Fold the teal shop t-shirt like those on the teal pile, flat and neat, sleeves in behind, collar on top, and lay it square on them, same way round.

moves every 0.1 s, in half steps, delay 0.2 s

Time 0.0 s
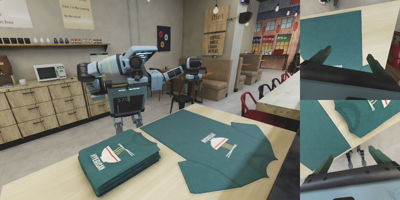C519 R479569445500600500405500467110e404529454 L578580505500600500595500532110e583543580

hold
B501500502
B502499508
B504499516
B505498524
B507497531
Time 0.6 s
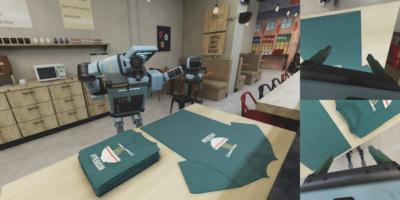C519 R481569445500600500406500466110e405529453 L579580506500600500594500534110e583543580

B510497538
B512496546
B513496553
B514495558
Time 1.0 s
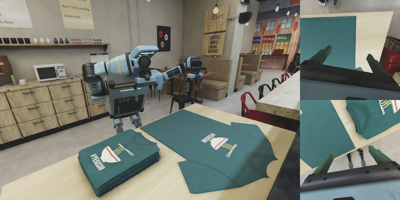C519 R492569446500600500410500457110e415529447 L584580517500600500590500543110e581543590

B515495563
B517495569
B518495574
B519494577
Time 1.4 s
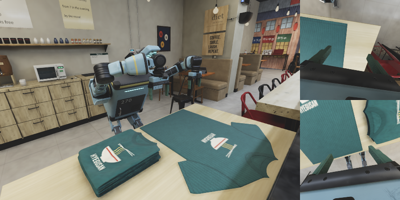C519 R512569451500600500419500441110e435529438 L590580537500600500581500558110e574543607

B520494580
B521494582
B521494584
B521494584
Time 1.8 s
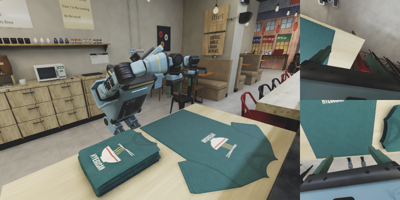C519 R537569462499600500435500424110e464529432 L592580564500600500565500576110e561543628

B520494584
B520494584
B520494582
B520494580
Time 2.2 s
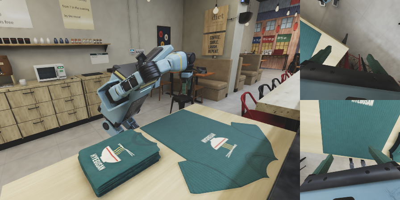C519 R560570481499600500456500410110e497529433 L588580593500600500544500590110e542544648

B519495577
B518495573
B517495569
B516495564
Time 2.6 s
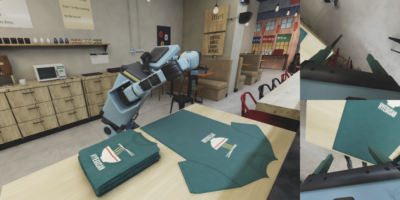C519 R577570503499600500478500402110e527529442 L578580618500600500522500598110e519544661

B515495559
B513496552
B511496546
B509497539
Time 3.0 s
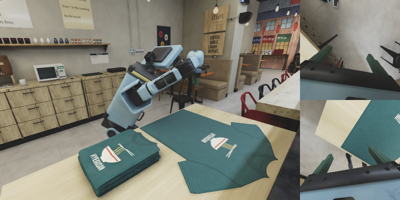C519 R586570523499600500497500400110e549529454 L565580636500600500504500600110e500543667

B508498532
B506498524
B504498516
B502499508
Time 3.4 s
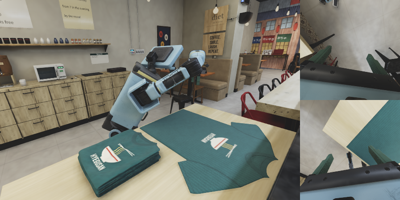C519 R590569535500600500508500400110e562529464 L557580646500600500493500600110e486543669

hold
hold
R501502499
R507506482499504499500
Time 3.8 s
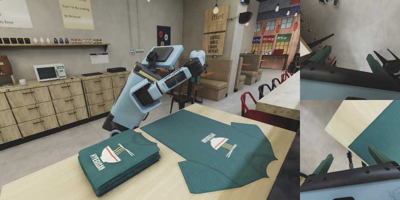C519 R590569537500600500510500401110e565529466 L555580647500600500490500600110e483543670

R514512466500508497496
R520516455499510496500
R523518449497510497497
R524520445499512496500
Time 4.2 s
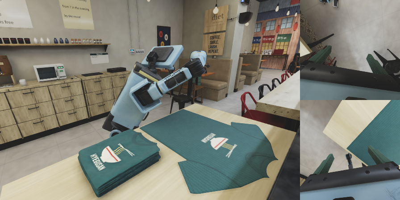C519 R592571533501600500506500400106e565530463 L555580647500600500490500600110e483543670

R525522441497514494497
R525524435497514494500e494506449
R528524432497514494496e491506449
R530524428497516494500e491512446
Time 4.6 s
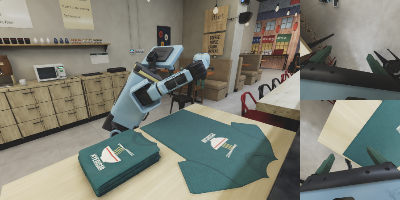C519 R598576521505600497497497400100e565532453 L555580647500600500490500600110e483543670

R532528425497516494496e491514449
R532528422497516494500
R534528421496518493497
R534530418496518493500
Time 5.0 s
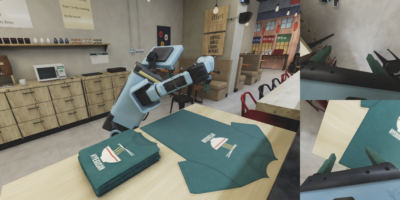C519 R605581505508600495485496401092e564534442 L555580647500600500490500600110e483543670

R535530417499518493495
R537530415499518493500
R537530415496518493497e484516459
R535532414496518493500e484516462
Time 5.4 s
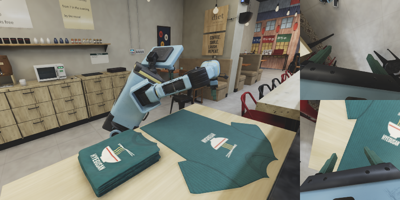C519 R612588488513599492472496404084e561539431 L555580647500600500490500600110e483543670

R535530414496518493495e483516463
R537532412496520493500e486522466
R537530412497520492497e486518469
R535530414497518492500
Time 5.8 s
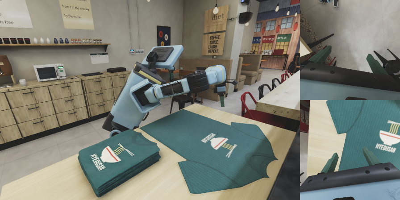C519 R620594469516598487459495409076e558542422 L555580647500600500490500600110e483543670

R534530415496518493496
R534530418496518493500
R535528419496518493496
R534528421497516492500
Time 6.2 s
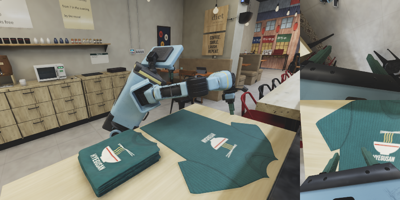C519 R628601451519597483446496416069e555547416 L555580647500600500490500600110e483543670

R531526424497516492497
R528524426496516493500
R528524432497516494497
R528524435497514494500e504512501
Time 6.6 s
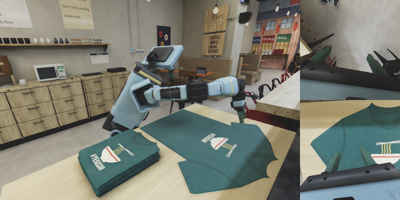C519 R636607434522595478435497424062e554551413 L555580647500600500490500600110e483543670

R525522438497512494500e506508503
R523518443497512494500
R521516448497512494496
R520518452497510494500
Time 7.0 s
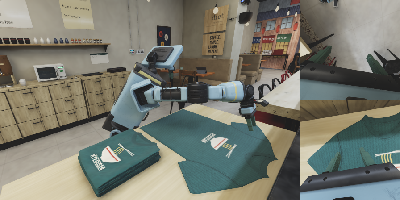C519 R642612420523594474428499431059e555554413 L555580647500600500490500600110e483543670

R517514460499508496500
R510508476
R504502493499502499500
hold
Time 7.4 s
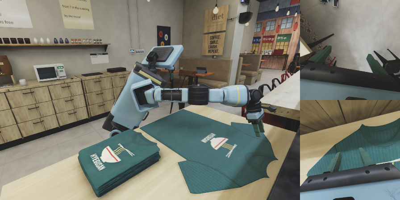C519 R646615411524593471423500436055e557557414 L555580647500600500490500600110e483543670

hold
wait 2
L499504501499498499500
L499510504496496499500
L496516507493496499500
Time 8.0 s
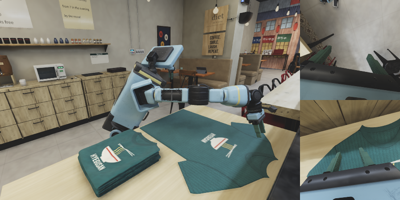C519 R646615411524593471423500437055e557558414 L555580647500600500490500600110e483543670

L496520507493494499500e487524507
L494524506492494497500e487526507
L496528504489492497500e489534509
L499536501486492497500e490546510
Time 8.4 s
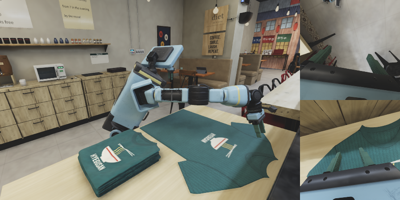C519 R646615411524593471423500437055e557558414 L554583649501600496487504599110e482548671

L501542496486492497500e493554510
L504544487484494496500e497558508
L507548479482496496500e501566507
L513550470480496497500e508572503
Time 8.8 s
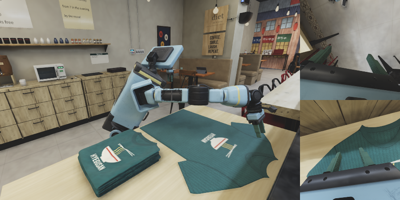C519 R646615411524593471423500437055e557558414 L554590649504599487482514597110e479557673

L520552458480498497500e518574501
L524552445477502497500e530578496
L530546431477506497500
L535540417479510496500e551572486
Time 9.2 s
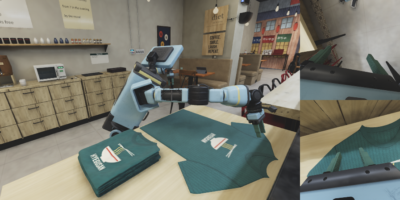C519 R646615411524593471423500437055e557558414 L556601642507596473479528594110e481572674

L538534402480512494500e559568480
L539526390482516496500e571562474
L537518381484520496500e581552467
L532508371487522493500e586542462
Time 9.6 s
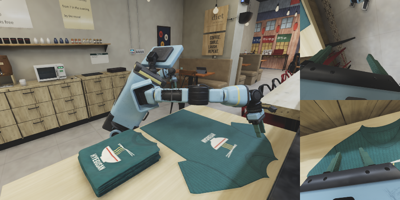C519 R646615411524593471423500437055e557558414 L564610625508590458487543589110e492588671

L527498363489526492500e592532456
L518490360492528492500e596522449
L510484360496530490500e598504445
L498482360500532489500e597492439
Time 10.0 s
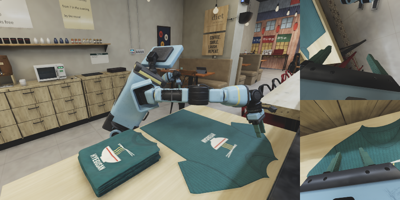C519 R646615411524593471423500437055e557558414 L571612597503586448504552586110e511598663

L490482366504532487500e595480436
L480482373507532487500e590470432
L472484384510530487500e582458432
L464488394511528486500e573452432
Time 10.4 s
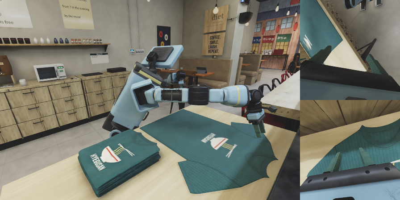C519 R646615411524593471423500437055e557558414 L572609567498586448527550582110e532597651

L460494407516528484500e565446432
L459500419516528484500e556444429
L460504432517524483500e547442436
L462508445518522484500e540442435
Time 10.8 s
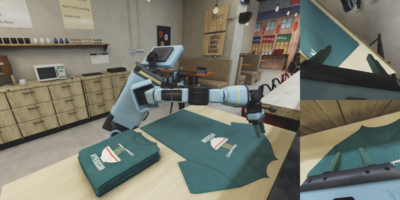C519 R646615411524593471423500437055e557558414 L565606544496591458550538578110e549587636

L466510455518520484500e531442441
L470514465517518486500e523444446
L473514473516516487500e517450452
L477514480514514489500e513458456
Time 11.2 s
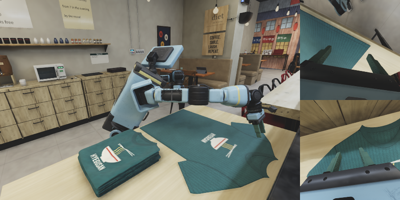C519 R646615411524593471423500437055e557558414 L558608531501596471566521572110e558574622

L483514486513510490500e508462463
L487512490511508491500e507472470
L492510494508506492500e504476479
L493508499506504494500e501484484
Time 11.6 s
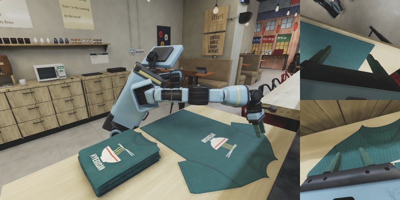C519 R646615411524593471423500437055e557557414 L553611526507598482574507566110e561564612

L496502499504504496500e501488493
hold
hold
hold
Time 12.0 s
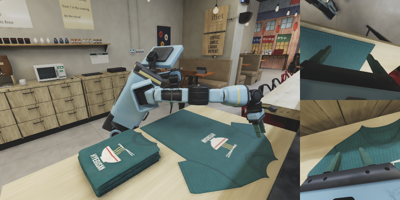C519 R646615411524593471423500437055e557558414 L551613526511598486577500564110e561560608

hold
R504506493 L501508499500498500493
R511514486 L501518499500498500482
R517522483 L501524499
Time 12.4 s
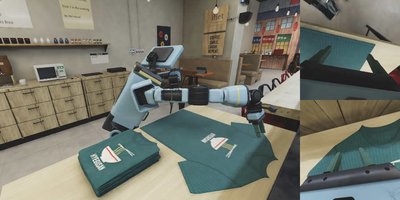C519 R646615411524593471423500436055e557558414 L551613526511598486577500563110e561560608

R518524482500500500497 L501528499500500500488
R517524483 L501530499
R514526483 L501532499499500501488
R513526487 L501532499
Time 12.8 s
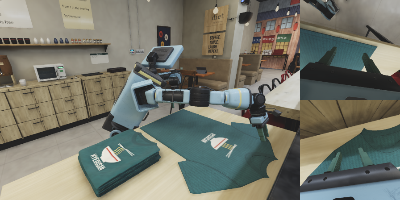C519 R649620407524593471423500437052e559561416 L552618525511598487577500564080e562563608

R510528487 L503534500500500500490
R507526490 L501532499
R506524494 L501528499500500500493
R503520497 L501524499
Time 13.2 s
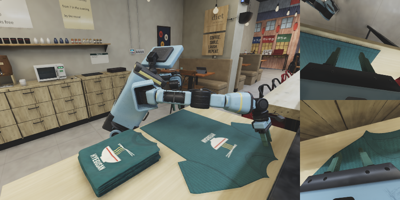C519 R652626404524593471423500437052e562565420 L552625525511598486577500564058e562568608

R501516496 L501520499
R501508499
L500504500
hold
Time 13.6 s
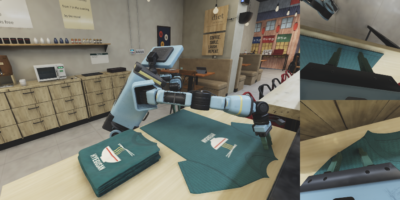C519 R652630403524593471423500437052e563568421 L552630525511598486577500564051e562571607

hold
R500504500 L500502500
R500506500 L500506500
R500508500500500500497 L500508500
R500506500 L500506500
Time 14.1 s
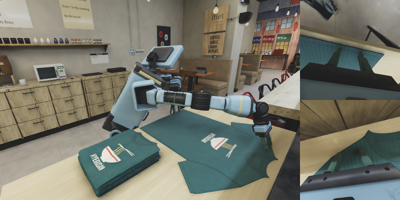C519 R653630403524593471423500437052e563568421 L552631525511598486577500564051e562572607

R500506500
hold
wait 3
L501504499
R500506500501500501494 L501506499500500500492
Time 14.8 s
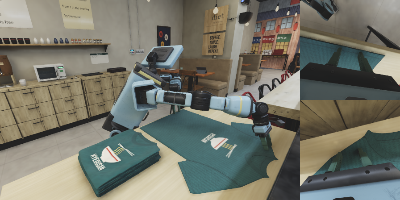C519 R652631403524593471423500437049e563568421 L552632525511598486577500564051e562573607

L500506500
Le500494500
hold
hold
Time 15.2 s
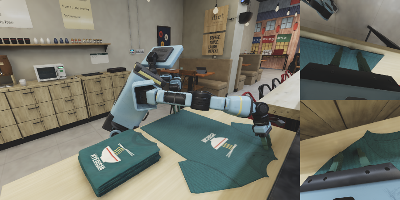C519 R652631403524593471423500437043e563568421 L552632525511598486577500564043e562573607

hold
R500506500500500500493 L500504500501500501493
hold
hold
hold
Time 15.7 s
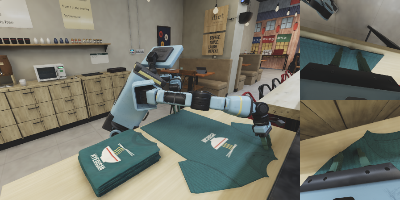C519 R652631403524593471423500437038e563568421 L552632525511598486577500564037e562572607

R501506499500500500493 L500504500500500500493
hold
hold
hold
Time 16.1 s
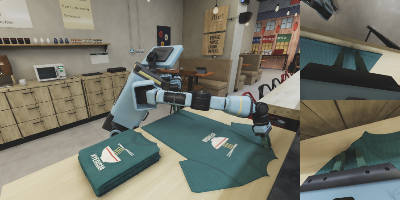C519 R652631403524593471423500437029e563568421 L552632525511598487577500564029e562572607

R500506500500500500493 L501504501499500501494
hold
L500504500501500501500
hold
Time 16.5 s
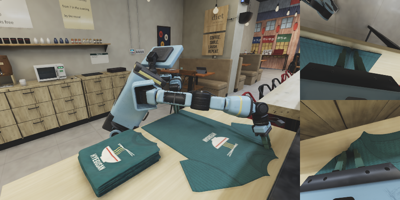C519 R652631403524593471423500437023e563568421 L552632525511598486577501564024e562572607

R501506499501500501494 L500504500500500500493
L501504501500500500500
hold
hold
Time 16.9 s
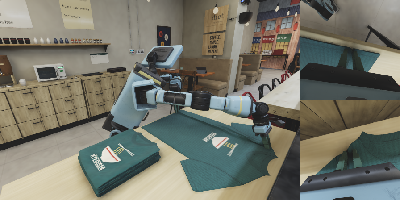C519 R652631403524593471422500437017e563568421 L552632525511598486577500564017e562572607

R500506500500498500493 L500504500500500500493
hold
hold
hold
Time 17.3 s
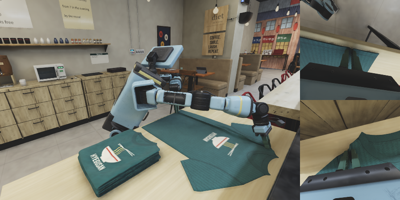C519 R652631403524593471423500436010e563568421 L552632525511598486577500564010e562572607

R500506500500500500495 L501504501501500501495
R500506500500500500495 L501504501501500501495
hold
hold
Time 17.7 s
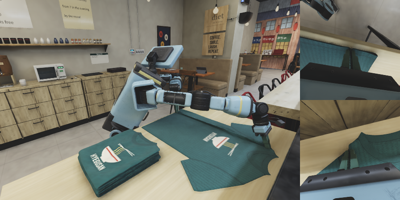C519 R652631403524593471423500436004e563568421 L552632525511598486577501564004e562572607

hold
R501506499500500500490 L500506500500500500490
hold
hold
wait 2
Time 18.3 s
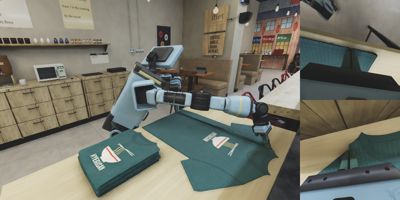C519 R653631403525593471423501436003e563568421 L552632525511598486577501564004e562572607

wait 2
R500496500 L504492504
R501486501499502501500 L507478510
R503478503 L509470511
R503474506500502500500 L507472513500502500500
R503470506 L510472513
R503468506500502500500 L511468514
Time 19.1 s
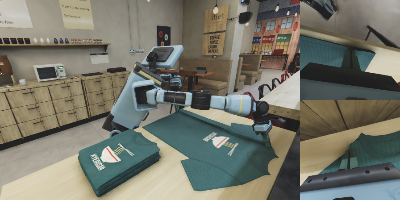C519 R653628404524593471423500437003e563567421 L553628526511598486577501564004e562570609

R503466508500504500500 L513466516501502499500
R503466508 L514466517501504499500
R503462508500504500500 L514464520
R501462510 L514462520500502500500
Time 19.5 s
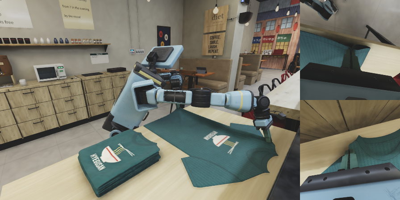C519 R653622405523593470422500438003e564564422 L556621529511598486578500562004e561566613

R503458511500504500500 L517458523500504500500
R504456513500504500500 L518456524501504501500
R504456513500504500500e506490511 L520456525501504501500e487472527
R503454511500504500500e506474517 L520454525500504500500e492478514
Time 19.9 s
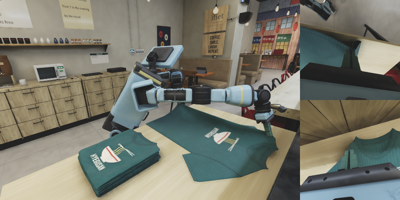C519 R654613407523593470420500440003e564560424 L559613533511598486580500561004e559562618

R501452513500504500500e503478514 L521450527500504500500e484476527
R503446517499506499500e504470521 L524450530501504499500
R503448517501506499500e506472523 L527446535503506497500
R504444521503506497500 L528446540504506496500
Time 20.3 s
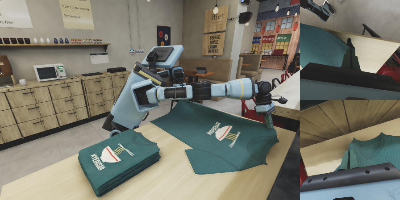C519 R654603410522593470419500442003e565556427 L563603539510599486581500558004e556557623

R504442524506508494500 L531442542506506494500
R503442525506508492500 L533442544507506493500
R501440527507508490500 L535440547507508490500
R501438527508508489500 L538438549508508489500
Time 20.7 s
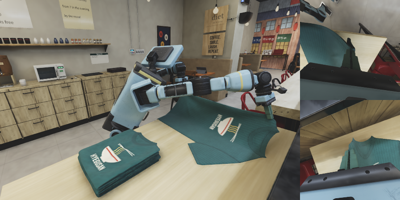C519 R655591415523593471416503446003e566550432 L569591547512599488584497555004e552552629

R501438530508506489500 L538438549510508487500
R501436530508506486500 L540436551510508487500e477470520
R501436530510508484500 L537438551510506484500e476468518
R499436530510508484500 L537436551510506484500
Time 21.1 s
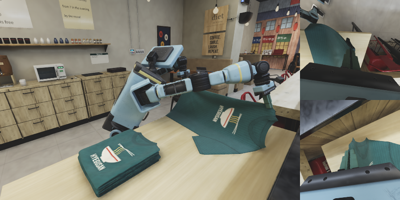C519 R655578421528592475414513451003e564544432 L577578558519598493586487549004e548546633

R499436530510508484500 L538436547510508484500
R499438527510508484500 L537438545510508484500
R499438524508508486500 L533438541508506483500
R496438521508506486500 L531436537507506484500
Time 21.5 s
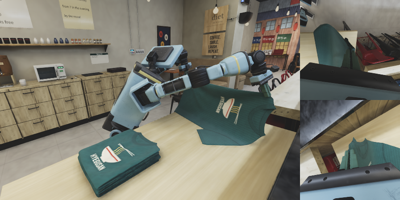C519 R655564427537590479414526457003e561538431 L585564569529596498586475543004e544540636

R496438521508506486500 L530438535507508484500
R496440518508506486500 L528440531507508484500e482478507
R494440520507506484500 L528440531506506483500e482476504
R494440520508506483500 L527442532506506483500
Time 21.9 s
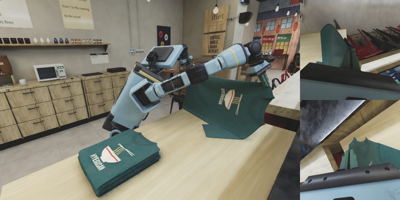C519 R654551432546587483415537463003e558533431 L592551577539592502585463537004e541536638

R494442517508506483500 L526442531507506482500
R496444518508504483500 L525442528507506482500
R494446517507504484500 L525444525506506483500
R494444517507504484500 L525446525506506483500
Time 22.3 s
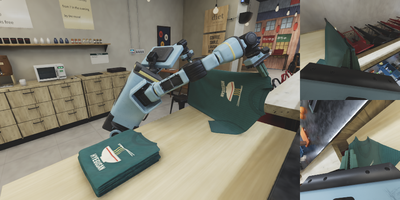C519 R653538436555582486418549470003e555528430 L597538584550586504582451531004e537532638

R494444517508504483500e493494496 L523446525506504483500
R493446516507504482500e496500490 L521448524506504483500
R494452511506504483500e497502492 L521450521506506483500
R494452511506504483500e500500494 L521450521504506482500
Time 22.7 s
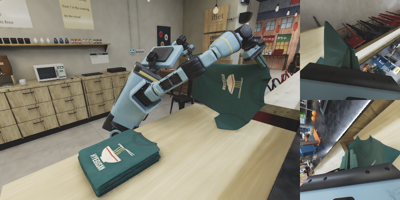C519 R651526440564576489424560475003e553525430 L603527590560580505576441525003e535529638

R493454513507504484500e500502497 L518454521504504482500
R493454513507504484500e500502497 L518454518506504483500
R494456511506502483500e501502496 L517456517506504483500
R496458510504502484500e500502497 L517458514504504484500
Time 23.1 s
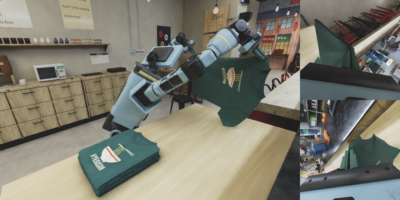C519 R650516443572569490431570480003e553526428 L607516594570571505569431520003e534527638

R494460508504502484500e504504499 L514462514503504486500
R493460510504502484500e504504499 L513462513503504486500
R493466507504502487500 L511464511503504486500
R494468506504502487500 L510466510503504486500e506506500
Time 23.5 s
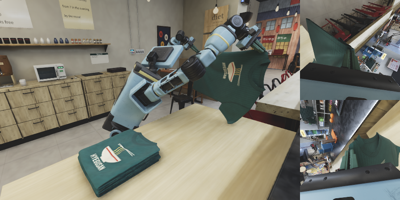C519 R648507445579561492439578484003e553526428 L610507598577563505562423516003e532525638

R494468506504502487500 L510470510503502486500
R494472506503502489500e500500500 L508476508503502489500
R496484504e506504503 L506484506501500493500
Re503502500
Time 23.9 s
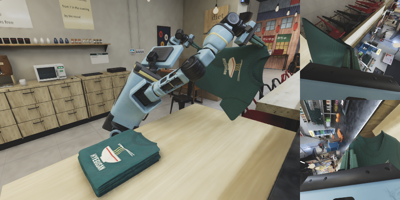C519 R647500446584553492446583488003e552526427 L613500600583555504554417512003e533526638

R501500499501500499500 L500498500
hold
R500500500
hold
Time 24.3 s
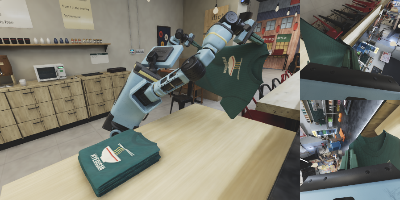C519 R647498447586551492448585489003e553526427 L613498601585553505552415512003e532525638

hold
hold
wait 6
B502502494
B505505484
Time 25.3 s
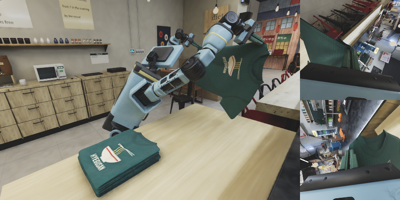C519 R647498447586551492448585489003e553526427 L613498601585553505552415512003e532525638

B508509473
B510512464
B513514456
B515516448
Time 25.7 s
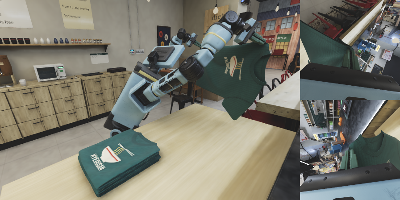C519 R644498439585551487448585492003e550526426 L619498595585553500553415509003e539525637

B517519440
B520521433
B522522427
B523523423
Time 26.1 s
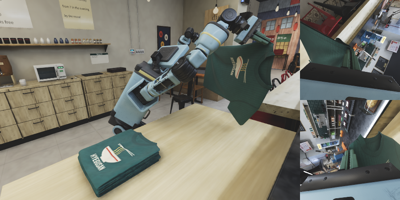C519 R634498419582551474447585500003e540526422 L635498577584553486553415500003e561525632

B524524420
B524525419
B524525418
L500500500 B524525419
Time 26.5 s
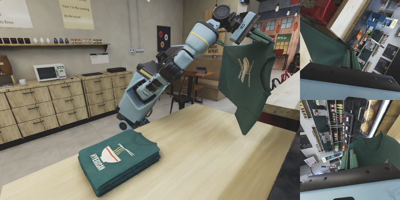C519 R614498394574551456449585513003e523527418 L652498547578553467552415488003e591525619

B524524421
B523523425
B521522429
B519520434
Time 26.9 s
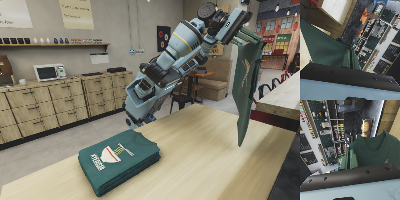C519 R588498374561551439453585524003e506527419 L661498514568553449548415476003e620525597

B517518441
B515516449
B512513457
B510511465
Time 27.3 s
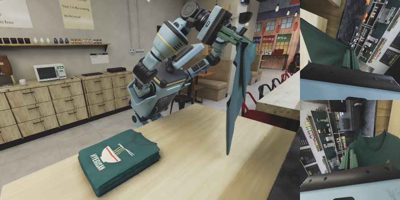C519 R565498363548551429459585533003e492527423 L663498486558553437542415467003e639525574

B507508475
B504505486
hold
hold
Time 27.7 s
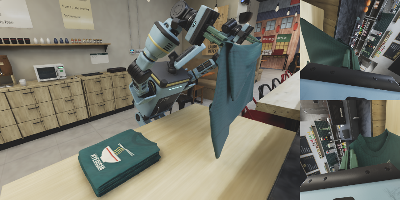C519 R553498358541551425462585537003e484527426 L662498472551553432539415464003e647525561

B500500500
hold
hold
hold
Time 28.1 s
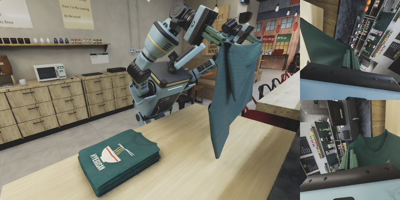C519 R552498358541551424462585537003e484526426 L661498472551553432539415464003e648525560

hold
hold
hold
hold
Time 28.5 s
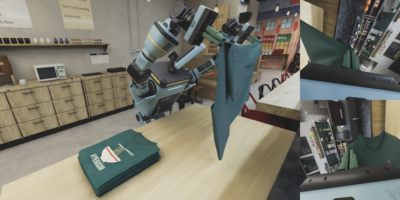C519 R552498358541551424462585537003e484526426 L662498472551553432539415464003e648525560

hold
hold
hold
hold
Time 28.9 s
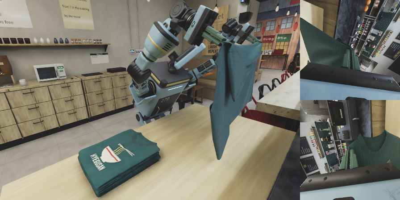C519 R552498358541551424462585537003e484526426 L662498471551553432539415464003e648525560

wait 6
R510500499499502499500 L514500494499502499500
R520500497 L531498489499504496500e506512492
R531500497497504497500 L545500483497504497500e508522483
R534498497496506496500 L551500480496504496500
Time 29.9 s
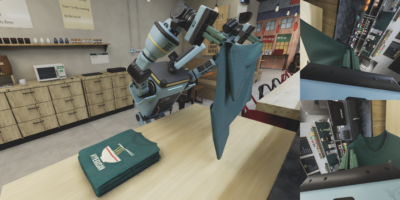C519 R553498358541550424463585536003e484526426 L663498471551552431538415464003e648526560

R538498496496506496500 L555498479494506494500
R538498496496504496500 L558496476494506494500
R542498497494504494500 L561498476496504496500
R544498496494506494500 L562498474494504494500
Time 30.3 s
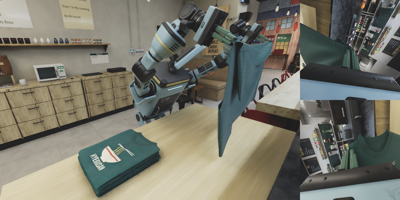C519 R561498357539548421466587536003e490526427 L675498467549548428534413465003e650529557

R542498494494506494500 L561498473494506494500
R542498497494504494500 L561498476494506494500
R538498499496504496500 L557498477494504494500
R534498497496506496500 L549498479496504496500
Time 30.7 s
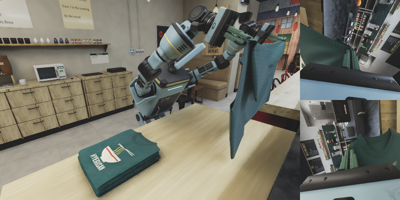C519 R570497357538543418471590533003e497525429 L688498461548545424530411466003e649531553

R530498499496504496500 L544498482496502496500
R524500499497502497500 L534498486497502497500
R506506506500502500500 L514506500
R492514517503502503500 L493514516501500501500
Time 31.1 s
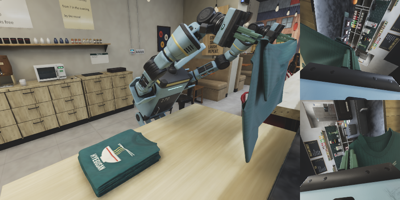C519 R577497356537540416474591532003e504525431 L699497457547541422526409468003e647530548

R480522523504500504500 L483522525504500504500
R479524527506500503500 L477522525506500506500
R476530527507500504500 L476528527507500504500
R476532530508500506500 L476532530508500506500e520516537
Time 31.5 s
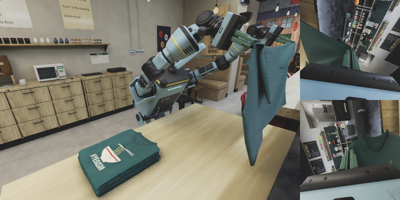C519 R576501360535542416472590533003e502526429 L697501460546543422528410467003e650533550

R475536531508500506500 L475534534508502506500e518516541
R473538535508500506500 L472536537508502506500
R470542535510500507500 L470542538510500507500
R469542537510500507500 L470544538511500508500
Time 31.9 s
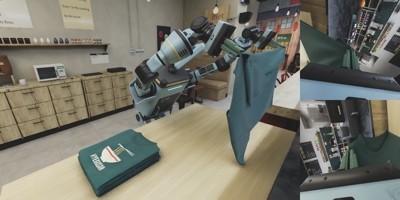C519 R570508366533547419468587538003e493529426 L692508467544549425531413462003e654537558

R469548540511500508500 L469548540511500508500
R468550541513502507500 L468548541511500508500
R466550542513502507500 L468550541511500508500
R466552542511500508500 L468552541510500510500
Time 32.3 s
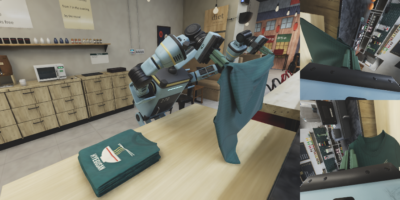C519 R564517375531555422464582543003e485532423 L685517475542556429536418456003e657542566

R468552541511500508500 L466552542510500510500
R468552541511500508500 L466552542511502508500e507518541
R466550542511500508500 L468550541511502508500e504512541
R466550542511500508500 L468548541510500507500e503512542
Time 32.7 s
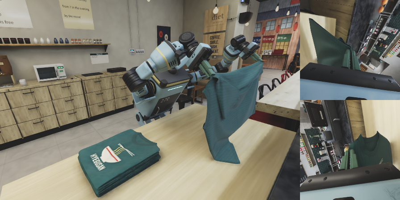C519 R556528383527562426459577549003e478536421 L678528484538564433541424451003e660547574

R469548540511500508500 L468548541510500507500e501512541
R468548538510502507500 L469548540510500507500
R468546538510502507500 L470546538510500507500
R470544538510500507500 L470544538510500507500
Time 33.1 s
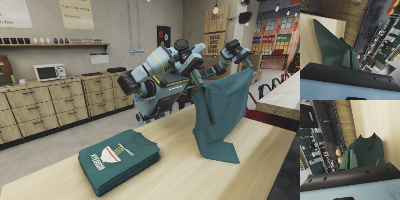C519 R549539392523568431455570554003e471540420 L670539492534570437545429445003e660550583

R472542537510500507500 L472542537508500508500
R473540535508500506500 L473540535507500507500
R475538531508500506500 L476538533508500506500
R476536530507500504500 L476536530508502506500
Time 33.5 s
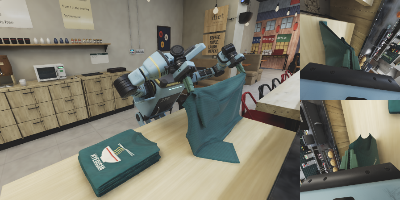C519 R542548400520574435451565559003e466543420 L664548500530575442549435441003e660554591

R477534528507500504500 L479534527506500506500
R480530525506500506500e484502504 L480530525504500504500
R482526521506500506500 L482526524506500503500
R486522520506500503500 L484522518506500503500
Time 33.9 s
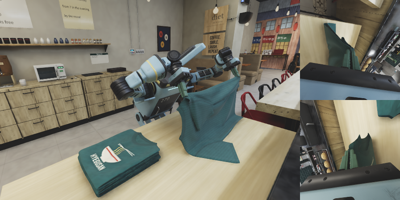C519 R537556406517577439449560562003e462547420 L659556506527579445551440439003e660557597

R492514511 L492514511503500503500
hold
R500500500
hold
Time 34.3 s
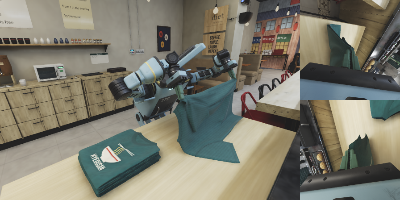C519 R535560409516579441448558563003e459547420 L656560509526581447552442437003e659559600

hold
hold
hold
hold
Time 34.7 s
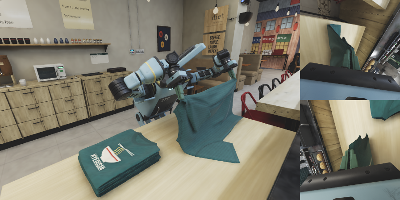C519 R535560409516579441448558563003e459547420 L656560509526581447552442437003e659559600

L500500500501500501500
R500500500501500501500
hold
hold
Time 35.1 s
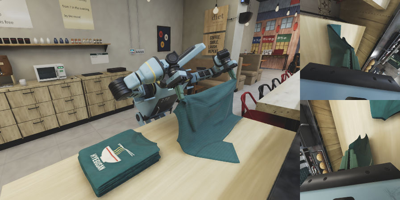C519 R535560409516579441448558563003e459547420 L656560509525581447552443437003e659559600

hold
hold
L501498499
R500500497 L503500497 B499500500
R503500494 L503500497 B497500500
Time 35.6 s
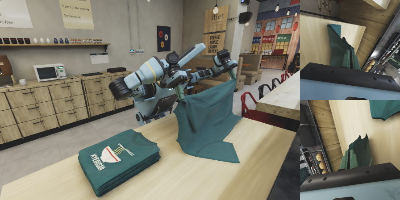C519 R535560409515579441448557563003e459547420 L656560509525581447552443437003e659559600

R503500494 L503500494 B496500500
R504498496 L504498493 B495500500
R507500493 L506500492 B495500500
R508500489 L508500492 B494500500
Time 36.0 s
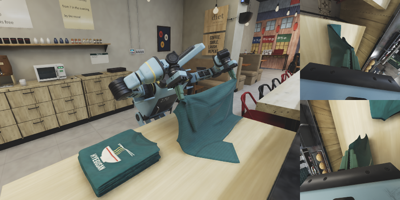C519 R535560409515579441448557563003e459547421 L656560509525581447552443437003e659559600

R508500489 L510500490 B493500500
R508500489 L510500487 B492500500
R510500487 L510500487e501496493 B491500500
R513500484 L511500486e501496493 B491500500
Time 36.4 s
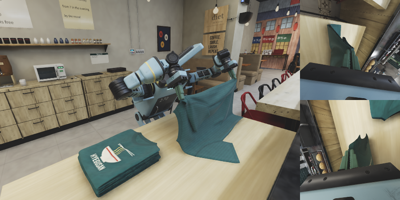C519 R535560409515579441448557563003e458547422 L656560509525581447552443437003e657559600

R513500484 L513498484e501494490 B490500500
R514500483 L514498480 B489500500
R514498480 L516498482 B488500500
R514500480 L516500482 B488500500
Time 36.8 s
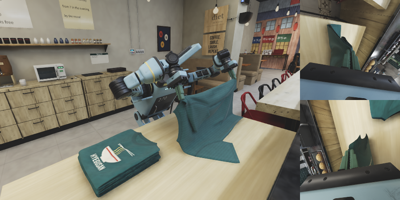C519 R535560409515579441448557563003e458547425 L657560509525581448552443437003e655558601

R516500479 L517500480 B487500500
R517500477 L517500477 B486500500
R517500477 L517500477 B486500500
R517498477 L517500477 B485500500
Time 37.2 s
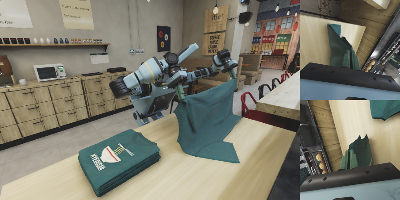C519 R535560409515579441448557564003e457548428 L657560509525581448552443437003e653557602

R520500475497500500500 L518500476 B485500500
R520500475 L520500475 B484500500
R520500475500500500500 L521498476 B484500500
R520498475 L520500475 B483500500
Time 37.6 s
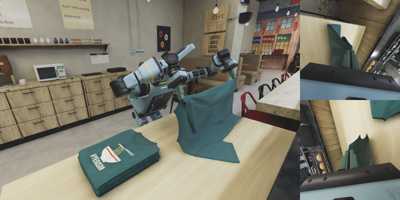C519 R535560409515579440448558563003e457548433 L657560509525581448552443437003e649557602

R520498475 L520498475499500499500 B483500500
R521500473 L521500473 B483500500
R521500473 L521498473 B483500500
R521500473 L523500472 B483500500
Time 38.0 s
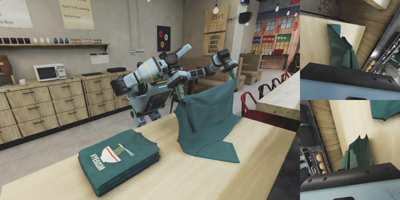C519 R535560409515579441448557563003e456548438 L657560509526581447552442437003e645557603

R521500473 L523500472 B482500500
R523500472 L523500472 B482500500
R521500473 L521498473e497488477 B482500500
R521498473e521494501 L521500473 B483500500
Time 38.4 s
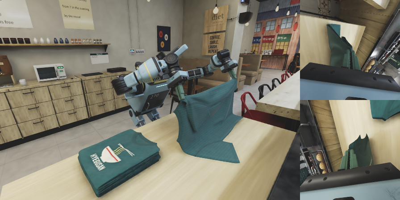C519 R535560409515579441448557563003e456548443 L657560509525581447552443437003e641557603

R521500470e521494501 L521498473 B483500500
R521498473e521494501 L521500473 B483500500
R521502473 L521500473 B483500500
R521498473 L521500473 B483500500
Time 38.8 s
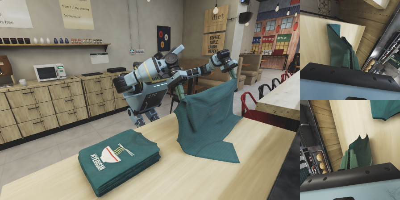C519 R535560409515579441448557563003e456547449 L657560509526581447552442437003e636555604

R518500473 L523500475 B483500500
R520498475 L520500475 B484500500
R518498476 L518498476 B484500500
R520500475 L518500476 B485500500
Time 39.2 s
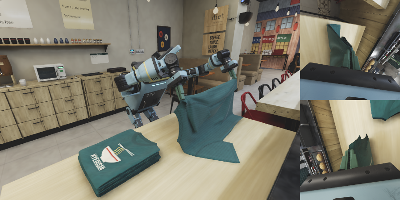C519 R535560409515579441448557563003e457546455 L657560509526581447552443437003e630554603

R518500476 L520500477 B485500500
R517500477 L518500476 B486500500
R516500479497500500500 L517500477 B486500500
R516500479 L517498480 B487500500
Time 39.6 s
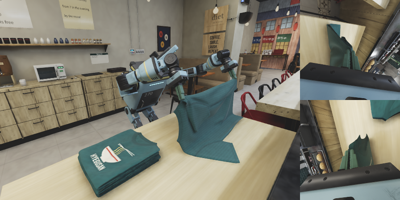C519 R535560409516580441448557563003e459546461 L657560509525581447552443437003e625553603

R514500480 L516498482 B487500500
R516498482 L516498482 B488500500
R514500483 L513500482 B489500500
R513500484 L511500483 B490500500
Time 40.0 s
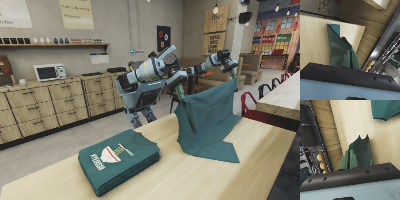C519 R535560409516579441448558563003e460546466 L657560509526581447552442437003e620552601

R511500483 L513500484 B491500500
R511500486 L511500486 B491500500
R510500487 L511500489 B492500500
R507500490 L508500492 B493500500
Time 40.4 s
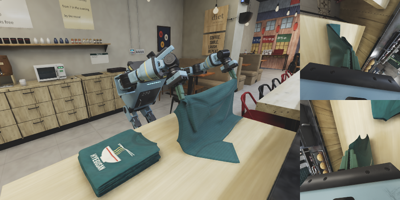C519 R535560409516579441448558563003e462545471 L657560509526581447552443437003e615551600

R507498490 L507498490 B494500500
R507500490 L507500490 B494500500
R504500493 L506500494 B495500500
R503500494 L504500496 B497500500
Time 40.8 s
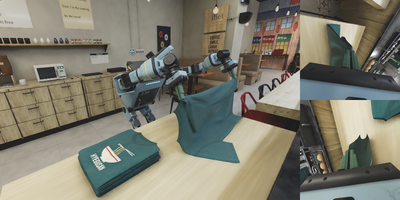C519 R535560409516579441448558563003e463545475 L657560509526581447552442437003e612550599

B498500500
R503500497 L503500497
L501500499
hold
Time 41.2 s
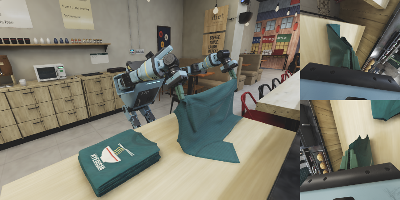C519 R535560409516579441448558563003e464545477 L657560509526581447552442437003e610550598

hold
hold
hold
hold
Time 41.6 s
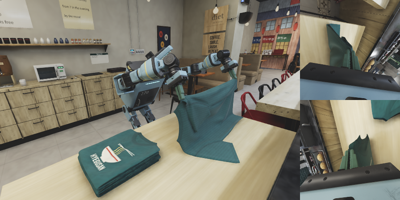C519 R535560409516579441448558563003e464545477 L657560509526581447552442437003e609550598

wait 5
R493508510 L493508510
R484518518 L486516520
R479524524 L482522527
R479524527 L479526527
R479528530 L476528530
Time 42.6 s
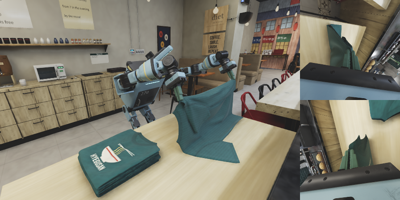C519 R533562411516579440448558563003e461546475 L655562511526581447552442437003e611552602

R476532533 L475532531
R472534534 L475532534
R472534534 L473536535
R472538537 L472536537
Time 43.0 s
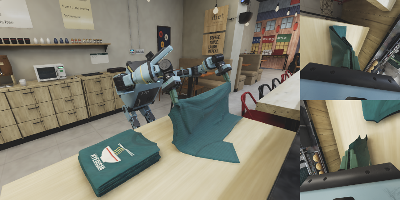C519 R528568417516578440448558562003e451550472 L650568517526581447552442437003e616557612

R470540538 L470540538
R470542538 L470542538499500501500e509520554
R469542540501500499500 L470542538e506518554
R469546540 L469544540500500500500e503520557
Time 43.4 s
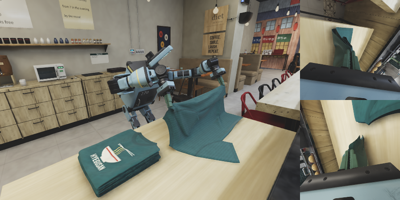C519 R522576425516578440448558562003e441554470 L643576525526581447552442437003e618563622

R469544540499500499500 L468544541499502499500
R468550541499500499500 L468550541499500499500
R468550541500500497500 L469550540499500499500
R468550541500500497500 L469550540497500497500
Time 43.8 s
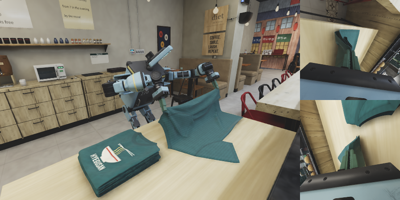C519 R515586433517577439449560562003e432559469 L637586534527579445551440438003e619567635

R469552542497500497500 L469550540497500497500
R470552541497500497500 L469552540497500497500
R470550538497498497500 L469552540497500497500
R469550537499498496500 L470550538497500497500
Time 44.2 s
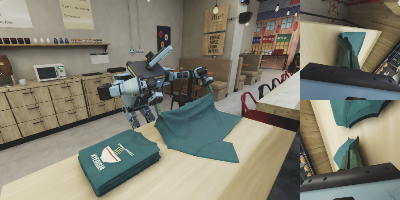C519 R508597442518576437450562560003e423564470 L630597542529578444550438440003e618572647

R469550537499500496500e465516510 L473548535496500499500
R473548535497500497500e475514509 L475548534496500499500
R476544533497500497500e473516507 L476546533497500497500
R476544530500498497500e472518509 L476544530
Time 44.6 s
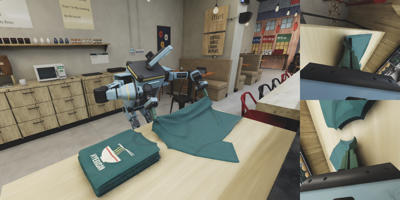C519 R502607450521574436452565559003e415569472 L623607550530575441549435442003e615574657

R477540528500498497500 L477538528499500499500
R479538527500500497500 L479538527497500497500
R479536527500500497500 L480538525
R482534524499498499500 L483534523499500499500
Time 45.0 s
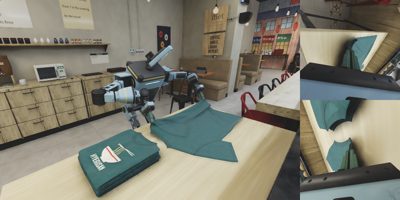C519 R497617456523572435453567557003e409572473 L618617556532574440547433443003e612575665

R484532521497498497500 L483532520
R484530518 L483530520499500499500
R484526518500500497500 L486526517
R487522516 L487524516499500499500
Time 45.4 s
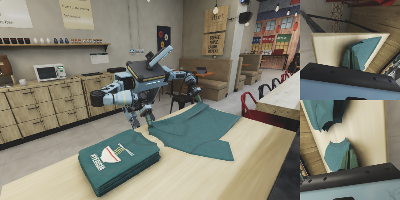C519 R493624461525571434454569556003e406576475 L614624561532573439547432444003e609575669

R490520513501498499500 L490522513
R494512508 L494512508
hold
R500502500500500500500
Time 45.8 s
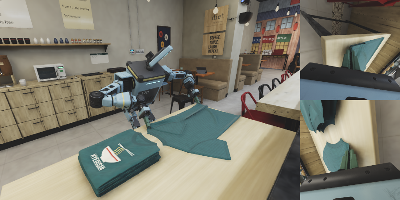C519 R490628464527571435454569556003e403578476 L612629564533572438546431444003e608575672

hold
R500500500
hold
R500500500500500500514 L500500500497500500514
hold
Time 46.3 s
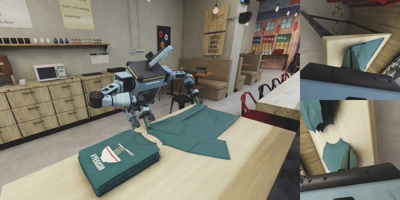C519 R490629464527570434454569555003e403579476 L612629564533572439546431444003e608575672

L500500500500502500500
hold
hold
hold
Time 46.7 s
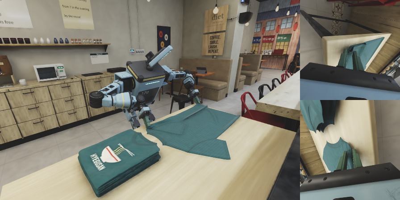C519 R490628464527570434454570555017e403578476 L612629564533571438546430444017e608575673

R499502501501500501505 L499500501500498500505
R496502507504500501500 L494500506501498501500
R489504514507498504500 L490500510506500503500
R486504520510498504500 L489498514508500506500
R486502520511498506500 L487496516510500507500
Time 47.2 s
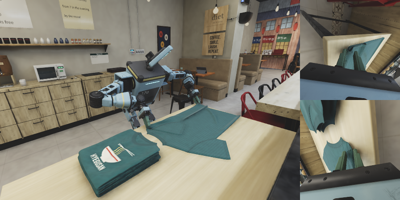C519 R490628464527570434454569556021e402578476 L611629564533572438546431444022e608575673

R484500518514496506500 L487496516510500507500
R487496516516496507500 L489494514511500508500
R492490511517496506500 L492492511514500511500
R494488506518496507500 L494490508516500513500
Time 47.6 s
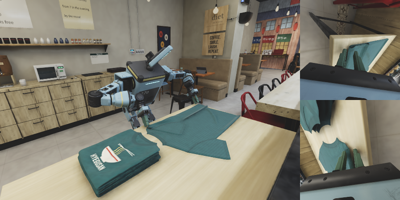C519 R487628468526576441451563560022e400577478 L609628568529577443549437440022e607574674

R496484504520496508500 L496484504517500511500
R499478501521496507500 L497478503518498510500
R499470501523496508500 L500470503523496508500
R499466501523496508500e503474497 L500466503524496507500
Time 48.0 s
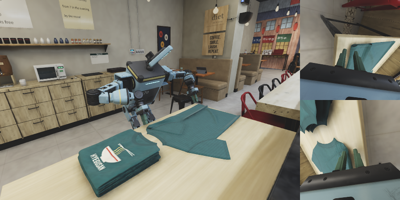C519 R486626469523585452446552566022e398574478 L607626569522585452554448434022e608574672

R500462503524496507500 L499464501524496507500e521490456
R500462503523496506500 L499464501523496506500e518490450
R499466501520498506500 L500464503521496504500e515492453
R500472500516498504500 L500472503518498504500
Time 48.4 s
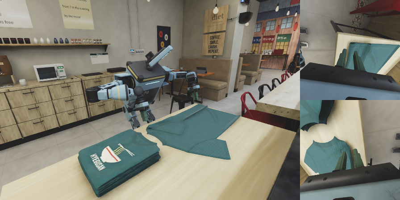C519 R486619470519593468441537572022e398569478 L607619570518593467559463428022e612573663

R500484500508498503500 L500484500510498501500
R500494500 L500494500
L500498500501500499500
L500500500
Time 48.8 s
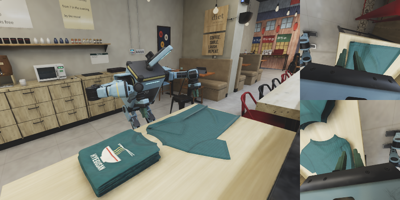C519 R486613470517596480438526574022e399567478 L607613570516597480561474425022e615572656

hold
hold
hold
R496498487501502501500 L490500484
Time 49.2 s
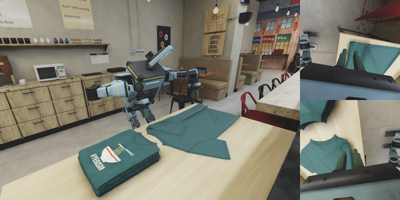C519 R485613470517596480438526574022e400567478 L607613570516597480561474425022e615572655

R491496475503504503500 L477498466501502501500
R489496463504504504500 L467496453503504503500
R489494458503502506503 L465496448504504504503
R486492455501504504500 L460496443506504503500
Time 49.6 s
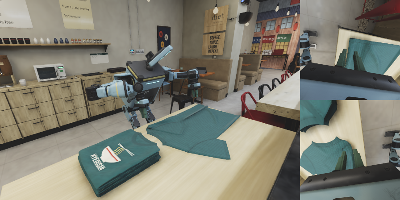C519 R484612467515597481439524576022e399567478 L604612566516597481561475425022e617573651

R484492451501504504500 L457496438506504503500
R483492446503504506500 L453494434506504503500e501496408
R483492443504504507500 L452494429504504504500e496492408
R482490442504506507500 L449494427504504504500
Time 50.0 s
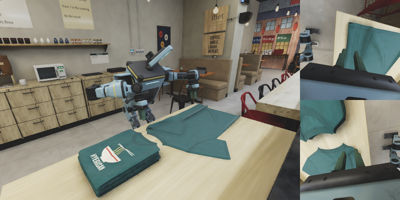C519 R481610457511598483440521578025e399567478 L595611553513598484559480422025e619574633

R483488441503506506503 L448496425506504503503
R482488439503506506500 L448494422506506503500
R480490438503506506500 L446494421504506504500
R480490438504506507500 L446494421504506504500
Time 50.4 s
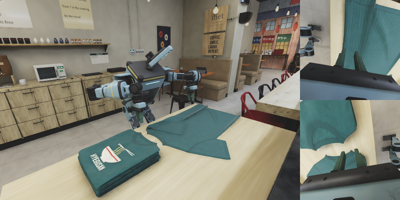C519 R478608444506599486443515581028e402566476 L584610537510599488557485419028e617573612

R480490438504506507500 L445494422506504503500
R480490438503504506500 L445494422507504504500e452486415
R482490439501504507503e528486489 L446494424504506504500e446484418
R482490442503506508500 L450494425504506504503e446488429
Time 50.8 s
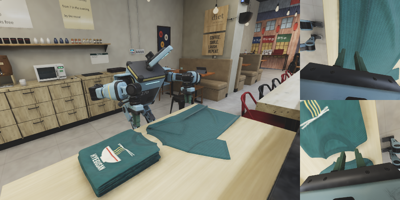C519 R474606431501599489446510583028e406566474 L573609520506600492554490417028e609572591

R483488443503506506500 L450494428504504504500
R483492446503504506500 L453494431504504504500
R483492449503504506500 L456496436503504503504
R484490453501504504500 L459496442503504503500
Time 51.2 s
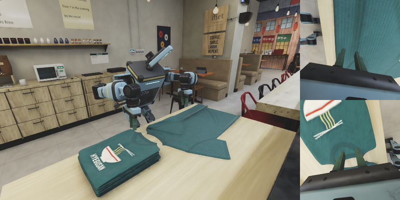C519 R470604419496600492448505586031e413563472 L562608504503600496552496414028e597569575

R486490458501504504503 L463496446503504503500
R489492463501504504500 L467496453
R491496469501502504500 L474496460501502501500
R494498483 L484498476
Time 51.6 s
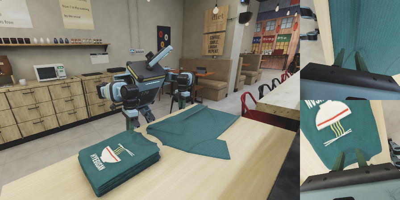C519 R467602409493600495451501587034e421562470 L554607491500600499549499413032e583567563

hold
R500500500499502501500
hold
hold
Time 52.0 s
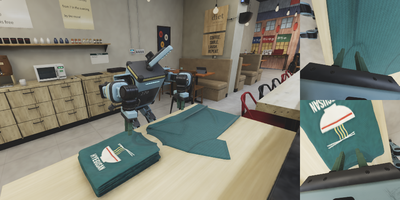C519 R466602406491599495451500587034e426561470 L551607487500600500548500413032e576566558

hold
B505504502
B512511505
R504500499 B521519508
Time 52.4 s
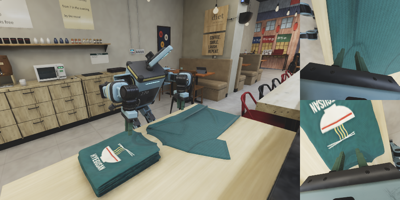C519 R466602406491599495452500588034e426561470 L551607487500600500549500413032e577566559

B528526511
B533531513
B535533514
B535532514
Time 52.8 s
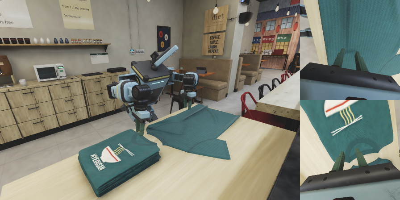C519 R485602404491599495450500586034e440561467 L567607487500600500551500414032e588566559

B532530513
B527525511
B520518509
B511511505
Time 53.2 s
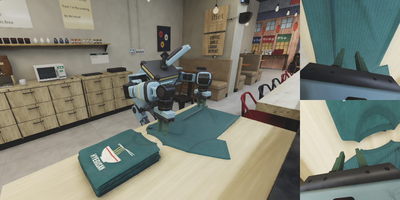C519 R513602402491599494446500584034e466561463 L592607488500600500554500416032e610566561

hold
B500500500
B500500501
B502501501
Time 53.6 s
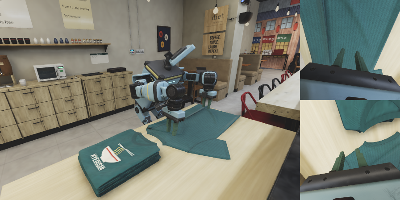C519 R521601402491599494445500584034e476561462 L599607489500600500555500417032e619566563

B503502501
B504503501
B504504502
B505505502
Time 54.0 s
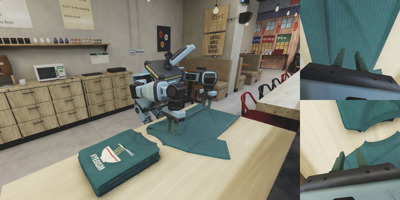C519 R522602401491599494445500583034e477561462 L600607489500600500556500417032e619566563

B505505502
B506505502
B506506502
B507506503
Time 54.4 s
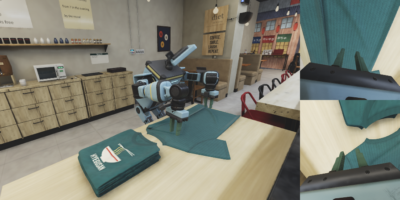C519 R526602401491599494444500583034e480561461 L604607490500600500556500417032e622566563

B507506503
B507507503
B507507503
B508507503
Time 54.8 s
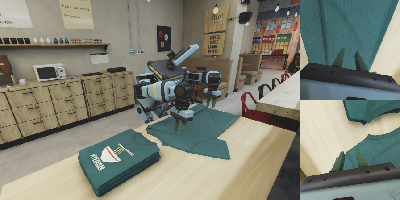C519 R532602401491599494444500583034e485561461 L609607490500600500557500418032e626566564

B508507503
B508507503
B508507503
B508508503
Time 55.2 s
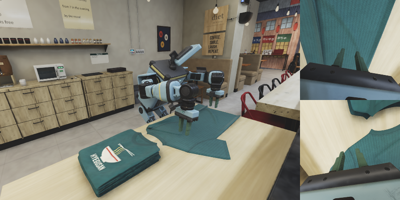C519 R538602401491599494443500582034e491561460 L614607491500600500557500418032e631566564

B508508503
B508507504
B508506503
B507506503
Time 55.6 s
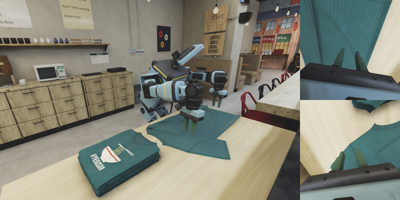C519 R545601401491599494442500582034e497561460 L620607491500600500558500419032e636566565

B507507503
B507507503
B506506502
B506505502
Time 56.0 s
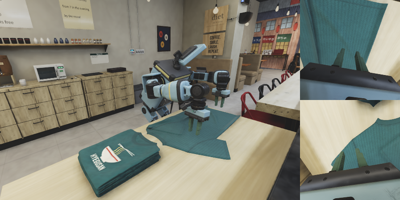C519 R551602401491599494441500581034e503561459 L625607492500600500559500419032e641566566

B505504502
B505504502
B504504502
B503503501
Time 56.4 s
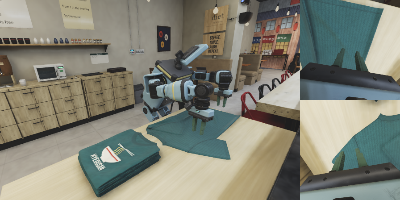C519 R555602401491599494441500581034e507561459 L629607492500600500560500420032e645566567

B502502501
B502502501
hold
hold
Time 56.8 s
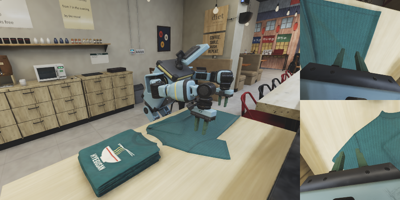C519 R558602401491599494441500580034e509561459 L631607493500600500560500420032e647566567

hold
hold
hold
hold
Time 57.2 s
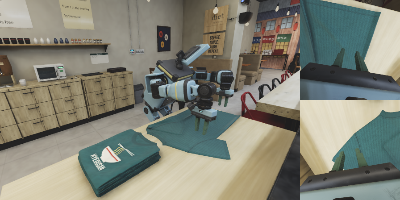C519 R558602401491599494441500580034e510561459 L632607493500600500560500420032e647566567

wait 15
R510506499499494501500 L513504501
R523512497496486504500 L525508503
R533518496494482506500 L535512504500498500500
R538520496492478506500 L540514506500498500500
R542522494492476506500 L544516507500498500500
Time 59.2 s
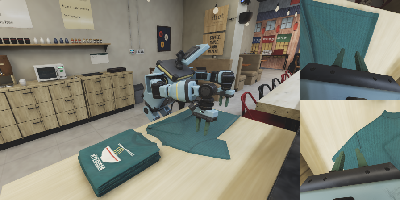C519 R560603401490599492437500578034e512561459 L634607493500600500560500420032e648567568

R545524494492474506500 L548516506500498500503
R547526493490472507500 L551518506500498500500
R547526493490472507500 L552518507500498500500
R547524493490472507500 L551518508500498500500
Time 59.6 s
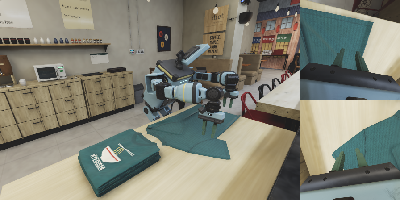C519 R569607400488598484424502565034e518563459 L643611495500600500561500421035e651568571

R547524493492474506500 L550516507500498500500
R545524494492474506500 L545516506
R540520494492476506500 L541514504501498499500
R534516494494480506500 L535512504
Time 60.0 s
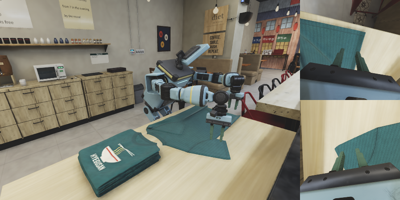C519 R579613398488596475413501548034e526565460 L654614497499600500562500422035e654570573

R528514497496484504500 L528510503499498499500
R516510499 L517506503
hold
hold
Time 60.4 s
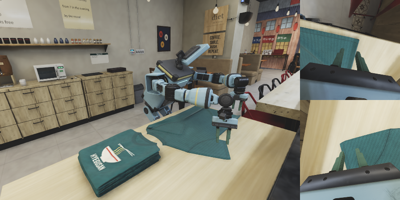C519 R587617397488594469406500534034e532567461 L662617498500600500563500423035e655571574

R500500500
L500502500
R501504496 L503508500
R501510490 L506514503
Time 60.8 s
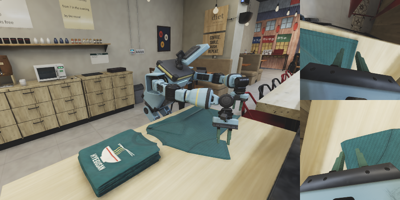C519 R587617397489594468406500534034e532567461 L663617498500600500563500423035e655571574

R503516486 L507520504
R504520487499498501500 L507524504
R503522489 L504526504
R503524489 L503528503
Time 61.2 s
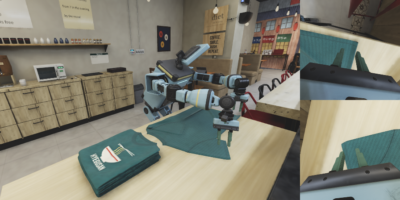C519 R588619396489594468406500534034e535568462 L664620498500600500563500423035e656573575

R501526490 L504528501e503504503
R501526493 L503528500e501504501
R501526496 L501524501e501508501
R500524497 L500524500e499516501
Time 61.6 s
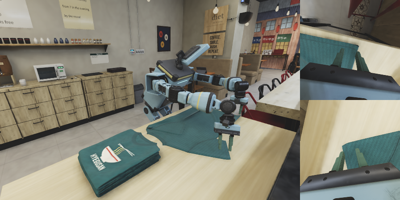C519 R588625393488594468406500533034e538571463 L665626499500600500563500423035e656575576

R500522497 L501520501
R501518499 L500516500
R500510500 L501508499
L500504500
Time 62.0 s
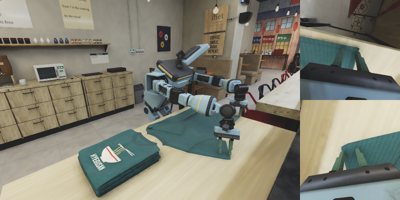C519 R589630392488594468406500533034e540573464 L665631499500600500563500423035e656578576

L500502500
hold
hold
R500504500 L500504500
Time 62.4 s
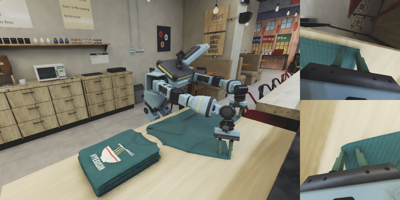C519 R589631392488594468406500533034e540574464 L665632499500600500563500423035e656578576

R500506500500500500495 L500508500501500501493
R497506503 L499506501
R494506503500500500494 L497504503500500500493
R493506501 L496504504
R493506501501500501494 L497504506500500500495
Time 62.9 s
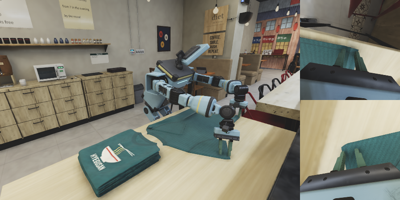C519 R589631393489594467406500533029e539574464 L665632499500600500563500423028e656579576

R492506503 L497504506
R492506503501502499495 L494504506501498501494
R490506501 L494504506
R492506500501500501495 L496504504500500500495
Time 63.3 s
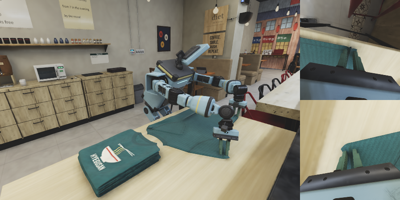C519 R588631393489594467406500533017e537574463 L664632500500600500563500423018e657579577

R493506501 L496504507
R492506503500500500495 L496506507500500500495
R492506503500500500500
R493506501 L497504503
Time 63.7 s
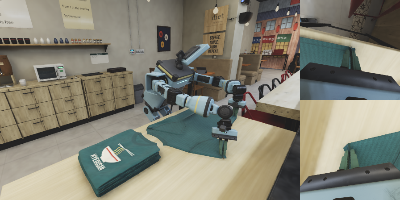C519 R586631393489594468406500533005e535574462 L663632501500600500564499423006e658580578

hold
hold
hold
hold
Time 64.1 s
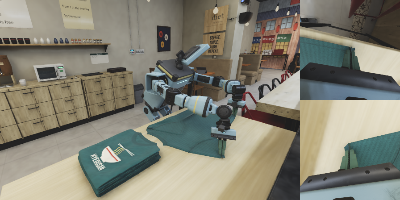C519 R585631394489594467406501533003e533573461 L663632502500600499564499423002e659580579

hold
R499490501 L499498501
R499474501 L500492500
R499462501500502500500 L500490500
R497460503 L499488501
R496458504500502500500 L497488503
R494456508501504501500 L499486504
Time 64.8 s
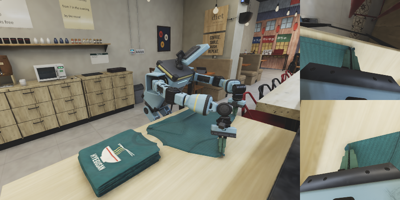C519 R585626394488594468406500534003e532571461 L663631502500600500564500423002e659579579

R492454511500506500500 L499486504
R487454516501508499500 L499486504
R484452518501508499500 L496486504
R483450523500508500500 L494484506
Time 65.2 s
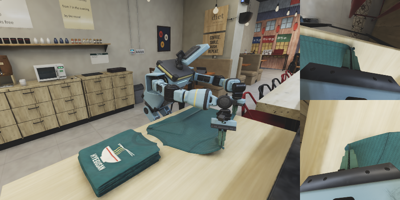C519 R584617396487594468407500536003e530567461 L662628503500600500564500423002e660578580

R480450525500510500500 L494484508
R476452530503514500500 L494486511
R473454533503516500500 L493486510
R472454537501516499500 L492486511
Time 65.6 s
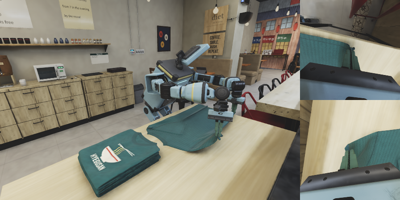C519 R580606400486594469409500542003e523562460 L661625504500600500564500423002e661577581

R466456542501518499500 L490486513
R463458545503520500500 L489486514
R462464550503522500500 L489488514e508490508
R459468552501524499500e458478503 L489490514
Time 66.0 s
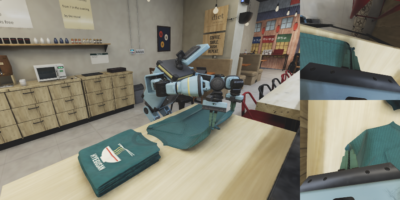C519 R573596408483594472415501553003e515558459 L659622506500600500564500423002e663576583

R456474555501524499500e451470507 L487490516
R453478558503524500500e451470510 L486492517
R452484559503526500500e452484509 L487492518
R452490559504528499500e449496509 L487494518
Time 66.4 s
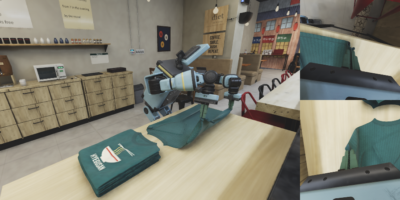C519 R564589419479595475425501566003e506554460 L657620509500600500564500423002e665575586

R453496561503526497500 L486496517
R453502561501526499500 L486500517
R452508559503526500500e452504511 L486502517
R453512558503526500500e452498514 L486502517
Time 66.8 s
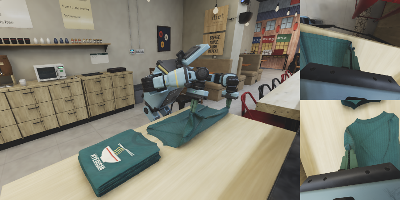C519 R554586432476595481438501579003e495552462 L654618513500600499564500423002e667575588

R456518555503526497500e451502516 L486504517
R458524554503524497500e455510514 L489504517
R460530551503522500500 L490506516
R463534548503520500500 L490508513
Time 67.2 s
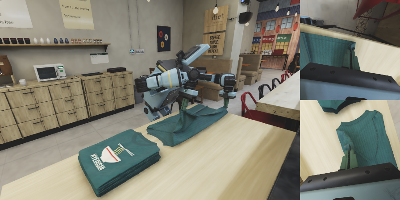C519 R544589444474595486454501589003e484553464 L650619516500600499564499423002e668576591

R465538544501518499500 L490510513
R468540541501518499500 L492510511
R472542537501516499500 L492510511
R476544533501514499500 L492512508
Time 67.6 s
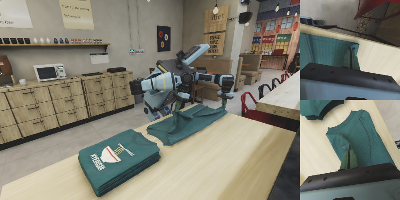C519 R536596454473596491468500595003e475558467 L648620519500600500564500423002e669577593

R479546527500512500500 L493514507
R482548524500510500500 L494514506
R484546518501508499500 L497512506
R487544516501508499500 L497512506
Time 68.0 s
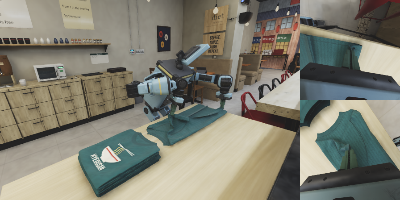C519 R530606461472596494478500598003e469563470 L646623521500600500564500423002e670579594

R490544513500506500500 L496512504
R492544511500504500500 L497512503
R494540508 L500512503
R497536506500502500500 L500510503
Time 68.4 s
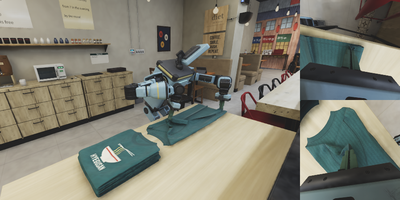C519 R527615464472596496483500599003e465566471 L646626522500600500564500423002e670581595

R497534503500502500500 L500510500
R499532501 L500510500
R500518500
R500506500
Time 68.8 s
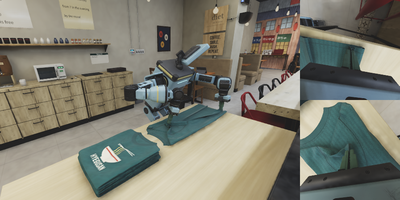C519 R526624466472596496485500599003e464568472 L645628523500600500564500423002e670582596

hold
hold
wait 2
R508488489500498500500 L503498497
R517476477500494500500 L504496493
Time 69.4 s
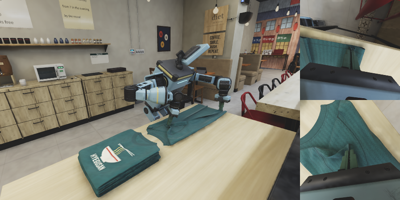C519 R526626466472596496485500599003e464568472 L645629523500600500564500423002e670582596

R523468472500490500500 L506494492
R524466467499490501500 L506494492
R528462463499488501500e528476486 L506494492
R531460460499486501500e533474484 L507492490
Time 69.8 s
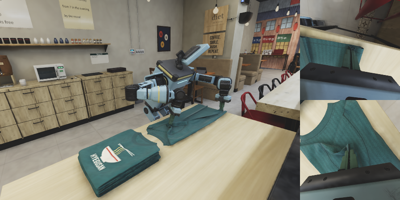C519 R529622462473596495481500598003e467567470 L646628522500600500564500423002e670582595

R531460458499486501500e533478484 L508492489
R531460458500486500500e534482486 L510494490
R532458456500484500500e535474487 L511490489
R532460456499484501500e538474487 L508490489
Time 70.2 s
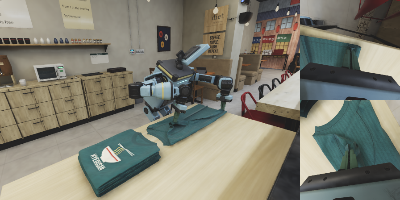C519 R535614454472596492471500596003e474562467 L648626520500600500564500423002e669581594

R534462455499484501500 L510490487
R535464456499484501500 L510490487
R534466458499484501500 L510492487
R531468458499484501500 L510492487
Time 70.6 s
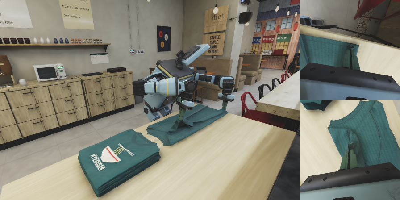C519 R543605445473596489461500592003e482557464 L650624517500600500564500423002e668579592

R528472460497484500500 L511492489
R530472462497484500500 L508490489
R527474465499484501500 L507492490e496486490
R525478466499486501500 L507492490
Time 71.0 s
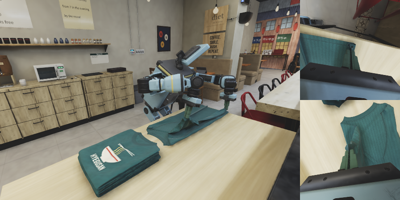C519 R550598436474595485450500587003e489554463 L652623515500600500564500423002e667578590

R523482469499488501500 L508492492
R520484472500488500500 L508494492
R517488477500490500500 L506494492
R514490483499492501500 L504496493
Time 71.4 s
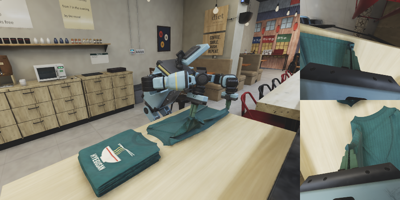C519 R555593429475595482441500581003e496551462 L654621513500600500564500423002e666576588

R508494489499494501500
hold
hold
hold
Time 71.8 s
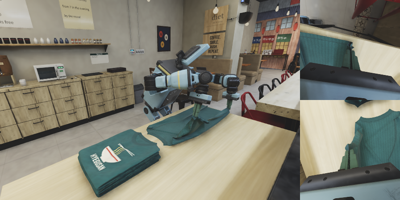C519 R558591425475595480437500577003e500550461 L655620511500600500564500423002e666575587

hold
hold
hold
hold
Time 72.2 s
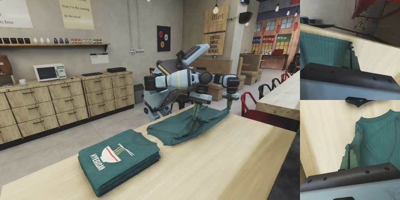C519 R558591425476595480436500577003e500550461 L655620511500600500564500423002e666575587

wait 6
R506496494500498500500 L503498497
R511494489 L503498494
R517492486500496500500 L504498493
R518490484500494500500 L506498492
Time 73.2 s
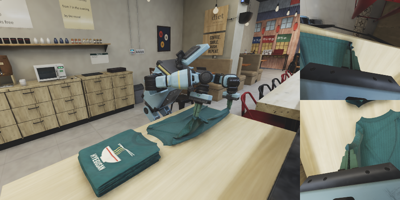C519 R559590424476595480436500577003e500550461 L655620511500600500564500423002e666575587

R520488483 L507498490
R520488483499496499500 L507498490
R516490484 L506498492
R513492487499496501500 L504498493
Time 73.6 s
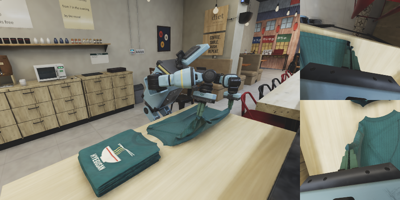C519 R563588421477595480434500575003e505549461 L656619509500600500564500423002e665575585

hold
R503498497
hold
hold
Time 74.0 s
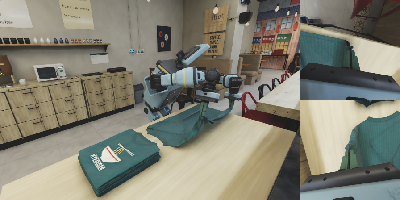C519 R565587419477595479432500574003e509548461 L657619508500600500564500423002e664574584

hold
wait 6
R494504506 L500500503
R489508514501502499500e482498501 L497500506
R484508518501504499500 L496502507
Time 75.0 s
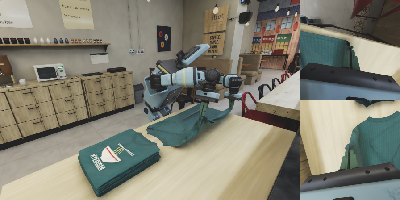C519 R565587419477595479432500574003e509548461 L657619508500600500564500423002e664574584

R484508518500506500500 L494502506
R483512520500506500500 L494502506
R480514523 L494502508
R477516525501504499500 L494504508
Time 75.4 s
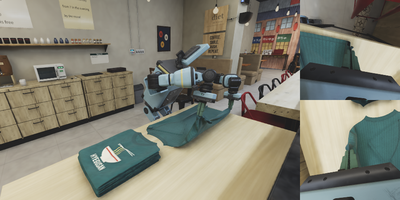C519 R563588422477595479434500575003e505548461 L656619509500600500564500423002e664575585

R477516525503506500500 L494504508
R477520528503508500500 L494504508
R476522530500508500500 L493504510
R475522531500508500500 L493504510
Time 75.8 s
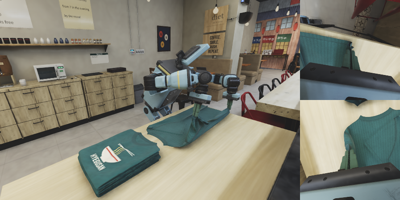C519 R558592427476595481437500578003e498550462 L655620511500600500564500423002e665576587

R475522531501510499500 L493504510
R473526533501514499500 L493506510
R472530534501516499500 L492508511
R470532535501516499500 L492506511
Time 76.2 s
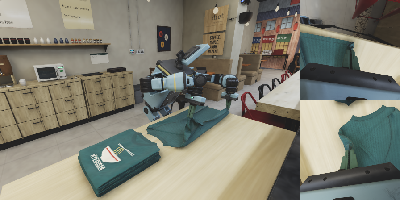C519 R552596433475595482443500582003e492553462 L654621513500600500564500423002e666577588

R470532535501516499500 L492506511
R470532535500516500500e469512509 L492506511
R470534535501516501500e472512509 L493508510
R472534534503516500500e472516509 L493508510
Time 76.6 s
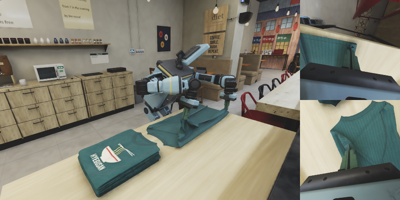C519 R546603441474596486453500588002e485557463 L652622515500600500564500423002e667578590

R473534535501516499500e470516510 L492508511
R473532535501514499500 L493506510
R473530533501514499500 L493510510
R476528530501514499500 L492508508
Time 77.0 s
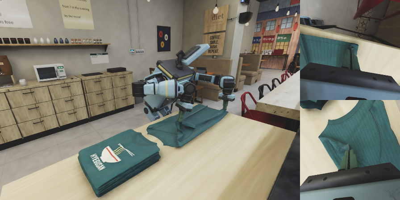C519 R540610448473596489463500593002e478560465 L650624517500600499564500423002e668579592

R476528530500512500500 L492508508
R477528528500510500500 L493508510
R479526527501510499500 L493508510
R480524525501510499500 L494508508
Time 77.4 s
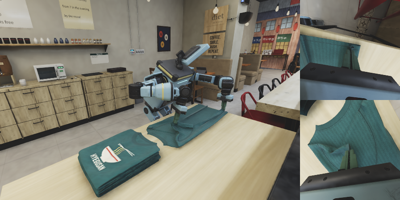C519 R534617454473596492472500596002e473563467 L648626519500600500564500423002e669580593

R482522524500510500500 L494508508
R483520523500510500500 L493508507
R484518518500508500500 L494506506
R486518517500508500500 L496506504
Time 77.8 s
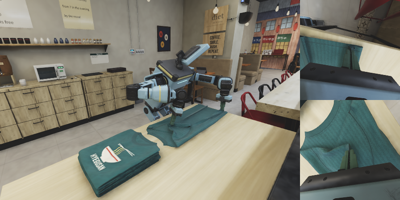C519 R530622460473596494479500598002e468566470 L647627521500600500564500423002e669582595

R489516514501506499500 L496504504
R494508508501504499500
R497502503
L501502501
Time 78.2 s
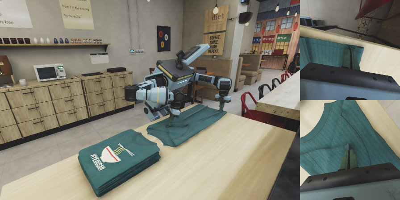C519 R527626464473596496485500599002e465568472 L646629522500600500564500423002e670583595

R500500500
hold
hold
hold
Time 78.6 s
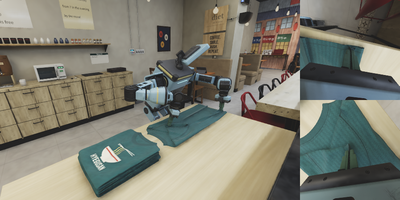C519 R526626464473596496485500599002e465568472 L646629522500600500564500423002e670583596

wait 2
R500498506500500500519 L496498504500500500520e503492503
R499498513500500500540 L492498508500500500540
R497496517500500500535 L490496513501500499538
R497494517500500500524 L490494516503500500527
R499488516 L490486513
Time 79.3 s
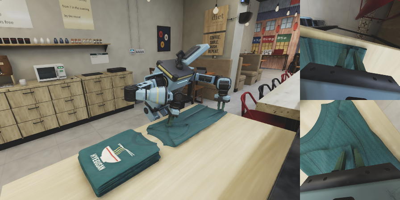C519 R526626466473596496485500599032e464568472 L645629524500600500564500423030e670582596

R497478514 L490478510
R497464511 L490464513
R499454510 L490454513
R500446506 L493444510
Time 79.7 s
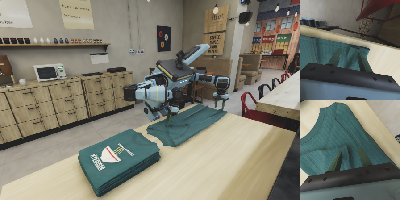C519 R526622469473596496485500599049e463568473 L643625526500600501564500423050e671581597

R501446501 L494446506e504460501
R500464500 L497466503e503466500
L499488501
hold
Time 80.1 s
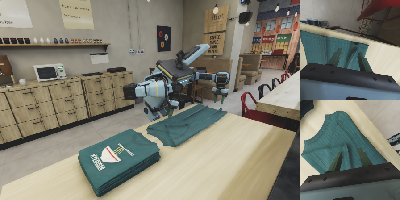C519 R526611470473596496485500599049e464567473 L641614528500600500564500423050e671575597

L500500500
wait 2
R506500494501494499500 L501500496500494500500
R510500490503486497504 L500500492500486500500
R511502489503482497500 L499500487500480500500
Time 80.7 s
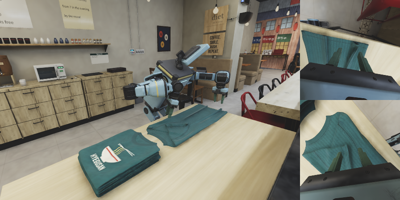C519 R526611470473596496485500599049e464566473 L641613528500600501564500423050e672573597

R513502490503480497500 L499500487500478500503
R514502489506478497500 L499502487500478500500
R516502487507478496504 L499502487500476500500
R514502486506476494500 L499502484500474500500
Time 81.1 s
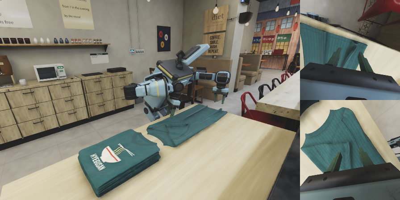C519 R528611468475597495473498596053e465566472 L641613526500600501573500432053e671573595

R514502486506474494503 L497502486500472500500
R514502486506472494500 L497502486500470500500
R516504487507470493503e501494501 L500504486500470500503
R516504487507470493500e503494500 L500504483500468500500
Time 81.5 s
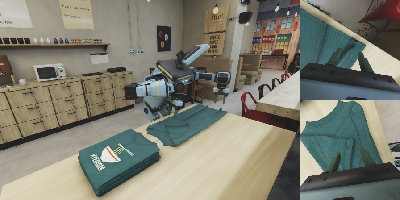C519 R531611465479598496456495590060e466566471 L640614523500600501585500447053e669573593

R517504486507468493503e506496500 L499504484500466500500
R514506486506468494500e501500499 L499506484500466500500
R513506487506468494503 L501504484499466499504
R514506489508466494500 L500506486499466499500
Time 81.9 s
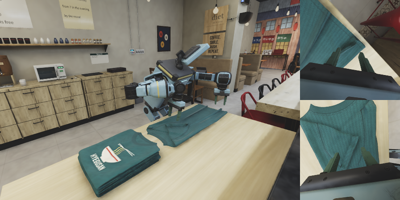C519 R535612462485599497437492577066e466565471 L640615520500600501595501469056e668573590

R514508489508466494503 L499508487500466500500
R513508490507466493500 L500508486500464500500
R510508490508466492503 L500508486500464500503e494498492
R508508492508466492500 L500508489500464500500
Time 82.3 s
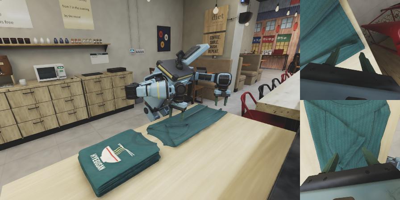C519 R538614460489599500419492558072e467565470 L640616517500600500600500494060e666574588

R508510494507466493503 L500506489500464500500
R508510494506468494500 L501508490500466500500
R508508494508468494503 L504510490500466500500
R506508494508468494500 L503510492500466500500
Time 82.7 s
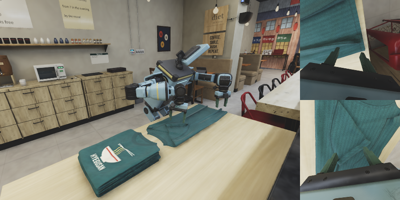C519 R540616458495600504407494536078e467566470 L640618514500600500598500521063e665574586

R504510496507470493500 L501510490499468501504
R503512497506474494500 L500510492499472501500
R501512499504478496504 L501512493500478500500
R501514499501484499500 L503514494500484500500
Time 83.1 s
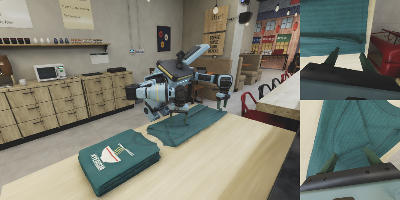C519 R541618457498600509401497512081e467566470 L641620512500600500589500545067e664576585

R501518499500488497500 L503516494500488500500
R501520499500490497500 L501518496500490500500
R499520499500492500500 L501520496500492500500
R500520497500492500500 L503520497500492500500
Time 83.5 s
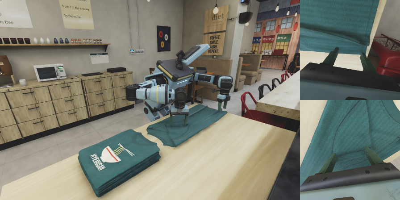C519 R542621456499599510400499499085e468567470 L641623511500600500582500557067e663578584

R500520497500492500503 L503520497500492500500
R499518499499494499500 L501518499500494500500
R499514499500496497500 L500514497500494500500
R500508500 L501508499
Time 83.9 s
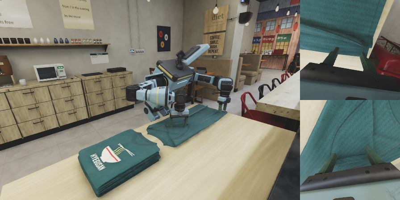C519 R542625456498599510400499493088e468568470 L642627510500600500579500562067e663580584

R500504500500498500500
hold
hold
R500500506 L496500504e503494503
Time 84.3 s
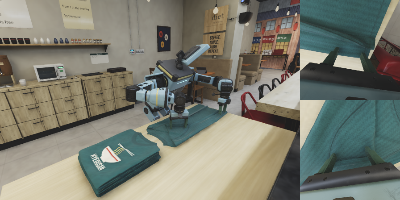C519 R541627456499599510400500491088e467568470 L642629510500600500577500564067e663581584

R500500508 L493502507
R500502511 L493502510
R499504513 L490502513
R499502516 L489502514
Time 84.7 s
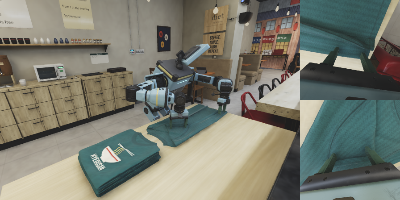C519 R541627457499599510400500490088e467568470 L641629510500600500577500564067e663581584

R497500517 L489502514
R497500520 L487500516
R497500523 L484500518
R500500525 L484500521
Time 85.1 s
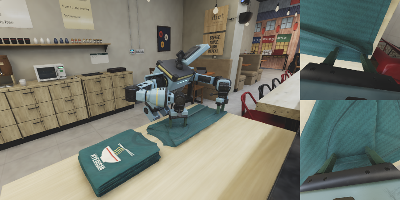C519 R541628460499599510400500490088e466568471 L639629513500600500577500564067e664582586

R499500527 L484502521
R497500528 L484500521
R499500530 L482500521
R499498530 L482500521
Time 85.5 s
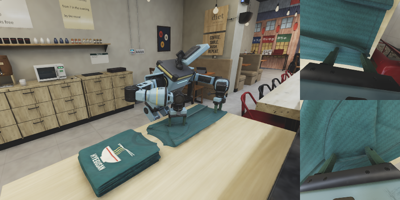C519 R541628465499600510400500490088e465569472 L636630517500600500577500564067e665583588

R499498530 L483500523
R497500528 L484500521
R497500525 L483500520
R497500523 L484502518e506498508
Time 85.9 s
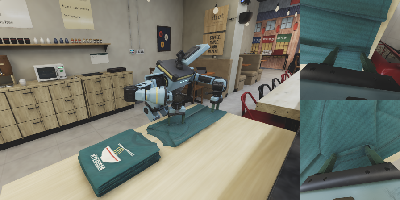C519 R540628471499600510400500490088e464569472 L632629522500600500577500564067e667584590

R499500521503500500500 L486500517
R499496518 L487496516
R499492516504500501500 L489492514
R499486513506500500500 L490486513
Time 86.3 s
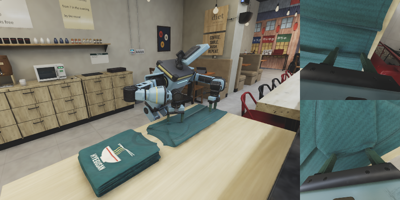C519 R539628476499599510400500490088e463569473 L629630526500600500577500564067e668584592

R500480511506500500500 L492480511
R499476510506500500500 L492476511
R500478508506500500500 L493476510
R500480508504500501500 L496478507
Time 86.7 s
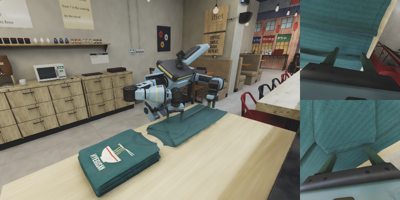C519 R539625479499599514400500490088e463569473 L626627529500600500577500564067e668583593

R500482506504500501500 L496482504
R500490503 L497490503
hold
R500500500
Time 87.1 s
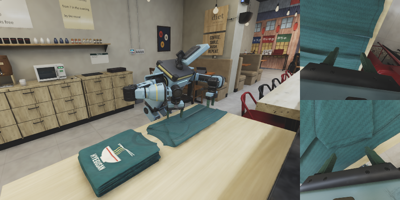C519 R539620481498599517400500490088e463568473 L625622530500600500577500564067e669581593

L500500500
B499500499
B490500492
B475501480
B461501469
B453502464
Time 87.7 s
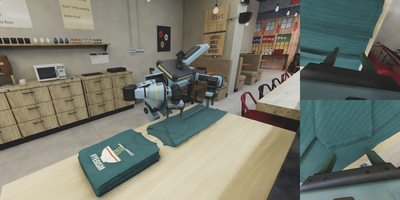C519 R538620482498598518400500491088e461568475 L624622530499600500578501563067e667580593

B456501466
B467501474
B485500487
hold
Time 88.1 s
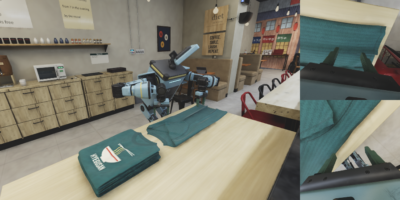C519 R513620496500598517400500501088e436568496 L603621536500600500583500555067e654580593

hold
hold
hold
hold
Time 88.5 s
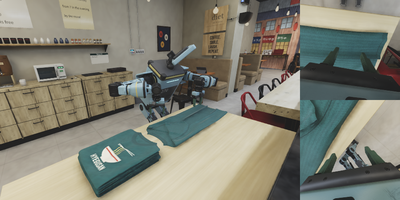C519 R508620499500598518400500503088e431568501 L600622537500600500585500553067e651580593

hold
hold
R508498503500506500500 L504496499500506500500
R516494507499510501497 L508494497500514500500
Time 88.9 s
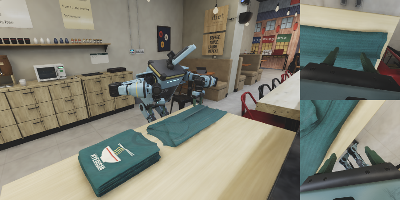C519 R508620499500598518400500503088e431568500 L599622537499600500585500553067e651580593

R520492508499512501500 L513492493499518499500
R521492507499514501500 L513492493500518497500
R523492508499516501500 L513492493500518497500
R524492510499518501496 L513492493499520499497e504478501
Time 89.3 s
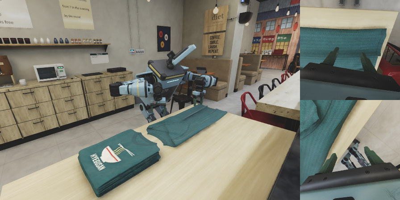C519 R511619500501599517400499509085e433568499 L601621536500600500589500546067e651580593

R527492510500518503500 L516492493499522499500e506474503
R528492511500518503500 L516490493500524497500e504486504
R530492513499518501500 L516492493500524497500e500492500
R530492513497520503496 L517490491499526499500
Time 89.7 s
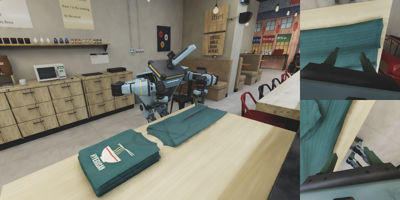C519 R516617502501599516402498522081e438566495 L604619535501600499595499532064e652576594

R531492514497522503500 L518492493500526500500
R534490514499522501500 L517490491500528497497
R534492514500522503500 L517490491500528497500
R534492514499524504495 L517490491500530497500
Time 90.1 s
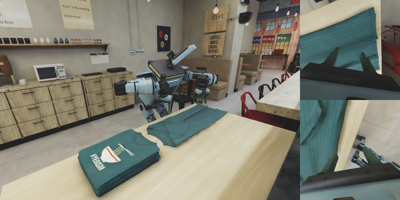C519 R522615505502599514407496536077e445564491 L608617533502600499599498514064e652574594

R535492516497524503500 L520492491500530497500
R537492517497524503497e542478483 L520492491499530499497
R538492518499524501500 L518492490499530499500
R538492518499526501497 L521492490499532496500
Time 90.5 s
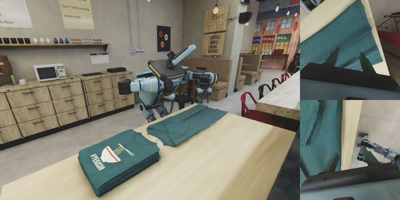C519 R530614508502599512415495552072e453561487 L611615531504600498600496492061e653573595

R538494518497526503500 L521492490499532496500
R540494520499526504500 L520494491500534497497
R541494521499526504500 L520494491499534499500
R541496521497528503495 L521494490499534499500e506488508
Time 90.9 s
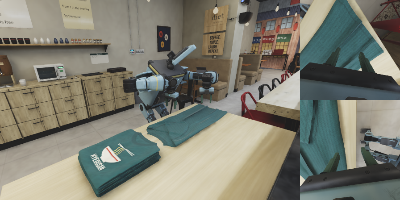C519 R538612512502599510426495567066e463557484 L616613529506600497595494469058e653572595

R541496521497528503500 L520494491499534496500
R542496523497528503497 L520496491499534496496
R542496523497528503500e559482497 L520498491500534497500
R542498523497528503497e557478500 L520498491500534497500
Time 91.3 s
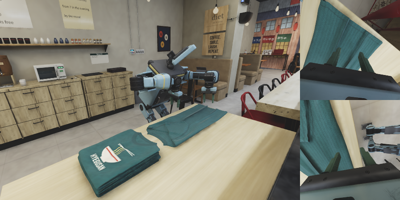C519 R547611517501600508442494581061e476554482 L620612528506600495584492446055e654570597

R541500524499528504500e559480503 L520498491500536497500
R542500525499528504500 L520498491499536496497
R542500525499528501500 L518498493499536496500
R542500525499528499495 L518500493501536496500
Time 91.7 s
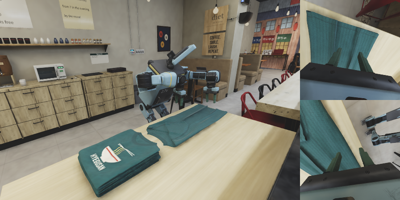C519 R556610522500600506460495591055e489550482 L624611526507600493566490426051e655569598

R542500525500528500500 L518500493503536494500
R544502527499528501500 L518502493501536493496
R544502527499530501500e555484515 L520502494500534494500
R544502527500528500496 L520502494501534496500
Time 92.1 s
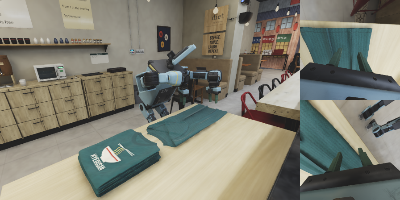C519 R565610528500600505480495598050e501548483 L629611524508599492544489411048e655569598

R544502527499528499500 L520502494503534494500
R542504528497528500500 L517504494501534493497
R542504528499528501500 L517504494500534494500
R542504528500526500496 L518504496501534496500
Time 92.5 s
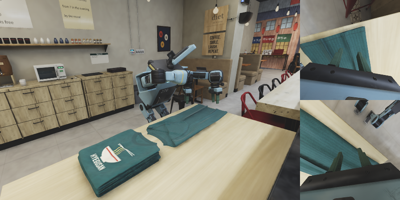C519 R574611534500600504502496600046e512545487 L633612523510599491519490402044e655569599

R541506527500526500500 L518504496503532494500
R540506525500526500500e545492525 L517504494501532493497e503494503
R540506525500526500500 L516506493500532494500e504494507
R541506527497526500496 L516506496501532496500
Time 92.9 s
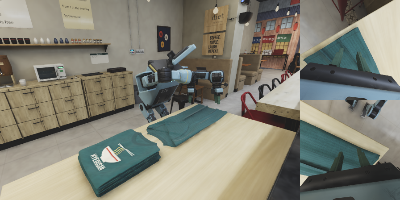C519 R583612540500600503522497598042e523544492 L637613522511599490494491401041e656569600

R540506525497524500500 L514506497501530496500
R538506524500524500500 L514504494501530496497
R535508524500524500500 L513506496501528496500
R535508524500522500497 L513506496501528496500
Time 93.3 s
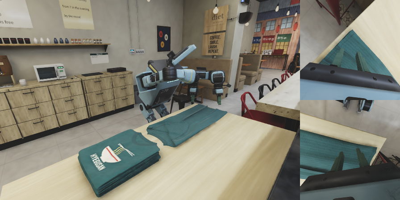C519 R592613546500600502540498592038e532543498 L640614521512599488470492405038e657568601

R535508524500522500500 L514508497501526496500
R535508524500522500500 L514508497501526496500
R533508524497520500500 L511508497501526496500
R531506523497518500497 L511506497501524496497
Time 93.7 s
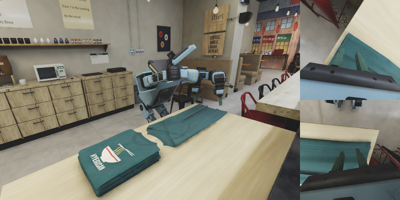C519 R599615551500600502555498583035e540544504 L643615520513598487451495413035e657569601

R530506521500518500500 L510506499500522497500
R528508520500518500500 L510506499500520497500
R527508518500516500500 L508506497500520497500
R524506518499514499500 L508506497501518496500
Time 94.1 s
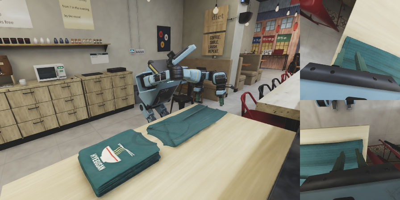C519 R606616556500600501567499574032e547545510 L645617520513598486436497424032e657570602

R521506516499514499500 L507506499501518496500
R520506514500512500497 L507506499500516497497e503494506
R511504508500508500500
L501500499500502500497
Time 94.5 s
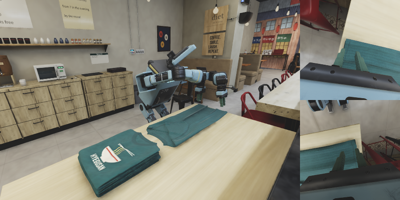C519 R611618560500600500575500566032e551546515 L647618519513598485425500433032e658570603

hold
R500498500
hold
hold
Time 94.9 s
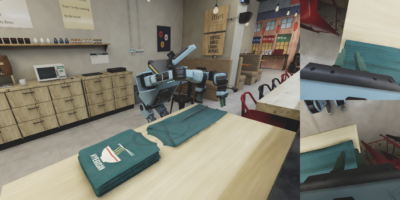C519 R613618562500600500577500564029e552546516 L648618519513598484423500436029e658569603

hold
Re501518493
Re503540486
R500502500e501546484
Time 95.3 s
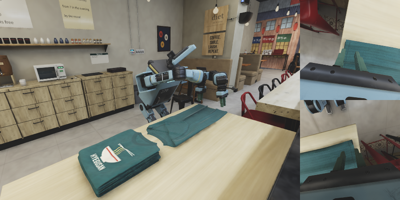C519 R613618562500600500577500564029e552546516 L648618519513598484423500436029e658569603

Re504550487
Re504550490 Le499496499
R500506500499500501500 L503504500499500501500
R500514500499500504500 L504516501497500503500
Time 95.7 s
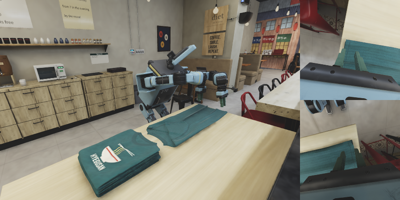C519 R613618562500600500577500564029e553555513 L648618519513598484423500436029e658570603

R503516500496500504500 L507516501496500504500
R503520500496500504500 L510518501494500506500
R503522500494500506500 L510522501494500506500
R501524499496500507500 L507524499496500507500
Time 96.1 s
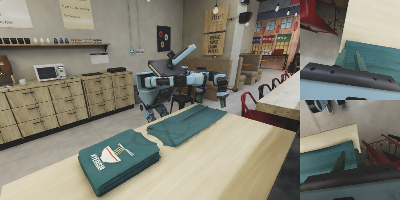C519 R613621562498600498577503563029e554560514 L649621519511598482423497436029e659571604

R500524500496500507500 L504524499496500507500
R499524499494500506500 L503524500494500506500
R500522500 L503522500
R500520500 L501520499
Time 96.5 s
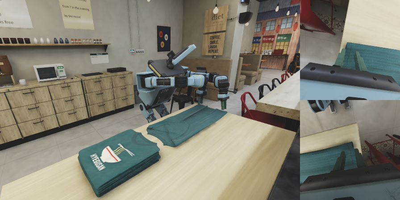C519 R613626561493600495577509563029e557562517 L650626519506597478423491437029e660575607

R501518499 L500518497
R501518499 L499516499
R500516500 L500514500
R500512500 L500512500
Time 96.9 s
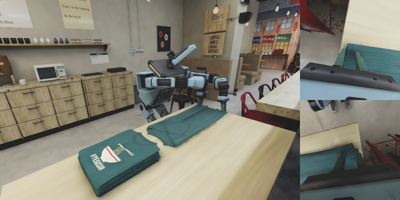C519 R614630561492599493577510563029e557564518 L650630519506597477423490437029e660577608

R500510500
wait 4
L503502500
hold
hold
R500508500 L501506499
R499506499500500500495 L501508499500500500495
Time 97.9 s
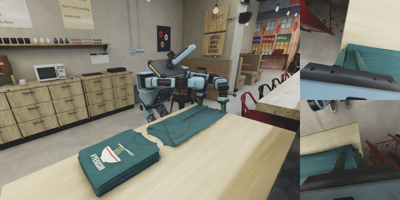C519 R614631561492599493577510563029e558565518 L650632519506597477423490437029e660578608

L500508497
R496506496501500501490 L497508497501500501495
R496506496 L496508496
R496508496500500500495 L496508496500500500495
R494508497 L494508494
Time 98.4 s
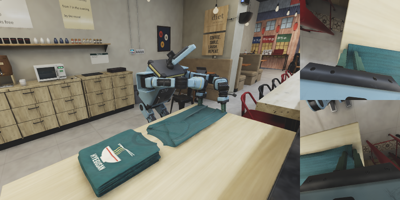C519 R613631561492599493577511563019e557565518 L650632519505597477423489437019e660579607

R494508497500500500494 L496508496500500500494
R494508494 L496510496
R494508494 L497510497503500500495
R494508494500500500495 L496510496
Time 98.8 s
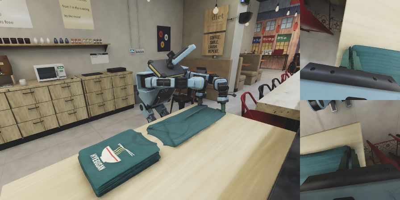C519 R612631560492599493577511563008e557565517 L649632518505597477423489437008e659579607

R493508493 L496510496
L497510497500500500500
R497508497501500501500
hold
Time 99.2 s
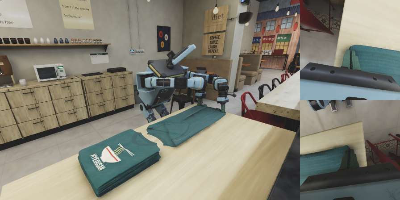C519 R611631560493599493577510563004e556565516 L648632517505597478423490437003e659579605

hold
R496502496 L496504496
R492494492 L493496493501500499500
R489486492501500499500 L490486490
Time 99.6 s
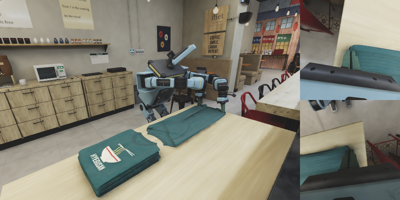C519 R611631559492599493577510563004e556565516 L648632517505597477423489437003e659579606

R487478490 L489478489501500499500
R486474489501500499500 L486474489501500499500
R484472487501500499500 L483472486501500499500
R483470486503500497500 L482470484501500499500
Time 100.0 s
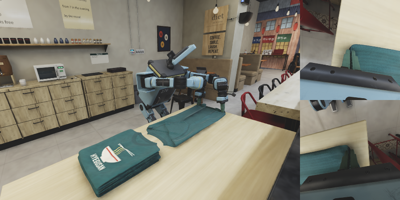C519 R609628558493600494577509563004e554563513 L647629515506597478423491437003e658577603

R482470484 L480470483503500497500
R477470483503500497500 L479468482
R476468482 L479468482501500496500
R476468482503500497500 L477468480501500496500e483474475
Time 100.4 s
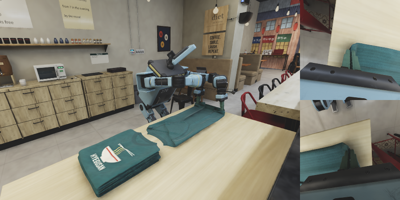C519 R606622555495600495577507563004e549559508 L643623512508598480423493436003e655574599

R476470482 L475470480503500497500
R473470479501500499500 L475470480503500497500
R475470477503500497500 L473470479
R475474477 L473472479501500499500
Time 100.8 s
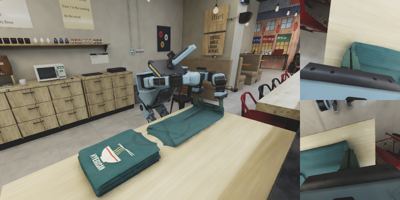C519 R601615551497600497577504563004e543556502 L638616508510598481423496436003e651569593

R475476480501500499500 L475476477503500497500
R476476482501500499500 L476478479
R479478482 L476478482
R480482483501500499500 L479482484501500499500
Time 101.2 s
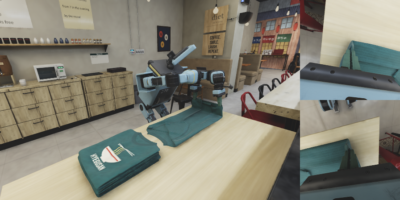C519 R595609546499600498577502563004e536554497 L632610503512598483423498436003e646566587

R483486486 L484486487
R489492492 L490492493
hold
L500500500
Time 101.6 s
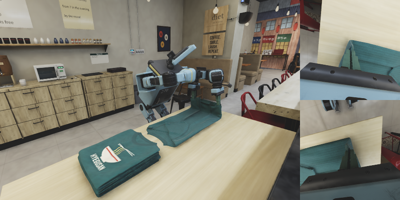C519 R591605542500600499577500563004e531552494 L628607500513598484423500436003e642563582

hold
hold
hold
hold
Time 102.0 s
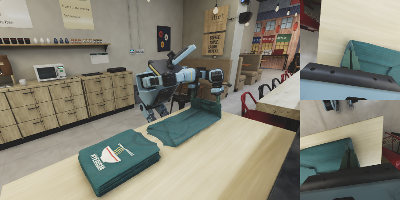C519 R590605542500600499577501563004e530552494 L627606499513598484423500436003e641563582

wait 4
B500499500
B500496500
B500493500
R499500499501500499500 B500489500
B500486500
B500483500
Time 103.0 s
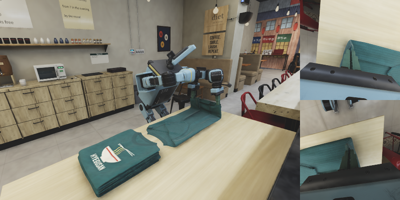C519 R589605541500600499577501563004e529552493 L627606499513598484423499436003e640563581

B501480500
B501477500
B500474500
B500472500
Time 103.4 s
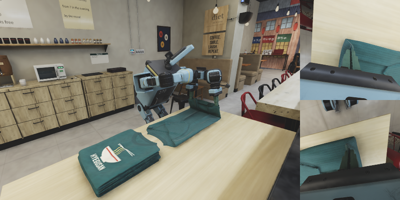C519 R584605536500600500577500563004e523552488 L621606494513598484423500436003e635563576

B500470501
B500468501
B500466500
B500464500
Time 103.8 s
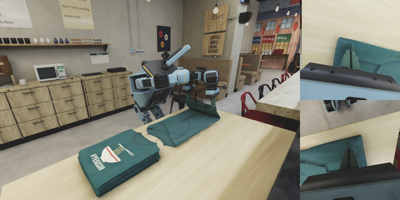C519 R575605529500600500577500563004e514552480 L612606486513598484423500436003e626563569

B500463500
B500462500
B500461500
B500460500
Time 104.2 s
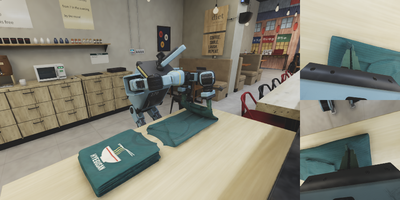C519 R563605519500600500577500563004e503552471 L600606477513598484423500436003e614563559

B500460500
B501461501
B501461501
B500461500
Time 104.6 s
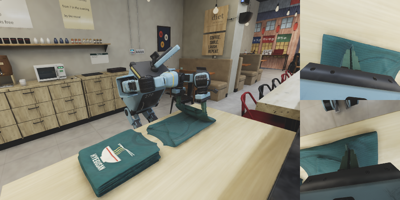C519 R550605508500600500577500563004e490552460 L587606466513598484423500436003e601563548

B500462500
B500463500
B500465500
B500466500
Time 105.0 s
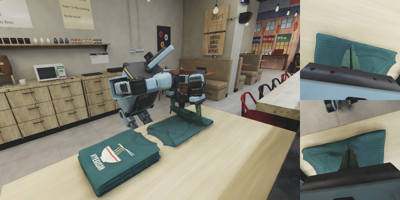C519 R537605497500600500577500563004e477552449 L574606455513598484423500436003e588563538

B500468500
B500470500
B500473500
B500476501
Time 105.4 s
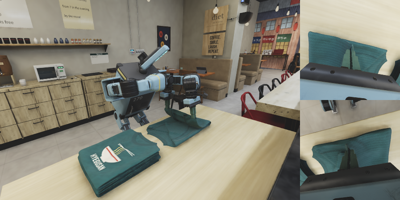C519 R526605488500600500577500564004e466552440 L563606446513598484423500436003e577563528

B500478501
B500481500
B500484500
B500487500
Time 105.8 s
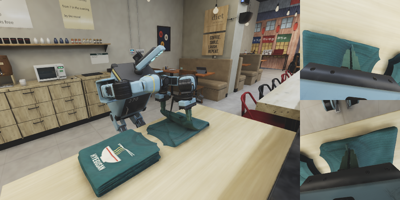C519 R518605481500600500577500564004e458552433 L555606439513598484423500436003e568563522

B500490500
B500494500
B500497500
hold
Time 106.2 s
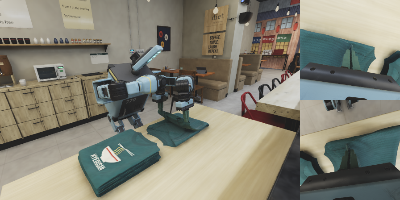C519 R513605478500600500577500564004e453552429 L550606435513598484423500436003e564563518

hold
hold
hold
hold
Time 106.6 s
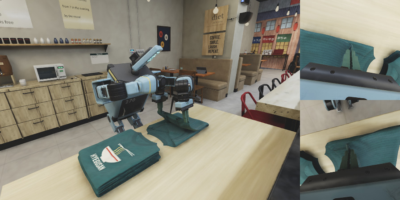C519 R513605477500600500577500564004e453552429 L550606435513598484423500436003e563563517

R496504496 L494504494
R489510492501500499500 L487510490501500499500
R484514487503500497500 L483514486503500497500
R482516484503500497500 L482516484501500496500
R480520486503500497500 L480518483501500496500
R479522484503500497500 L479520482503500497500
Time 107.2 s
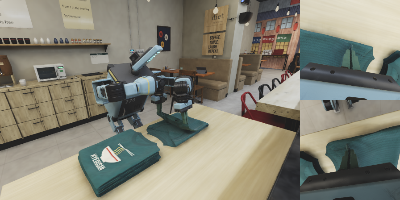C519 R511607476501600501577498564004e450553427 L548608433514598485423501436003e561564515

R477522483503500497500 L476522482503500497500
R479524482503500497500 L476524482501502496500
R479526484503500497500 L479526482501502496500
R479526484503500497500 L479526482504500496500
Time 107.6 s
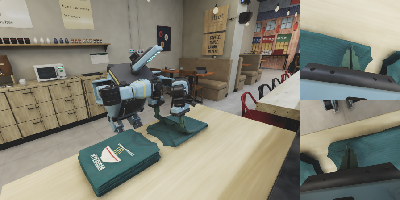C519 R506611472504600503577495563004e444557423 L543612429516598487423504436003e555565511

R480526483504500496500 L479526482504500496500
R482526484504498496500 L480526483503500494500
R483528486504500496500 L482528484503500494500
R483526486501500496500 L483526486
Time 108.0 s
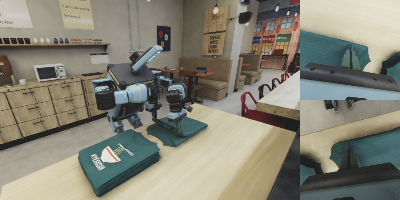C519 R502617468506600505577492563004e437561419 L539618425519598489423508437003e548568506

R484524487501500496500 L484524487503500497500
R487522490503500497500 L486524489503500497500
R489520492503500497500 L487522490501500496500
R490518493 L492516492501500496500
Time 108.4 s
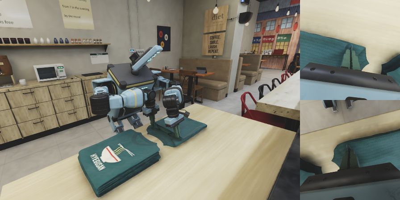C519 R499623465509599507577488563004e430565417 L535623422522597491423511437003e541570502

R494510494501500499500 L496508496
hold
hold
L500500500
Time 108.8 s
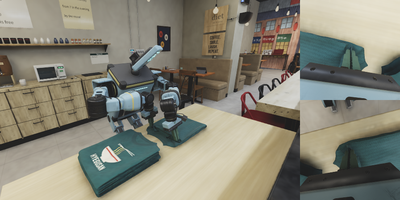C519 R497626464511599509577486563004e427568416 L533627420524597492424514437003e536572500

hold
hold
B500501499
R503500500500498500500 L504500501500498500500 B500502497
R504500501500496500500 L508500503 B500503494
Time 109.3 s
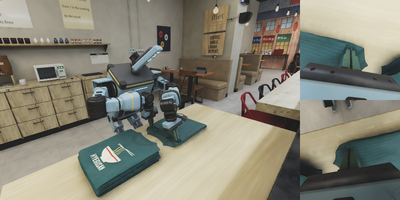C519 R497626464511599509577486563004e427568416 L533627420524597492424514437003e536572500

R504500501500496500500 L510502504500496500500 B500504492
R504500501500496500500 L511502506500496500500 B500505490
R506500500500496500500 L514500508500496500500 B500506487
R508502500500494500500 L516500510501494501500 B500507485
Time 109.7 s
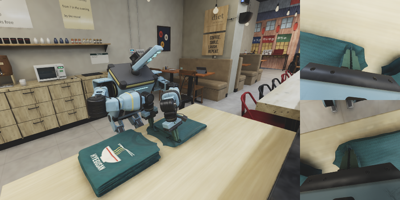C519 R497626464511599509576486563004e426568417 L533627420524597492424514437003e537572500

R508502500500494500500 L517500508501494501500 B500508484
R507500501500492500500 L520500508500492500500 B500509482
R510500501500492500500 L521500510500492500500 B500510480
R510500501500492500500 L521500513500492500500e523494508 B500511479
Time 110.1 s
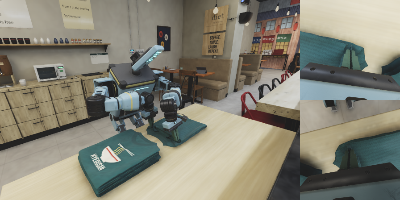C519 R497626464511599509576486563004e424568420 L533627420523597493424514437003e540572499

R510500501500492500500 L524500513500492500500e524492510 B500511479
R510500501499490499500 L524500513500492500500 B500511478
R511500500500490500500 L524500513500490500500 B500511477
R511502500500490500500 L525500514500490500500 B500512476
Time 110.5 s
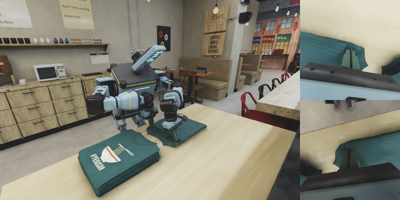C519 R497626464511599509576486563004e422568425 L533627420524597492424514437003e545572498

R513500501500492500500 L527500513500490500500 B500512476
R511500503500492500500 L527500513500492500500 B500512476
R510500501500490500500 L524500513501492499500 B500512476
R510500501500490500500 L524500513501490499500 B500511477
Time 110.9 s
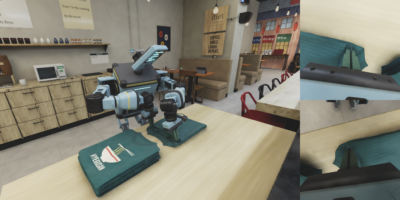C519 R497626464511599509577486563004e419569430 L533627420523597492424513437003e550572496

R511500503500492500500 L524500513500490500500 B500511478
R510500501500492500500e508494500 L523500511500492500500 B500511479
R510500501500492500500 L521500510500494500500 B500510480
R508500500500492500500 L520500511500492500500 B500509481
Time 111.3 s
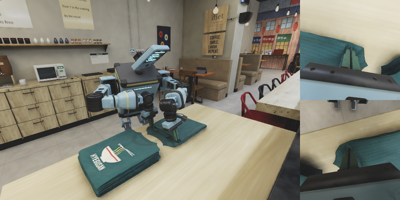C519 R497626464511599509577486563004e417569436 L533627420524597493424514437003e555572493

R507502499500494500500 L517502508500492500500 B500508483
R506500500500494500500 L516502507500494500500 B500508485
R507500501500494500500 L514500506500496500500 B500507487
R506500500500496500500 L511500506500496500500 B500505489
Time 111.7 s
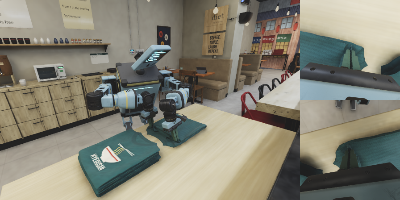C519 R496626464511599509577486562004e416568440 L533627420524597492424514437003e558572491

R503502500 L508500506 B500504491
R500500500500498500500 L506500503500498500500 B500503494
R503500500 L504500501 B500502496
R503500500500498500500
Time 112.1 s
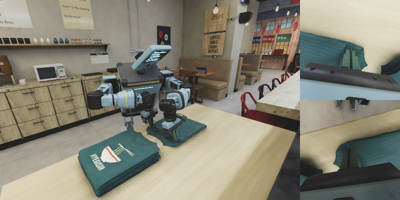C519 R496626464511599509577486562004e415568443 L532627420524597492423514438003e561572490

hold
hold
hold
hold
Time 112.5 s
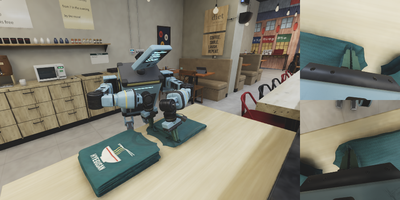C519 R496626464510599509577486563004e415568443 L533627420524597492423514438003e561572489

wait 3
R496498496497500503513 L497498497497500503514
R492498492496498504529 L494498494497498506530
R490498490496498504500 L492498492
R486498489 L487498490499500501500
R483498486 L484498487
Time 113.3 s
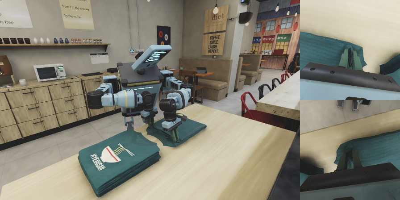C519 R496626463509599507577489563023e415568443 L532626419522597491423511437020e561572490

R482500487 L483500486
R480500486501500499500 L480500483501500499500
R480498483503500497500 L477498483503500497500
R479496482504500496500 L477496483503500497500
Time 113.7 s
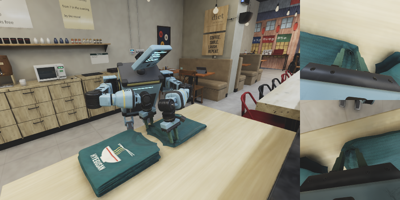C519 R492626460508599506577490563033e412567443 L529626417521597490423510437033e557572488

R480492483504500496500 L482492484501500496500
R487484490503500497500 L489484492501500496500
R497476497501500496500 L496476499503500497500
R511472508501500496500 L508470506504500496500
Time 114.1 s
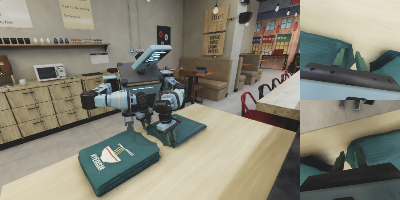C519 R488625456510599509576486563033e406568444 L525625413523597492423513437033e548572486

R518472516503500497500 L517472511
R514482511 L513482510
R507494504
L500500500
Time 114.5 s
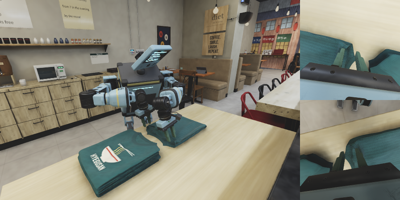C519 R489619458513599511576483563033e405566444 L525620414526596495424517438033e547569486

hold
hold
L500500500
hold
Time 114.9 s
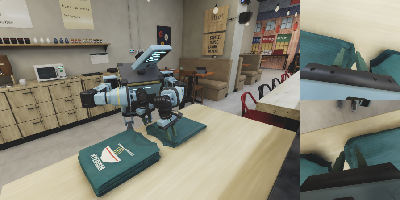C519 R490618458513599511576483563033e406566444 L526619415526596495424517437033e548568486

L497500500
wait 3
R499506501 L503506500
R500514503500500500504 L504512499501500499504
R500520503 L506518497
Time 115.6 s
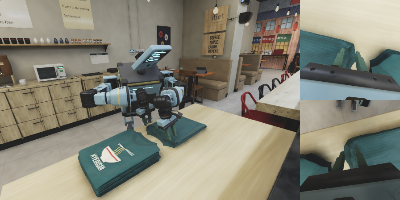C519 R490618458513599511576483563033e406566444 L526619415526596495424517437033e548568486

R500522503 L503522497500500500506
R500524503 L504524499
R500524503 L504524499
R500524503 L503524500
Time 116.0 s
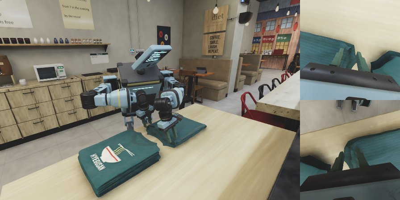C519 R490622459513599511576483563037e406568444 L527622414526596495424517438039e547570486

R500522500500500500503 L500524500
R500522500 L500522500
R500520500e500504500 L500518500
R500516500 L500516500
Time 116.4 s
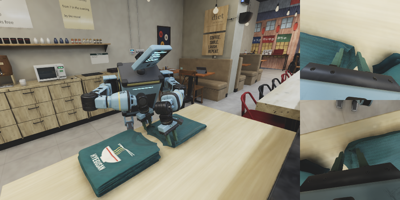C519 R490627459513599511576483563039e406571444 L527628414526596495424517438039e548573486

R500510500 L500512500
R500506500500500500497 L500508500
R500504500500500500509
hold
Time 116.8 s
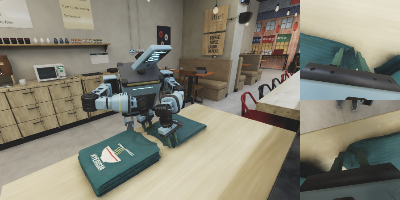C519 R490631459513599511576483563040e407572444 L527631414526596495424517438039e547575486

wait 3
L499502499
R500504500500500500495 L500504500500500500494
R501506501 L501504501
R503506503500500500490 L504504504500500500490
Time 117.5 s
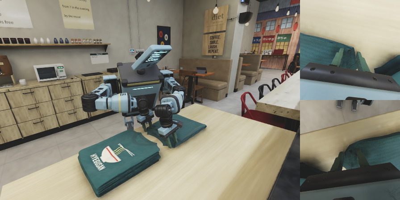C519 R490631459513598511576483563039e406572444 L527631414526596495424517438039e547575486

R503504503 L506504503
R503506503501500501494 L504504501500500500495
R504506504 L506504503
R504506504499500501495 L504504504500500500495
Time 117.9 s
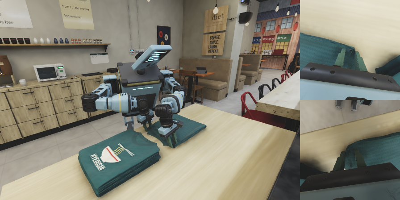C519 R491631460514598511576482563029e407572444 L528631415526596495424518438029e548575486

R504506504 L506504503
R504508504500500500493 L506506503499500501495
R506508506 L506506503
R504508504501500501496 L506506503501500501495e507496501
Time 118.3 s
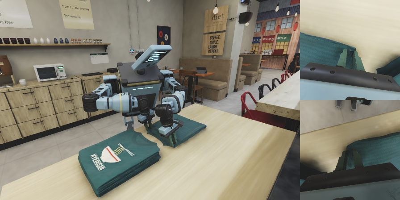C519 R492630460514598511576483563020e408572443 L529631415527596495424518438019e550575486

R504508504 L506506503
R504508504500500503495 L506506503500500500495
R506508506499500501495 L507506504500500500495
R506510506 L510506504
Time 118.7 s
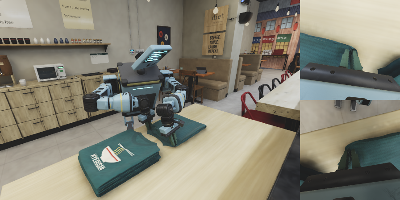C519 R493630461514598511576482563010e409572443 L529631416526596495424517438010e552574487

hold
R503508503501500501500 L504508501
R501508501501500501490 L503508500500498500490
hold
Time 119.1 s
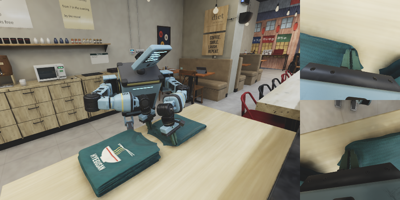C519 R493630462514599510576483563005e410572443 L530631417526596494424517438005e554574487

hold
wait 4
R503500503 L504498501
R506490506 L507488504
R507482507 L508480506
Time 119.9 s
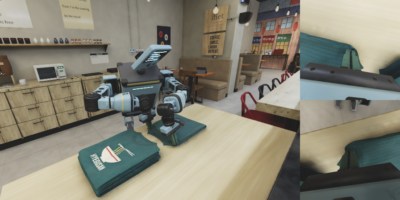C519 R494630462514599511576483563004e410572443 L530631417526596494424517437004e554575487

R506478506 L507478504
R504480504 L506480503
R504486504 L503484503
hold
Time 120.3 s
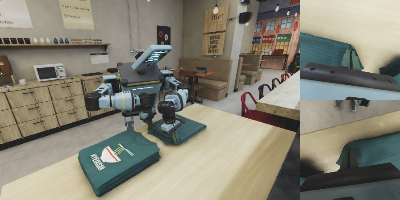C519 R495627463513599511576483563003e411570443 L532628418526596495424517437004e556573488

R500498500
hold
L500500500
hold
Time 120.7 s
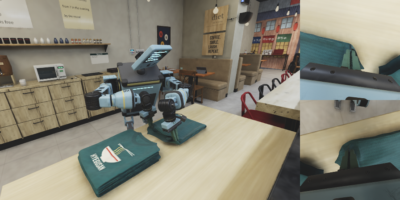C519 R495625463513599511576483563003e412569443 L532625418526596495424517437004e557572488

hold
R499506496497500503500 L497506497497500503500
R496512493494500506500 L494512494496500504500
R493516493494500508500 L493518493496500507500
R493516493496500507512 L492516494494500508511
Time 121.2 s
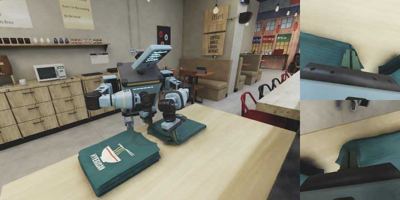C519 R495626463512599510576485563003e412569443 L532626418525597493424515437004e557572488

R493510493 L492508494
R492502492499500501520 L492502492499500501520
R489496489500500500500 L486498489501500499500
R487496487501500496514 L486496489501500496515
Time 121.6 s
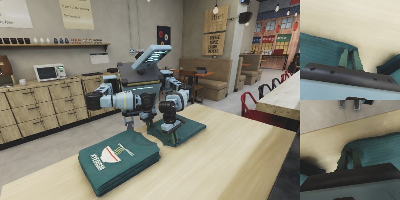C519 R493628461508599507577489563022e413569443 L530629417521597491423510437022e558574488

R489492489503500494500 L487492490503500494500
R490490493506500494500 L490490493506500494500
R494492494
L499498499
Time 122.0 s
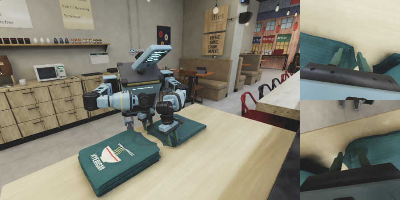C519 R491627459511599509576486563043e409569443 L527627414524597493424514437044e552573487

hold
hold
R501508504501500496496 L503506503501500496496
R504514507504500493495 L506512506504500493495
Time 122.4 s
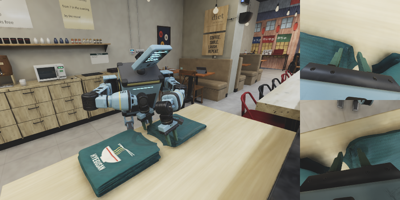C519 R490626458512599510576485563043e407570443 L527627414524597494424515437044e549573486

R503516506 L506516506
R501516501 L504516501
R500514500 L503516500
R500512500 L500512500
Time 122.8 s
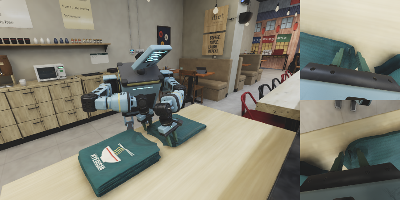C519 R491629459515598512576481563039e406572444 L528629415527596496424519437039e548574486

R500508500 L500508500
R500504500500500500494 L500504500501500499494
R501504501503500497500 L501504501503500497500
R504504501504500496495e494500500 L503502503504500496495
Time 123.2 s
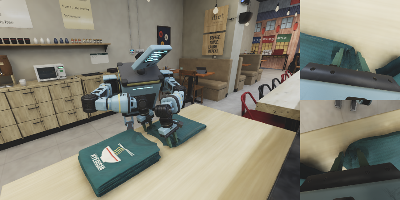C519 R491631459515598512576481563036e406573444 L528631415528596496424519437038e548575486

R506504503506500494500 L504502504506500494500
R506504503507500493494 L506502503506500494495
R507504504506500492500 L506504503506500492500
R506502506507500490495 L506504503507500490495
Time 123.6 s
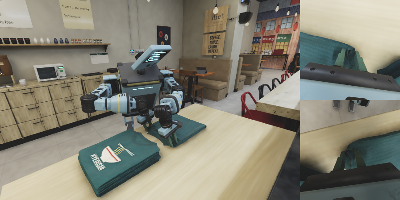C519 R492631460518597515575477562023e405573444 L529631416531595499425524438024e545575486

R506504506508500489500 L507504504508500489500
R506504503508500489495 L507504504508500489494
R507504504510500490500 L507506504508500489500
R507504504508500492495 L507504504508500492496
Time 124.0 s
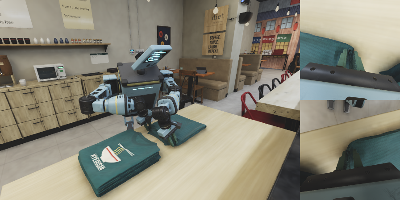C519 R492631460525595520573468560014e402575444 L530631416538593504427532440014e540575485

R506506506506500492500 L507506504507500493500
R504506504506500494495 L507506504506500494495
R504506504504500496495 L506506503504500496495
L504508501
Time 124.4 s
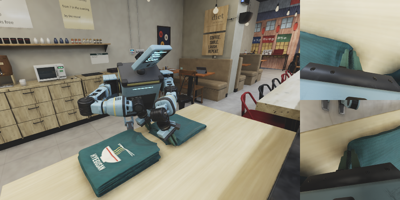C519 R494630461531592525571460558006e400578445 L530631417543590509429540442007e533575485

R500508503
hold
hold
hold
hold
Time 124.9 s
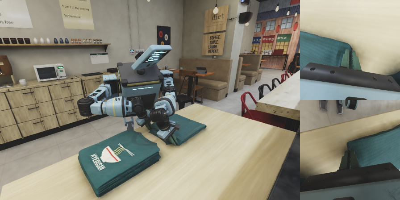C519 R494630461532591526570458558005e399579445 L531631417544589510430541442007e531576485

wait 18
R501500504 L503498500
R504492504499498504500 L503490500499500501500
R506486506 L506484503497500503500
R506482506497500506500 L507480504496500504500
R506478506494500506490 L507476504496500507500
R507476507494500506500 L507474507496500507500e545478503
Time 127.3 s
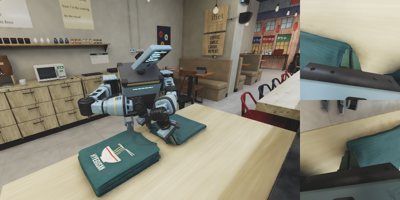C519 R495629462531592525571460559005e401578445 L531629418543590509429540442007e535574485

R510474507496500507500 L510474507494500506500e547476504
R511474508496500507500 L511474508494500506500
R511472508494500508500 L511474508494500508500
R511472508493500510500 L511470508493500510500
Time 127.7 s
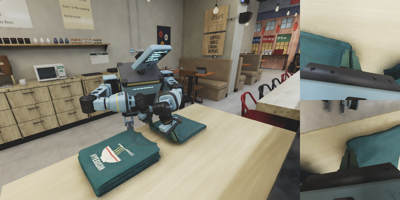C519 R496624463527594522572466560004e405573444 L533624419539592505427534440007e545570485

R513472510493500510500 L513472510493500510500
R513474510493500510500 L513474510494498508500
R511476508493500507500 L513476510494498508500
R511478508493500507500 L510476510494500508500
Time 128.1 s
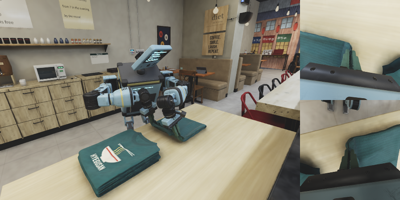C519 R499618465521596517574473561004e411568443 L535618421533594500425526439007e555567488

R508480508494500508500 L510478510494500506500
R508482508496500507500 L510482507494500506500
R504490504 L506490503
hold
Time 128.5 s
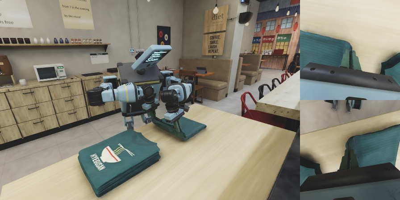C519 R501613467515598512576481563004e418563444 L537613423528596496424519438007e563565490

hold
L500500500
hold
hold
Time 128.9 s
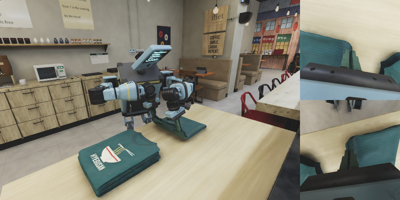C519 R502611468514598511576482563004e419561444 L538612423526596495424517437007e565565491

R500500500
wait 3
R501490496499498501500 L504492499499498501500
R501480490497496503500e508480503 L508482494497496503500
R501474487496494504500e506476503 L511474494497494503500
R503474486497494506500e510480501 L511472494497494503500
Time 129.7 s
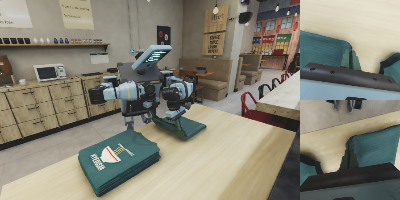C519 R502610467513599511575483564004e419561444 L539610423526596494424517437007e565565491

R503470483497494506500 L510470493496494504500
R501470484496494504500 L513470493496492504500
R501466482496492504500 L513466493496492504500
R500464480496492504500 L511462491496492504500
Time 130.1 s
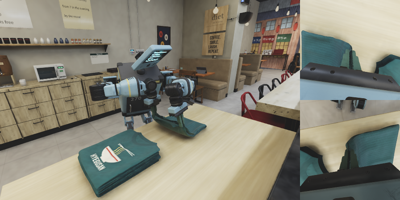C519 R502604464509599509573487567004e421556445 L541604422523597493427513433007e566562492

R500464480494492506500 L513462490494492506500
R501462479494492506500 L513462490494492506500
R501458479494492506500 L513460490494492506500
R499458479493492507500 L511458491494492506500
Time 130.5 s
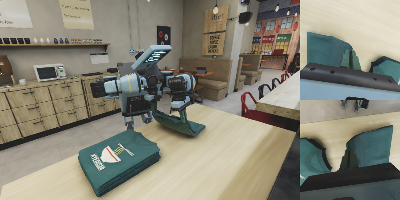C519 R502596460506600506569492572004e423552446 L544597420520597491431508428007e567559492

R497458477493492507500 L508456492493490507500e501470507
R497456477493490507500 L510454490492490506500e500472506
R497454477492490506500 L510454490492492506500
R497454477490492507500 L508454492493492507500
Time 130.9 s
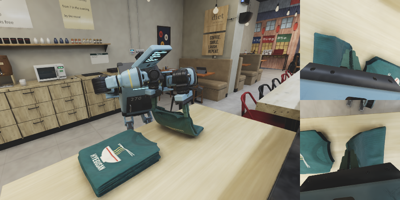C519 R502587455501600502565498576004e426547447 L546587418517598488436501424006e567554493

R497454477490492507500 L506454492492492506500
R497452480490492507500 L506452492492492506500
R494452480490492507500e509456520 L504452493490492507500
R494452480490492507500e506446525 L503452494490490507500
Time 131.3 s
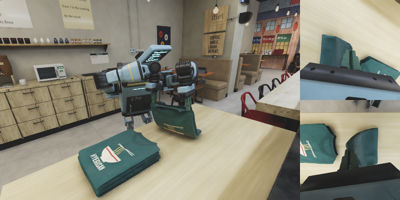C519 R502577451497600495559506580004e428541450 L548578416513598483440494420006e566549494

R493452479490492507500e506456523 L501452493490490507500
R491452477489492509500 L500450492490492507500
R491452477489492509500 L499454490489494506500
R491452477487492507500 L499454490487492507500
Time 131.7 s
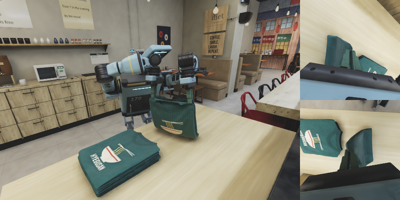C519 R500567446492599488554514583004e430532454 L549567415509597477446485417006e565545495

R490454479487492507500 L499452490487492507500
R490454479487494507500 L499454490490492507500
R489454477489494509500 L496454490490494507500
R489456477490494507500 L494456489487494507500
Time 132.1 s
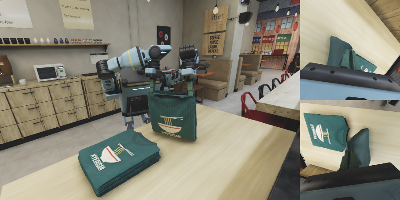C519 R499557442488597479548524584004e431526457 L548557413506595469451476416006e564541496

R487456479487494507500 L493456490486494506500
R487458479487494507500 L493458490489494506500
R486458480487494507500 L493460490489494506500
R487462482489494506500 L491460489489494506500
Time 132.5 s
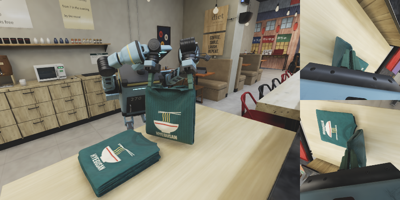C519 R496547437484594470544533584004e432522461 L547548411503592461456466417006e561536497

R487462482489494506500 L492462492489496506500
R486464483489496506500e497478517 L492464492489496506500
R487466484489496506500e496478518 L492466492489496506500
R489468486489496506500e499482516 L492468492490496504500
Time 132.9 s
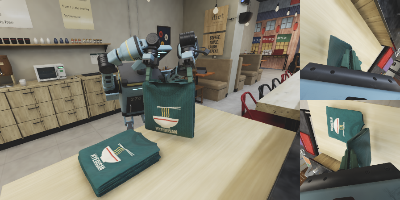C519 R493539433482591462539542582004e432518464 L545539409501589454461458418006e558533497

R489470486490496504500e497486511 L490470493490496504500
R490472487490496504500 L490472493490496504500
R489474489490498504500 L492476494492496503500
R492478492493498504500 L494478494493498504500
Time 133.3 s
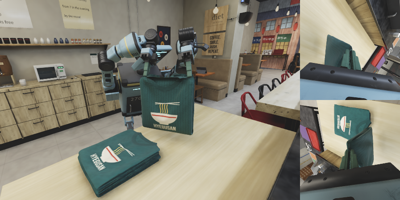C519 R491532430480587455535549580004e432514467 L543533407500585447465451420006e555530498

R494488494 L497486497
R499496499
L500500500
hold
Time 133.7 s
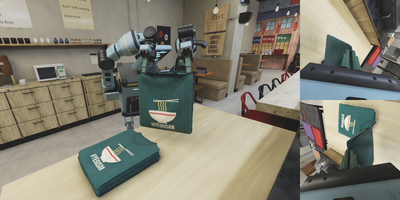C519 R489529428479585452533553578004e431513468 L542529406498583444467447422006e554528499

hold
hold
hold
hold
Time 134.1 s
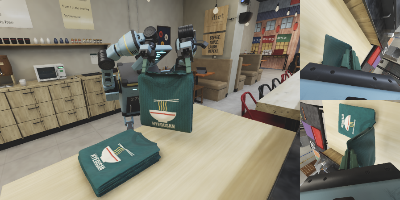C519 R489529428479585452533552578004e431513468 L542529406498583444467447422006e554528499

hold
hold
hold
hold
hold
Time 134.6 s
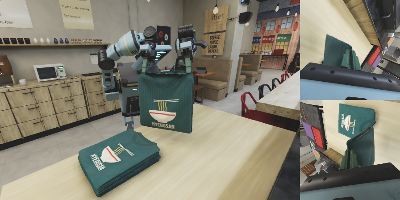C519 R489529428479585452533552578004e431513468 L542529406498583444467447422006e554528499

hold
hold
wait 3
B502500494
B507501481
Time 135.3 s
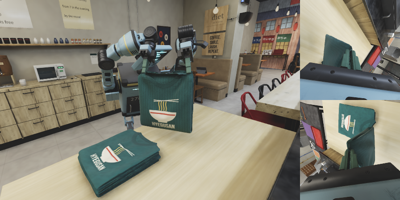C519 R489529428479585452533552578004e431513468 L542529406498583444467447422006e554528499

B514502466
B520502452
B524502440
B527503432
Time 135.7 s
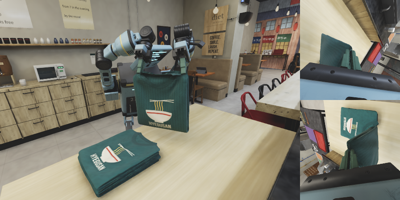C519 R482529424476585453538553576004e427513468 L533529398495583444461447425006e552528492

B529503428
B529503428
B527502432
B524502439
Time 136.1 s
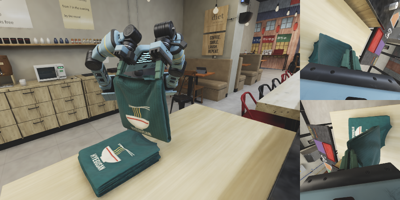C519 R457529413467585459553553567004e413513467 L502529377483583447447447434006e540528466

B520502449
B515502462
B509501477
hold
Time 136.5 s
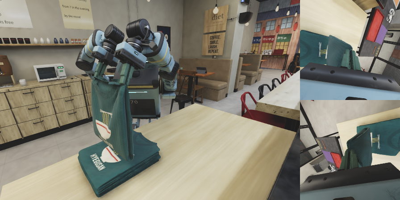C519 R434529407461585465564552557004e400513469 L472529364475583451436447444006e524528445

hold
hold
hold
hold
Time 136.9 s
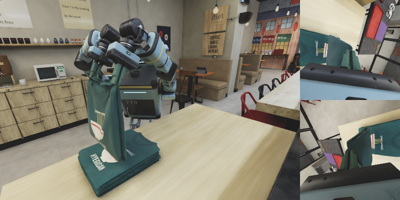C519 R431529407460585466565553555004e397513469 L468529363473583451435447446006e520528440

hold
hold
hold
hold
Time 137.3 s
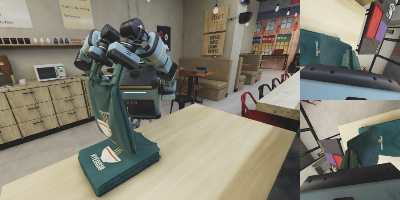C519 R431529407460585466565553555004e397513469 L468529363473583451435447446006e520528441

hold
hold
hold
hold
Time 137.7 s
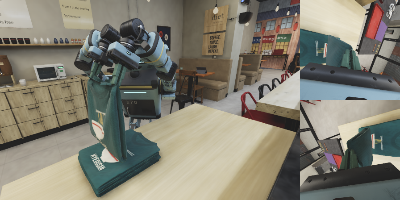C519 R431529407460585466565553555004e397513469 L468529363473583451435447446006e520528441

hold
L500500500
hold
hold
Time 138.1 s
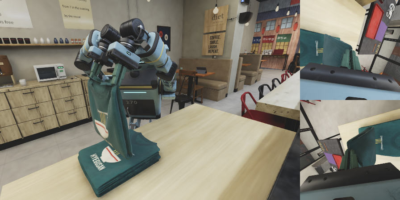C519 R431529407460585466565553555004e397513469 L468529363473583451435447446006e520528441

hold
hold
hold
hold
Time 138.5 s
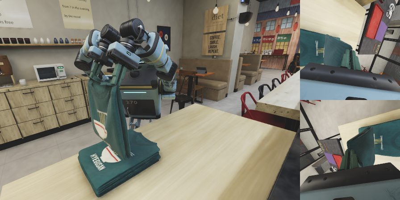C519 R431529407460585466565553555004e397513469 L468529363473583451435447446006e520528441

hold
hold
hold
hold
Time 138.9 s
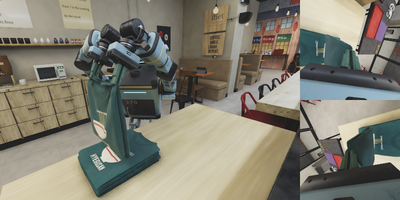C519 R431529407460585466565553555004e397513469 L468529363473583451435447446006e520528441

hold
hold
hold
hold
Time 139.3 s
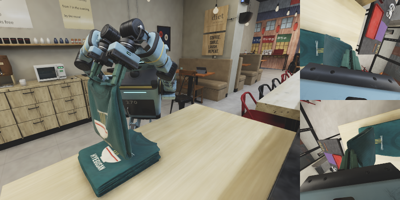C519 R431529407460585466565553555004e397513469 L468529363473583451435447446006e520528441

hold
hold
R499500499 L499500499
R492502494497500503500 L492502494497500503500
R482506487493500507500 L482504487494500506500
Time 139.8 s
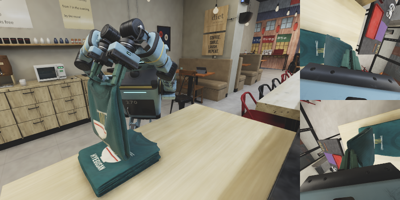C519 R431529407460585466565553555004e397513469 L468529363473583451435447446006e520528441

R473508482492500508500 L475508480492500508500
R470508479492502511500 L470510476490500510500
R467508476492502511500 L466510475492500511500
R467510473490500513500 L463508475490502513500
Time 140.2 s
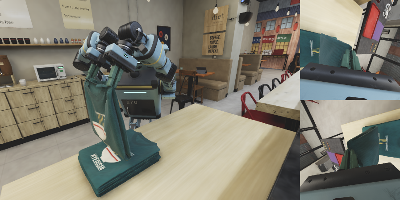C519 R427530404456581463562558552004e395513469 L464531360470579447438442448006e520530440

R462512473490500513500 L463510472489502514500
R460512472489500514500 L462512470489500514500
R462510470489500514500 L460510469489500514500
R460510472489500514500 L459510470489500514500
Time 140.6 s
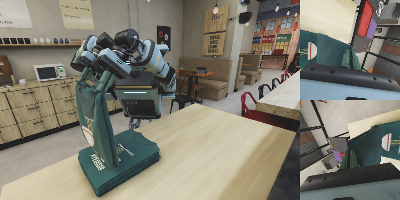C519 R419533398448574457557567548004e392515469 L457533354462572442443433453006e517533439

R462510473489500514500 L462510470489500514500
R465510473487500513500 L463510472490500513500
R466510475489500511500 L467510473489500511500
R469510477492500511500 L469508477490500510500
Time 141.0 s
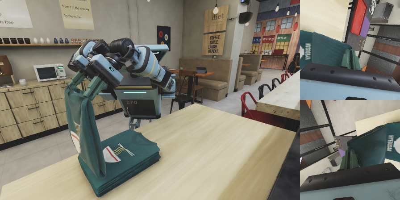C519 R411535392441565452550576542004e388516469 L448535348456564437450424458006e512537438

R475508480493500510500 L476506482493500510500
R479504484494500508500 L482502487494500508500
R489502492 L492502492
hold
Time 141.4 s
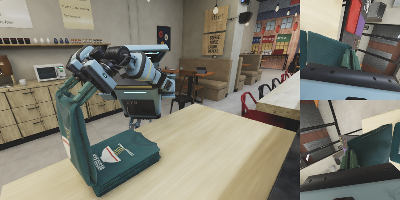C519 R405537387437558448544582537004e385518468 L442537343451556433456418463006e506539439

R501500501499500501500
hold
R500498500
hold
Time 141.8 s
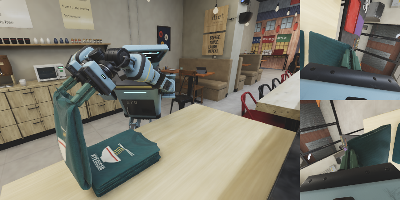C519 R404537386436556447543583536004e384519468 L442538342451555433456418464006e504539440

hold
hold
hold
hold
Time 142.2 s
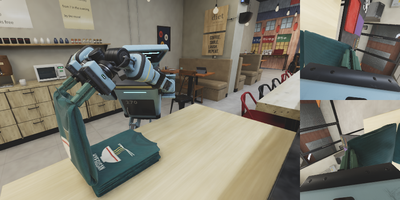C519 R404537386436556447543583536004e384519468 L442537342451555433456418464006e504539440

hold
hold
hold
hold
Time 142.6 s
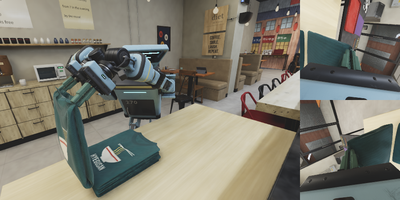C519 R404537386436556447543583536004e384519468 L442537342451555433456418464006e504539440

hold
hold
hold
hold
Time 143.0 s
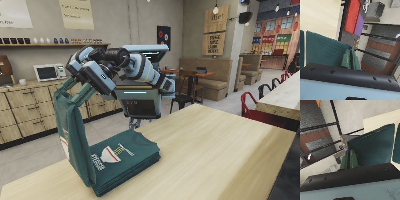C519 R404537386436556447543583536004e384519468 L442537342451555433456418464006e504539440

hold
hold
hold
hold
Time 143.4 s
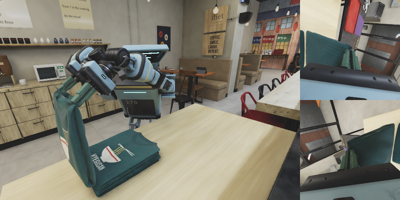C519 R404537386436556447543583536004e384519468 L442537342451555433456418464006e504539440

hold
R503508503500500500500 L501506501
R506516506 L506514506501500499500
R510520507501500499500 L511520506
R513522510 L513520510501500499500
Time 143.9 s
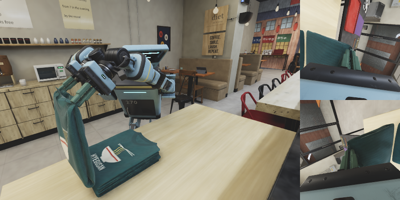C519 R404538387436556447543583536004e384519468 L441538343451555433456418464006e506540439

R514524511501500496500 L514524511500500497500
R516524513 L516524513501500496500
R517524514503502497500 L520526514503500497500e544512484
R520524517503502497500 L521524516503500497500
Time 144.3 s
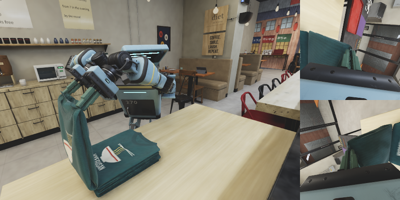C519 R407542388437558448544582537004e383520467 L444542345452557433455419463006e515545434

R525524520503500497500 L525526520503502497500
R528524523503500497500 L527526524503502497500
R531526525504500496500 L531526525504500496500
R533528527504500496500 L533526524504500496500
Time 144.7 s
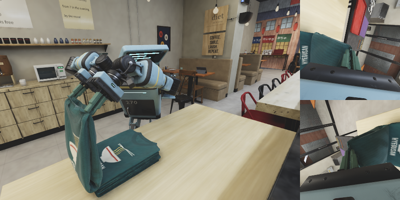C519 R411548392438560449547580538004e384521466 L448548348453559434453421462006e525548432

R533528527504500496500e508498497 L534526525504500496500
R531528525503500497500 L533528527504500496500
R531530525503500497500 L531530525
R531532525504500496500 L531532523503500497500
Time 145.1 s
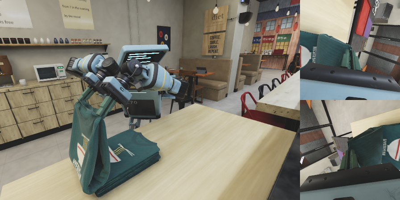C519 R418553398440564451549577541004e385521465 L455554354455563436451423459006e536552430

R531532525503500494500 L531530523503500494500
R531532525503502494500 L531532525503500494500
R531532525 L531532525504502496500
R533534524503500497500 L531534525
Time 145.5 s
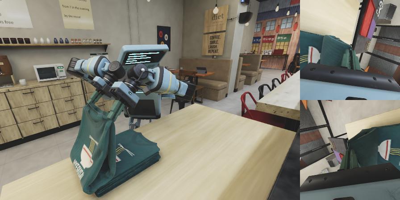C519 R424560403442566452551575542004e387522464 L462560359457565437449426458006e546556430

R531534525504500496500 L530534524503500497500
R531534525504500496500 L530534524504500496500
R530534524503500497500 L530534524504500496500
R531536525503500497500 L533538524504500496500
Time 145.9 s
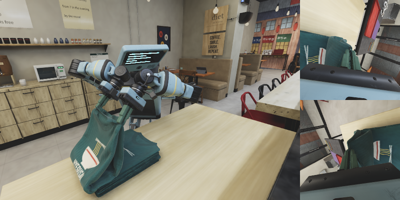C519 R431567409444569454553573544004e390525461 L468568365459568439447428456006e554560431

R531536525504500496500 L533538524e535508510
R531538525503500494500 L531538525501500496500e538508513
R530538524503500494500 L530536524501500496500e535512513
R530538524 L530538524504500496500e531518511
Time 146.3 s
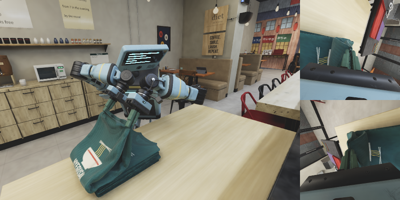C519 R438575414446571455555570546004e394527459 L475575370461570441445430454006e562563434

R530538524503500497500 L530536521504500496500
R530536524504500496500e523508491 L528536523
R528536523504500496500e524496499 L528536523503500497500
R525536523504500496500e527490501 L527536521504500496500
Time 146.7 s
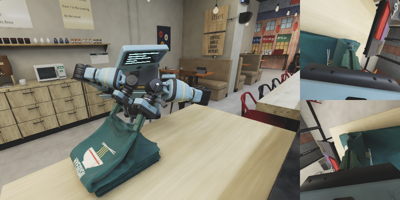C519 R444583419448573456556568547004e398531456 L481583375463573442443433453006e569566436

R524536521504500496500e524498499 L525536520504500496500
R524532518 L523534520504500496500
R524534518504500496500 L524536518504500496500
R523530517504500496500 L523532517503502494500
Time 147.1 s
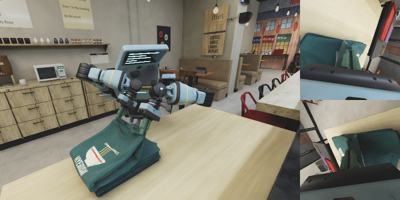C519 R450591424450576458558565548004e403530456 L487591380464574444441435451006e575569439

R520530517503500494500 L521530516503500494500
R518530516503500494500 L518528516504500496500
R517528514504502496500 L518526516504500496500
R517526514504500496500 L517526514
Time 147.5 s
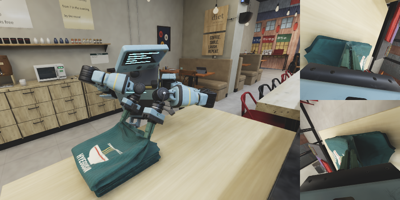C519 R454598428452578460560562550004e407533454 L492598384467577446439439450006e580572442

R517524514 L516524513503500497500
R516522513503500497500 L514524511504500496500
R513522510503500497500 L513520510
R508518508503500497500 L511518508501500496500
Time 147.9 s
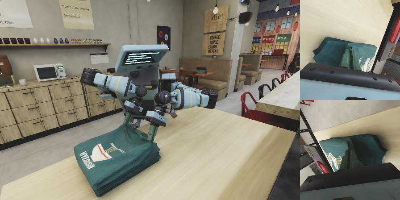C519 R458603431454580462562560551004e410536453 L495604387469579447438441449006e583574444

R506510506503500497500 L507510504
L503504503501500499500
R501500501
L500500500
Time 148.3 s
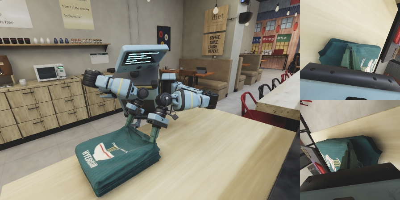C519 R460607432455582463563558552004e411539452 L497607388470580448436443448006e584575446

hold
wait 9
R503504503 L503502503
R507506504 L507506504
R510508507 L510508507
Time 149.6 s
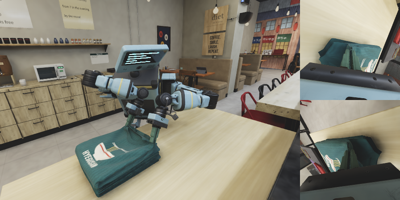C519 R460607433456582464563557552004e411539452 L497607388470581449436443448006e584575446

R511508508 L511510508501500499500
R510510510501500499500 L511510508
R511510508 L511510508
R513510510500500497500 L511510508501500499500
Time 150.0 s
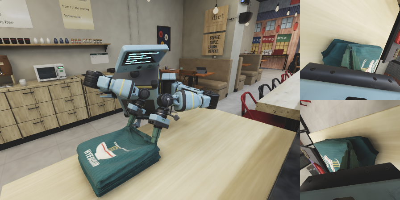C519 R462609434456582464563557552004e413540451 L499609390471581449436444447006e586576447

R511510508 L511508508
R508508508501500499500 L511508508
R507506507 L507506507
L504504504
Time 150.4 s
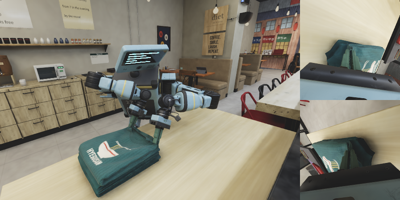C519 R464611436456582463563557552004e415541451 L502611392471581450436444447006e588577449

hold
hold
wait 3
R504506504503502497500 L504504501501500496500
R508508506504502496511 L508508506501500496509
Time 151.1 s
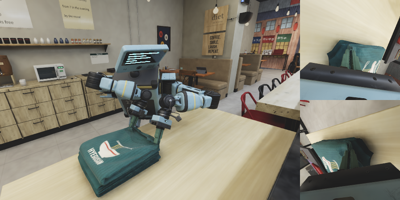C519 R465611437456582464563557553004e416541451 L502612393471581450436444447006e589577450

R508506506503500494500 L506506506503500497500
R504502504503500494518 L504502504504500496511
R501500501
R501500501504500496500 L501500501504500496500
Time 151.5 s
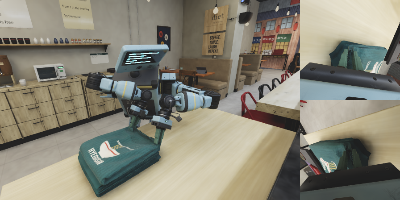C519 R467612438459584466565554554022e416542451 L504613394473583451435447446022e589577450

R508500506507500493500 L508500506507500493500
R513500510507500490500 L514500511507500490500
R517498514510500487500 L517498514508500489500
R518498516511500486500 L518498516511500486500
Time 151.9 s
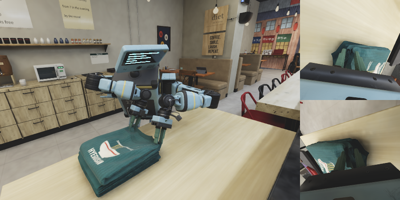C519 R468612439462587469567549556026e415543450 L505613394477586454432452444026e588576449

R521498516511500486500 L520498514513500484500
R521498516511500486500 L521498516513500484500e494482494
R520494517511500486500 L521496516511500486500e496480496
R520492517513500484500 L520492517511500486500
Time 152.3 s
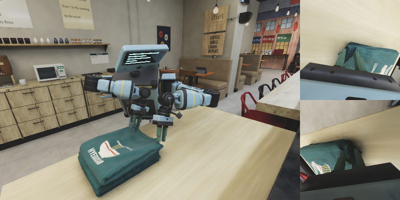C519 R472612442471593476572537559026e412545449 L509612398486591462428464441026e587574448

R517486514513500484500 L518484516513500484500
R516476510511500486500 L514476511511500483500
R513468510513500484500 L510468510511500483500
R510462507514500483500 L510460507514500483500
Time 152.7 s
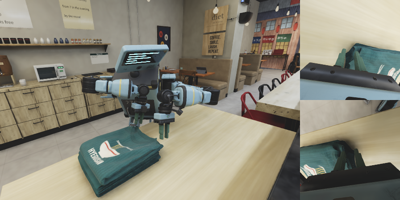C519 R476609445482597485575524562026e410547449 L513610401496595470425477438026e586570447

R507456504516500482500e469496503 L507456507516500482500
R503458503514500483500e470494504 L504458504514500483500e469462486
R501472501508500489500 L501474501508500489500e483470492
L500490500
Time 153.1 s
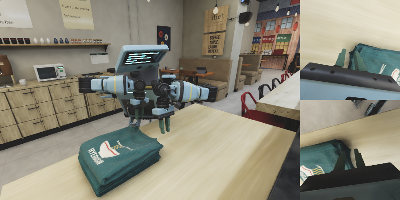C519 R477601447494600496577507564026e404547449 L515601403508598480423493437026e581565443

hold
hold
hold
L500500500
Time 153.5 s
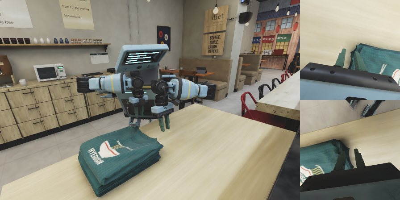C519 R478599447497600498577503564026e402546449 L515599403511598482423498436026e578561442

R497496500500500500505 L500494500500500500505
R492486500e499498501 L499484499499500501500e499484501
R486478497501500499507e484492504 L494472497499500501505e497476503
R479474496e476488507 L493466499497500503500
R475470494501500499506e473490507 L490462499497500503506
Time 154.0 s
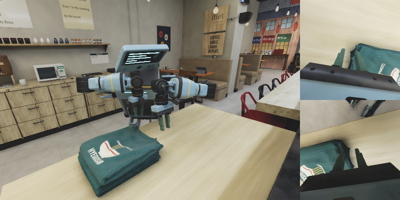C519 R476597447497600498577503564036e401546449 L515597403511598482423497436036e578559442

R473468493501500499500e473490507 L489460497e492466503
R470468493501500499507 L487456496499500504507e490456504
R465470493501500499500 L486456494
R460472492501500499509 L484456493497500503508
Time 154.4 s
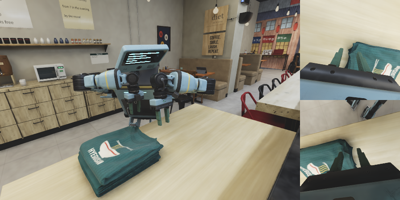C519 R471590445499600499577501564048e396544451 L512588402509598480423494436049e577554442

R458474489 L482456493497500503500
R453474487500500500509 L480454492496500504509
R448474487 L479456490496500504500
R442476487500502500509 L476456487496500504509
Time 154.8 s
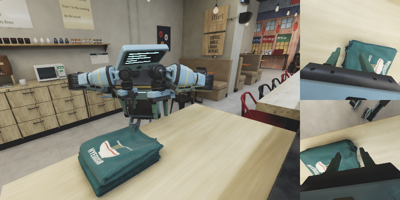C519 R462584443500600500577500564065e388542453 L509579401507597479423491437064e574548442

R441478486 L473456484
R439478485500500500508 L472458483497500503509
R439478485 L469458483497500506500
R436482485500500500508 L469460483496500504508
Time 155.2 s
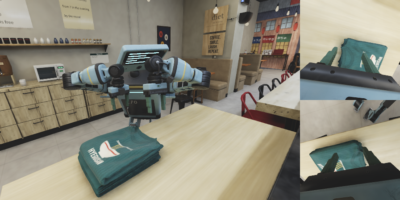C519 R450579440500600500577500563082e378542457 L504569398504597476423488437082e568544440

R434484485e453486533 L469462480497500503500e466474500
R434486485501500501507e456478538 L469466480497500503507
R436486485 L469468480497500503500
R441490486499500501506 L470472482497500503506
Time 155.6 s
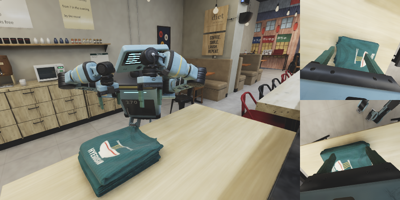C519 R436575437500600500577500564098e368541462 L497561393501597474424484437099e561539439

R443494486 L470474482497500503500
R448494487500500500505 L472478483497500503505
R453496487 L476480484497500503500
R466498492 L484486487
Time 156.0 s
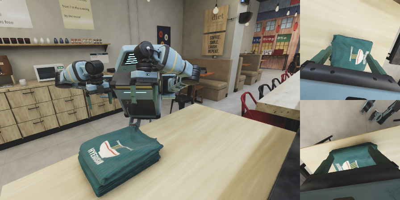C519 R424573433500600500577500564110e360541468 L491555389499596472424482437110e553535438

hold
R497498500
L501500501
R500500500
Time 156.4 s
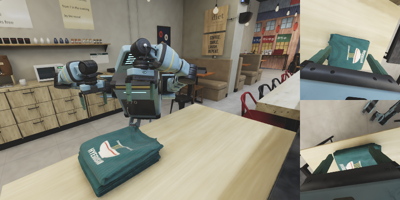C519 R418573432500600500577500564110e356543471 L488553387499596472424480438110e549534438

hold
hold
hold
hold
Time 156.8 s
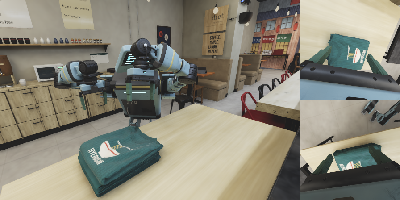C519 R418573432500600500577500564110e356542471 L488552388499596471424480438110e549534438

hold
hold
hold
hold
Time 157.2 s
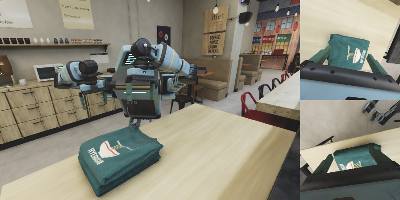C519 R418573432500600500577500564110e356542471 L488552388498596471424480438110e549534438

hold
hold
hold
hold
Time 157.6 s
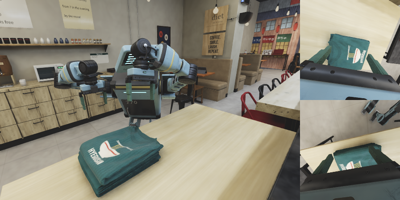C519 R418573432500600500577500564110e356542471 L488552388498596471424480438110e549534438

done
